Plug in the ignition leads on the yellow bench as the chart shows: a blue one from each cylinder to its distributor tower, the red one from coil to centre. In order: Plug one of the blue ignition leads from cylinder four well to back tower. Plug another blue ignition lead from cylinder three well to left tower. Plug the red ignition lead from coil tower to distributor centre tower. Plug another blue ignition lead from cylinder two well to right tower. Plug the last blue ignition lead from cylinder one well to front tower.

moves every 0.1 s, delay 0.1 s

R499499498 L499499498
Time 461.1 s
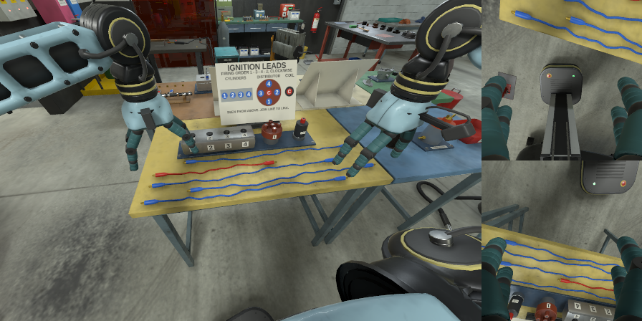C545 R570565320500600500409500458112t519434631i519566631m481566631r481434631e616525260 L459569327500600500591500542112t519566631i519434631m481434631r481566631e415527265 E475545

B501498499
B505491496
L500500499 B510482491
B515472486
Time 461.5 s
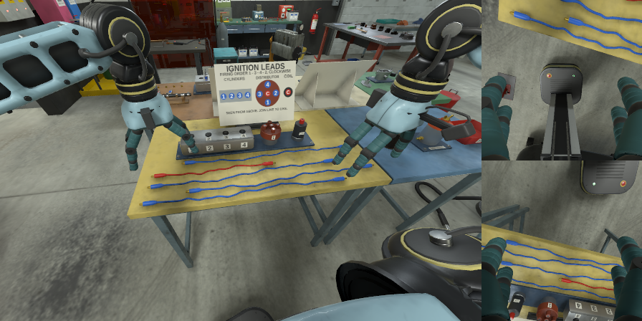C545 R570565320500600500409500458112t519434631i519566631m481566631r481434631e616525261 L459569327500600500591500542112t519566631i519434631m481434631r481566631e416527265 E475545

B520463482
B524456479
B527450476
B529445474
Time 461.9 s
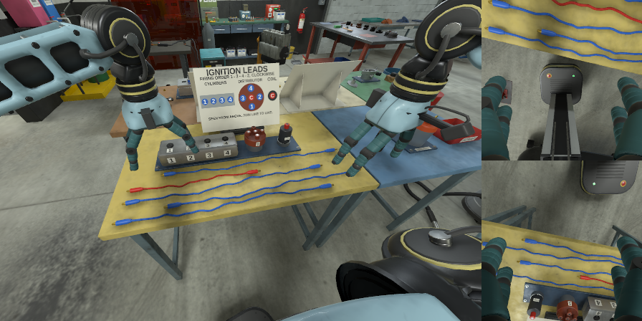C545 R570565320500600500409500458112t519434631i519566631m481566631r481434631e614525259 L459569327500600500591500541112t519566631i519434631m481434631r481566631e414527262 E475545

B531442472
B532440471
R501500499 B532439470
B531441471
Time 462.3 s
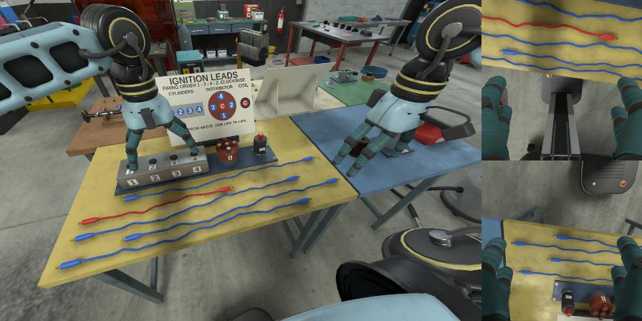C545 R570565320500600500409500458112t519434631i519566631m481566631r481434631e614525258 L459569327500600500591500542112t519566631i519434631m481434631r481566631e413527261 E475545

B530444473
B528448475
B525453477
B521461481
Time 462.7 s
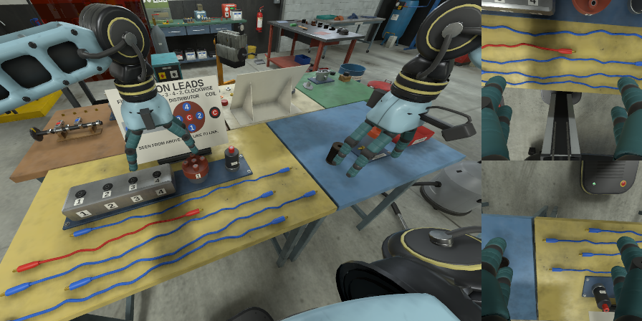C545 R570565319500600500409500458112t519434631i519566631m481566631r481434631e613525258 L458569326500600500591500542112t519566631i519434631m481434631r481566631e413527261 E475545

B517469485
B512478489
B507487493
hold
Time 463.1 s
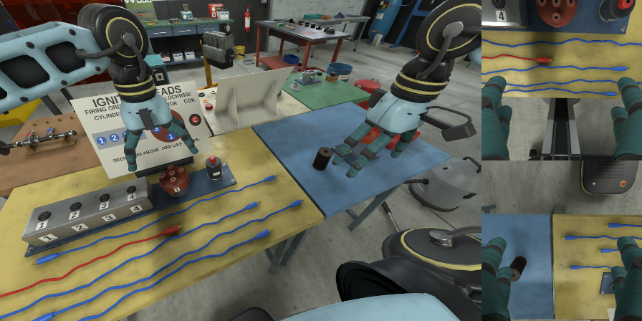C545 R569566319500600500409500458112t519434631i519566631m481566631r481434631e614525258 L458569326500600500591500542112t519566631i519434631m481434631r481566631e413527263 E475545

hold
hold
hold
hold
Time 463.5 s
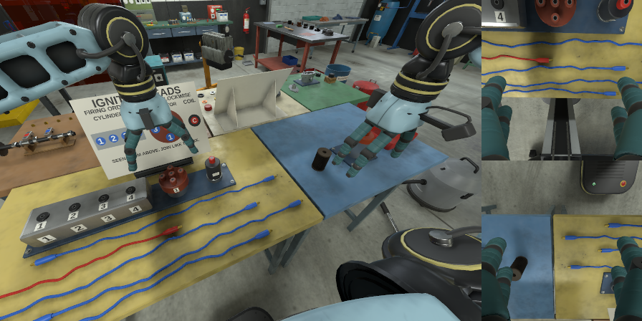C545 R570565320500600500409500458112t519434631i519566631m481566631r481434631e616525261 L458569327500600500591500542112t519566631i519434631m481434631r481566631e415527265 E475545

hold
hold
hold
E501500
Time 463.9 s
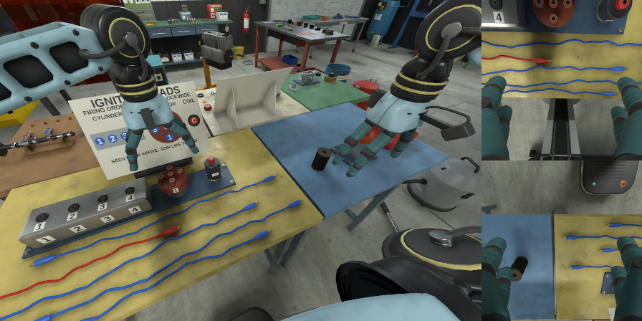C545 R570565320500600500409500458112t519434631i519566631m481566631r481434631e616525260 L459569327500600500591500542112t519566631i519434631m481434631r481566631e415527265 E475545

E514501
E542504
E576507
E603510
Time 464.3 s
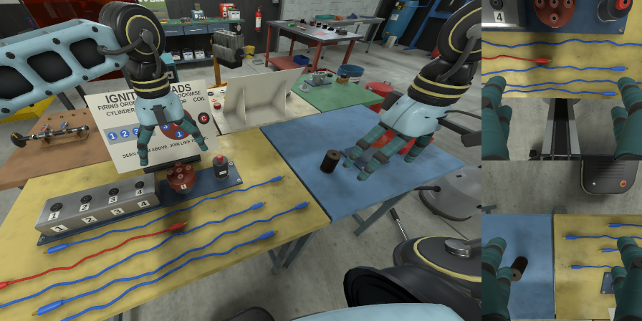C545 R578565314500600500406500467112t519434631i519566631m481566631r481434631e618525250 L467569331500600500594500533112t519566631i519434631m481434631r481566631e419527273 E481545

E612511
E601509
E571506
hold
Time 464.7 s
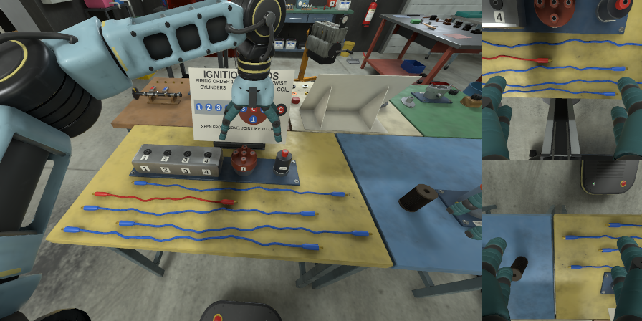C548 R606564274500600500401500510112t519434631i519566631m481566631r481434631e615524199 L513568336500600500599500490112t519566631i519434631m481434631r481566631e445526305 E506548

hold
hold
hold
hold
hold
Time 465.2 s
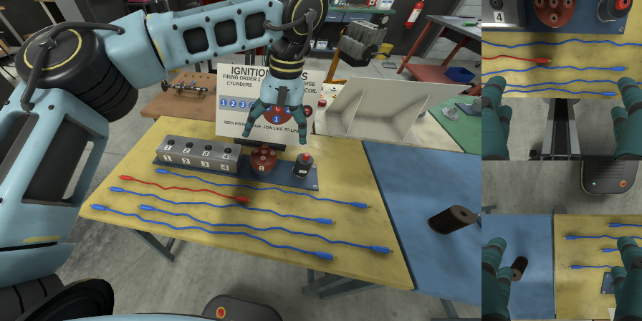C548 R609564265500600500402500519112t519434631i519566631m481566631r481434631e612524189 L523568335500600500598500481112t519566631i519434631m481434631r481566631e451526310 E511548

R497502504503499506500t500502500i500498500m500498500r500502500 L494500501497498495500t500498500i500502500m500502500r500497500
R495505510506498513500t500512500i500488500m500488500r500512500 L488502502493496490500t500488500i500512500m500512500r500488500
R492509519511498524500 L480503505487492483500t500488500r500488500
R490512526514499531500t500511500i500489500m500489500r500511500 L473505508482489478500t500489500i500511500m500511500r500489500
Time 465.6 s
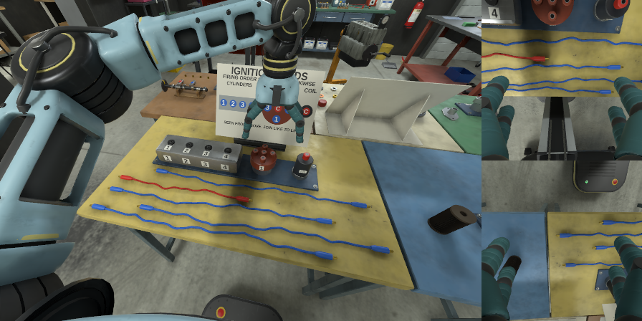C548 R608565267491599504402490518103t519441632i519560632m481560632r481440632e612525190 L521568336506600496598493484103t519559632i519440632m481440632r481560632e448527311 E511548

R489514533518501538500t500511499i500490499m500490499r500510499 L467507510475483474500t500489500i500511500m500511500r500489500
R489515537520504540500t500511500i500489500m500489500r500511500 L463509511469478472500t500489500i500511500m500511500r500489500
R490515538520509540500t500511500i500489500m500489500r500511500 L461510511465474473500t500489500i500511500m500511500r500489500
R492515538518513537500t500512500i500488500m500488500r500512500 L461510511463471475500t500489500i500511500m500511500r500489500
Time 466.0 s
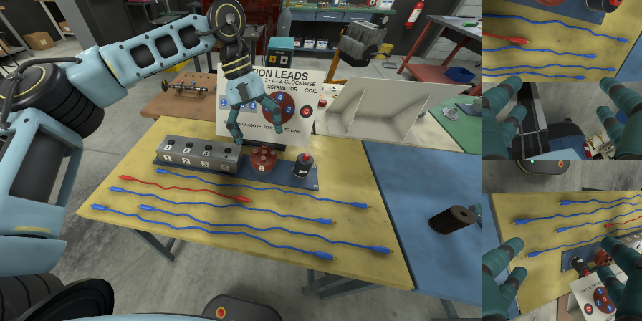C548 R604570278450584523416447512076t519455631i519547631m481547631r481453631e617533191 L512571338538588473593463509076t519546631i519453631m481453631r481547631e431538312 E511548

R494515536516517534500t500512500i500489500m500489500r500511500 L462511510462470479500t500489500i500511500m500511500r500489500
R496515535514519530500t500512500i500489500m500489500r500511500 L463511510462469481500t500489500i500511500m500511500r500489500
R498516533512521526500t500512500i500488500m500488500r500512500 L465512509462468483500t500488500i500511500m500511500r500489500
R500518532509523523500t500512500i500488500m500488500r500512500 L465512508462467484500t500488500i500512500m500512500r500488500
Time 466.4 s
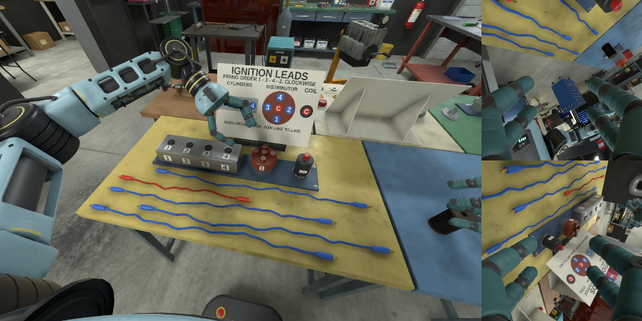C548 R602575292429553547446417513050t519469631i519535631m481535631r481465631e620539192 L500574342569559460570457557051t519533631i519465632m481465632r481535631e413551308 E511548

R501519531506525520500t500510500i500488500m500488500r500512500 L466512507462466485500t500488500i500512500m500512500r500488500e458521468
R503521530504526517500t500506500i500493500m500493500r500507500 L466512507462465486500t500494500i500512500m500512500r500489500
R504522528502527514500t500503500i500494500m500494500r500506500 L467513506462465487500t500496499i500506499m500506499r500494499
R505524527500528511500t500503499i500496499m500496499r500504499 L467513506462465488500t500497499i500503499m500503499r500497499
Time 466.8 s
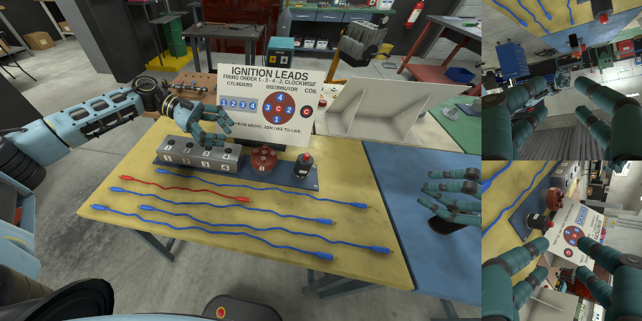C548 R603581303435533569471406518027t519480631i519523631m481523631r481477631e621542193 L490577345592530473533482592026t519521631i519478632m481478632r481522632e399559297 E511548

R505524526498529508500t500507498i500489497m500489497r500511497 L467514506463465488500t500499500i500502500m500502500r500498500
R506525524496529506500t500501500i500498500m500498500r500502500 L467514506464464489500
R506526523494528504500 L467514505464463489500
R507527521492528502500t500497501 L467514505464462490500i500501500m500501500r500499500
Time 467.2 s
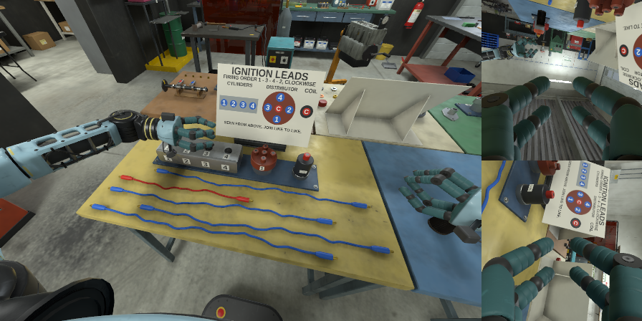C548 R606589313457529586488404526017t519484630i519517630m481517630r481483630e622545194 L479581348599511505493522597023t519519631i519480631m481480631r481520631e387561283 E511548

R507527520489528500500 L467515505465462491500
R507526519487528499500t500499500 L467516506465462492500
R506525518486527498500 L467516506465462493500
R506525517484526497500 L467516507465461495500
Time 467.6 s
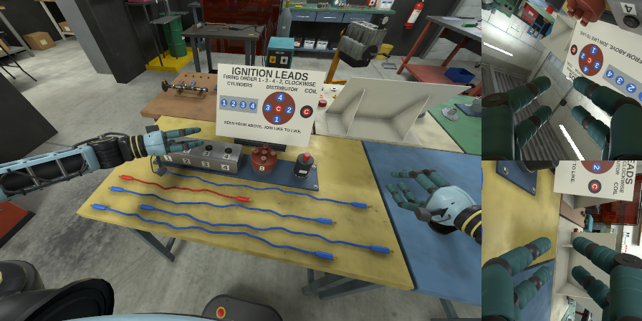C548 R609598321485540591499408540021t519481631i519519631m481519631r481481631e625547200 L468586351589511544459560568022t519519631i519481631m481481631r481519631e380557268 E511548

R505524515481524496500 L466517507465461496500
R503524513478523496500 L465517508465461498500
R501522511476520497500 L464518509464462500500
R499520510474518498500 L464519509463463502500
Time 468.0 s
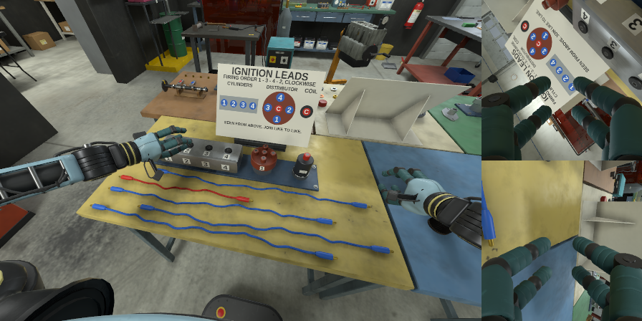C548 R612607326511558581509419557022t519481631i519519631m481519631r481481631e629550211 L456592355563532571443581515022t519519631i519481631m481481631r481519631e378551259 E511548

R497517510472514500500e500543547 L464521510462464504500e504494514
R494514509470511501500e496542551 L463521511460465505500
R491512508469507503500 L462523512459467506500
R488509507468503505500 L461522513458468506500
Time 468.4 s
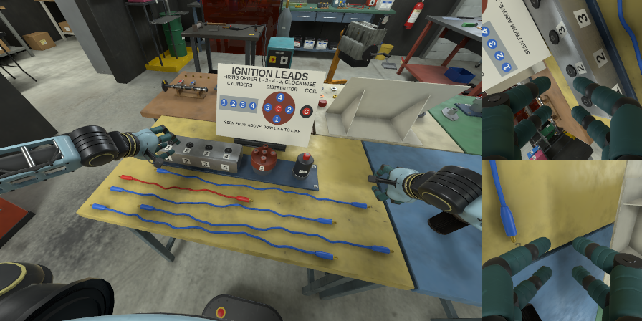C548 R611614329522580556520441578022t519481631i519519631m481519631r481481631e629562226 L443601359531566569446572456022t519519631i519481631m481481631r481519631e378549261 E511548

R485505505468498508500 L461524513457471507500
R483501504468493510500 L461524514456473507500
R483498502471489511500 L465523513458477506500
R484497502474488511500 L470521511463480505500
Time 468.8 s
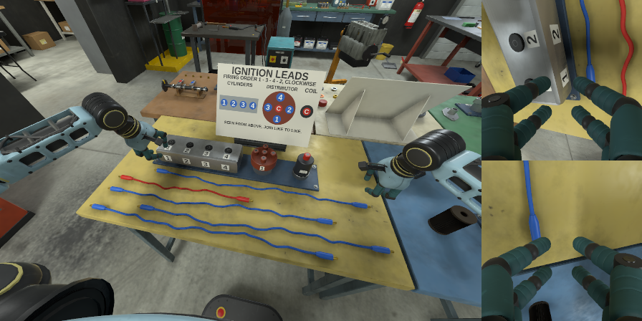C548 R607616330513596523521475594022t519481631i519519631m481519631r481481631e625571243 L429609363508594534464535413022t519519631i519481631m481481631r481519631e384562276 E511548

R487497500481489509500 L478517508471485504500
R491497499487491507500 L484512506480489503500
R495497498493494504500 L491506503489494503500
hold
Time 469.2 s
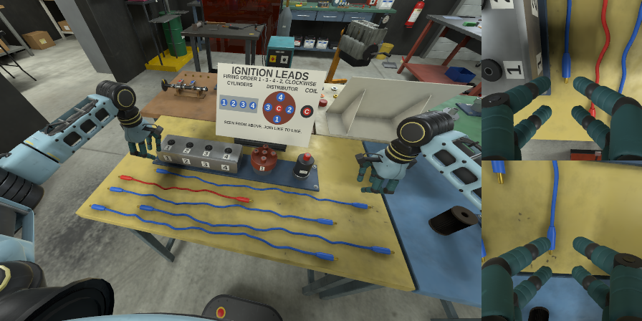C548 R602616329501600502510498599022t519481631i519519631m481519631r481481631e620572254 L421615364502600502479502402022t519519631i519481631m481481631r481519631e394570290 E511548

L499500500
hold
hold
hold
hold
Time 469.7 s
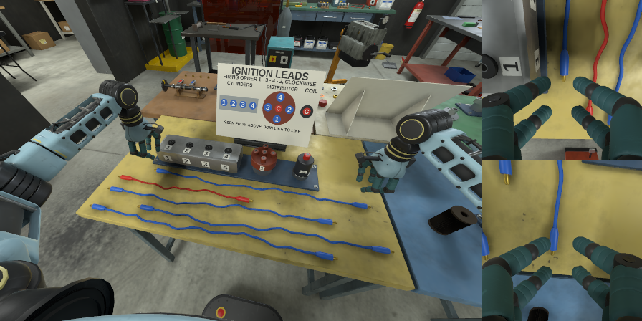C548 R602615330500600500509500600022t519481631i519519631m481519631r481481631e619572256 L420616365500600500480500402022t519519631i519481631m481481631r481519631e397570292 E511548

L500499498
R500500498
hold
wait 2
L502501498500509500500
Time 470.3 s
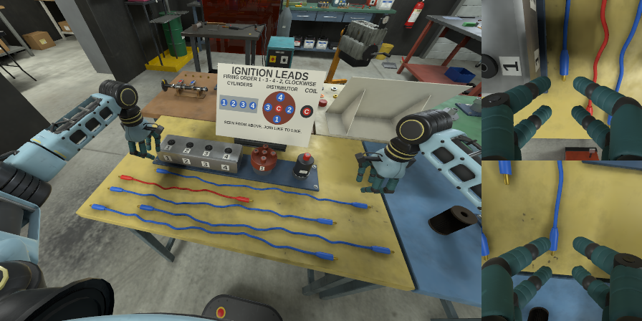C548 R602616330500600500509500600022t519481631i519519631m481519631r481481631e620572255 L420616365500600500480500402022t519519631i519481631m481481631r481519631e396570292 E511548

L504502497500519500500
L505504496500531500500e499498499
L505506495500539500500e499497500
L504507496500544500500
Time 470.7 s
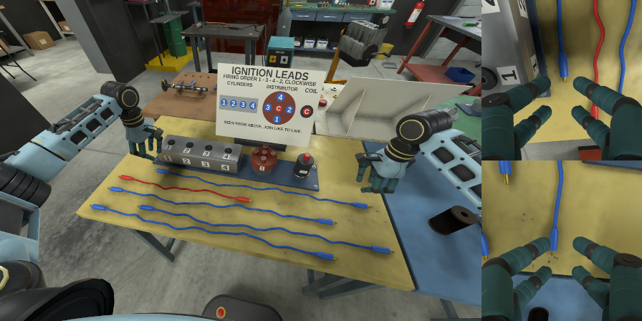C548 R602616329500600500509500600022t519481631i519519631m481519631r481481631e620572255 L421617364500600500464500407022t519519631i519481631m481481631r481519631e396570292 E511548

L504508496500546499500
L504508497500546499500
L503508497500547500500
L503509497500547500500
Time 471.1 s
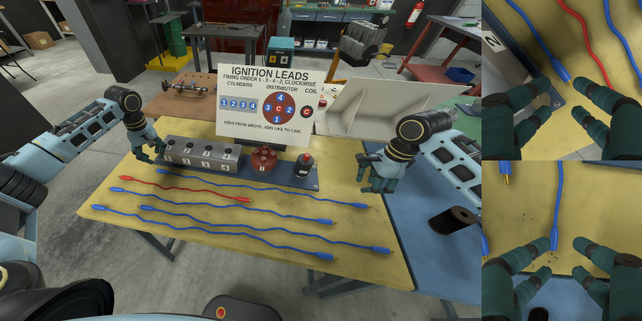C548 R602616330500600500509500600022t519481631i519519631m481519631r481481631e620573255 L423619363500600500422500437022t519519631i519481631m481481631r481519631e396570291 E511548

L502511497500547500500
L502513497500546500500
L502517498500544500500
L502525498500534500500
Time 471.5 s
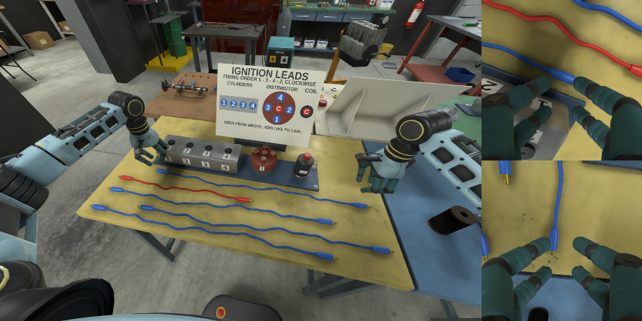C548 R602616330500600500509500600022t519481631i519519631m481519631r481481631e620573255 L423623363501600500401501487022t519519631i519481631m481481631r481519631e396570291 E511548

L502534498500523500500
L502537498
L501533498
L500523498
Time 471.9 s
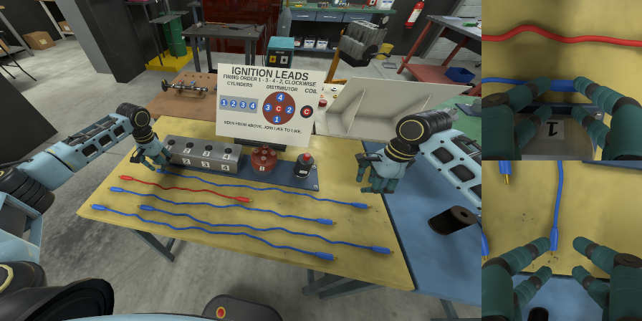C548 R602616330500600500509500600022t519481631i519519631m481519631r481481631e620572255 L424633363501600499402501519022t519519631i519481631m481481631r481519631e397573291 E511548

L500514498
L500507498
hold
hold
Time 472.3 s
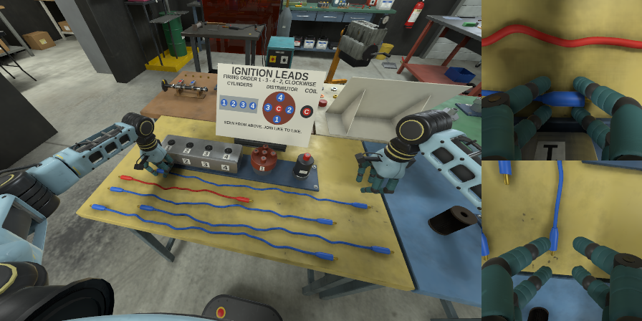C548 R602616330500600500509500600022t519481631i519519631m481519631r481481631e620573255 L424640362500600499402501520022t519519631i519481631m481481631r481519631e397576291 E511548

hold
L499499494
L498499488
L497499483
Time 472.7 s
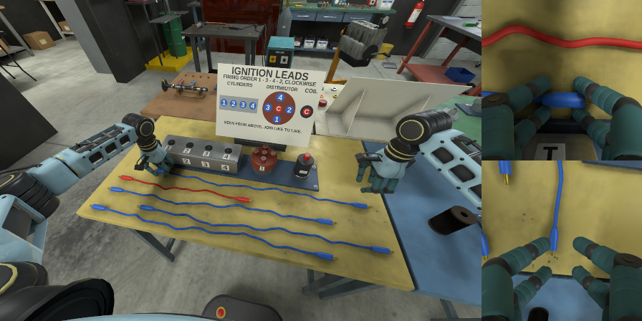C548 R602616329500600500509500600022t519481631i519519631m481519631r481481631e620572255 L424640362500600500402500520022t519519631i519481631m481481631r481519631e397576290 E511548

R500499498 L497499482
L498498488
L499497494
L500492499
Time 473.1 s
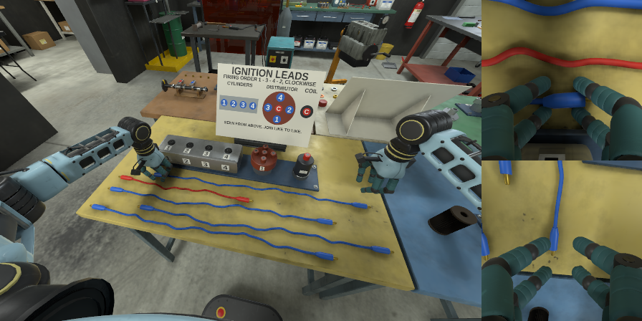C548 R602616329500600500509500600022t519481631i519519631m481519631r481481631e620572255 L423640357500600500402500520022t519519631i519481631m481481631r481519631e394574287 E511548

L500485500
L499475500500497500500
L499468500500491500500
L499467500500477500500e498489503
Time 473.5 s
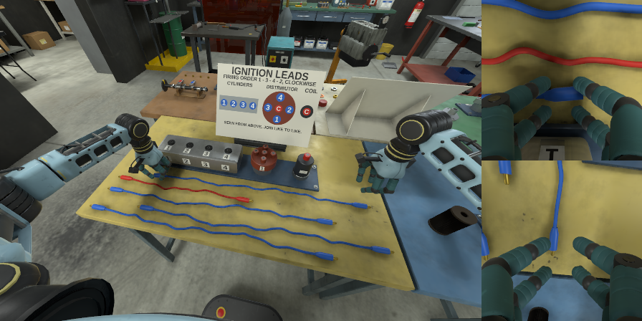C548 R602616329500600500509500600022t519481631i519519631m481519631r481481631e620572255 L423636357500600500402500519022t519519631i519481631m481481631r481519631e393573286 E511548

L499470501500464500500
L499476501500455500500
L499480501500452500500
L499483500500451500500
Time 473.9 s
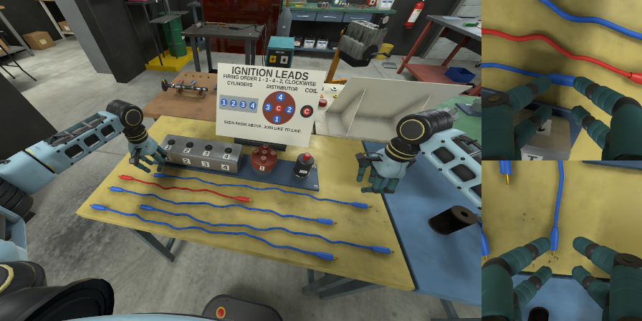C548 R602615329500600500509500600022t519481631i519519631m481519631r481481631e620572255 L422625358500600500401500485022t519519631i519481631m481481631r481519631e392569287 E511548

L499484500500451500500
L499485500500451500500
L499486500500451500500
L499487500500454500500
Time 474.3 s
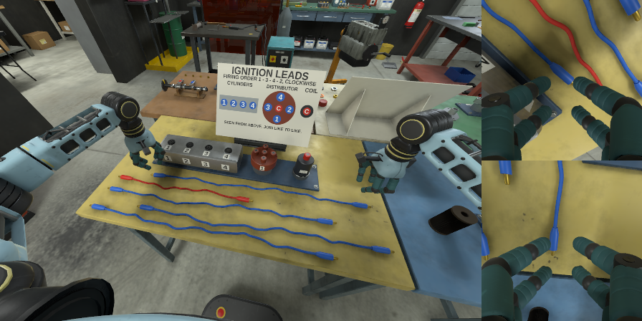C548 R602615329500600500509500600022t519481631i519519631m481519631r481481631e620572255 L422620358500600500425500434022t519519631i519481631m481481631r481519631e392569287 E511548

L500488500500458500500
L500490500500466500500
L500492499500474500500
L500495499500484500500
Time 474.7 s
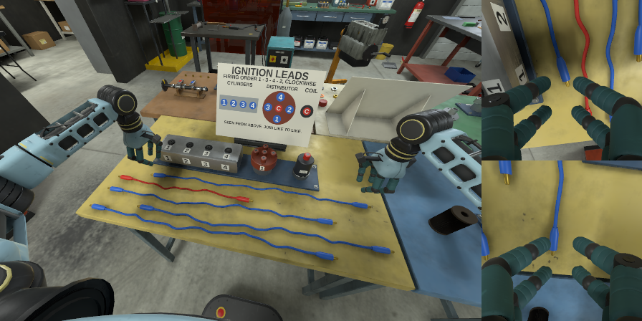C548 R602615329500600500509500600022t519481631i519519631m481519631r481481631e620572255 L422616358500600500466500406022t519519631i519481631m481481631r481519631e392569288 E511548

hold
hold
hold
hold
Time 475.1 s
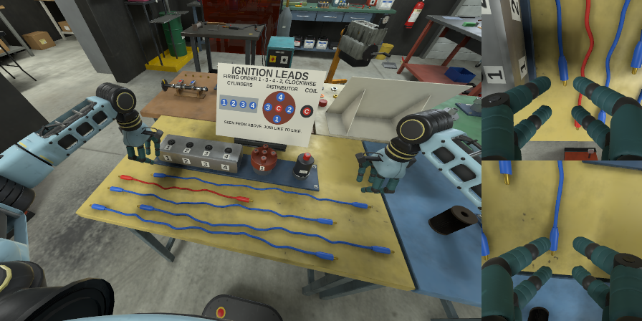C548 R602615329500600500509500600022t519481631i519519631m481519631r481481631e620572255 L422615359500600500480500402022t519519631i519481631m481481631r481519631e392569288 E511548

R502508495500502500500 L502508497500498500500
R504518492500504500500 L504519496500496500500
R506531490499507500500 L506532496500492500500
R505539490499509500500 L506540496500490500500e502508499
R504543492499508500500 L504544497501491500500e503511499
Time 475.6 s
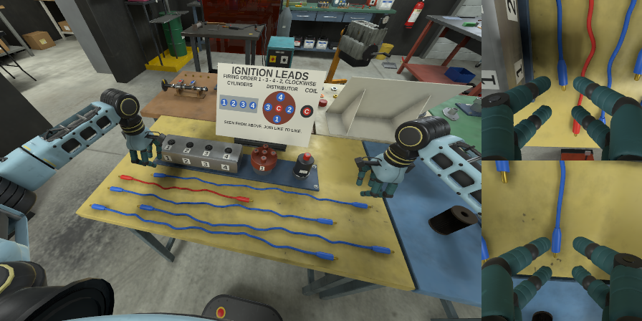C548 R603620328500600500512500599022t519481631i519519631m481519631r481481631e620574253 L423620358500600500484500401022t519519631i519481631m481481631r481519631e393570288 E511548

R502543494500506500500 L502544498e503510499
R501537496 L501538498
R500530497 L500530498500499500500
R500519498 L500520498
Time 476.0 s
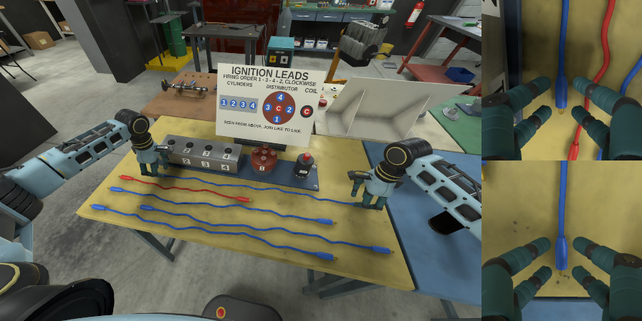C548 R604635326500600499520501598022t519481631i519519631m481519631r481481631e620578251 L424635358500600500492500400022t519519631i519481631m481481631r481519631e393573287 E511548

R500511499 L500512499
hold
hold
hold
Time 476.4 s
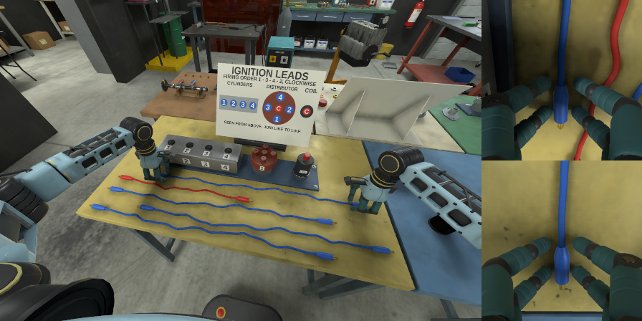C548 R604640326500600499520501598022t519481631i519519631m481519631r481481631e619580251 L424640358500600500492500400022t519519631i519481631m481481631r481519631e394575288 E511548

Rt500505500i500494500m500494500r500506500 Lt500495500i500505500m500505500r500495500
hold
Rt500505500 Lt500494500i500505500m500505500r500495500
Rt500505500i500494500m500494500r500506500 Lt500494500i500505500m500505500r500495500
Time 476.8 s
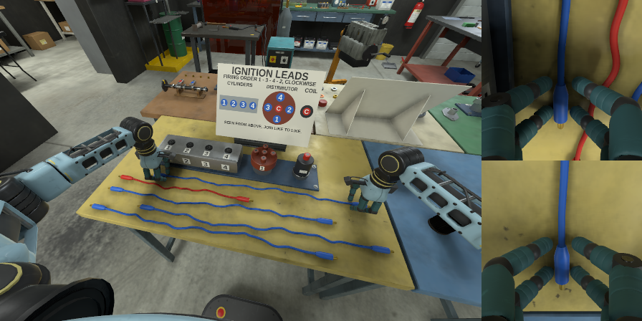C548 R604640326500600500520500598016t519484631i519517631m481516631r481484631e619580251 L424640358500600500492500400017t519517631i519483631m481484631r481516631e394575288 E511548

Rt500505500i500494500m500499500r500501500 Lt500494500i500505500m500501500r500499500
Rt500505500i500494500 Lt500494500i500505500
Rt500503500i500499500m500499499r500500499 Li500503500
Rt500510495i500483492m500481492r500520492 L500502499t500490495i500516492m500518492r500482492
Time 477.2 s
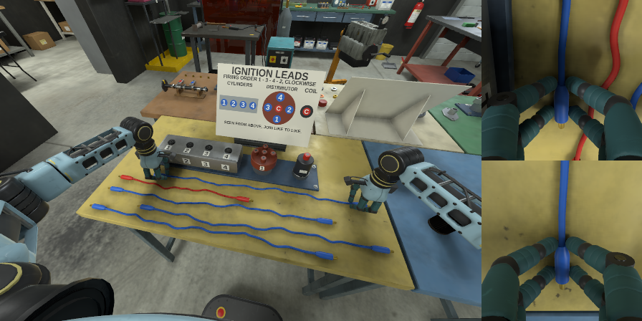C548 R604640326500600500520500598006t519489631i519512632m481516632r481485632e619580251 L424640358500600500492500400007t519511632i519488632m481484632r481515632e394575288 E511548

Rt500521489i500468481m500466481r500535481 Lt500480488i500531481m500533481r500467481
Rt500527482i500459469m500457470r500543469 Lt500472481i500541469m500542470r500458470
Li500539471
Lt500472483
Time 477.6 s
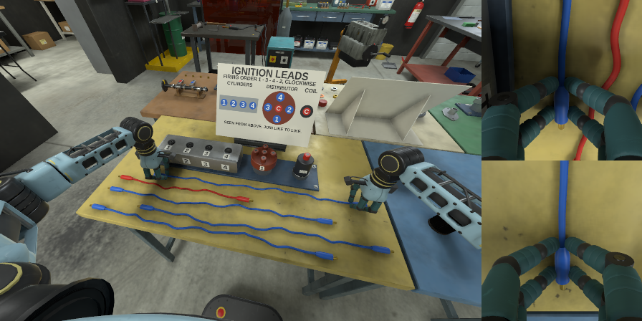C548 R604640326500600500520500598004t519491631i519510631m481514631r481488631e619580251 L424640358500600500492500400004t519510631i519490631m481487631r481513631e394575288 E511548

Lr500460471
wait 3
R499491499 L500492498
R498479499500501501500 L501482498
R495461501501502503500 L504465498501499500500
R491447501502503506500 L507453498500498499500
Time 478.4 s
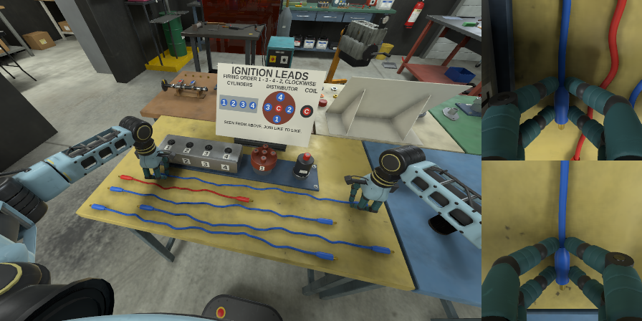C548 R604638326500600499521501598004t519490631i519510631m481513631r481488631e619579251 L424638357500600500492500400004t519510631i519490631m481487631r481513631e394575287 E511548

R485438503504506515500e507482499 L513445497500496500500
R479436504506510525500e508484494 L518442497500494499500
R474442507509511533500e508490489 L523447497500494494500
R471451508511512536500 L525455498499493488500
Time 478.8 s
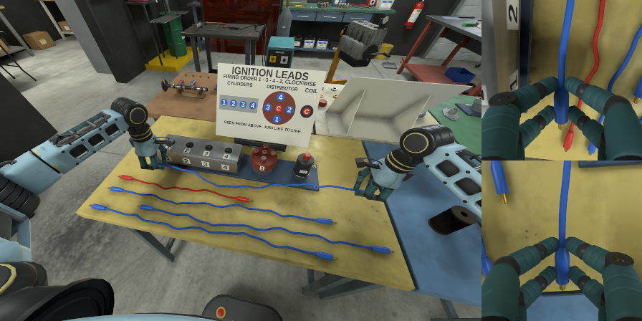C548 R599619327486599504527500596004t519491631i519510631m481513631r481488631e622574250 L428622357500600501496501400004t519510631i519490631m481487631r481513631e393571288 E511548

R469461509513511537500 L526465498499494481500
R467469510515510538500 L526472499500494475500
R465476511516508538500 L526478500501496470500
R463481513517507538500 L527482501502497466500
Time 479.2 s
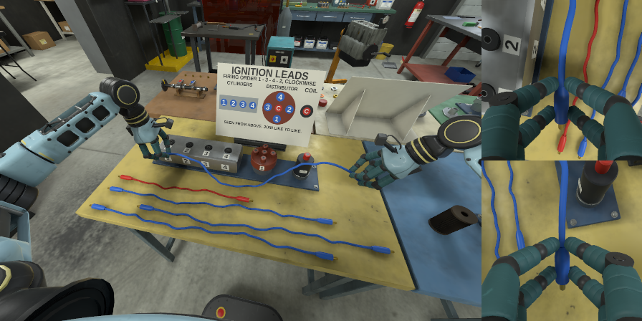C548 R588604331450584521539500592003t519491630i519510631m481513631r481488631e624574244 L437608357518598501503500400004t519510631i519490631m481487631r481513631e393569289 E511548

R462486516518506537500 L529486502502498463500
R460490519518507537500 L531490504502498461500
R459494521518508535500 L533494505503497460500
R458497522518510532500 L534497507504494459500
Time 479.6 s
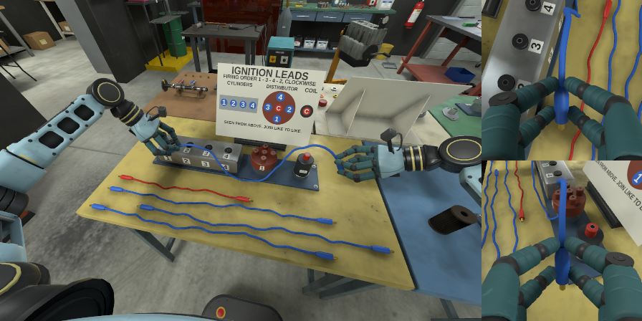C548 R574598337423551539545500589003t519491630i519510631m481513631r481488631e623581239 L447603358555584504506500400004t519510631i519490631m481487631r481513631e391570285 E511548

R457499523517512528500 L535500507505491460500e498519485
R456501525516514525500 L536502508506488460500
R454503529513515519500 L538505510507486461500
R452505533510516513500 L541508512508484462500
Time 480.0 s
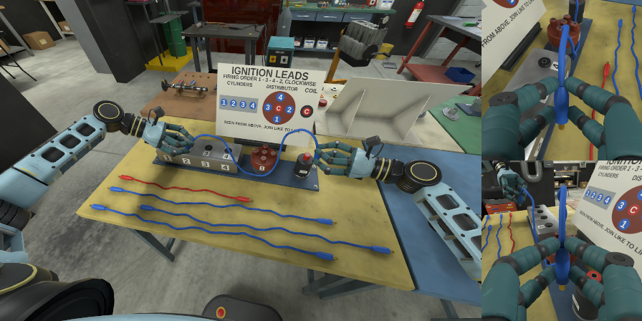C548 R560597345417514555555500583003t519491630i519510631m481513631r481488631e614595239 L460602360585550512514500401004t519510631i519490631m481487631r481513631e390577280 E511548

R447507540506517507500 L547510516510482465500
R444508545503517503500e470512535 L550512519510480469500
R447508546501516501500 L550511520508481478500
R454507543500515500500 L546510519505483488500
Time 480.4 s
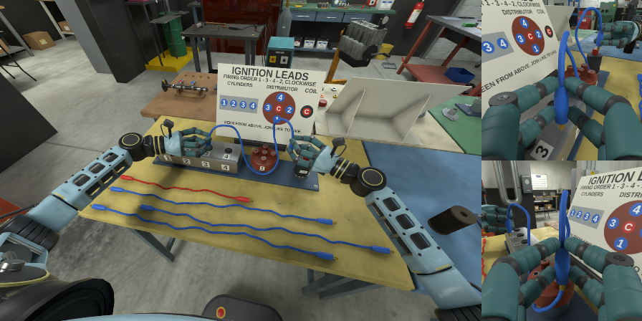C548 R543599359428500569569501572003t519491630i519510631m481513631r481488631e602604246 L476603366594511532532501405004t519509631i519490631m481487631r481513631e398593276 E511548

R466505535500512500500 L537507515502488496500
R475503525500508500500 L527504510501492499500
R486501514 L515502505500495500500
R493500506
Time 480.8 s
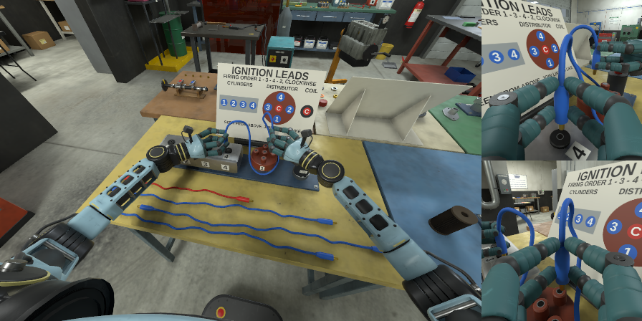C548 R530601372438500579579501562003t519491630i519510631m481513631r481488631e595603258 L488606372589500546546500411004t519509631i519490631m481487631r481513631e407602277 E511548

Rt500524485i500463473m500461473r500539473 L503500499
R500499499501501499500t500522487i500466477m500464477r500536477
Rt500520489i500468480m500466480r500534480
Rt500519490i500470482m500468482r500532481
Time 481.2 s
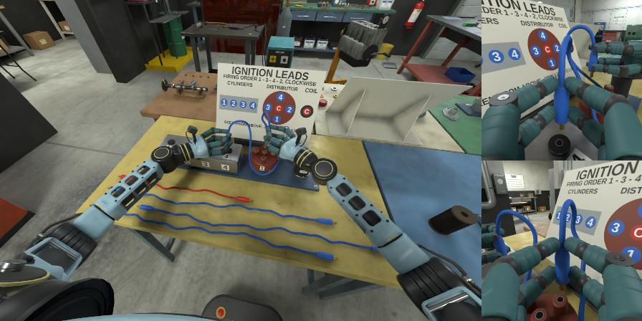C548 R529601374439500580580501561003t519491630i519511631m481514631r481488631e594602260 L490606373587500549549500413004t519509631i519490631m481487631r481513631e408603277 E511548

R500499499500500500500
hold
Rm500468481
Rt500520489i500469480m500467480r500533480
Ri500468480m500466480r500534479
hold
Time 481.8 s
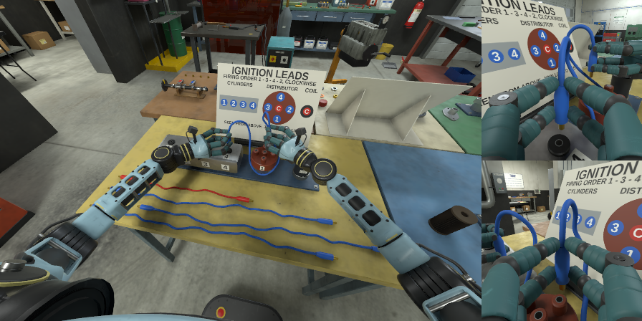C548 R529601374440500580580500560004t519491630i519511631m481514631r481487631e594602260 L490606373587500549549500413004t519509631i519489631m481487631r481513631e408603277 E511548

Rt500519490i500470482m500468482r500532481
Ri500470481m500468481
Rt500520489i500468480m500466480r500534479
hold
Rt500519490i500470482m500468482r500532481
Ri500470481m500468481
Ri500469481
Rt500520489i500468480m500466480r500534479
Rt500519490i500470482m500468482r500532481
hold
Ri500469481m500468481
Rt500520489i500468480m500466480r500534479
R500500498t500519490i500470482m500468482r500532481 L499501499
R498502498i500469481m500468481 L498506499
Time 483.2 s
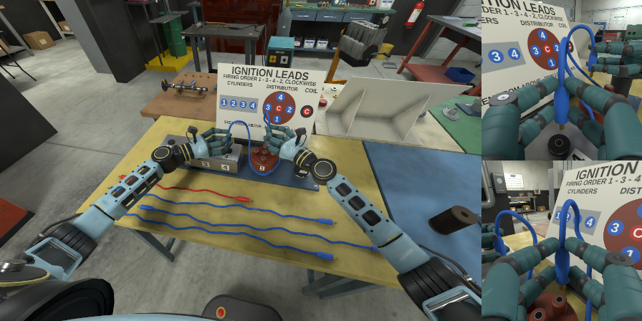C548 R529601374440500580580500560004t519491630i519511631m481514631r481487631e594602260 L490606373587500549549500413004t519509631i519489631m481487631r481513631e408603277 E511548

R496504497t500520489i500468480m500466480r500534479 L497509500
R497506497t500519490i500470482m500468482r500532481
R498507498i500469481m500468481 L498505499
R499508498t500520489i500468480m500466480r500534479 L500505499
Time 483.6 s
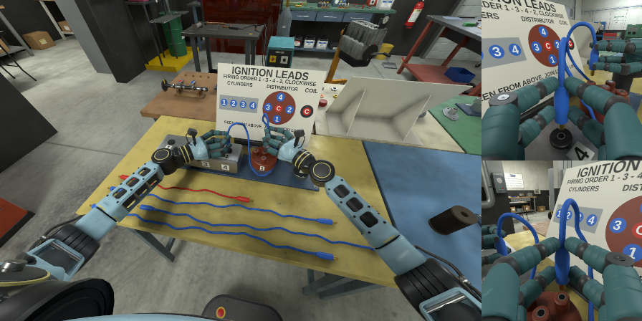C548 R528603373440500580580500560004t519491630i519511631m481514631r481487631e593603260 L489609373587500549549500413004t519509631i519489631m481487631r481513631e409604277 E511548

R500509498t500519490i500470482m500468482r500532481 L500508499
R500509499i500469481m500468481 L500510499
R500510499t500520489i500468480m500466480r500534479 L500511499e504502501
R500511499t500519490i500470482m500468482r500532481 L501511498
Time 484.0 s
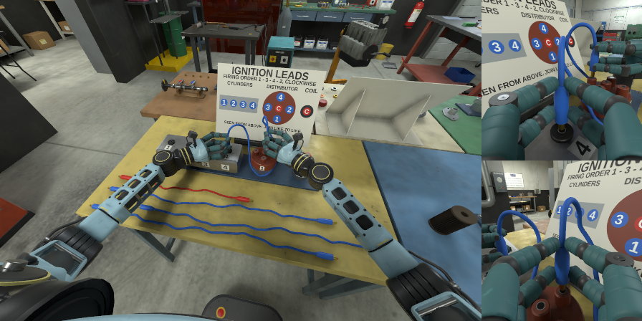C548 R528606373440500580580500560004t519491630i519511631m481514631r481487631e590606258 L489612373587500549549500413004t519509631i519489631m481487631r481513631e410605277 E511548

R501512498i500469481m500468481 L501511498
R500513499t500520489i500468480m500466480r500534479 L501513499
R500514499t500523487i500465476m500463476r500537476 L501514500
R500514499t500525485i500462472m500460472r500540472 L500514500
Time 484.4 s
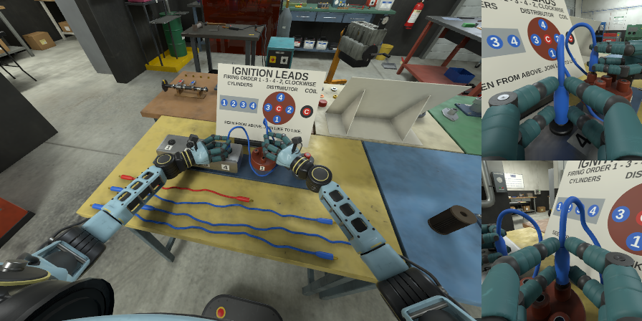C548 R528609374440499580580500560004t519491630i519511631m481514631r481488631e586609258 L489615374587499549549500413004t519509631i519489631m481487631r481513631e412606277 E511548

R500514500t500526483i500460470m500458470r500541469 L501515500
R500513500
hold
hold
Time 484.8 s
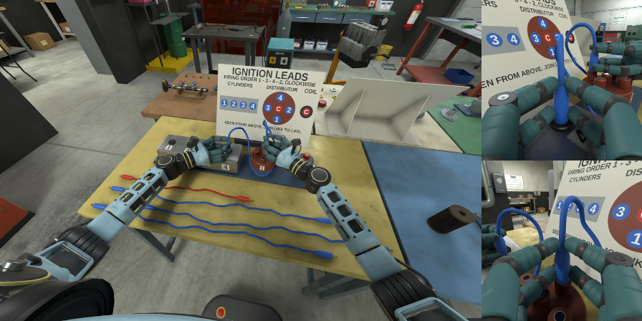C548 R528611375440498580580500560003t519491630i519511631m481514631r481488631e583611258 L490616375587498549549501413004t519509631i519489631m481487631r481513631e414607278 E511548

hold
R500505500 L501505500
R501500500 L501500500
R501498500 L501498500
R501496500 L501496500
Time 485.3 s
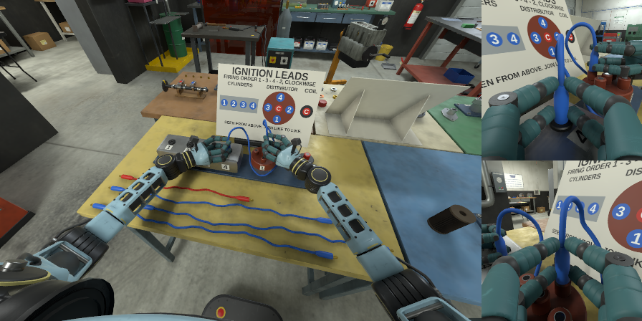C548 R528610374440499580580500560003t519491630i519510631m481514631r481488631e584610258 L489615374587499549549500413004t519509631i519489631m481487631r481513631e413606278 E511548

hold
hold
hold
hold
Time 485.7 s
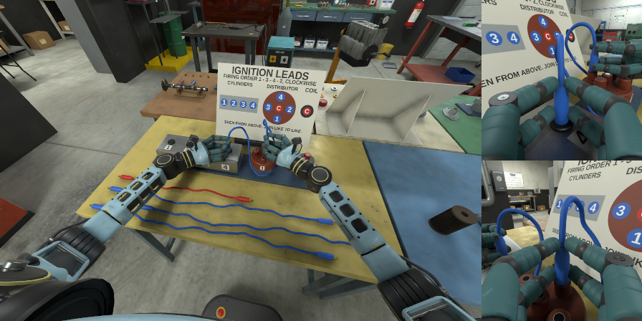C548 R528610373440500580580500560003t519491630i519510631m481514631r481488631e586609257 L489615373587500549549500413004t519509631i519489631m481487631r481513631e412606276 E511548

R500498498t500523486i500464474m500462474r500538474 L500498499t500476485i500536475m500537475r500463475
R500499498t500511494i500479488m500477488r500523488 L500499499t500488493i500521488m500522488r500478488
Rt500496500i500500498m500497498r500502498 Lt500504499i500500498m500502498r500498498
Rt500490501i500508500m500505500r500493500 Lt500509500i500492500m500494500r500506500
Rt500489501i500510500m500506499r500493499 Lt500510502i500490501m500493501r500506501
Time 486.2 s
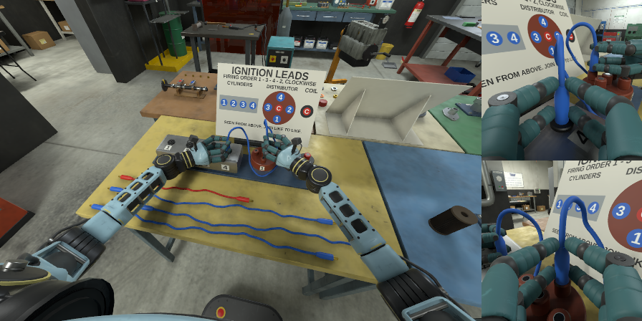C548 R528610373440500580580500560006t519489630i519511630m481515631r481486631e586609256 L489615373587500549549500413006t519512630i519489630m481486630r481515631e412606276 E511548

Ri500510501m500506500r500494500 Lt500508502i500490502m500494501r500506501
R502500497t500497501i500504501m500503500r500497500 L499500498t500503501i500496501m500497501r500503501
R504500495500499500500t500501500 L495499496500501500500r500501500
R509498488500496500500t500501500i500499500m500499500r500501500 L486498490500502500500t500499500m500501500r500499500
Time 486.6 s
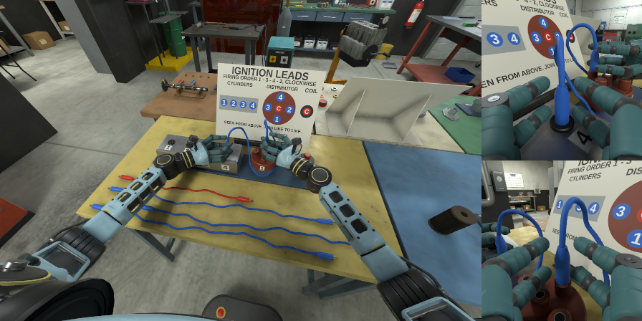C548 R528610373440500580580500560024t519480631i519520631m481520631r481480631e586609257 L489615373587500549549500413024t519520632i519480631m481480631r481520631e412606276 E511548

R514496480500492500500 L475497484500504500500m500501500
R520494468497486497500 L460495476500507501500
R525493459493481493500 L448493470499511503500e466480484
R528492454489477487500e555467490 L440491466497515509500e458466487
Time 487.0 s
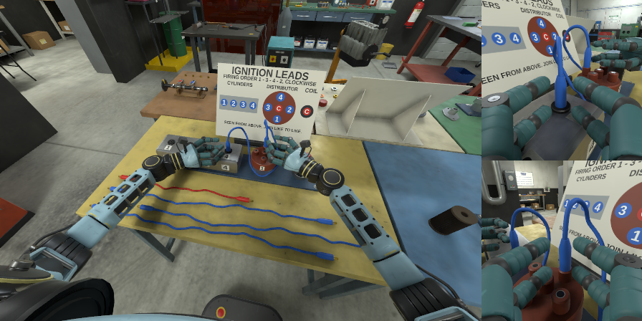C548 R532609366432502573573500568022t519481631i519519631m481519631r481481631e590609253 L480614368590501544544500410023t519519632i519480631m481481631r481519631e407604272 E511548

R528492452485475482500 L437491466495517515500e455454493
R527492453484475477500 L437491469493518521500
R526494455483476473500 L438491471493518526500
R525495457484478470500 L438491474493518529500
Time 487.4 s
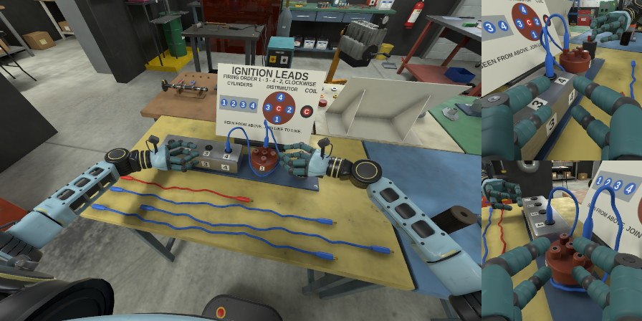C548 R541607350418528550552499585022t519481631i519519631m481519631r481481631e608597250 L459612357594519527527501404022t519519632i519480631m481481631r481519631e392591268 E511548

R525495459484481468500 L439491475494517532500
R526496460485485467500 L439491478495516534500
R526496461486489466500 L438492479496515536500
R526498462487493465500 L438493481498514537500
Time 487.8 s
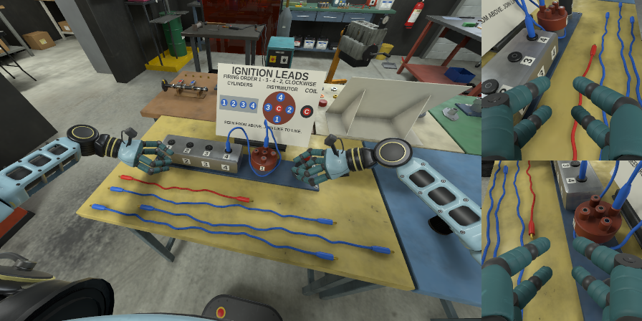C548 R549606336427563526534500594022t519481631i519519631m481519631r481481631e617583251 L439611349585553508508501400022t519519632i519480631m481481631r481519631e383573269 E511548

R526499463488495464500 L438494483499513538500
R526501465489496464500 L439495485500512538500
R526502467490496464500 L439497487502511539500
R527505469490495465500 L439499489503509539500
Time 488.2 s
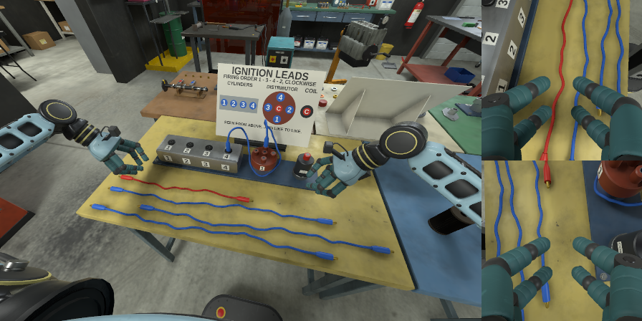C548 R558607324457589513528500596022t519481631i519519631m481519631r481481631e621575252 L417610344556583497493501400022t519519632i519480631m481481631r481519631e381561269 E511548

R527507471491494467500 L440501491504508539500
R527509474492493471500 L444502494504506536500
R525512478495493477500 L450506495504505532500
R520515483497494486500 L461510497504503523500
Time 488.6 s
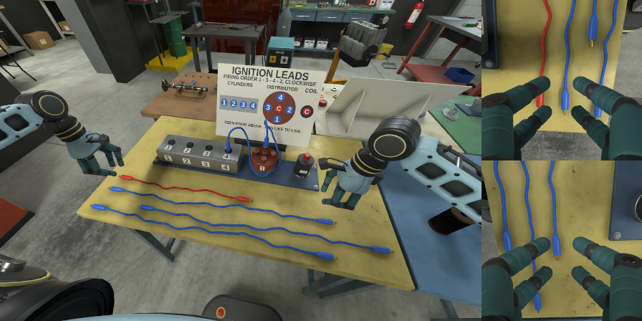C548 R567610314491600502521500598022t519481631i519519631m481519631r481481631e621571255 L397611342516599498484500401022t519519632i519480631m481481631r481519631e380553267 E511548

R515517488498496493500 L472513498502501514500
R509513493 L484510499
hold
hold
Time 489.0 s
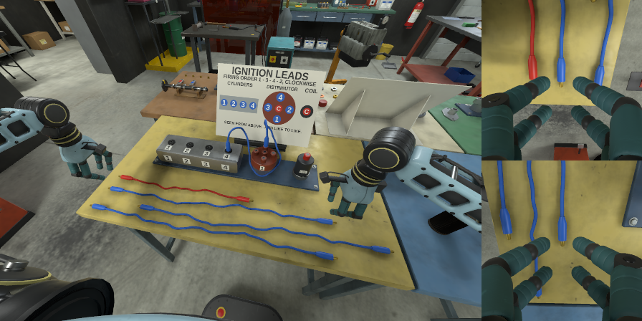C548 R572615311499600500517500599022t519481631i519519631m481519631r481481631e621571253 L387615342500600500483500402022t519519632i519480631m481481631r481519631e380550266 E511548

L500500498
R501500498
hold
hold
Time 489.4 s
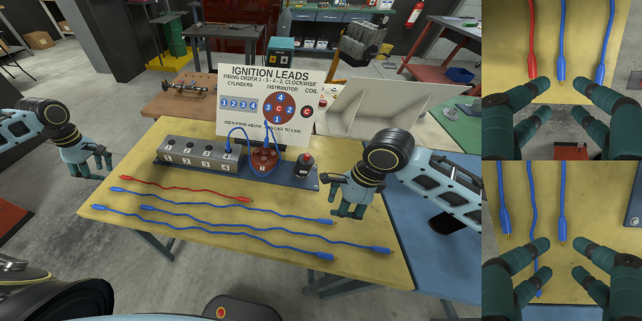C548 R572615311500600500517500599022t519481631i519519631m481519631r481481631e622571253 L387615342500600500483500401022t519519632i519480631m481481631r481519631e380550266 E511548

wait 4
R498509500 L503508498501499500500
R495519501 L505519498
R494532502500499500500 L507532497
R494540502e496510502 L507540498
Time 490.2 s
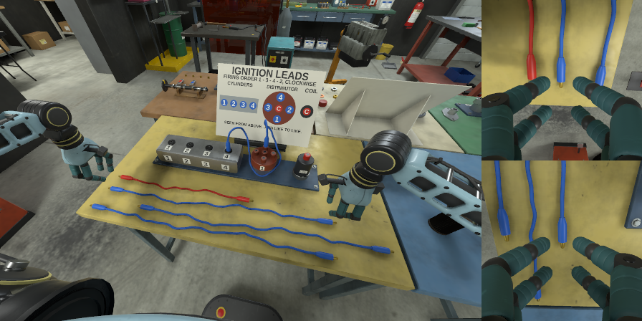C548 R572618311500600500517500599022t519481631i519519631m481519631r481481631e621572253 L388618342500600500484500401022t519519632i519480631m481481631r481519631e380550266 E511548

R495544501e496512500 L505544498
R497543500 L503543499
R499537498 L502537498
R500530498 L501530498
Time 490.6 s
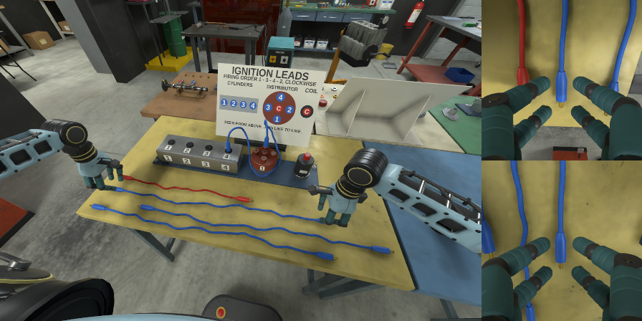C548 R570632312500600499516501599022t519481631i519519631m481519631r481481631e619576254 L389632341500600500484500401022t519519632i519480631m481481631r481519631e380557267 E511548

R501520498 L501519498
R501512499501500500500 L501511499
hold
hold
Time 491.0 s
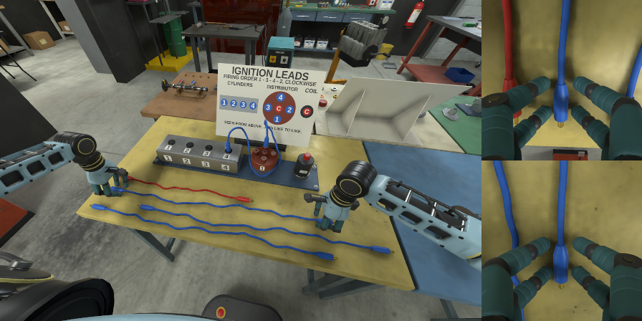C548 R570640312500600499516501599022t519481631i519519631m481519631r481481631e619579253 L389640341500600500484500401022t519519632i519480631m481481631r481519631e381562268 E511548

hold
R500501499t500505500i500495500m500495500r500505500 Lt500494500i500506500m500506500r500494500
hold
R500502499t500505500
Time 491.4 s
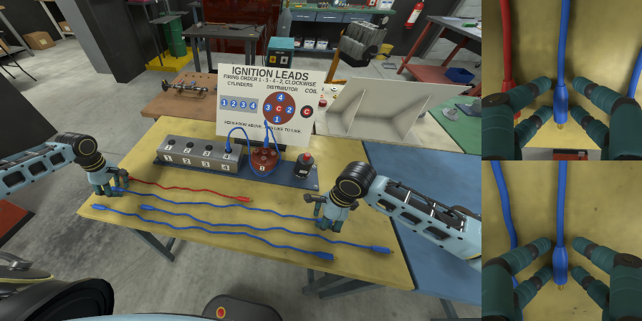C548 R570640312500600500516500599019t519483631i519518631m481517631r481483631e619579254 L389640341500600500484500401018t519517632i519483631m481483631r481517631e381563269 E511548

Rt500505500i500495500m500495500r500505500 Lt500494500i500506500m500501500
Rt500505500i500495500m500501500r500501500 Lt500494500i500506500r500499500
Rt500505500i500495500 Lt500494500i500506500
Rt500505500i500495500m500501500 Lt500495498i500508497m500509497r500491497
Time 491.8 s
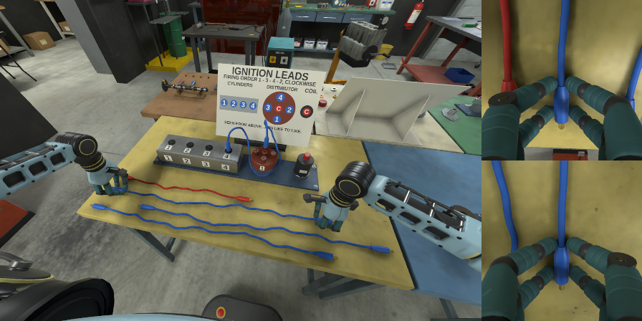C548 R570640312500600500516500599007t519488631i519512631m481515631r481484631e619579254 L390640342500600500484500401006t519511632i519488632m481484632r481515632e381563269 E511548

Rt500505498i500492497m500490497r500509497 Lt500483491i500525486m500527487r500474487
Rt500516492i500476487m500474488r500525488 Lt500474484i500537474m500539475r500461475
Rt500525484i500463474m500461475r500538475 Lt500471481i500540469m500542470r500458470
Rt500528482i500461470m500459471r500540471
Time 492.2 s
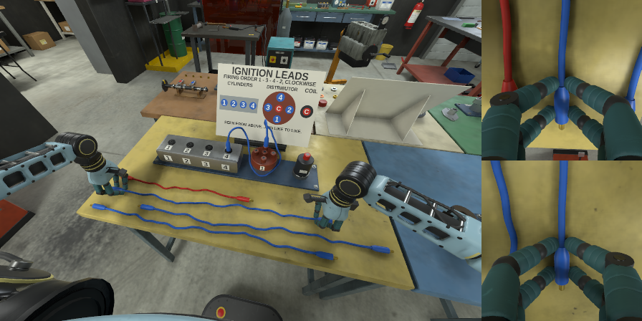C548 R569640312500600500516500599004t519490631i519510631m481514631r481486631e619579254 L390640341500600500484500401004t519510631i519490631m481487631r481513631e381563269 E511548

Rr500540472
R500496499 L501496499
R500487499t500527483i500462471m500461472 L501488499
R498471500500498501500 L503475499500499500500
R496455500500495502500 L507460498
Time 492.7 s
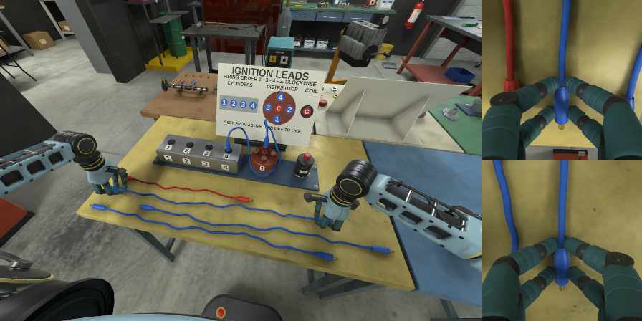C548 R569638312500600500516500599004t519490631i519510630m481513631r481487631e619579253 L390638341500600500484500401003t519510631i519490631m481487631r481513631e381562268 E511548

R493445501501492509500 L510452497499499493500
R491444503502490520500 L514450497497498482500
R489450505502490530500 L516455499495498471500
R489458506502493537500 L517462500495498464500
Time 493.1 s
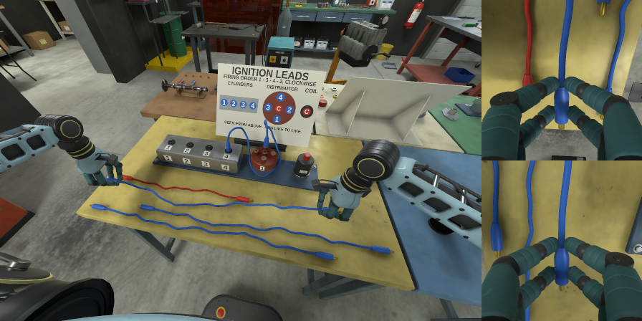C548 R566621313487599501507500600004t519490631i519510630m481513631r481487631e621574253 L393624341511599499486500401003t519510631i519490631m481487631r481513631e380554267 E511548

R488466507501496539500 L518469502495499460500
R488472508501499540500 L519475502495498459500
R488476510501501540500 L520480503495497459500
R488480511502503540500e502508487 L521484503496496459500
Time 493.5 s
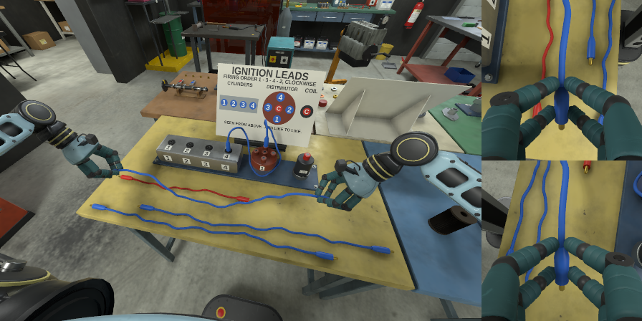C548 R561609315446584500502501600004t519490631i519510630m481513631r481487631e623573247 L400613342552585494488500401003t519510631i519490631m481487631r481513631e381559269 E511548

R487484512502505540500 L522487504497494460500
R486487512503508539500 L524488505498493460500
R484488513504510539500 L526490506498492460500
R483490515505512538500 L528492508499491460500
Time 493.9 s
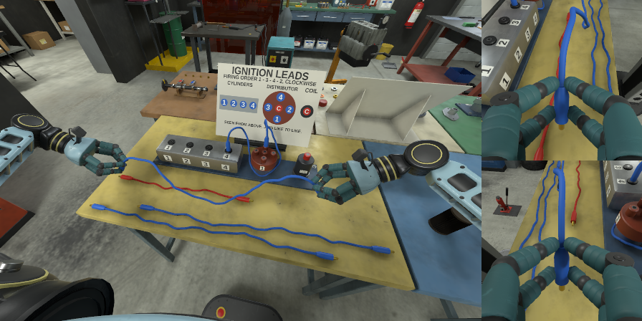C548 R556603319415553506507500600004t519490631i519510630m481513631r481487631e624576243 L408608344585553496495500400003t519510631i519490631m481487631r481513631e384570272 E511548

R481492518506516537500 L532494510500490461500
R478494521507519536500 L537495513502489463500
R473496527508525529500e478542486 L544496517502486470500e516539489
R468497534506532519500e478538489 L553496523502484481500e517541483
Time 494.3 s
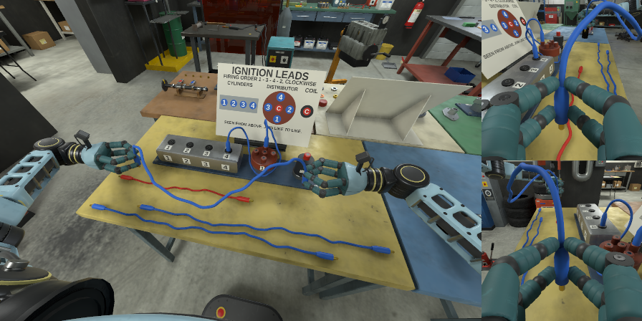C548 R548599326404513524524500597003t519490631i519510631m481513631r481487631e620586239 L419604348599512507507501400003t519510631i519490631m481487631r481513631e388581273 E511548

R464499541504536510500e479529498 L560498529501481491500e518539483
R461501548502535504500e481520514 L566500535501480496500
R460503552501532502500 L569503539501480498500
R459505556501529501500 L571506542501480499500
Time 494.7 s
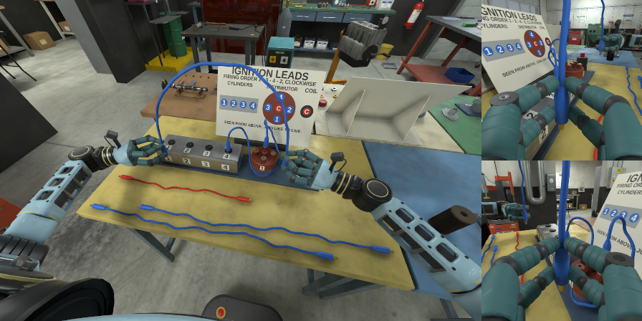C548 R536599342419501558558500581003t519490631i519510631m481513631r481487631e613596239 L439604359597501526526500403003t519510631i519490631m481487631r481513631e394593269 E511548

R460507554501524500500 L568508541500482500500
R464507549501519500500 L562507537500485500500
R470507540500513499500 L551505529500489500500
R478505529 L539504521501492500500
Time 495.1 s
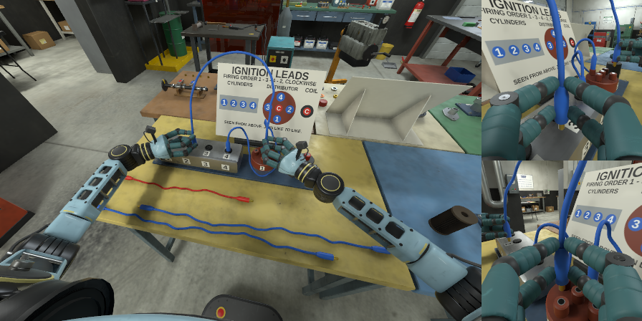C548 R523601360436500577577500564003t519490631i519510631m481513631r481487631e606597254 L461607373590500543543500410003t519509631i519490631m481487631r481513631e403601272 E511548

R485503519 L526502513501494500500
R493502509500502500500 L515501506
hold
R500500500t500525485i500464474m500463475r500537475 Lt500476486i500534477m500535478r500465478
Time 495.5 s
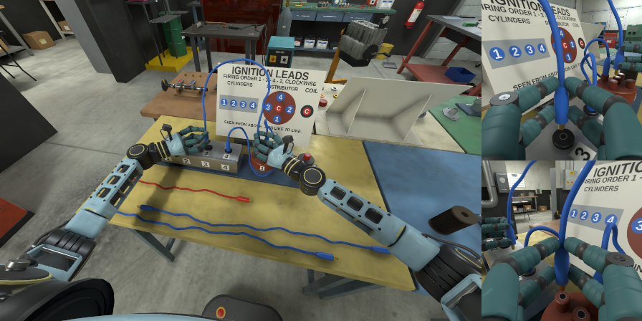C548 R518602367440500580580500560003t519490631i519510631m481513631r481487631e600595263 L469608378587500549549500413003t519509631i519490631m481487631r481513631e408604275 E511548

Rt500520489i500471482m500470483r500530483 Lt500479488i500530481m500532481r500469481
hold
hold
hold
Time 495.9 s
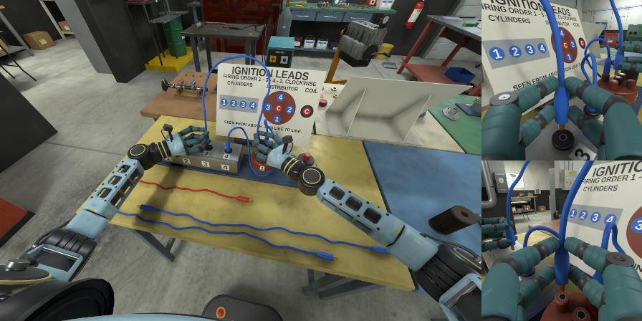C548 R518603367440500580580500560004t519490631i519510631m481513631r481487631e599595263 L470608378587500549549500413004t519510631i519490631m481487631r481513631e409604275 E511548

hold
hold
hold
hold
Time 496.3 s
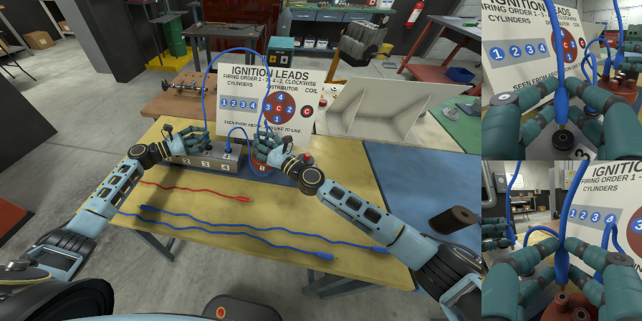C548 R518603367440500580580500560004t519490631i519510631m481513631r481487631e599595264 L470608378587500549549500413004t519510631i519490631m481487631r481513631e409604275 E511548

hold
hold
hold
R500502499 L501503498
R500505500 L501506497
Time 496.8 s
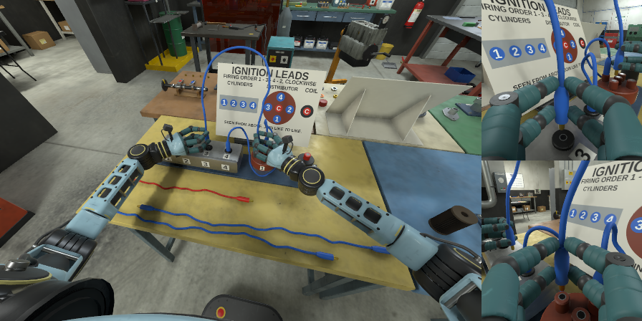C548 R518603367440500580580500560004t519490631i519510631m481513631r481487631e599595263 L470608378587500549549500413004t519510631i519490631m481487631r481513631e409604275 E511548

R500507500 L501508497
R500507499 L501508497
R501508498 L501508498
R501508499 L501509498
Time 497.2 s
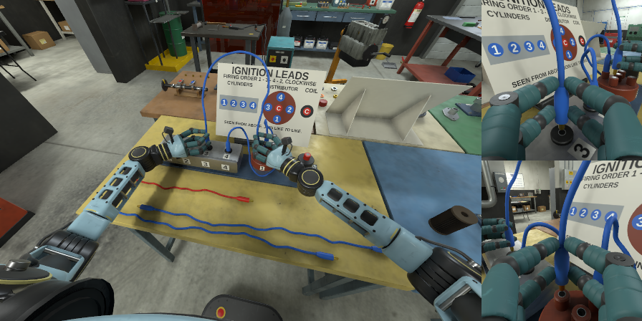C548 R518605368440500580580500560004t519490631i519510631m481513631r481487631e597598262 L470610377587500549549500413004t519510631i519490631m481487631r481513631e409605275 E511548

R500510498 L501510499
R500511499 L501511499
R500513499t500521488i500469480m500468481r500532481 L501513499t500476486i500534477m500535478r500465478
R500514500t500524486i500466476m500465477r500535477 L501514499t500474484i500537474m500538474r500462474
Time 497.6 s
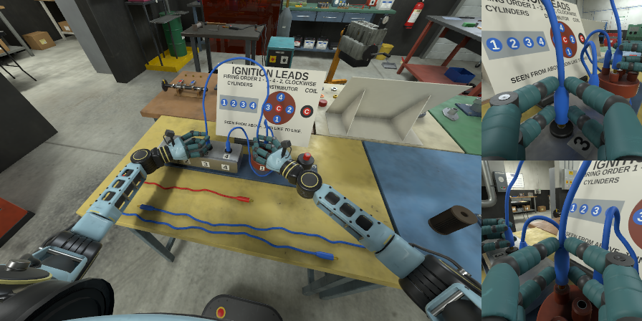C548 R518607368440500580580500560004t519490631i519510631m481513631r481487631e594602260 L470613378587499549549501413004t519510631i519490631m481487631r481513631e411606275 E511548

R501514499t500526484i500463473m500462473r500538474 L501514499t500471482i500540470m500541470r500459470e502500502
R501515500t500527483i500461471m500460471r500539472 L501515500e501500502
L501512500e500500501
Le501501500
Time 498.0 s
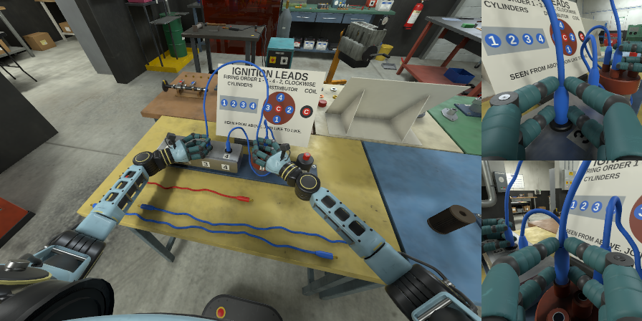C548 R518610369440499580580500560004t519490631i519510631m481513631r481487631e589608258 L470616378587498549549501413003t519510631i519490631m481487631r481513631e412607277 E511548

R500510500
hold
hold
R500505500 L501505500
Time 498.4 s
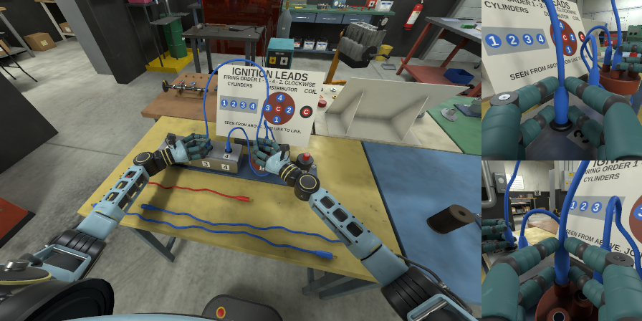C548 R518611369440498580580500560004t519490631i519510631m481513631r481487631e588608259 L470616379587498549549501413003t519510631i519490631m481487631r481512631e412607278 E511548

R500500500 L501500500
R501498500 L501498500
R501497500 L501496500
R501497499
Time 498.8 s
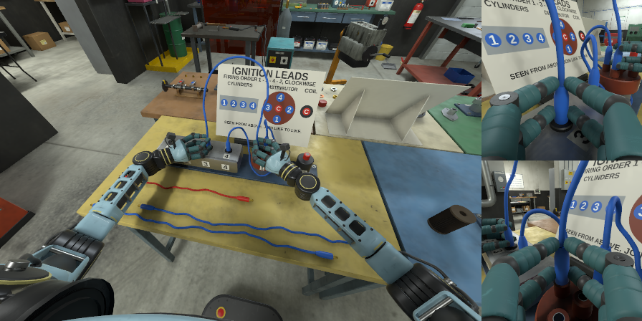C548 R518610368440500580580500560003t519490631i519510631m481513631r481487631e591606259 L470615378587499549549501413003t519510631i519490631m481487631r481513631e411606276 E511548

hold
hold
hold
hold
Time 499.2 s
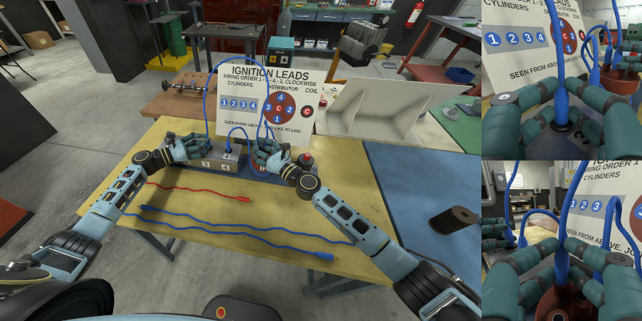C548 R518610367440500580580500560003t519490631i519510631m481513631r481487631e593604259 L470615377587500549549500413003t519510631i519490631m481487631r481513631e411606275 E511548

Ri500462471 L501498499
R501499499t500523486i500467477m500466477r500534477 L501499499t500476485i500534476m500536476r500464476
Rt500509495i500484491m500482491r500518491 Lt500491494i500516490m500519490r500482490
Rt500494500i500504499m500501499r500499499 Lt500506499i500497499m500499499r500501499
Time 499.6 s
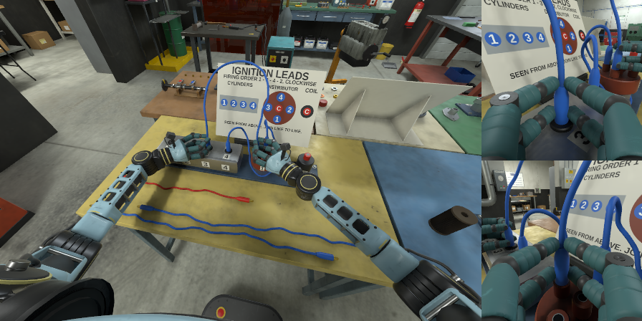C548 R518610367440500580580500560004t519490631i519510631m481513631r481487631e593604258 L470615377587500549549500413003t519510631i519490631m481487631r481513631e411606274 E511548

Rt500491501i500509501m500506501r500494501 Lt500509500i500491500m500494500r500506500
Rt500490501i500511501m500507500r500494500 Lt500510501i500490501m500493500r500506500
R501500497m500507501 L499500497i500491501m500494500r500505500
R503500493500499500500t500498500i500503500m500503500r500498500 L496500496499500501500t500502500i500497500m500497500r500502500
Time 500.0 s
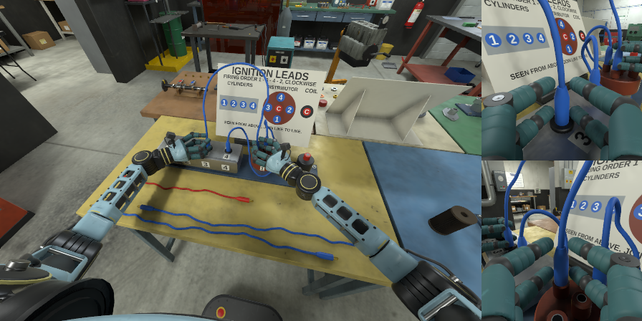C548 R518610368440500580580500560017t519483631i519516631m481517631r481482631e592605258 L470615377587500549549500413017t519517631i519484631m481483631r481518631e411606275 E511548

R508498484500496500500 L486498491499502501500m500499500
R513495474500492500500t500501500i500499500m500499500r500501500 L476495485499505501500t500499500i500501500m500501500
R515494464500485500500e517504474 L461493478498511505500
R512492457499478499500e518501476 L451491472495516512500
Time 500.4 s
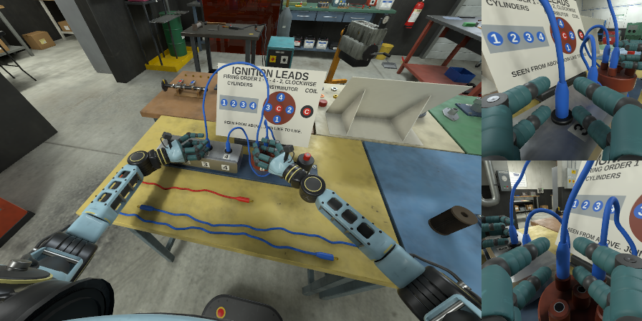C548 R520610364437500578578500563023t519480631i519520631m481520631r481480631e595605255 L466615375588501547547500412023t519519631i519480631m481480631r481520631e408605273 E511548

R504491456496472494500e526486491 L446489472493519520500
R498491460492470488500e531469508 L446489473491520526500
R493493466489470481500 L448490477491519530500
R490495471487471477500 L450491480492517532500
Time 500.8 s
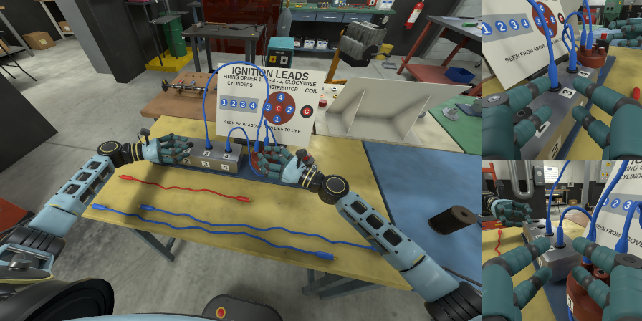C548 R522607350419507558558499582022t519481631i519519631m481519631r481481631e604601251 L450612367593520530530501405022t519519631i519481631m481481631r481520631e397594274 E511548

R488496475487474473500 L451491482493515534500
R487496478488476470500 L452491483494513535500
R486496480490479467500 L453492485495509536500
R485497482491482465500 L453493486496506537500
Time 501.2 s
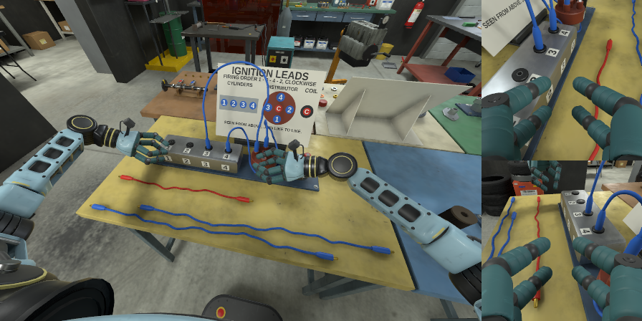C548 R517606340412537528530500595022t519481631i519519631m481519631r481481631e609587261 L433610360583555510512501401022t519519631i519481631m481481631r481520631e390580277 E511548

R484498484493486463500 L454494488497505537500
R484500486494489462500 L454495490497505537500
R484501488495493461500 L454496492498507537500
R485503490496497461500 L455498494499509537500
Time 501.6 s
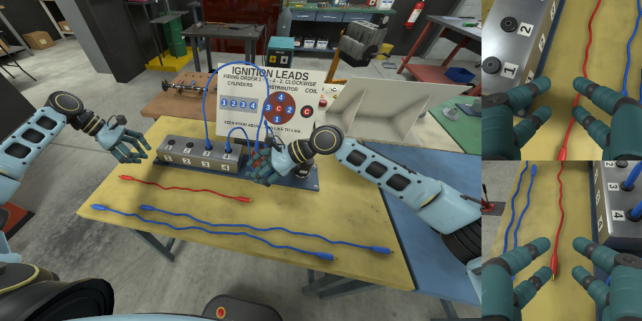C548 R512607334431572508512500599022t519481631i519519631m481519631r481481631e603574275 L417610356554584503505500400022t519519631i519481631m481481631r481520631e387570278 E511548

R487505492496501461500e451461536 L456500495501512535500
R488506493496505462500e446465531 L459502496502513533500
R490508495496507465500e444471525 L463504498502513526500
R492510496497509470500e446480519 L469506499502512519500
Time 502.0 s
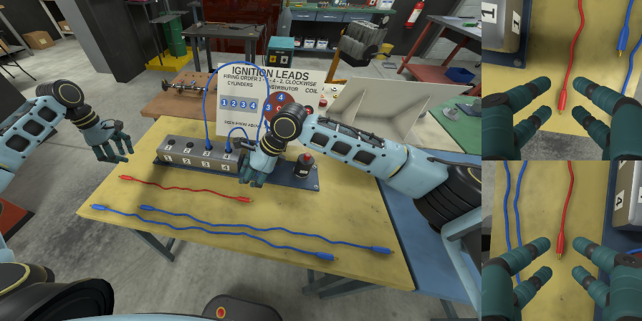C548 R508609332468595503511501599022t519481631i519519631m481519631r481481631e589562287 L401610354517599499493500400022t519519631i519481631m481481631r481520631e387567279 E511548

R495514497497508478500e457490512 L477510500501509511500
R497515497498506485500 L484512500501507506500
R499511498 L492509499
hold
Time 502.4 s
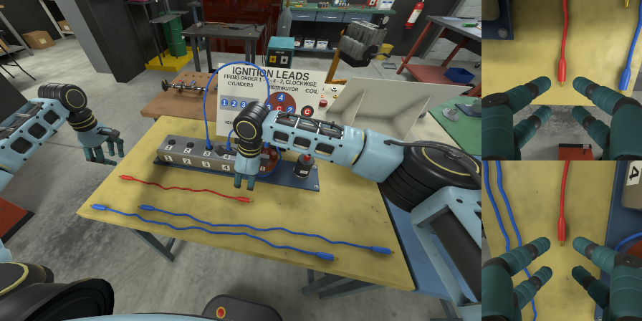C548 R507614331497600500520501598022t519481631i519519631m481519631r481481631e575557292 L392614355501600500481500402022t519519631i519481631m481481631r481520631e387566279 E511548

L500501498
hold
hold
hold
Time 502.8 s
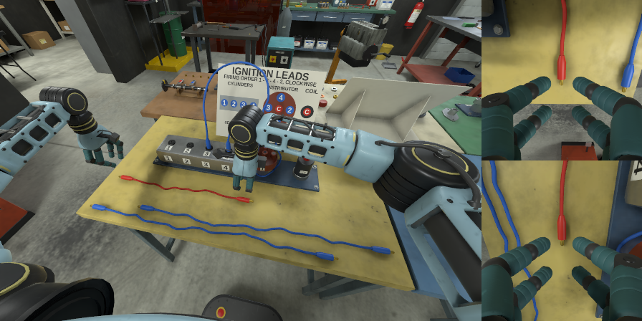C548 R506615331500600500521500598022t519481631i519519631m481519631r481481631e573557292 L391615355500600500480500402022t519519631i519481631m481481631r481520631e386566278 E511548

R498509500 L503509498
R495519500 L505519497
R494532500500499500500 L507532497
R494540500 L506540497
R496545500 L505544498
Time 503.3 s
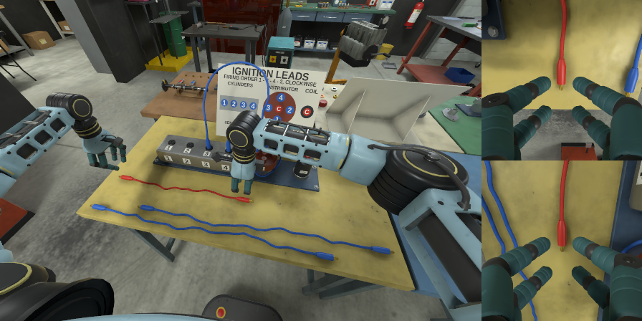C548 R505621331500600500521500598022t519481631i519519631m481519631r481481631e571560292 L392620355500600500480500402022t519519631i519481631m481481631r481520631e386568278 E511548

R497544500 L503544498
R499538499 L502537498
R500529499e494512498 L502530498
R501519498e496506499 L501519498
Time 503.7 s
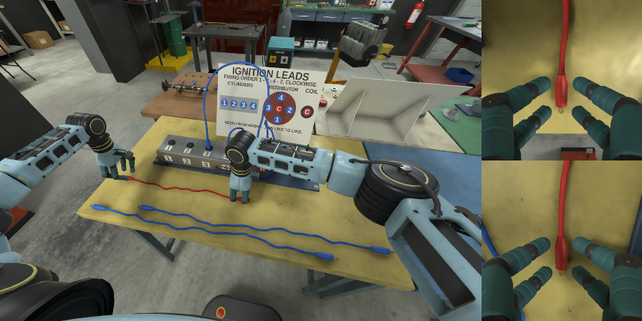C548 R503635332500600499521501598022t519481631i519519631m481519631r481481631e567568291 L393635354500600499480499402022t519519631i519481631m481481631r481520631e388572278 E511548

R501511499 L501511498
hold
hold
L501500499
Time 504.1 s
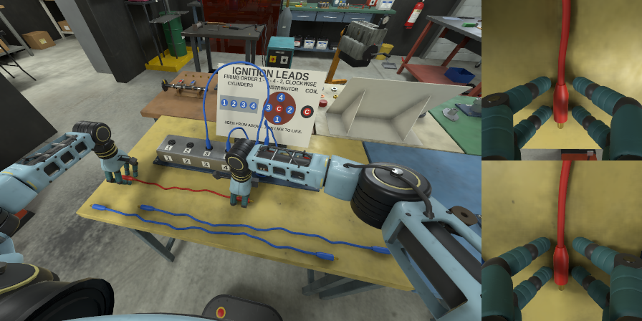C548 R503640332500600500521500598022t519481631i519519631m481519631r481481631e566569291 L393640354500600500480500402022t519519631i519481631m481481631r481520631e388574278 E511548

hold
hold
Rt500505500i500495500m500495500r500504500 L501501499t500496500i500504500m500505500r500495500
L502501499
Rr500504500 Lt500496500i500504500
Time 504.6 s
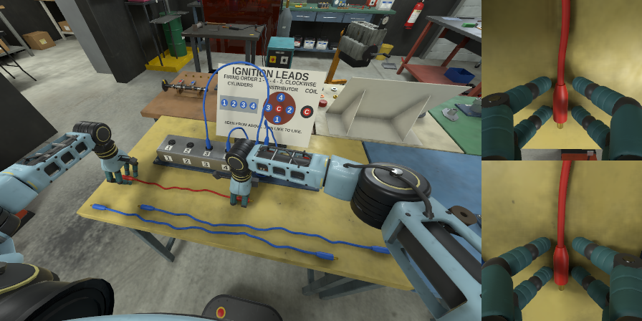C548 R503640332500600500521500598019t519482631i519517631m481518631r481483631e566569291 L393641355500600500480500402019t519517631i519482631m481482631r481518631e388574279 E511548

Rt500505500i500495500m500495500r500504500 Lt500496500i500505500m500505500r500495500
Rt500505500i500495500m500495500r500505500 Lt500496500m500505500r500495500
Rt500505500i500495500m500499500r500499500 Lt500496500i500504500m500499500r500500499
R501502498t500505500i500495500r500499500 Lt500496500i500505500m500499500r500501500
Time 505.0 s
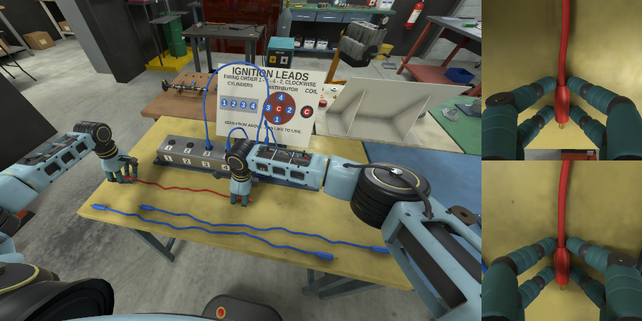C548 R503640332500600500521500598008t519488631i519512631m481516632r481485631e566569291 L393640355499600500480500402009t519513631i519487631m481485632r481515632e388574279 E511548

Rt500504498i500493497m500491497r500508497 L501502499t500496500
Rt500515492i500477488m500475488r500525488 Lt500495498i500508497m500510497r500490497
Rt500524485i500464475m500462476r500538476 Lt500485492i500524487m500526488r500474488
Rt500527483i500461471m500459471r500541471 Lt500475485i500537475m500539475r500461476
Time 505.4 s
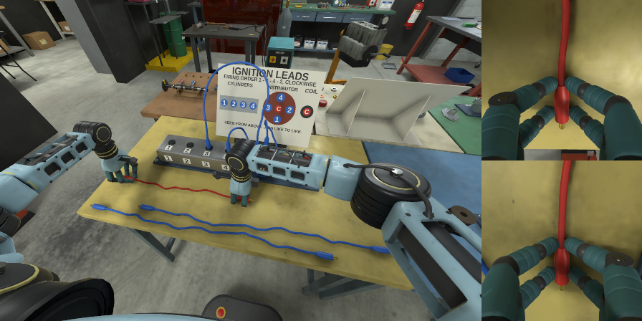C548 R503640332500600500521500598004t519490631i519510631m481514631r481487631e566569291 L393640355500600500480500402006t519510631i519488631m481486631r481515631e388574279 E511548

Lt500474483i500539471m500541471r500460471
R501496498 L501497498r500460472
R501487499500499500500 L502488498
R503471499 L506474498
R505454498500497500500 L511458497
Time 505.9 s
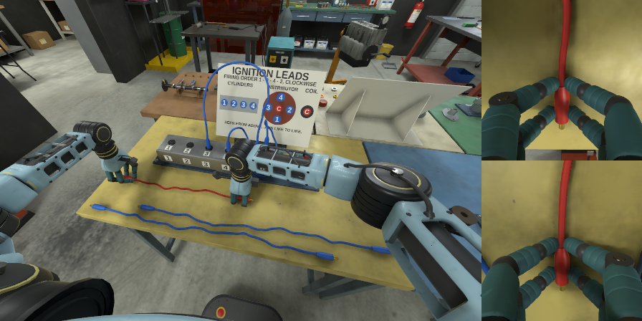C548 R503639332500600500520500598003t519490630i519510630m481513631r481487631e567568291 L393640354500600500480500402004t519510630i519490630m481487631r481513631e388574278 E511548

R511441497500494506500 L521447495499499496500
R518432498501490515500e544477495 L532439493498497490500
R525434499502487525500e561484487 L543440493496496480500
R530442500502487531500e567497478 L551447492494496471500
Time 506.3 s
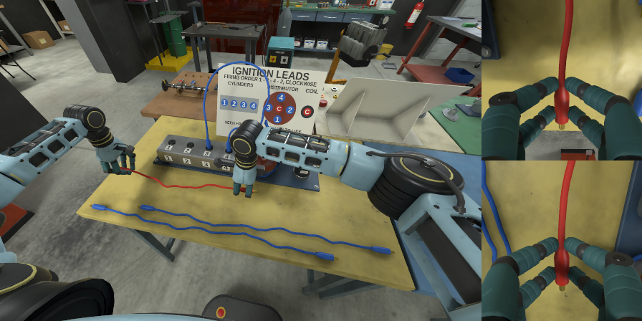C548 R506622331494600501515500599003t519490630i519510630m481513631r481487631e575562291 L399625353503600500481500402004t519510630i519490630m481487631r481513631e387569277 E511548

R533453501502489534500e563511472 L555458492493497464500
R534463502501493535500e557519467 L557467492493497461500
R535472503500497535500e550523465 L558475493494496460500e503508501
R536478503500500534500 L559480493495493460500
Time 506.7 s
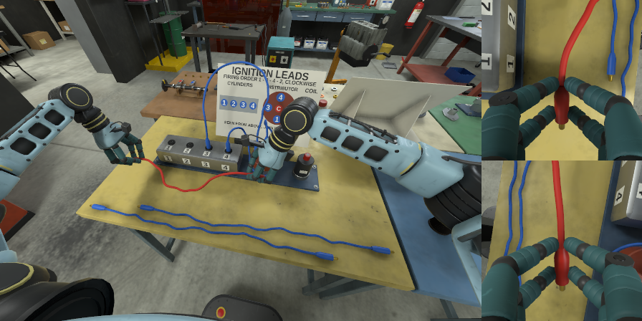C548 R515605332459591500501500600003t519490630i519510630m481513631r481487631e596563283 L417609351538592494485500401004t519510630i519490630m481487631r481513631e387569279 E511548

R536483504500503533500 L559484494497488461500
R536487504501506531500 L559487494499482463500
R536490505502508530500 L559490494500478465500
R535492505502509528500 L559492493502475467500
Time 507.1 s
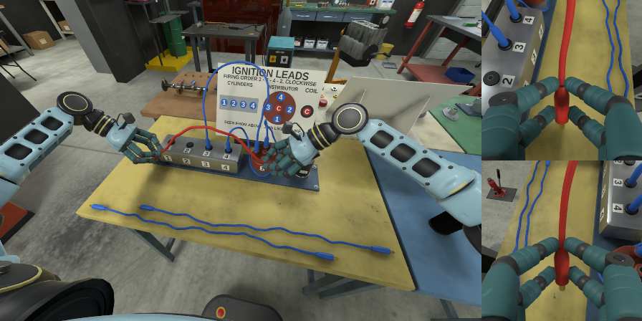C548 R525597333428569502503501600003t519490630i519510630m481513631r481487631e610570270 L437603349574567498496500400004t519510630i519490630m481487631r481513631e385571275 E511548

R535494506503510527500 L561494494504473469500e491505469
R535497506503511526500 L562497494506471471500e499530465
R536499507504513525500 L561498496508469473500
R536500508505514524500 L560498497510468476500
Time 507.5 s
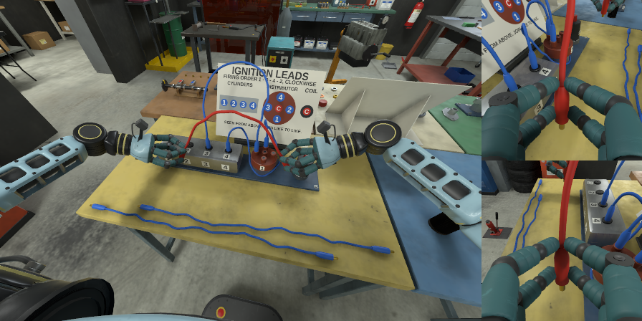C548 R536594336411543512514500599003t519490630i519510630m481513631r481487631e616578259 L459600349590538523525500403004t519510630i519490630m481487631r481513631e382571265 E511548

R534500509505514522500 L560498497511467479500
R532501509506513520500 L559498497511468482500r500461472
R530502509505512517500 L557496498510469486500e517520525
R528503510505511515500 L553497499508470491500e523520538
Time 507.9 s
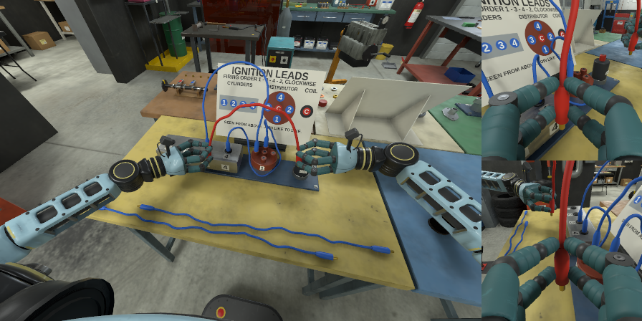C548 R547593340406518528529500596003t519490630i519510630m481513631r481487631e618584250 L479600349581511558558500419003t519509630i519490630m481487631r481513631e385585259 E511548

R526503511504510512500e492519490 L552501501504468497500e541537541
R527503512504510509500e490520493 L556505503501466500500
R527504514503511505500e491517495 L562507504499463501500
R527504515502511503500 L566507506499462501500
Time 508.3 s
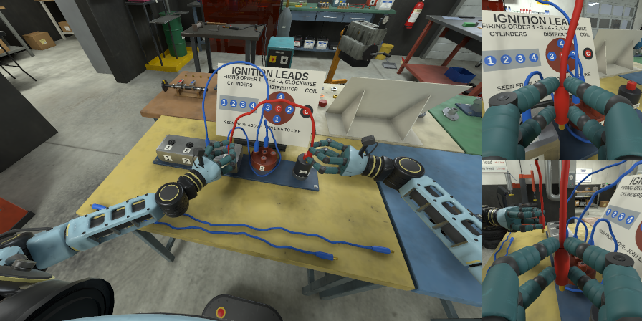C548 R557594344408503540540501592003t519490630i519510630m481513631r481487631e616590245 L496599351555500584584499445003t519509630i519490630m481487631r481513631e397597270 E511548

R524505518501512501500 L565506509499461501500
R518506520500511500500 L561505514499460501500
R510506522500510500500 L552504518500462501500e623502512
R501505522500508500500 L540503520500466500500e603483515
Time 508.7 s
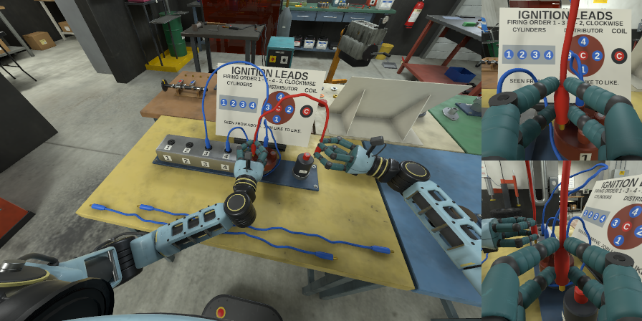C548 R565596350414500551551500586003t519490630i519510630m481513631r481487631e614593245 L515602356513501599599500487003t519509630i519490630m481487631r481513631e437616276 E511548

R493504520500506500500 L525502520500473500500e576475517
R488503515 L512502518500480500500e552476515
R488502510 L503501513500487500500
R491500504500501499500 L500500507
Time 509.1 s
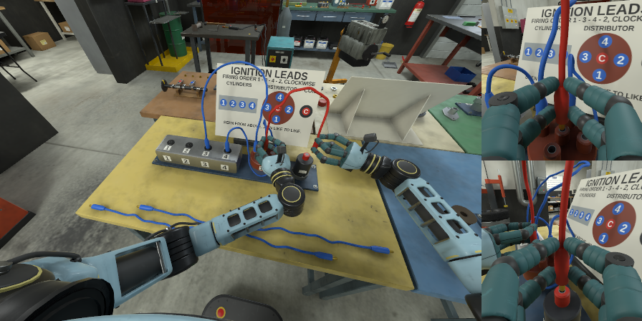C548 R564598357418500558558501582003t519490630i519510630m481513631r481487631e610594249 L525603363479500598598500521003t519509630i519490630m481487631r481513631e465610280 E511548

hold
Lt500479488i500532479m500534479r500467479
Lt500481490i500530481m500532481r500469481
Li500529482m500531482r500470482
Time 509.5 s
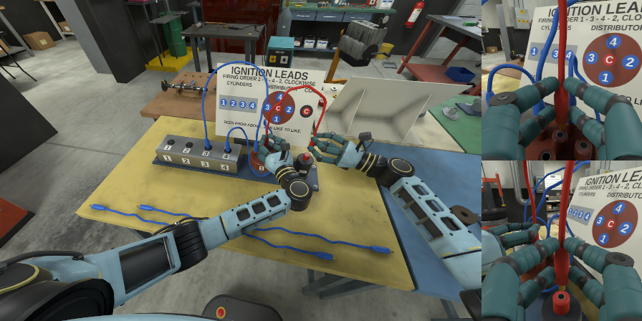C548 R563598358419500558558500581003t519490630i519510630m481513631r481487631e610594250 L525603365473500596596500527003t519509630i519490630m481487631r481513631e469608282 E511548

Lt500482491i500529483r500470483
hold
R498499499 L497499499t500480489i500531481m500532480r500468481
L496499499t500482491i500529483m500531483r500470483
hold
R498499499
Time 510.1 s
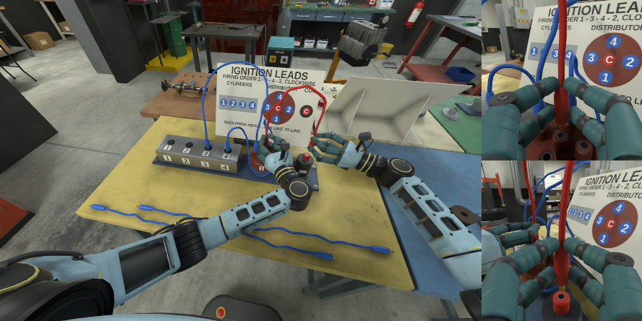C548 R563598359419500558558500581003t519490630i519510630m481513631r481487631e610594250 L525603365473500596596500527003t519509630i519490630m481487631r481513631e469608282 E511548

Lt500480489i500531481m500532480r500468481
Lt500482491i500529483m500531482r500470483
Lt500480489i500531481m500532480r500468481
Lt500482491i500529483m500531482r500470483
hold
hold
hold
hold
Lt500481490i500530482m500532481r500469482
Li500531481m500533480r500468481
Li500529483m500531482r500470483
Li500529482
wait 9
Li500531481m500533480r500468481
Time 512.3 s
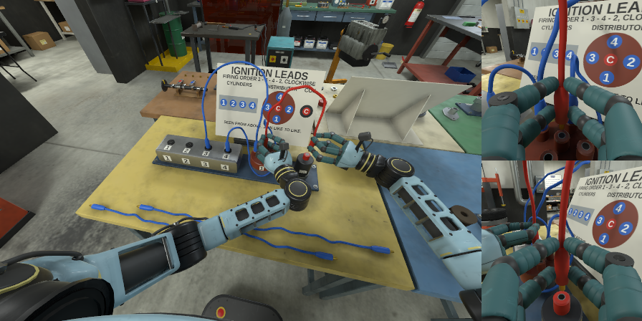C548 R563598359419500558558500581003t519490630i519510630m481513631r481487631e610594250 L524603365473500596596500527003t519509630i519490630m481487631r481513631e469608282 E511548

R498500499 L499500499i500529483m500531482r500470483
R497503499 L499502499
R496506500 L499504500
R497508500 L499506499
R498508499 L499507499
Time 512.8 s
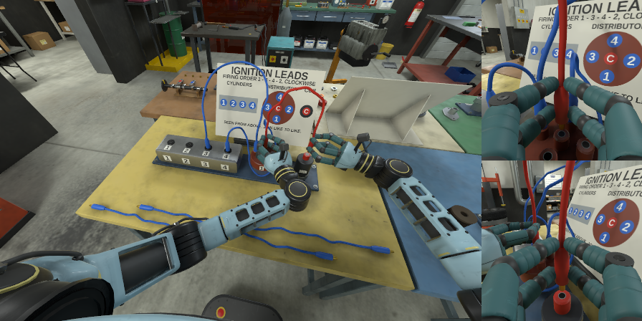C548 R562599359419500558558500581003t519490630i519510630m481513631r481487631e609595250 L524604366473500596596500527003t519509630i519490630m481487631r481513631e469608282 E511548

R498508499 L499508499
R498508499 L499509499
R498510499 L499510499
R499511499 L499511499
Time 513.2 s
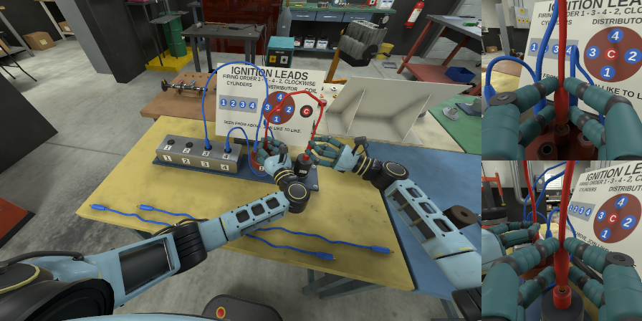C548 R562602359419500558558500581003t519490630i519510630m481513631r481487631e608596250 L525607366473500596596500527003t519509630i519490631m481487631r481513631e469608281 E511548

R498514499 L498513500i500531481m500533480r500468481
R498515500 L498515500t500478487i500534477m500536476r500465477
R498514500 L499514500t500476485i500537473m500539473r500462474
R498515501 L499515501t500475484i500538471m500540471r500461472
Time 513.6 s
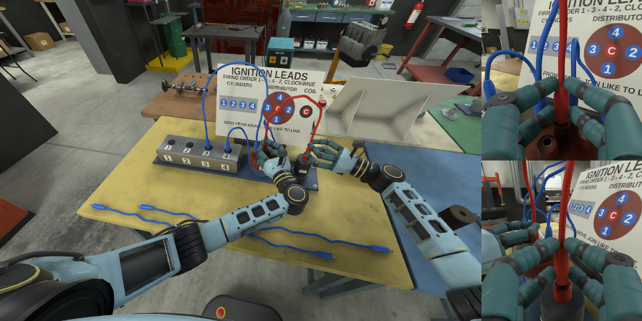C548 R562605360419499558558500581003t519490630i519510630m481513631r481488630e607598252 L525610366473499596596499527003t519509630i519490630m481487631r481513631e470608282 E511548

R498512501r500539472
hold
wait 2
R498505501 L498505500
R498500501 L498500500
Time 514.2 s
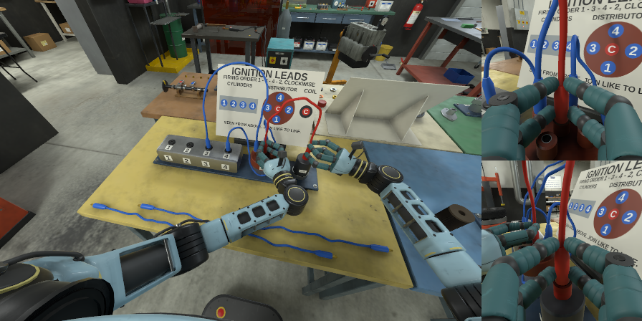C548 R563606360419499559559499581003t519490630i519510631m481513631r481488630e606598253 L525611367473498596596499527003t519509630i519490630m481487631r481513631e470608283 E511548

R498498501 L498497501
R498497500 L499496500
R498496500
L499496499500500500500
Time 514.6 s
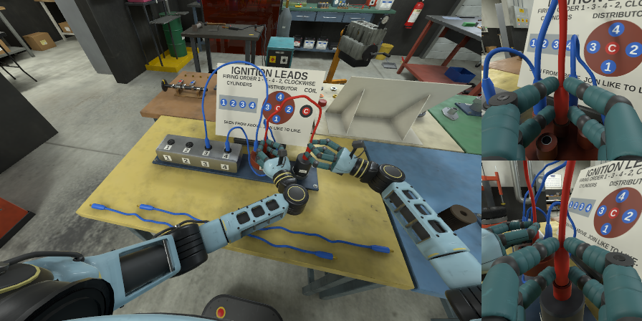C548 R562605359419500558558500581003t519490630i519510630m481513631r481487631e607598251 L524610366473500596596500527003t519509630i519490630m481487631r481513631e469608281 E511548

hold
R498497499
hold
L498497499
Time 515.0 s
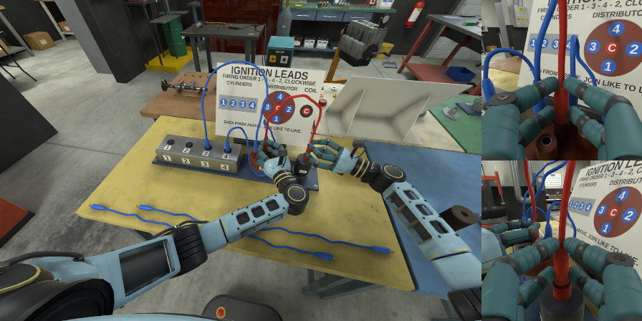C548 R562605358419501558558501581003t519490630i519510630m481513631r481487631e607597250 L524610365473501596596501527003t519509630i519490630m481487631r481513631e469609280 E511548

R498498499t500524485i500465475m500463475r500537475 L498498499t500478487i500535476m500537475r500464476
R498499499t500512494i500480489m500478489r500522489 L498500499t500490494i500520489m500522488r500479489
Rt500497499i500501498m500498498r500502498 Lt500504500i500499499m500502498r500498499
Rt500491501i500509501m500506501r500494501 Lt500510502i500491501m500494500r500506501
Rt500490501i500510501m500506500r500494500 Lt500511502i500490501m500494500r500506501
Ri500510501m500506500r500494500 Li500491501m500494500r500506500
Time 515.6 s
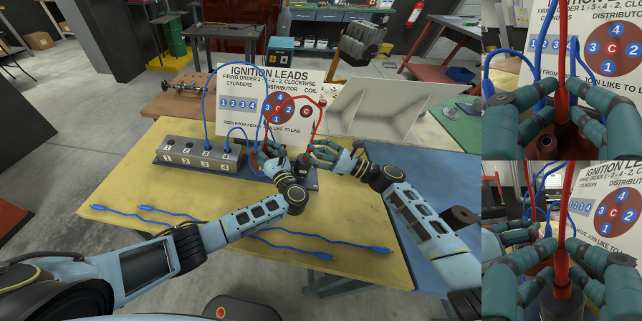C548 R562605359419500558558501581008t519487630i519512630m481515631r481485631e607597250 L524610365473500596596500527009t519513630i519488630m481485631r481515631e469609280 E511548

R499500499t500497500i500504500m500503500r500497500 L499501499t500502500i500496500m500497500r500503500
R500500498i500501500m500501500r500499500 L499500497500501500500i500499500m500499500r500501500
R504499495t500501500 L499499493500505500500i500501500m500501500
R508498491m500499500r500501500 L498498488500511500500m500501500r500499500e476510498
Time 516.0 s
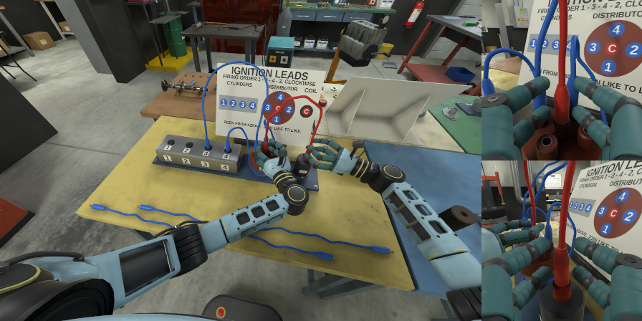C548 R562605359419500558558500581023t519480631i519520631m481520631r481480631e607598250 L525610365473500596596500527023t519520631i519480631m481480631r481520631e469609280 E511548

R513497485501499500500 L496497483499518500500e459515496
R517496480501498500500 L492497478498526500500e442517494
R518495477499496499500 L487496475498532500500e426514493
R518495475497494496500e512492487 L482496474498537500500e414505495
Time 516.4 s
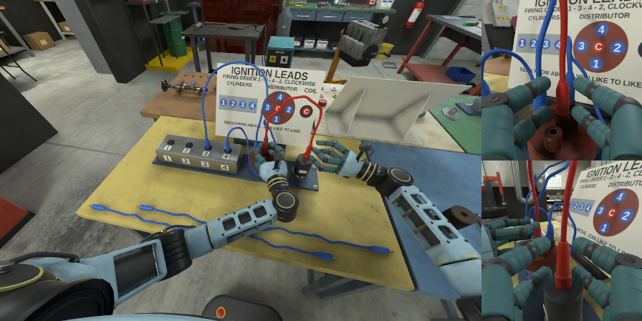C548 R566605355418500558558500582022t519481631i519520631m481519631r481481631e609597246 L524610361491502600600501509022t519519631i519481631m481481631r481519631e457613279 E511548

R517495475496493493500 L478495475499539500500e407492498
R515496474495492491500 L474495478499540500500e404478501
R515496474494491490500 L471496479500540500500e406465502
R514497473493490488500 L469496481500541500500e412454499
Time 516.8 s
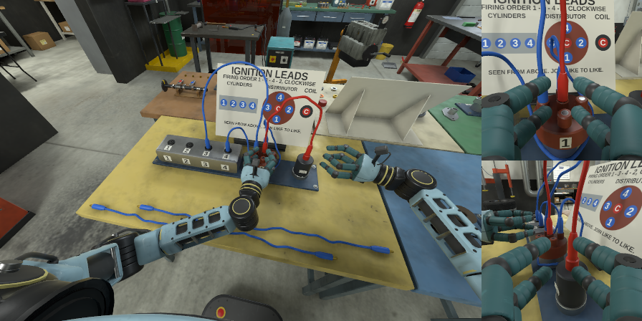C548 R573604347415507552552500585022t519481631i519519631m481519631r481481631e614593242 L519609353533504594594500467022t519519631i519481631m481481631r481519631e428613277 E511548

R514496473493490487500 L466496481499541500500e421447495
R513496472493490485500 L463496482497541502500
R512496471493490484500 L460497483495540505500
R512497470493489482500 L458498484494540509500
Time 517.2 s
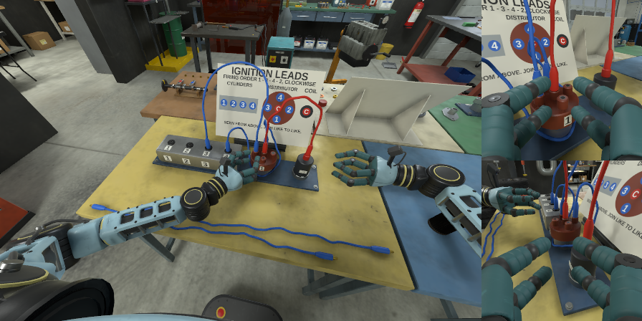C548 R577603338412523541543500590022t519481631i519519631m481519631r481481631e620586238 L510607346572505569569500428022t519519631i519481631m481481631r481519631e401597276 E511548

R513497470492489481500 L454497484494539512500
R515498468492489479500 L451497484494537515500
R516498465492489476500 L444496483494533520500
R518499462492488472500 L437496482494526526500
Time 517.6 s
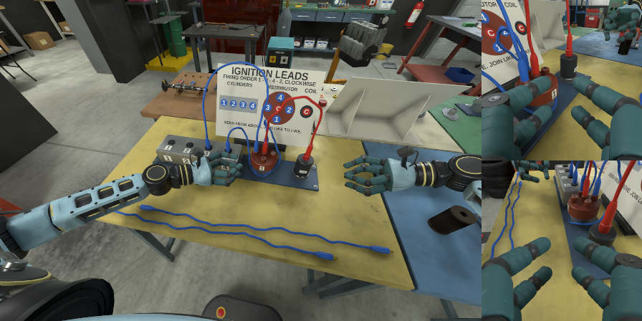C548 R582603327415545528531500595022t519481631i519519631m481519631r481481631e625578235 L496607340593519531532501405022t519519631i519481631m481481631r481519631e388582273 E511548

R519499459492489468500 L430496481495518532500
R520500457493489466500 L426496481495510536500
R520501457493491466500 L425497482496506539500
R520503460494493466500 L427498483497505540500
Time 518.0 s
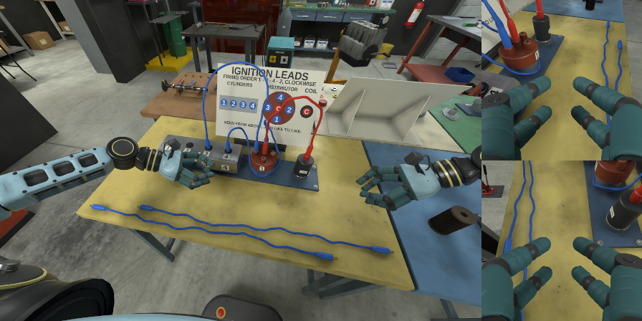C548 R588604314433573514520500598022t519481631i519519631m481519631r481481631e628568230 L474607333586550507508501400022t519519631i519481631m481481631r481519631e381563270 E511548

R521505463494495467500 L430500485498506541500
R521507466495497468500 L433501487499507541500
R521508468496499470500 L435503489500508541500
R521510469496500471500 L438505490501510540500
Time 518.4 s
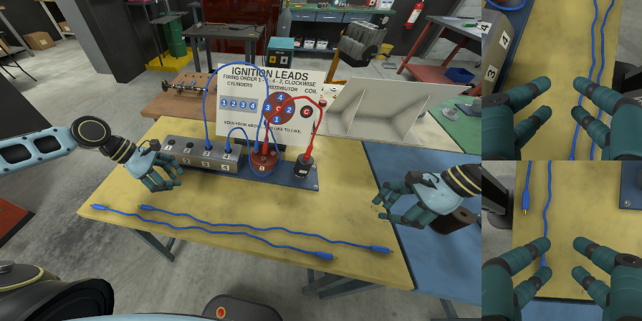C548 R596606302465593505513500599022t519481631i519519631m481519631r481481631e630560224 L451607328556583501501500400022t519519631i519481631m481481631r481519631e379548264 E511548

R520512472497500475500 L443507491502511538500
R519514476497500481500 L449509492503511535500
R516516481498500487500 L458511494503509528500
R513518486498499493500 L468514496502507518500
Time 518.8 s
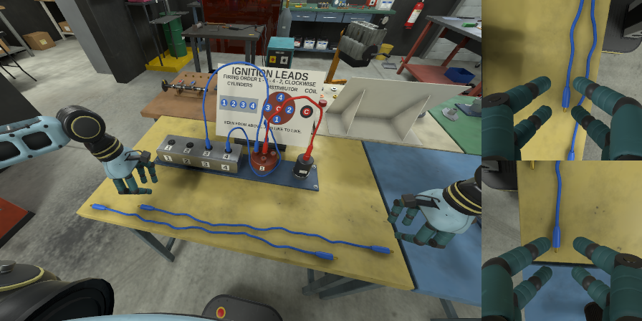C548 R604610292494600501513499599022t519481631i519519631m481519631r481481631e630554218 L430610325516599498489500401022t519519631i519481631m481481631r481519631e379545263 E511548

R509516491 L479513497501505510500
R505510495 L488509498
hold
hold
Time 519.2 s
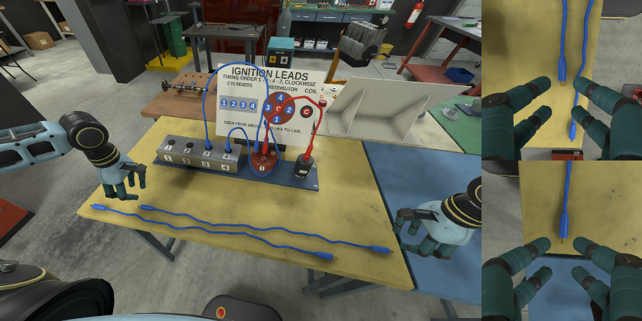C548 R607615289500600500512500599022t519481631i519519631m481519631r481481631e630551216 L421615324500600499482499402022t519519631i519481631m481481631r481519631e379543262 E511548

hold
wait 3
R501500499 L501500499
hold
hold
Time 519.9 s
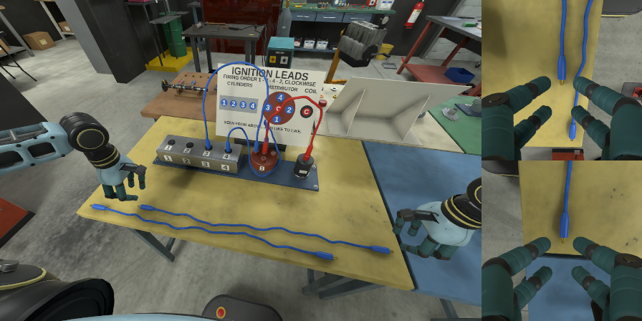C548 R608616289500600500512500599022t519481631i519519631m481519631r481481631e630551216 L421615324500600500482499402022t519519631i519481631m481481631r481519631e379543262 E511548

hold
R496508501 L503508499
R491518503501501500500 L505518498
R488531504501503500500 L506532497501499499500
R488539504501505500500 L505541498
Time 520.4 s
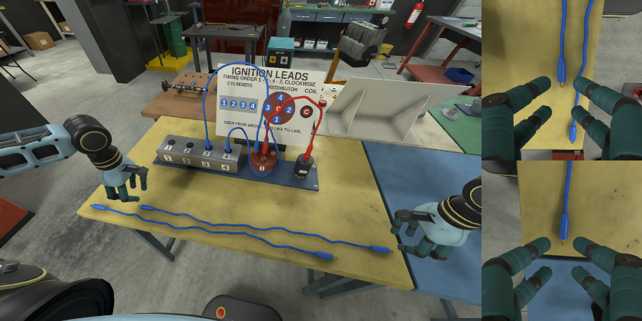C548 R607618289500600500512500599022t519481631i519519631m481519631r481481631e630553217 L422617324500600499481499402022t519519631i519481631m481481631r481519631e379545263 E511548

R491543503 L504545497
R494543501 L503544498
R497537500 L501538498
R499530499 L501531498
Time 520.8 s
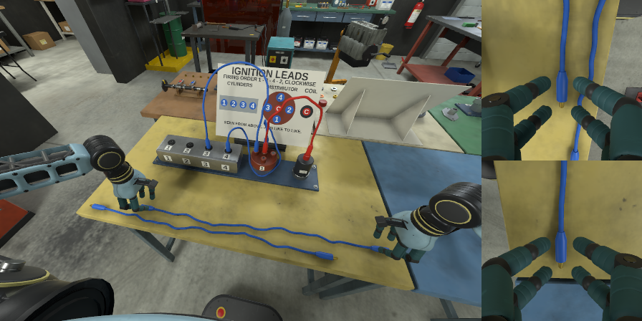C548 R604632291500600500517500599022t519481631i519519631m481519631r481481631e630560221 L424632323500600500482500402022t519519631i519481631m481481631r481519631e379552266 E511548

R500520499 L500520499
R500511499 L500512499
R500505499
hold
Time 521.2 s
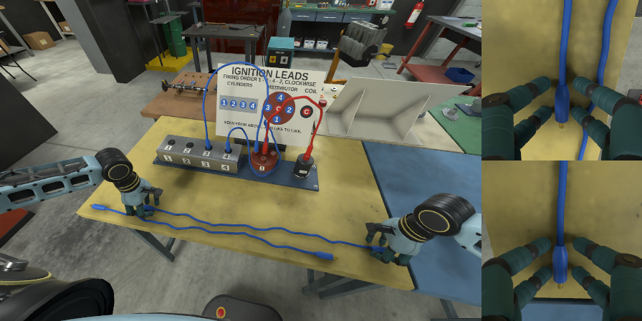C548 R603640291500600500517500599022t519481631i519519631m481519631r481481631e629563222 L424640323500600500482500402022t519519631i519481631m481481631r481519631e380557267 E511548

R500500499500501500500
hold
Lr500501500
Ri500499500
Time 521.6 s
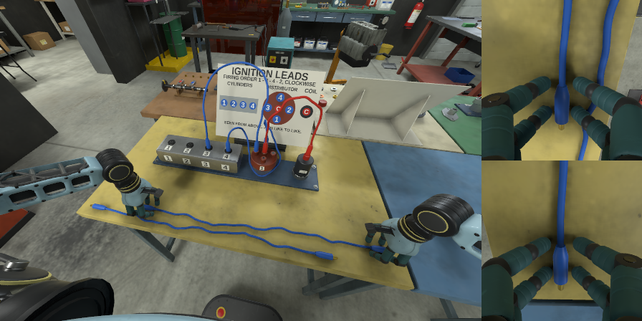C548 R603640291500600500518500598022t519481631i519519631m481519631r481481631e629564222 L424640323500600500482500402022t519519631i519481631m481481631r481519631e380557267 E511548

Rt500505500i500495500m500496500r500504500 Lt500495500i500505500m500505500r500496500
R499501499
Ri500495500m500496500r500504500 Li500505500
Rt500505500i500495500m500496500r500504500 Lt500495500i500505500m500505500r500495500
Rt500505500i500495500m500496500r500504500 Lt500495500i500505500m500501500
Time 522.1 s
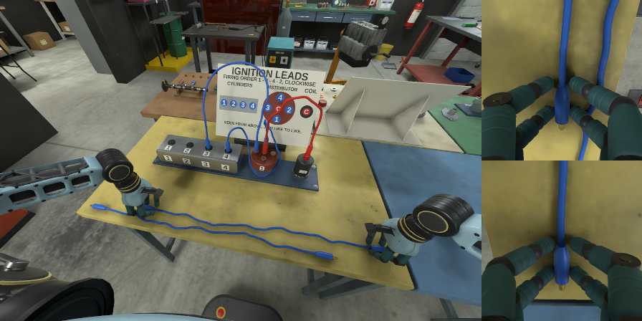C548 R603640291500600500518500598014t519485631i519515631m481516631r481484631e629564222 L424640323500600500482500402014t519515631i519485631m481485631r481516631e380557267 E511548

Ri500495500m500501500r500499500 Lt500495500i500505500m500499500r500501500
Rt500505500i500495500m500501500r500499500 Lt500495500i500505500r500501500
Rt500505498i500492497m500491497r500509497 Lt500496498i500507497m500508497r500492497
Rt500516492i500476487m500474488r500526488 Lt500485492i500523487m500525488r500475488
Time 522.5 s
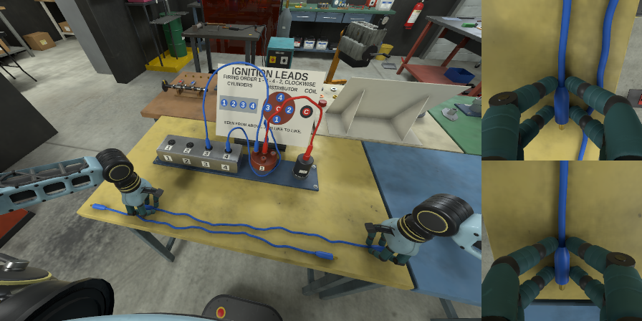C548 R603640291500600500518500598006t519489631i519512631m481516631r481484631e629564222 L424640323500600500482500402006t519511631i519488632m481484631r481516631e380557267 E511548

Rt500525484i500463474m500461476r500538476 Lt500475485i500536475m500538477r500462477
Rt500527482i500461470m500460471r500540471 Lt500473483i500539470m500540472r500460472
Rm500460472r500539472
R500500499i500462471 L500499499
R499491499t500527483r500539472 L500492499
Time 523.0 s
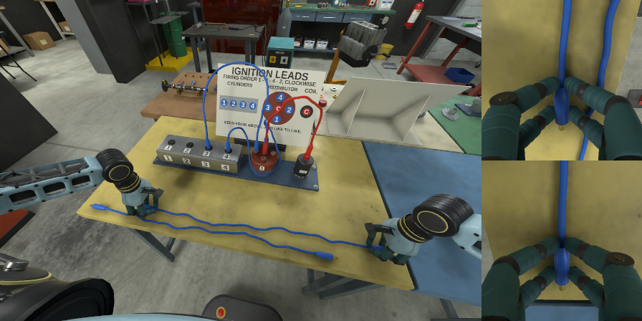C548 R603640291500600500518500598004t519490631i519510630m481513631r481487631e629564222 L424641323501600500482501402003t519510631i519490631m481487630r481513630e380557267 E511548

R498479499 L500481499
R495461500500501500500 L500466499499501500500
R490447502500502501500 L502453500499502500500
R481435506500505504500 L503443503499504500500
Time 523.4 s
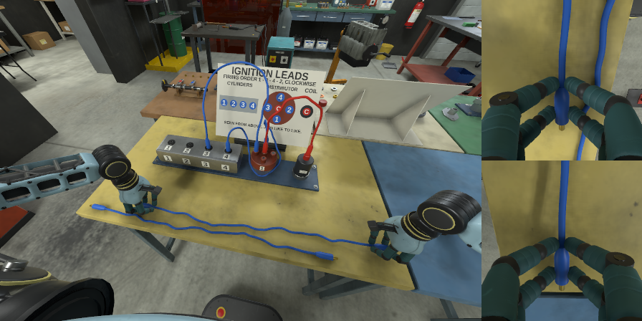C548 R603635291500600500518500598004t519490631i519510630m481513631r481487631e630561221 L424635323500600500482500402003t519510631i519490631m481487630r481513630e379554266 E511548

R472430511502508509500 L504439507500506499500
R466436516504510520500 L504444513497507491500
R463448519507509529500 L504453518495507481500
R463461523510508536500 L504464523492505471500
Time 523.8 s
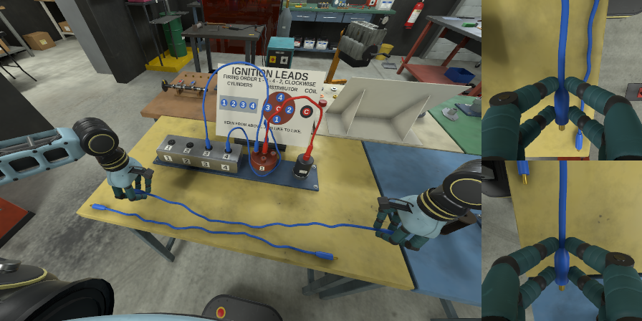C548 R595613294491600503525499597004t519490631i519510631m481513631r481487631e630559222 L425617325502600499477500403003t519510631i519490631m481487630r481513630e379549265 E511548

R464471525512506539500 L503473526491502466500
R465479528513504540500 L503481529491497463500
R466485531514503540500 L503487531492493462500
R467490534515505539500 L504493533493488462500
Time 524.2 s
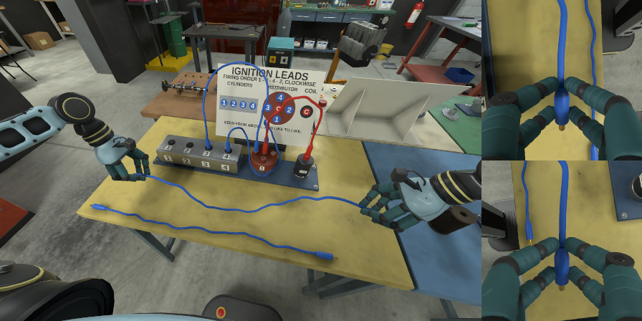C548 R581602302452586516532501595004t519490631i519510631m481513631r481487631e630556221 L427606334536592489474499404003t519510631i519490631m481487630r481513630e380554268 E511548

R467494536515508538500 L505496534494485463500
R467498537516511535500 L506499536496482463500
R467501538516514533500e496528511 L507501537498481464500e511530513
R467503541516517531500 L509504538500479464500
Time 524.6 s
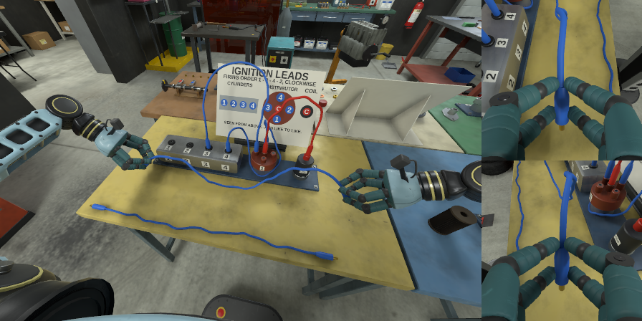C548 R569598314423555531538500593004t519490631i519510631m481513631r481487631e630562222 L430603345574567491488500401003t519510630i519490631m481487630r481513630e383566273 E511548

R465505544516519528500 L511505539502478465500
R462507549516521526500e475571518 L515507542504476466500
R459509554516522522500e461582522 L519508544506475468500e525550503
R457509561513524517500e455574532 L524510546507474472500e534558502
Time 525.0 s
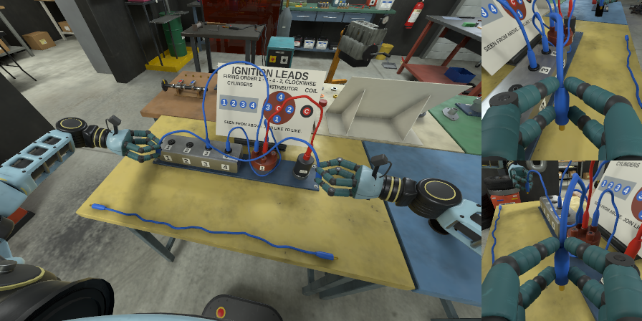C548 R557598330418520553555500584003t519490630i519510631m481513631r481487631e626576228 L434604359594532512513500401003t519510630i519490631m481487630r481513630e388576276 E511548

R455509564509524510500 L528511545507475477500e539556502
R455507561505522505500 L530509539505479485500
R459506554503518502500 L530507532503483492500
R468504541501513500500 L526504522502489497500
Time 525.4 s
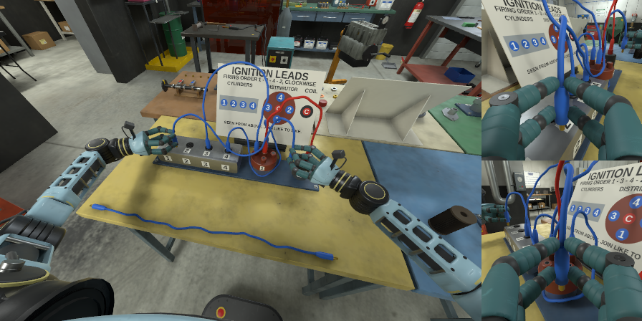C548 R543601351432501574574500568003t519491630i519510631m481513631r481487631e612597241 L442607375592503539539500408003t519510630i519490631m481487630r481513630e399594278 E511548

R477503529500509499500 L521502513501493499500
R487501516500505499500 L513500506
hold
hold
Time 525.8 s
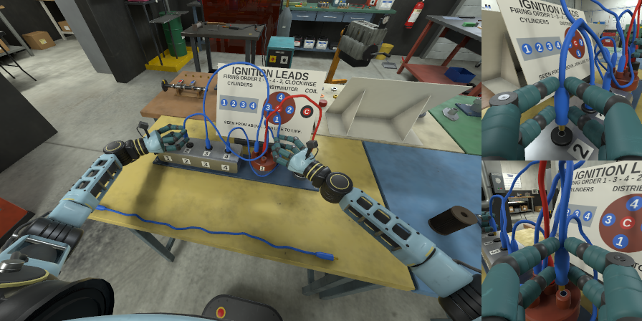C548 R534603363442500581581500558003t519490630i519510631m481513631r481487631e606598252 L449608381588500548548500412003t519510630i519490631m481487630r481513630e403597279 E511548

hold
L501499499500499500500
hold
hold
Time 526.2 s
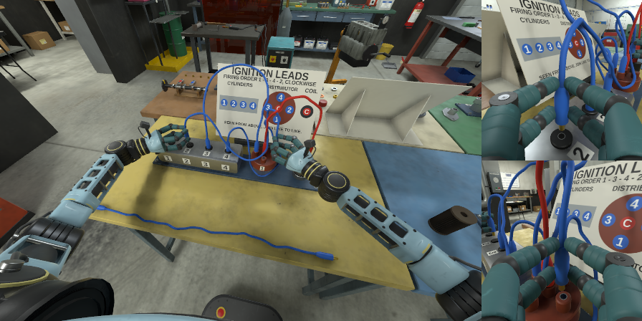C548 R534603364442500582582500558003t519490630i519510631m481513631r481487631e606598253 L450608381588500548548500412003t519510630i519490631m481487630r481513630e403598279 E511548

hold
hold
hold
R501499499 L501499498
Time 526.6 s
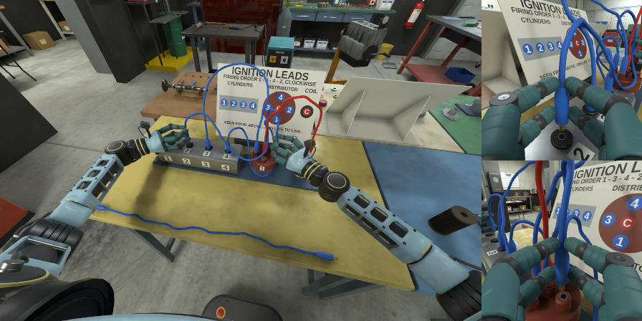C548 R534603364442500582582500558003t519490630i519510631m481513631r481487631e606598253 L450608382587500549549500413003t519510630i519490631m481487630r481513630e403598278 E511548

hold
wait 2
R501503500 L502502499
R501506502 L502505500
R500509502 L502507500
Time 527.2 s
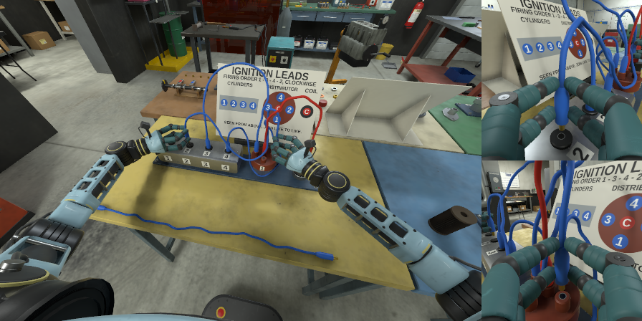C548 R534603364442500582582500558003t519490630i519510631m481513631r481487631e605598253 L450608381587500549549500413003t519510630i519490631m481487630r481513630e403598278 E511548

R500508501 L501508499
R500509499 L501508499
R500508498 L501509498
R500510498 L501510499
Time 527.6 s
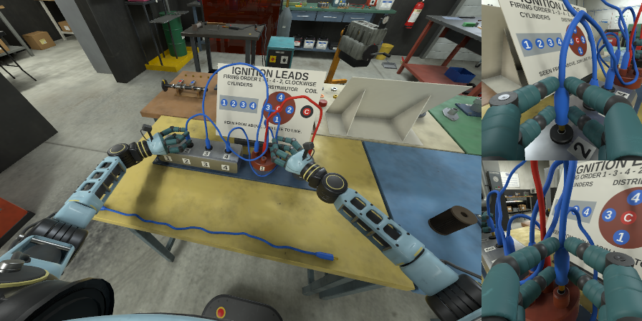C548 R534606364442500582582500558003t519490630i519510631m481513631r481487631e603601252 L450611382587500549549500413003t519510630i519490631m481487630r481513630e405599279 E511548

R501511499 L501511499
R500514500 L501513499
R500515500 L501514499
R500515500 L501514499
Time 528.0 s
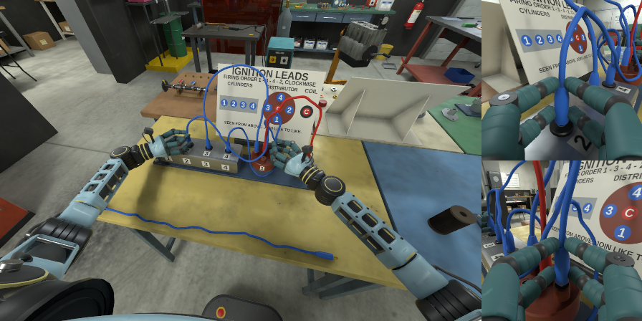C548 R534609365442499582582500558004t519490630i519510631m481513631r481487631e599605251 L450614382587499549549500413003t519510630i519490631m481487631r481513630e407600281 E511548

R500515500 L502515500
R500512501
hold
hold
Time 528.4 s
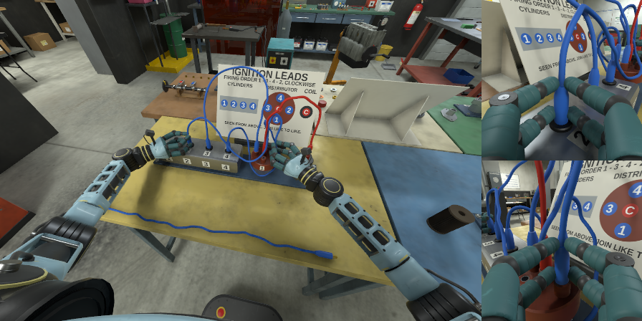C548 R534611366442499582582499558004t519490630i519510631m481513631r481487631e596607252 L450616383587499549549501413003t519510630i519490631m481487631r481513630e408600283 E511548

hold
R500505501 L501505500
R500500501 L501500500
R500498501 L501498500
R501497500 L501497500
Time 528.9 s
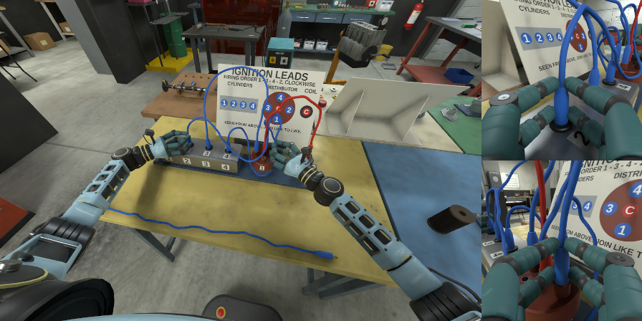C548 R534610365442500582582499558003t519490630i519510631m481513631r481487631e597606251 L450615383587500549549500413003t519510630i519490631m481487631r481513630e408600282 E511548

hold
hold
L501497499
hold
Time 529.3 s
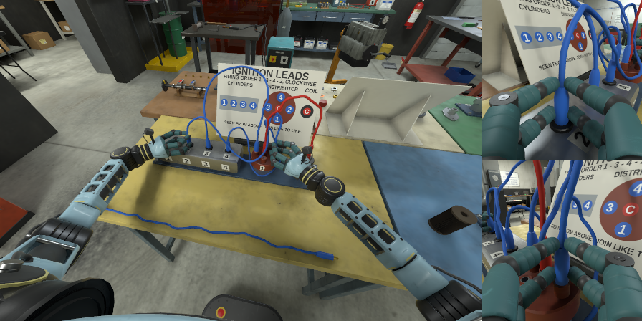C548 R534610364442500582582500558003t519490630i519510631m481513631r481487631e600605251 L450615382587500549549500413003t519510630i519490631m481487631r481513630e407600280 E511548

hold
R500499499t500524486i500465475m500464476r500536476 L501498499t500476485i500536474m500537475r500464476
R500500499t500512494i500480489m500478489r500522489 L501499499t500488493i500520488m500522488r500479489
Rt500496499i500501498m500498498r500502498 L501500499t500504499i500499498m500502498r500498498
Rt500491500i500509500m500506500r500494500 Lt500509501i500491501m500494501r500506501
Rt500489501i500510500m500506500r500494500 Lt500510502i500490501m500493501r500506501
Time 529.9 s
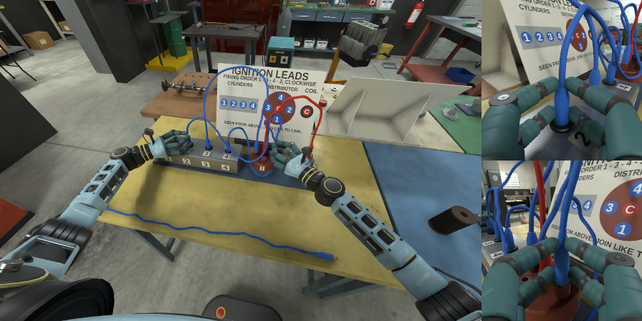C548 R534610364442500582582500558005t519490630i519511630m481514631r481486631e599605250 L450615382587500549549500413004t519510630i519490630m481486631r481514630e407600279 E511548

Ri500510502m500506501r500494501 Lt500508502i500490502m500494501r500506501
R502500498t500497501i500504501m500503501r500497501 L499499498t500503500i500496500m500497500r500503500
R504499494500499501500m500501500r500499500 L496498495i500499500r500501500
R509497485500496501500t500501500i500499500 L487497489t500499500m500501500
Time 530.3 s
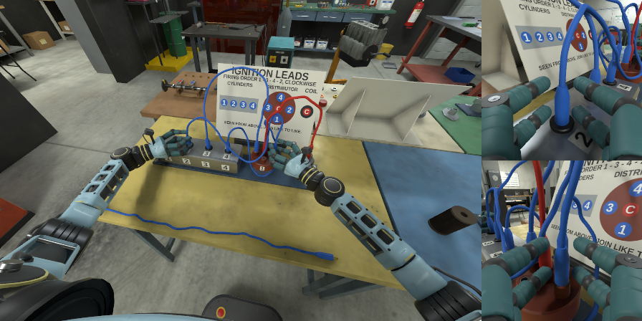C548 R534610364442500582582500558024t519480631i519520631m481520631r481480631e599605250 L450615382587500549549500413024t519520631i519480631m481480631r481520631e407600279 E511548

R514496474500493500500m500499500r500501500 L476496481500501501500r500499500
R520494459500486500500e522495471 L463493469500503502500
R523493446500479499500e528489466 L453492459499505504500
R524491439496473495500e538474470 L449490451495506511500e463477467
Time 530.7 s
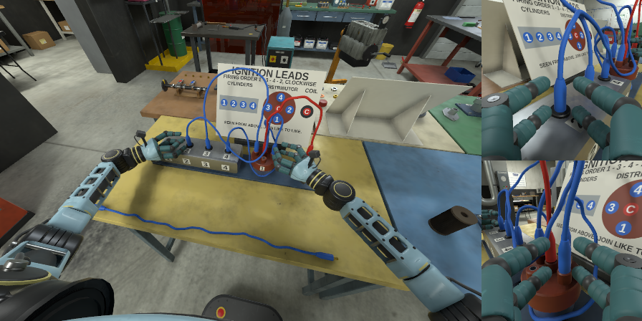C548 R538609357437501577578500563023t519480631i519520631m481519631r481481631e603604244 L443615376588501548548500412022t519519631i519480631m481481631r481519631e402599275 E511548

R522491436491470489500 L448489449491508518500e458463466
R520493438488469482500 L452489450489511525500e458450473
R519495441486471477500 L456490454488514529500
R518496445486473473500 L459491457488517532500
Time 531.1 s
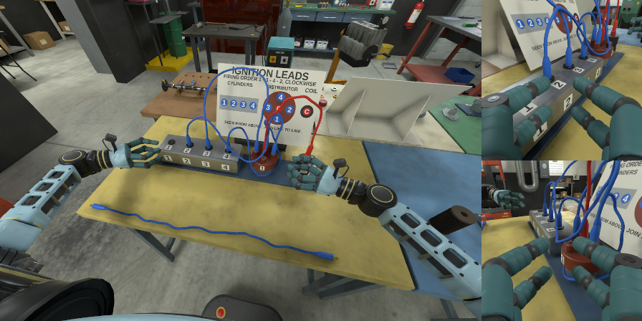C548 R544607337417513554554499584023t519481631i519519631m481519631r481481631e617592236 L426612361589520541542501409022t519519631i519480631m481481631r481519631e389588264 E511548

R517496448487476470500 L461492460489518534500
R516497450488479468500 L462492462490519535500
R516498452490483467500 L464493464492519536500
R515499454491486466500 L465494465493519536500
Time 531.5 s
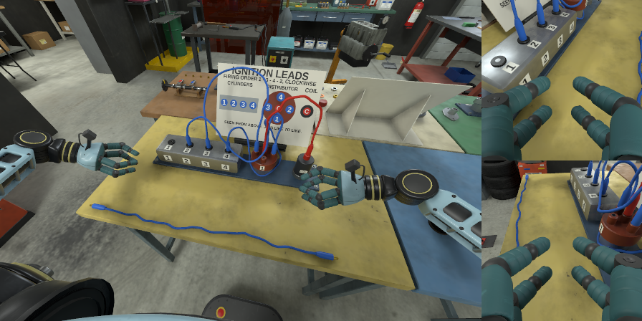C548 R549606319415547526529499596023t519481631i519519631m481519631r481481631e626576234 L412610347580556520524501403022t519519631i519480631m481481631r481519631e380571260 E511548

R515501456492488465500 L465495467495519537500
R515502458493491464500 L464496469497518537500e498494492
R516504459494494462500 L463497471499517537500e498498489
R516505460494497461500 L463500472501516537500
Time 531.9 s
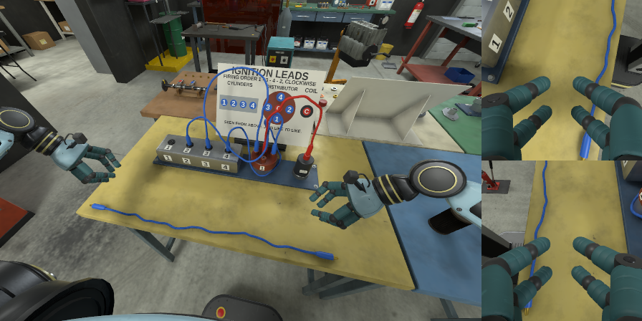C548 R554607303438578509515500599023t519481631i519519631m481519631r481481631e628568233 L399609336553585502502501400022t519519631i519480631m481481631r481519631e379567259 E511548

R516507462494500461500 L464502474502515537500
R515510467494503464500 L468505478503513533500
R514512474495506468500 L472507482503511527500
R510514481497507476500 L479510487502507517500
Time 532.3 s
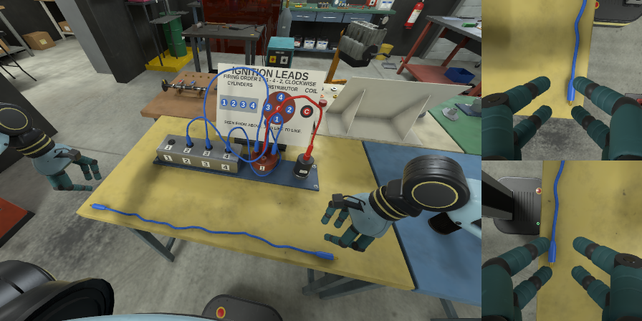C548 R560610291476597503514501599023t519481631i519519631m481519631r481481631e628567237 L387610327515599499484501401022t519519631i519480631m481481631r481519631e379570253 E511548

R507514487498505483500 L485512491501503509500
R504511492499503491500 L492510495
hold
hold
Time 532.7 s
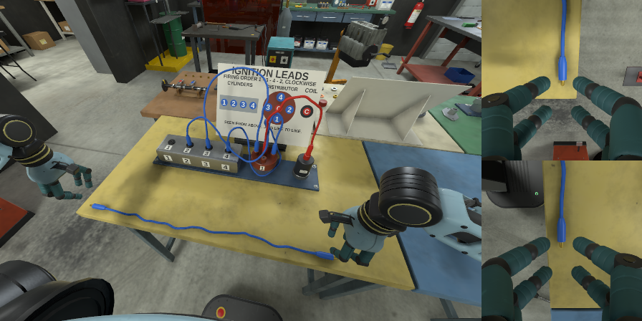C548 R564615286499600501520500598023t519481631i519519631m481519631r481481631e626570241 L380614324500600500478500402022t519519631i519480631m481481631r481519631e380573249 E511548

hold
hold
R498509500 L503508498
R496519500499500500500 L505519497
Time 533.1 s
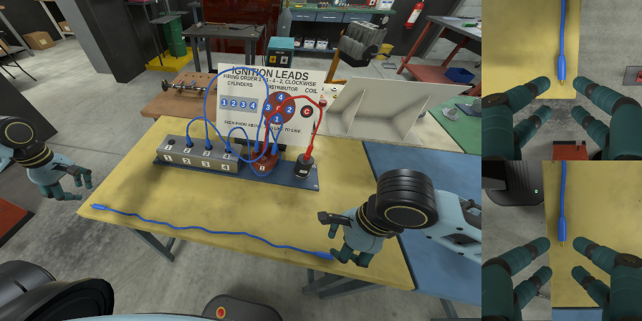C548 R564615286500600500520500598023t519481631i519519631m481519631r481481631e626570242 L380615324500600500478500402022t519519631i519480631m481481631r481519631e380573248 E511548

R494532501 L506532497500499500500
R495540501 L506541497e501503495
R496544500 L505545498e501502497
R498544499 L503544498e500500498
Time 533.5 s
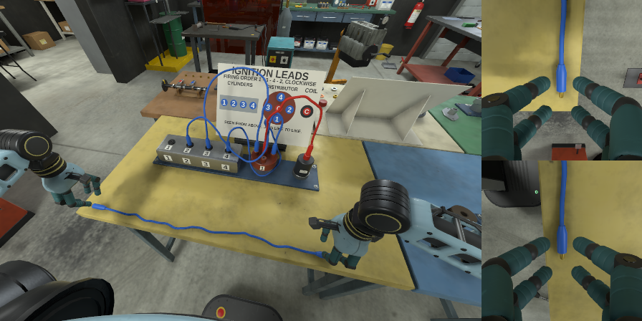C548 R562626286500600499520501598023t519481631i519519631m481519631r481481631e625575243 L382626323500600499479499402022t519519631i519480631m481481631r481519631e380574247 E511548

R499538498 L502537498
R500530498 L501529498
R501519499 L501519499
R501511499 L501511499
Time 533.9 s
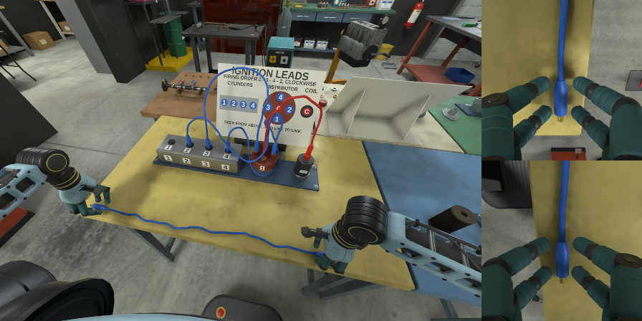C548 R561638286500600499520501598023t519481631i519519631m481519631r481481631e623579242 L382638323500600499479499402022t519519631i519480631m481481631r481519631e380574247 E511548

R501505499
hold
R500501499500500499500
hold
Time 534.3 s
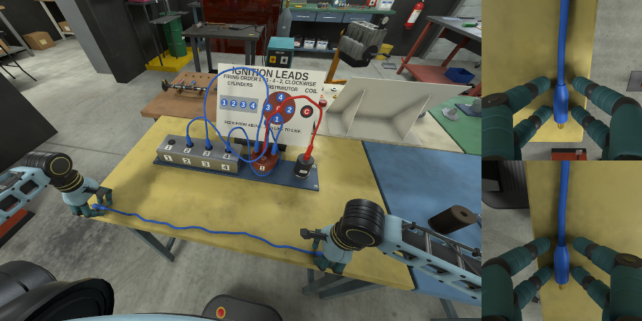C548 R561640287500600500520500598022t519481631i519519631m481519631r481481631e623580241 L382640323500600500479500402022t519519631i519480631m481481631r481519631e380575248 E511548

hold
Rm500501500
Rt500505500i500495500m500495500r500505500 Lt500495500i500505500m500505500r500495500
hold
Rt500505500r500505500 Lt500494500i500505500m500506500
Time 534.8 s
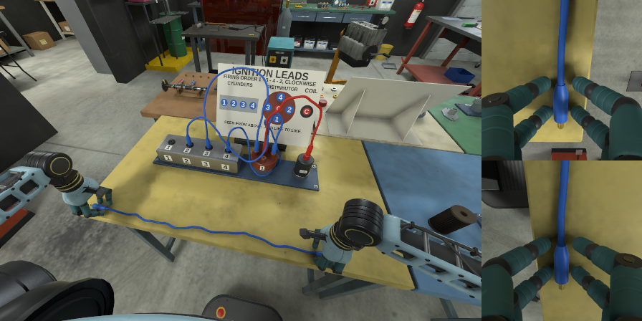C548 R561640287500600500520500598019t519482631i519518631m481517631r481483631e623580242 L382640323500600500479500402019t519517631i519482631m481483631r481517631e380575248 E511548

Rt500505500i500495500m500495500r500505500 Lt500494500i500505500m500506500r500495500
Rt500505500i500495500m500499500r500501500 Lt500494500i500505500m500501500r500500499
Rt500505500i500495500 Lt500494500i500505500r500500499
Rt500505500i500495500m500500499r500500499 Lt500499499i500502500
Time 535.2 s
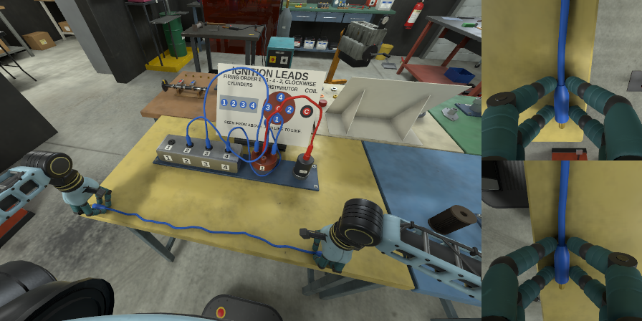C548 R561640287501600499520500598008t519488631i519513631m481515632r481485632e623580242 L382640324500600500479500402007t519511632i519487631m481485632r481516631e380575248 E511548

Rt500505498i500493497m500491497r500509497 Lt500489495i500516493m500519492r500482493
R501502499t500515492i500477487m500474487r500526487 Lt500479488i500531481m500534481r500467483
Rt500525485i500463475m500461476r500539476 Lt500472482i500540470m500542470r500459472
Rt500527483i500461471m500459471r500541471
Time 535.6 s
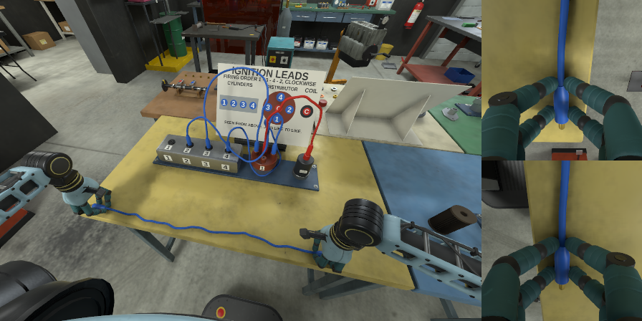C548 R561640287500600499520500598004t519490631i519511631m481514631r481487631e623580242 L382640324500600500479500402004t519509631i519489631m481487631r481513630e380575248 E511548

Rt500527483
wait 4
R500491498 L501492498500499500500
R499480499 L501483498
R498463500e503488507 L503468499500496500500
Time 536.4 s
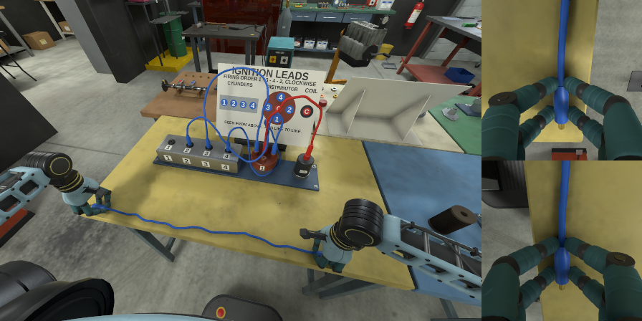C548 R561640286501600499520501598004t519490631i519510630m481513631r481487631e623580242 L382640323500600500480500402004t519509631i519489631m481487631r481513630e380575247 E511548

R495450501500501500500e503486512 L504456500499492498500
R492443504500504500500e499486520 L507449501499485490500
R489441507500507501500 L509448503498480481500
R487447510500509502500 L510454505499476474500
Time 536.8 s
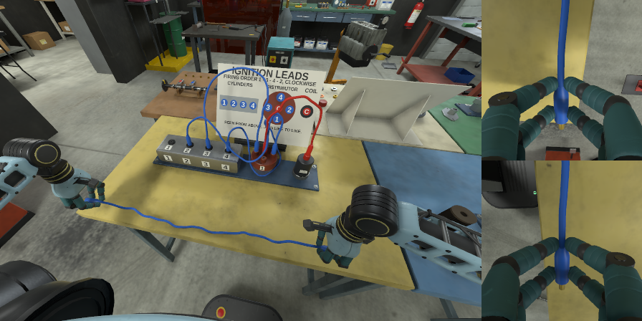C548 R560625287500600500522500598004t519490631i519510630m481513631r481487631e623576245 L384627324503600500487500401004t519509631i519489631m481487631r481513630e380575247 E511548

R487456511501511504500 L511462507501475471500
R487465514503512509500 L512469508503475470500
R488471515505513514500 L513474509505476469500
R488476517508513519500 L515478512508477469500
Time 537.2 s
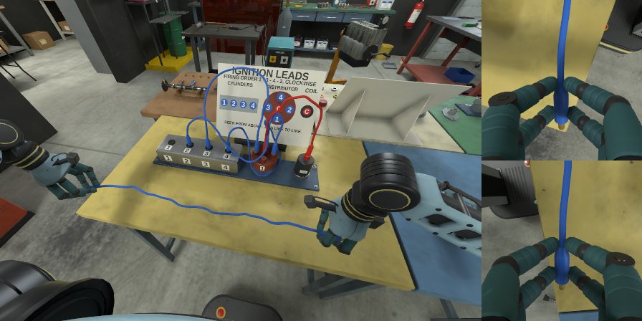C548 R555609291496600501533500594004t519490631i519510630m481513631r481487631e622573252 L388614326532595505516500401004t519509631i519489631m481487631r481513630e381577248 E511548

R489480519510513522500 L516482514510478469500e510523492
R488484522512513524500 L517486517513479469500
R488486525514513526500 L518489519515480469500
R487489528517513527500 L520491523517482470500
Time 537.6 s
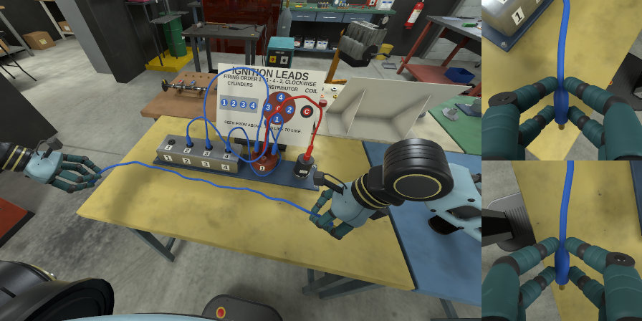C548 R551602298475596513547500588004t519490631i519510630m481513631r481487631e624572248 L393607331559576526541500409004t519509631i519489631m481487631r481513630e384584246 E511548

R486492531519513529500 L522493526519483470500
R486495535522513529500 L524496530520485471500
R486497538523513530500 L525498534520487473500
R485499542525512530500 L527500538520489475500
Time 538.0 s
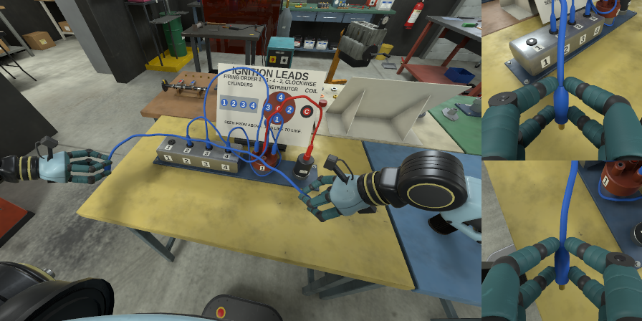C548 R545599309450579536560501580004t519490631i519510630m481513631r481487631e627572238 L400604341573545552558500419004t519509631i519489631m481487631r481513630e392597245 E511548

R484502545526512529500 L528502541519490477500
R482504548528511528500 L531504545517492481500
R481506551528511527500 L533506550515494485500
R478509557529511526500 L537507556510495491500
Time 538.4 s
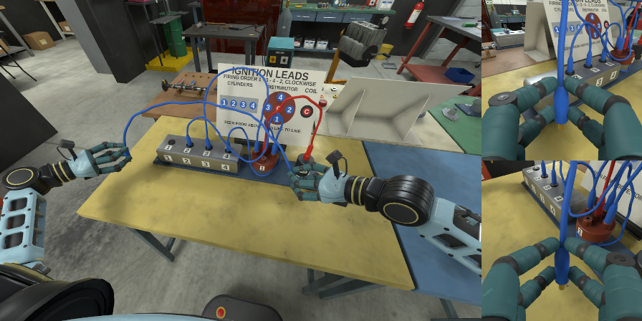C548 R539598325436546562570501572004t519490631i519510630m481513631r481487631e625579234 L409604355574512566567499426004t519509630i519489631m481487631r481512630e403608251 E511548

R475512561527511523500 L540508560505495495500
R474512559521511517500 L540508557502495499500
R474511552513510510500 L537507550501495500500
R477508540507508505500 L530505538500495501500
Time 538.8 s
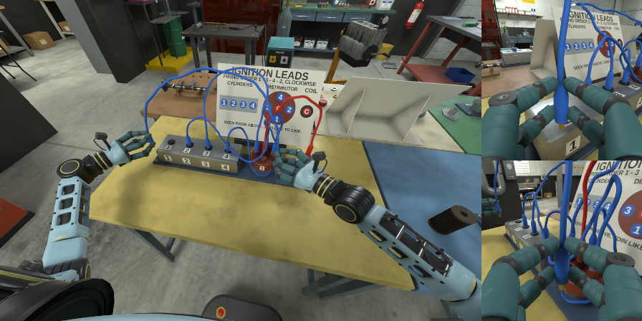C548 R531600346437507577577501563004t519490631i519510630m481513631r481487631e610599240 L422606374571500570570499429004t519509630i519489631m481487631r481513630e412611264 E511548

R482505528503506501500 L523503526500496501500
R489502515 L514502514
hold
hold
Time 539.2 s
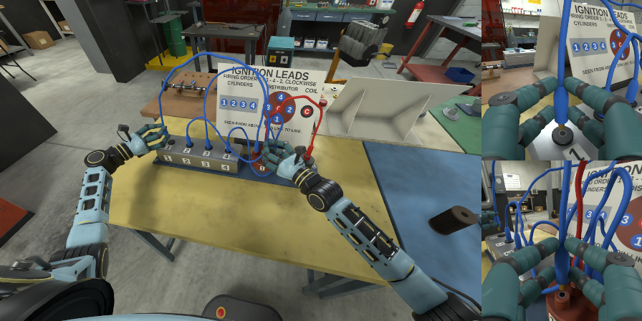C548 R525602357442500582582500558004t519490631i519510630m481513631r481487631e597608247 L430608385568500573573499432004t519509630i519489631m481487631r481513630e417611271 E511548

hold
hold
L501499499
Le497498500
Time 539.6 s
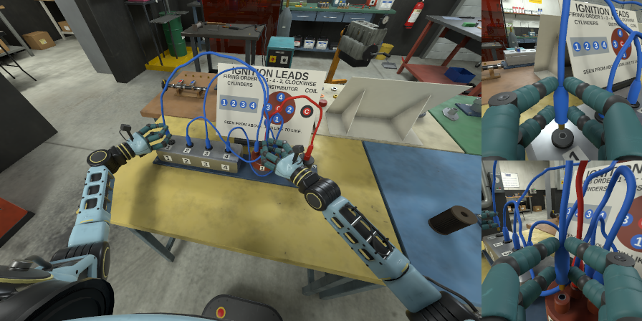C548 R525602358443500582582500557004t519490631i519510630m481513631r481487631e595609247 L430608385568500574574499432004t519509630i519489631m481487631r481513630e417611272 E511548

hold
R500502499 L501500498
R499506500 L502503498
R499509500 L502505498
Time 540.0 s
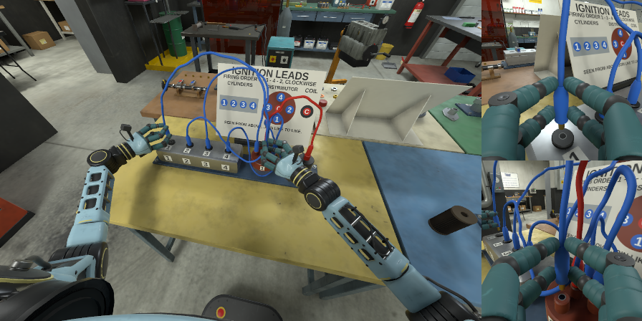C548 R525603358443500582582500557004t519490631i519510630m481513631r481487631e595609247 L430608385568500574574499432004t519509630i519489631m481487631r481513630e416611271 E511548

R500509500 L502507499
R501508499 L501507499
R501509499 L501508498
R500510499 L501509498
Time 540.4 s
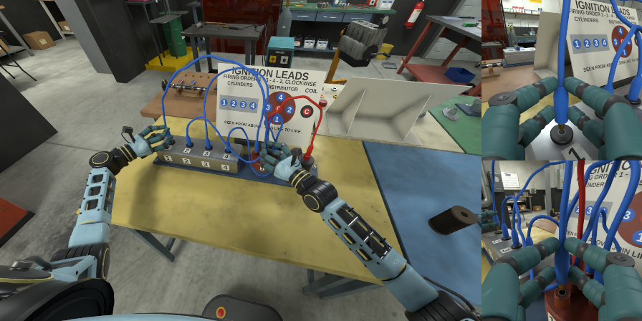C548 R524606358443500582582500557004t519490631i519510630m481513631r481487631e595609247 L431611385568500574574499432004t519509630i519489631m481487631r481513630e417611271 E511548

R500512499 L501511499
R500513499 L501511499
R500514500 L501513499
R500514500 L500513500
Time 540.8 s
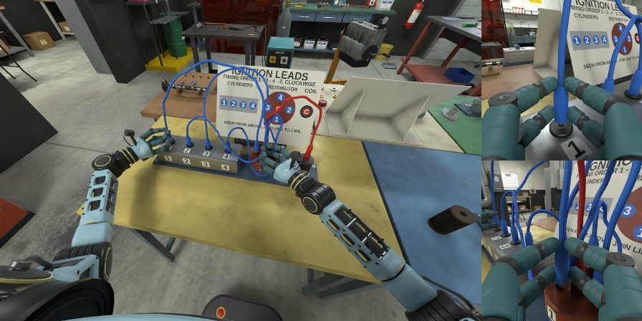C548 R524609359443500582582500557004t519490631i519510630m481513631r481487631e595609248 L431614386568500574574500432004t519509630i519489631m481486631r481512630e418611273 E511548

R500515500499500500500 L501514500
R500516501 L501514500
hold
hold
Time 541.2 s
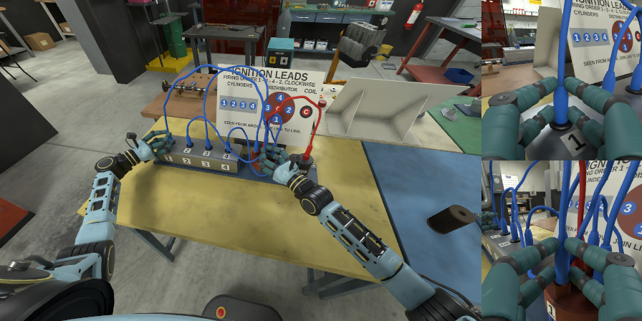C548 R524611359443498582582500557004t519490631i519510630m481513631r481487631e595609249 L431616386567499574574500433004t519509630i519489631m481486631r481512630e419612274 E511548

hold
hold
R500506501 L500504500
R500501501 L500500500
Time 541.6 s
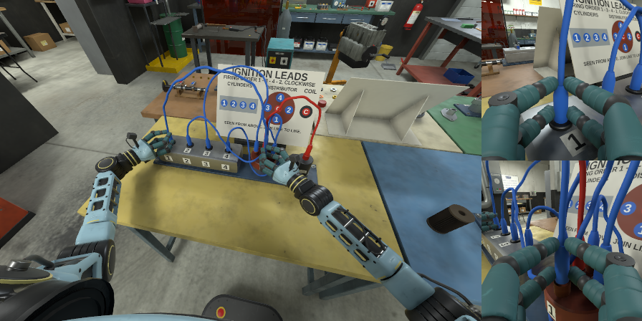C548 R524611360443498582582500557004t519490631i519510630m481513631r481487631e595609250 L431616387567499574574501433004t519509630i519489631m481486631r481512630e419612275 E511548

R500499500 L500498500
R500497500 L500496500
hold
hold
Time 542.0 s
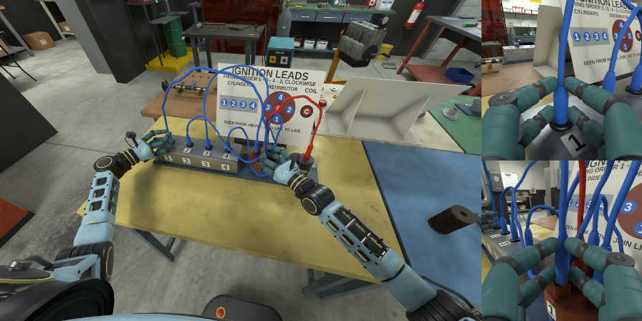C548 R524610359443500582582500557004t519490631i519510630m481513631r481487631e595609248 L431615386568500574574500432004t519509630i519489631m481486631r481512630e418611273 E511548

hold
hold
hold
R500499499t500526484i500463473m500461473r500539473 L500498499t500474484i500537473m500540472r500462474
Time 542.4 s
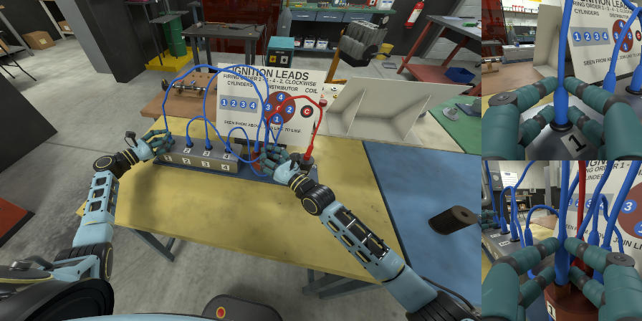C548 R524610358443501582582500557004t519490631i519510630m481513631r481487631e595609247 L431615385568501574574499432004t519509630i519489631m481487631r481512630e418611272 E511548

R500500499t500516490i500474484m500472484r500528484 L501499499t500484491i500526484m500529483r500473485
Rt500500498i500495497m500493496r500507496 Lt500500498i500506496m500508496r500493497
Rt500491500i500508500m500505500r500495500 Lt500510500i500493500m500495499r500506500
Rt500490501i500510501m500506500r500494500 Lt500511501i500491501m500494500r500507501
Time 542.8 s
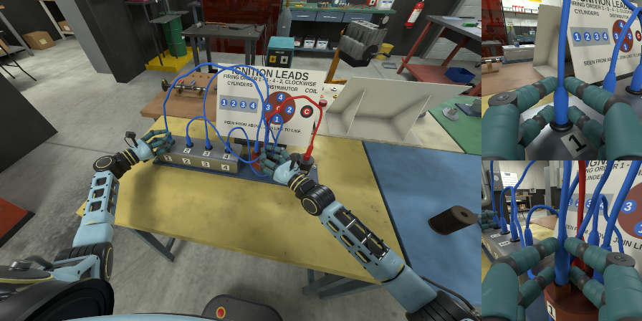C548 R524610358443500582582500557004t519489630i519510630m481513631r481486631e595609247 L431615385568500574574499432004t519510630i519489631m481486631r481513630e418612272 E511548

Rt500491502i500511502m500506501r500494501 Lt500510502i500490501m500494500r500507501
R501500498t500496501i500505501 L499500497t500504501i500495501r500504501
R503499495t500500501m500501500r500499500 L497500495t500500501m500499500r500501500
R508498487t500501500i500499500 L492499488t500499500i500501500
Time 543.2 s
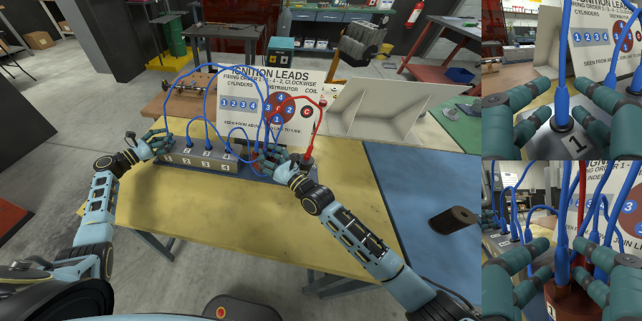C548 R524610358443500582582500557024t519480631i519520631m481519631r481481631e595609247 L431615385568500574574500432024t519520631i519480631m481480631r481520631e418611272 E511548

R513497479 L486497481r500499500
R518497467 L478496469
R522495457 L472494460
R522494448 L468494452
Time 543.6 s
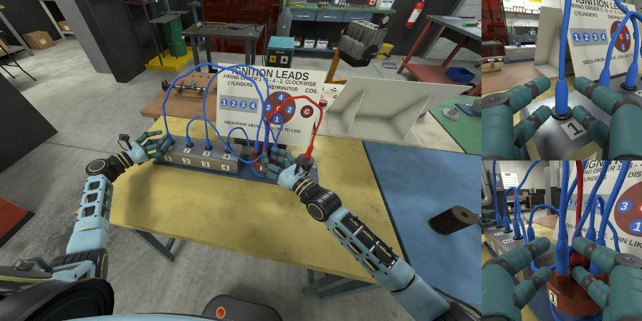C548 R528610352443501582582500557022t519481631i519519631m481519631r481481631e599609241 L427615380567500574574499433022t519519631i519481631m481480631r481519631e416612267 E511548

R521493444 L468493448
R517493446 L471494449
R513494450 L475494453
R509496460 L481495462
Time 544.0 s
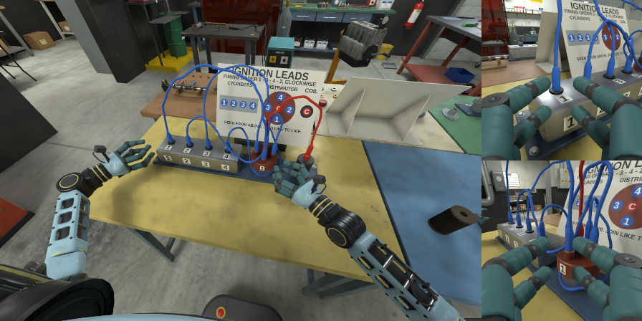C548 R535608335443501582582500557022t519481631i519519631m481519631r481481631e606606224 L416613364567501574574499433022t519519631i519481631m481480631r481519631e412613255 E511548

R506497470 L486496471
R504498483 L492498483
hold
hold
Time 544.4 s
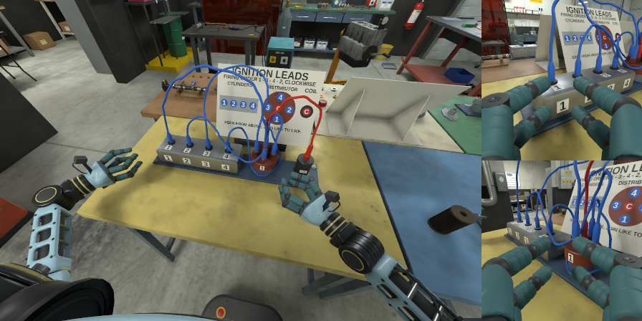C548 R537607325443501582582500557022t519481631i519519631m481519631r481481631e609603214 L410612354567500574574500433022t519519631i519481631m481480631r481519631e412613247 E511548

hold
hold
hold
hold
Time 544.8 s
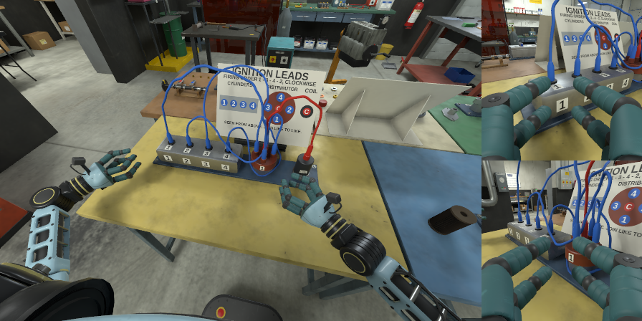C548 R538607324443500582582500557022t519481631i519519631m481519631r481481631e609602213 L410612353568500574574499432022t519519631i519481631m481480631r481519631e411613246 E511548

hold
hold
hold
hold
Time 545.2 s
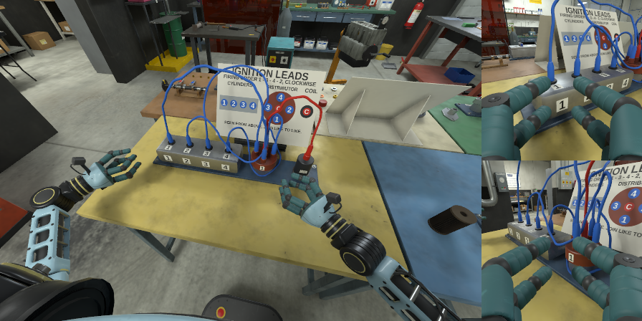C548 R538607324443500582582500557022t519481631i519519631m481519631r481481631e609602213 L410612353568500574574499432022t519519631i519481631m481480631r481519631e411613247 E511548

hold
hold
hold
hold
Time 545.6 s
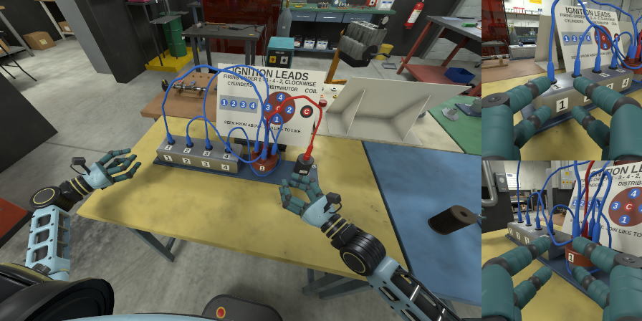C548 R538607324443500582582500557022t519481631i519519631m481519631r481481631e609602213 L410612353568500574574499432022t519519631i519481631m481480631r481519631e411613247 E511548

done
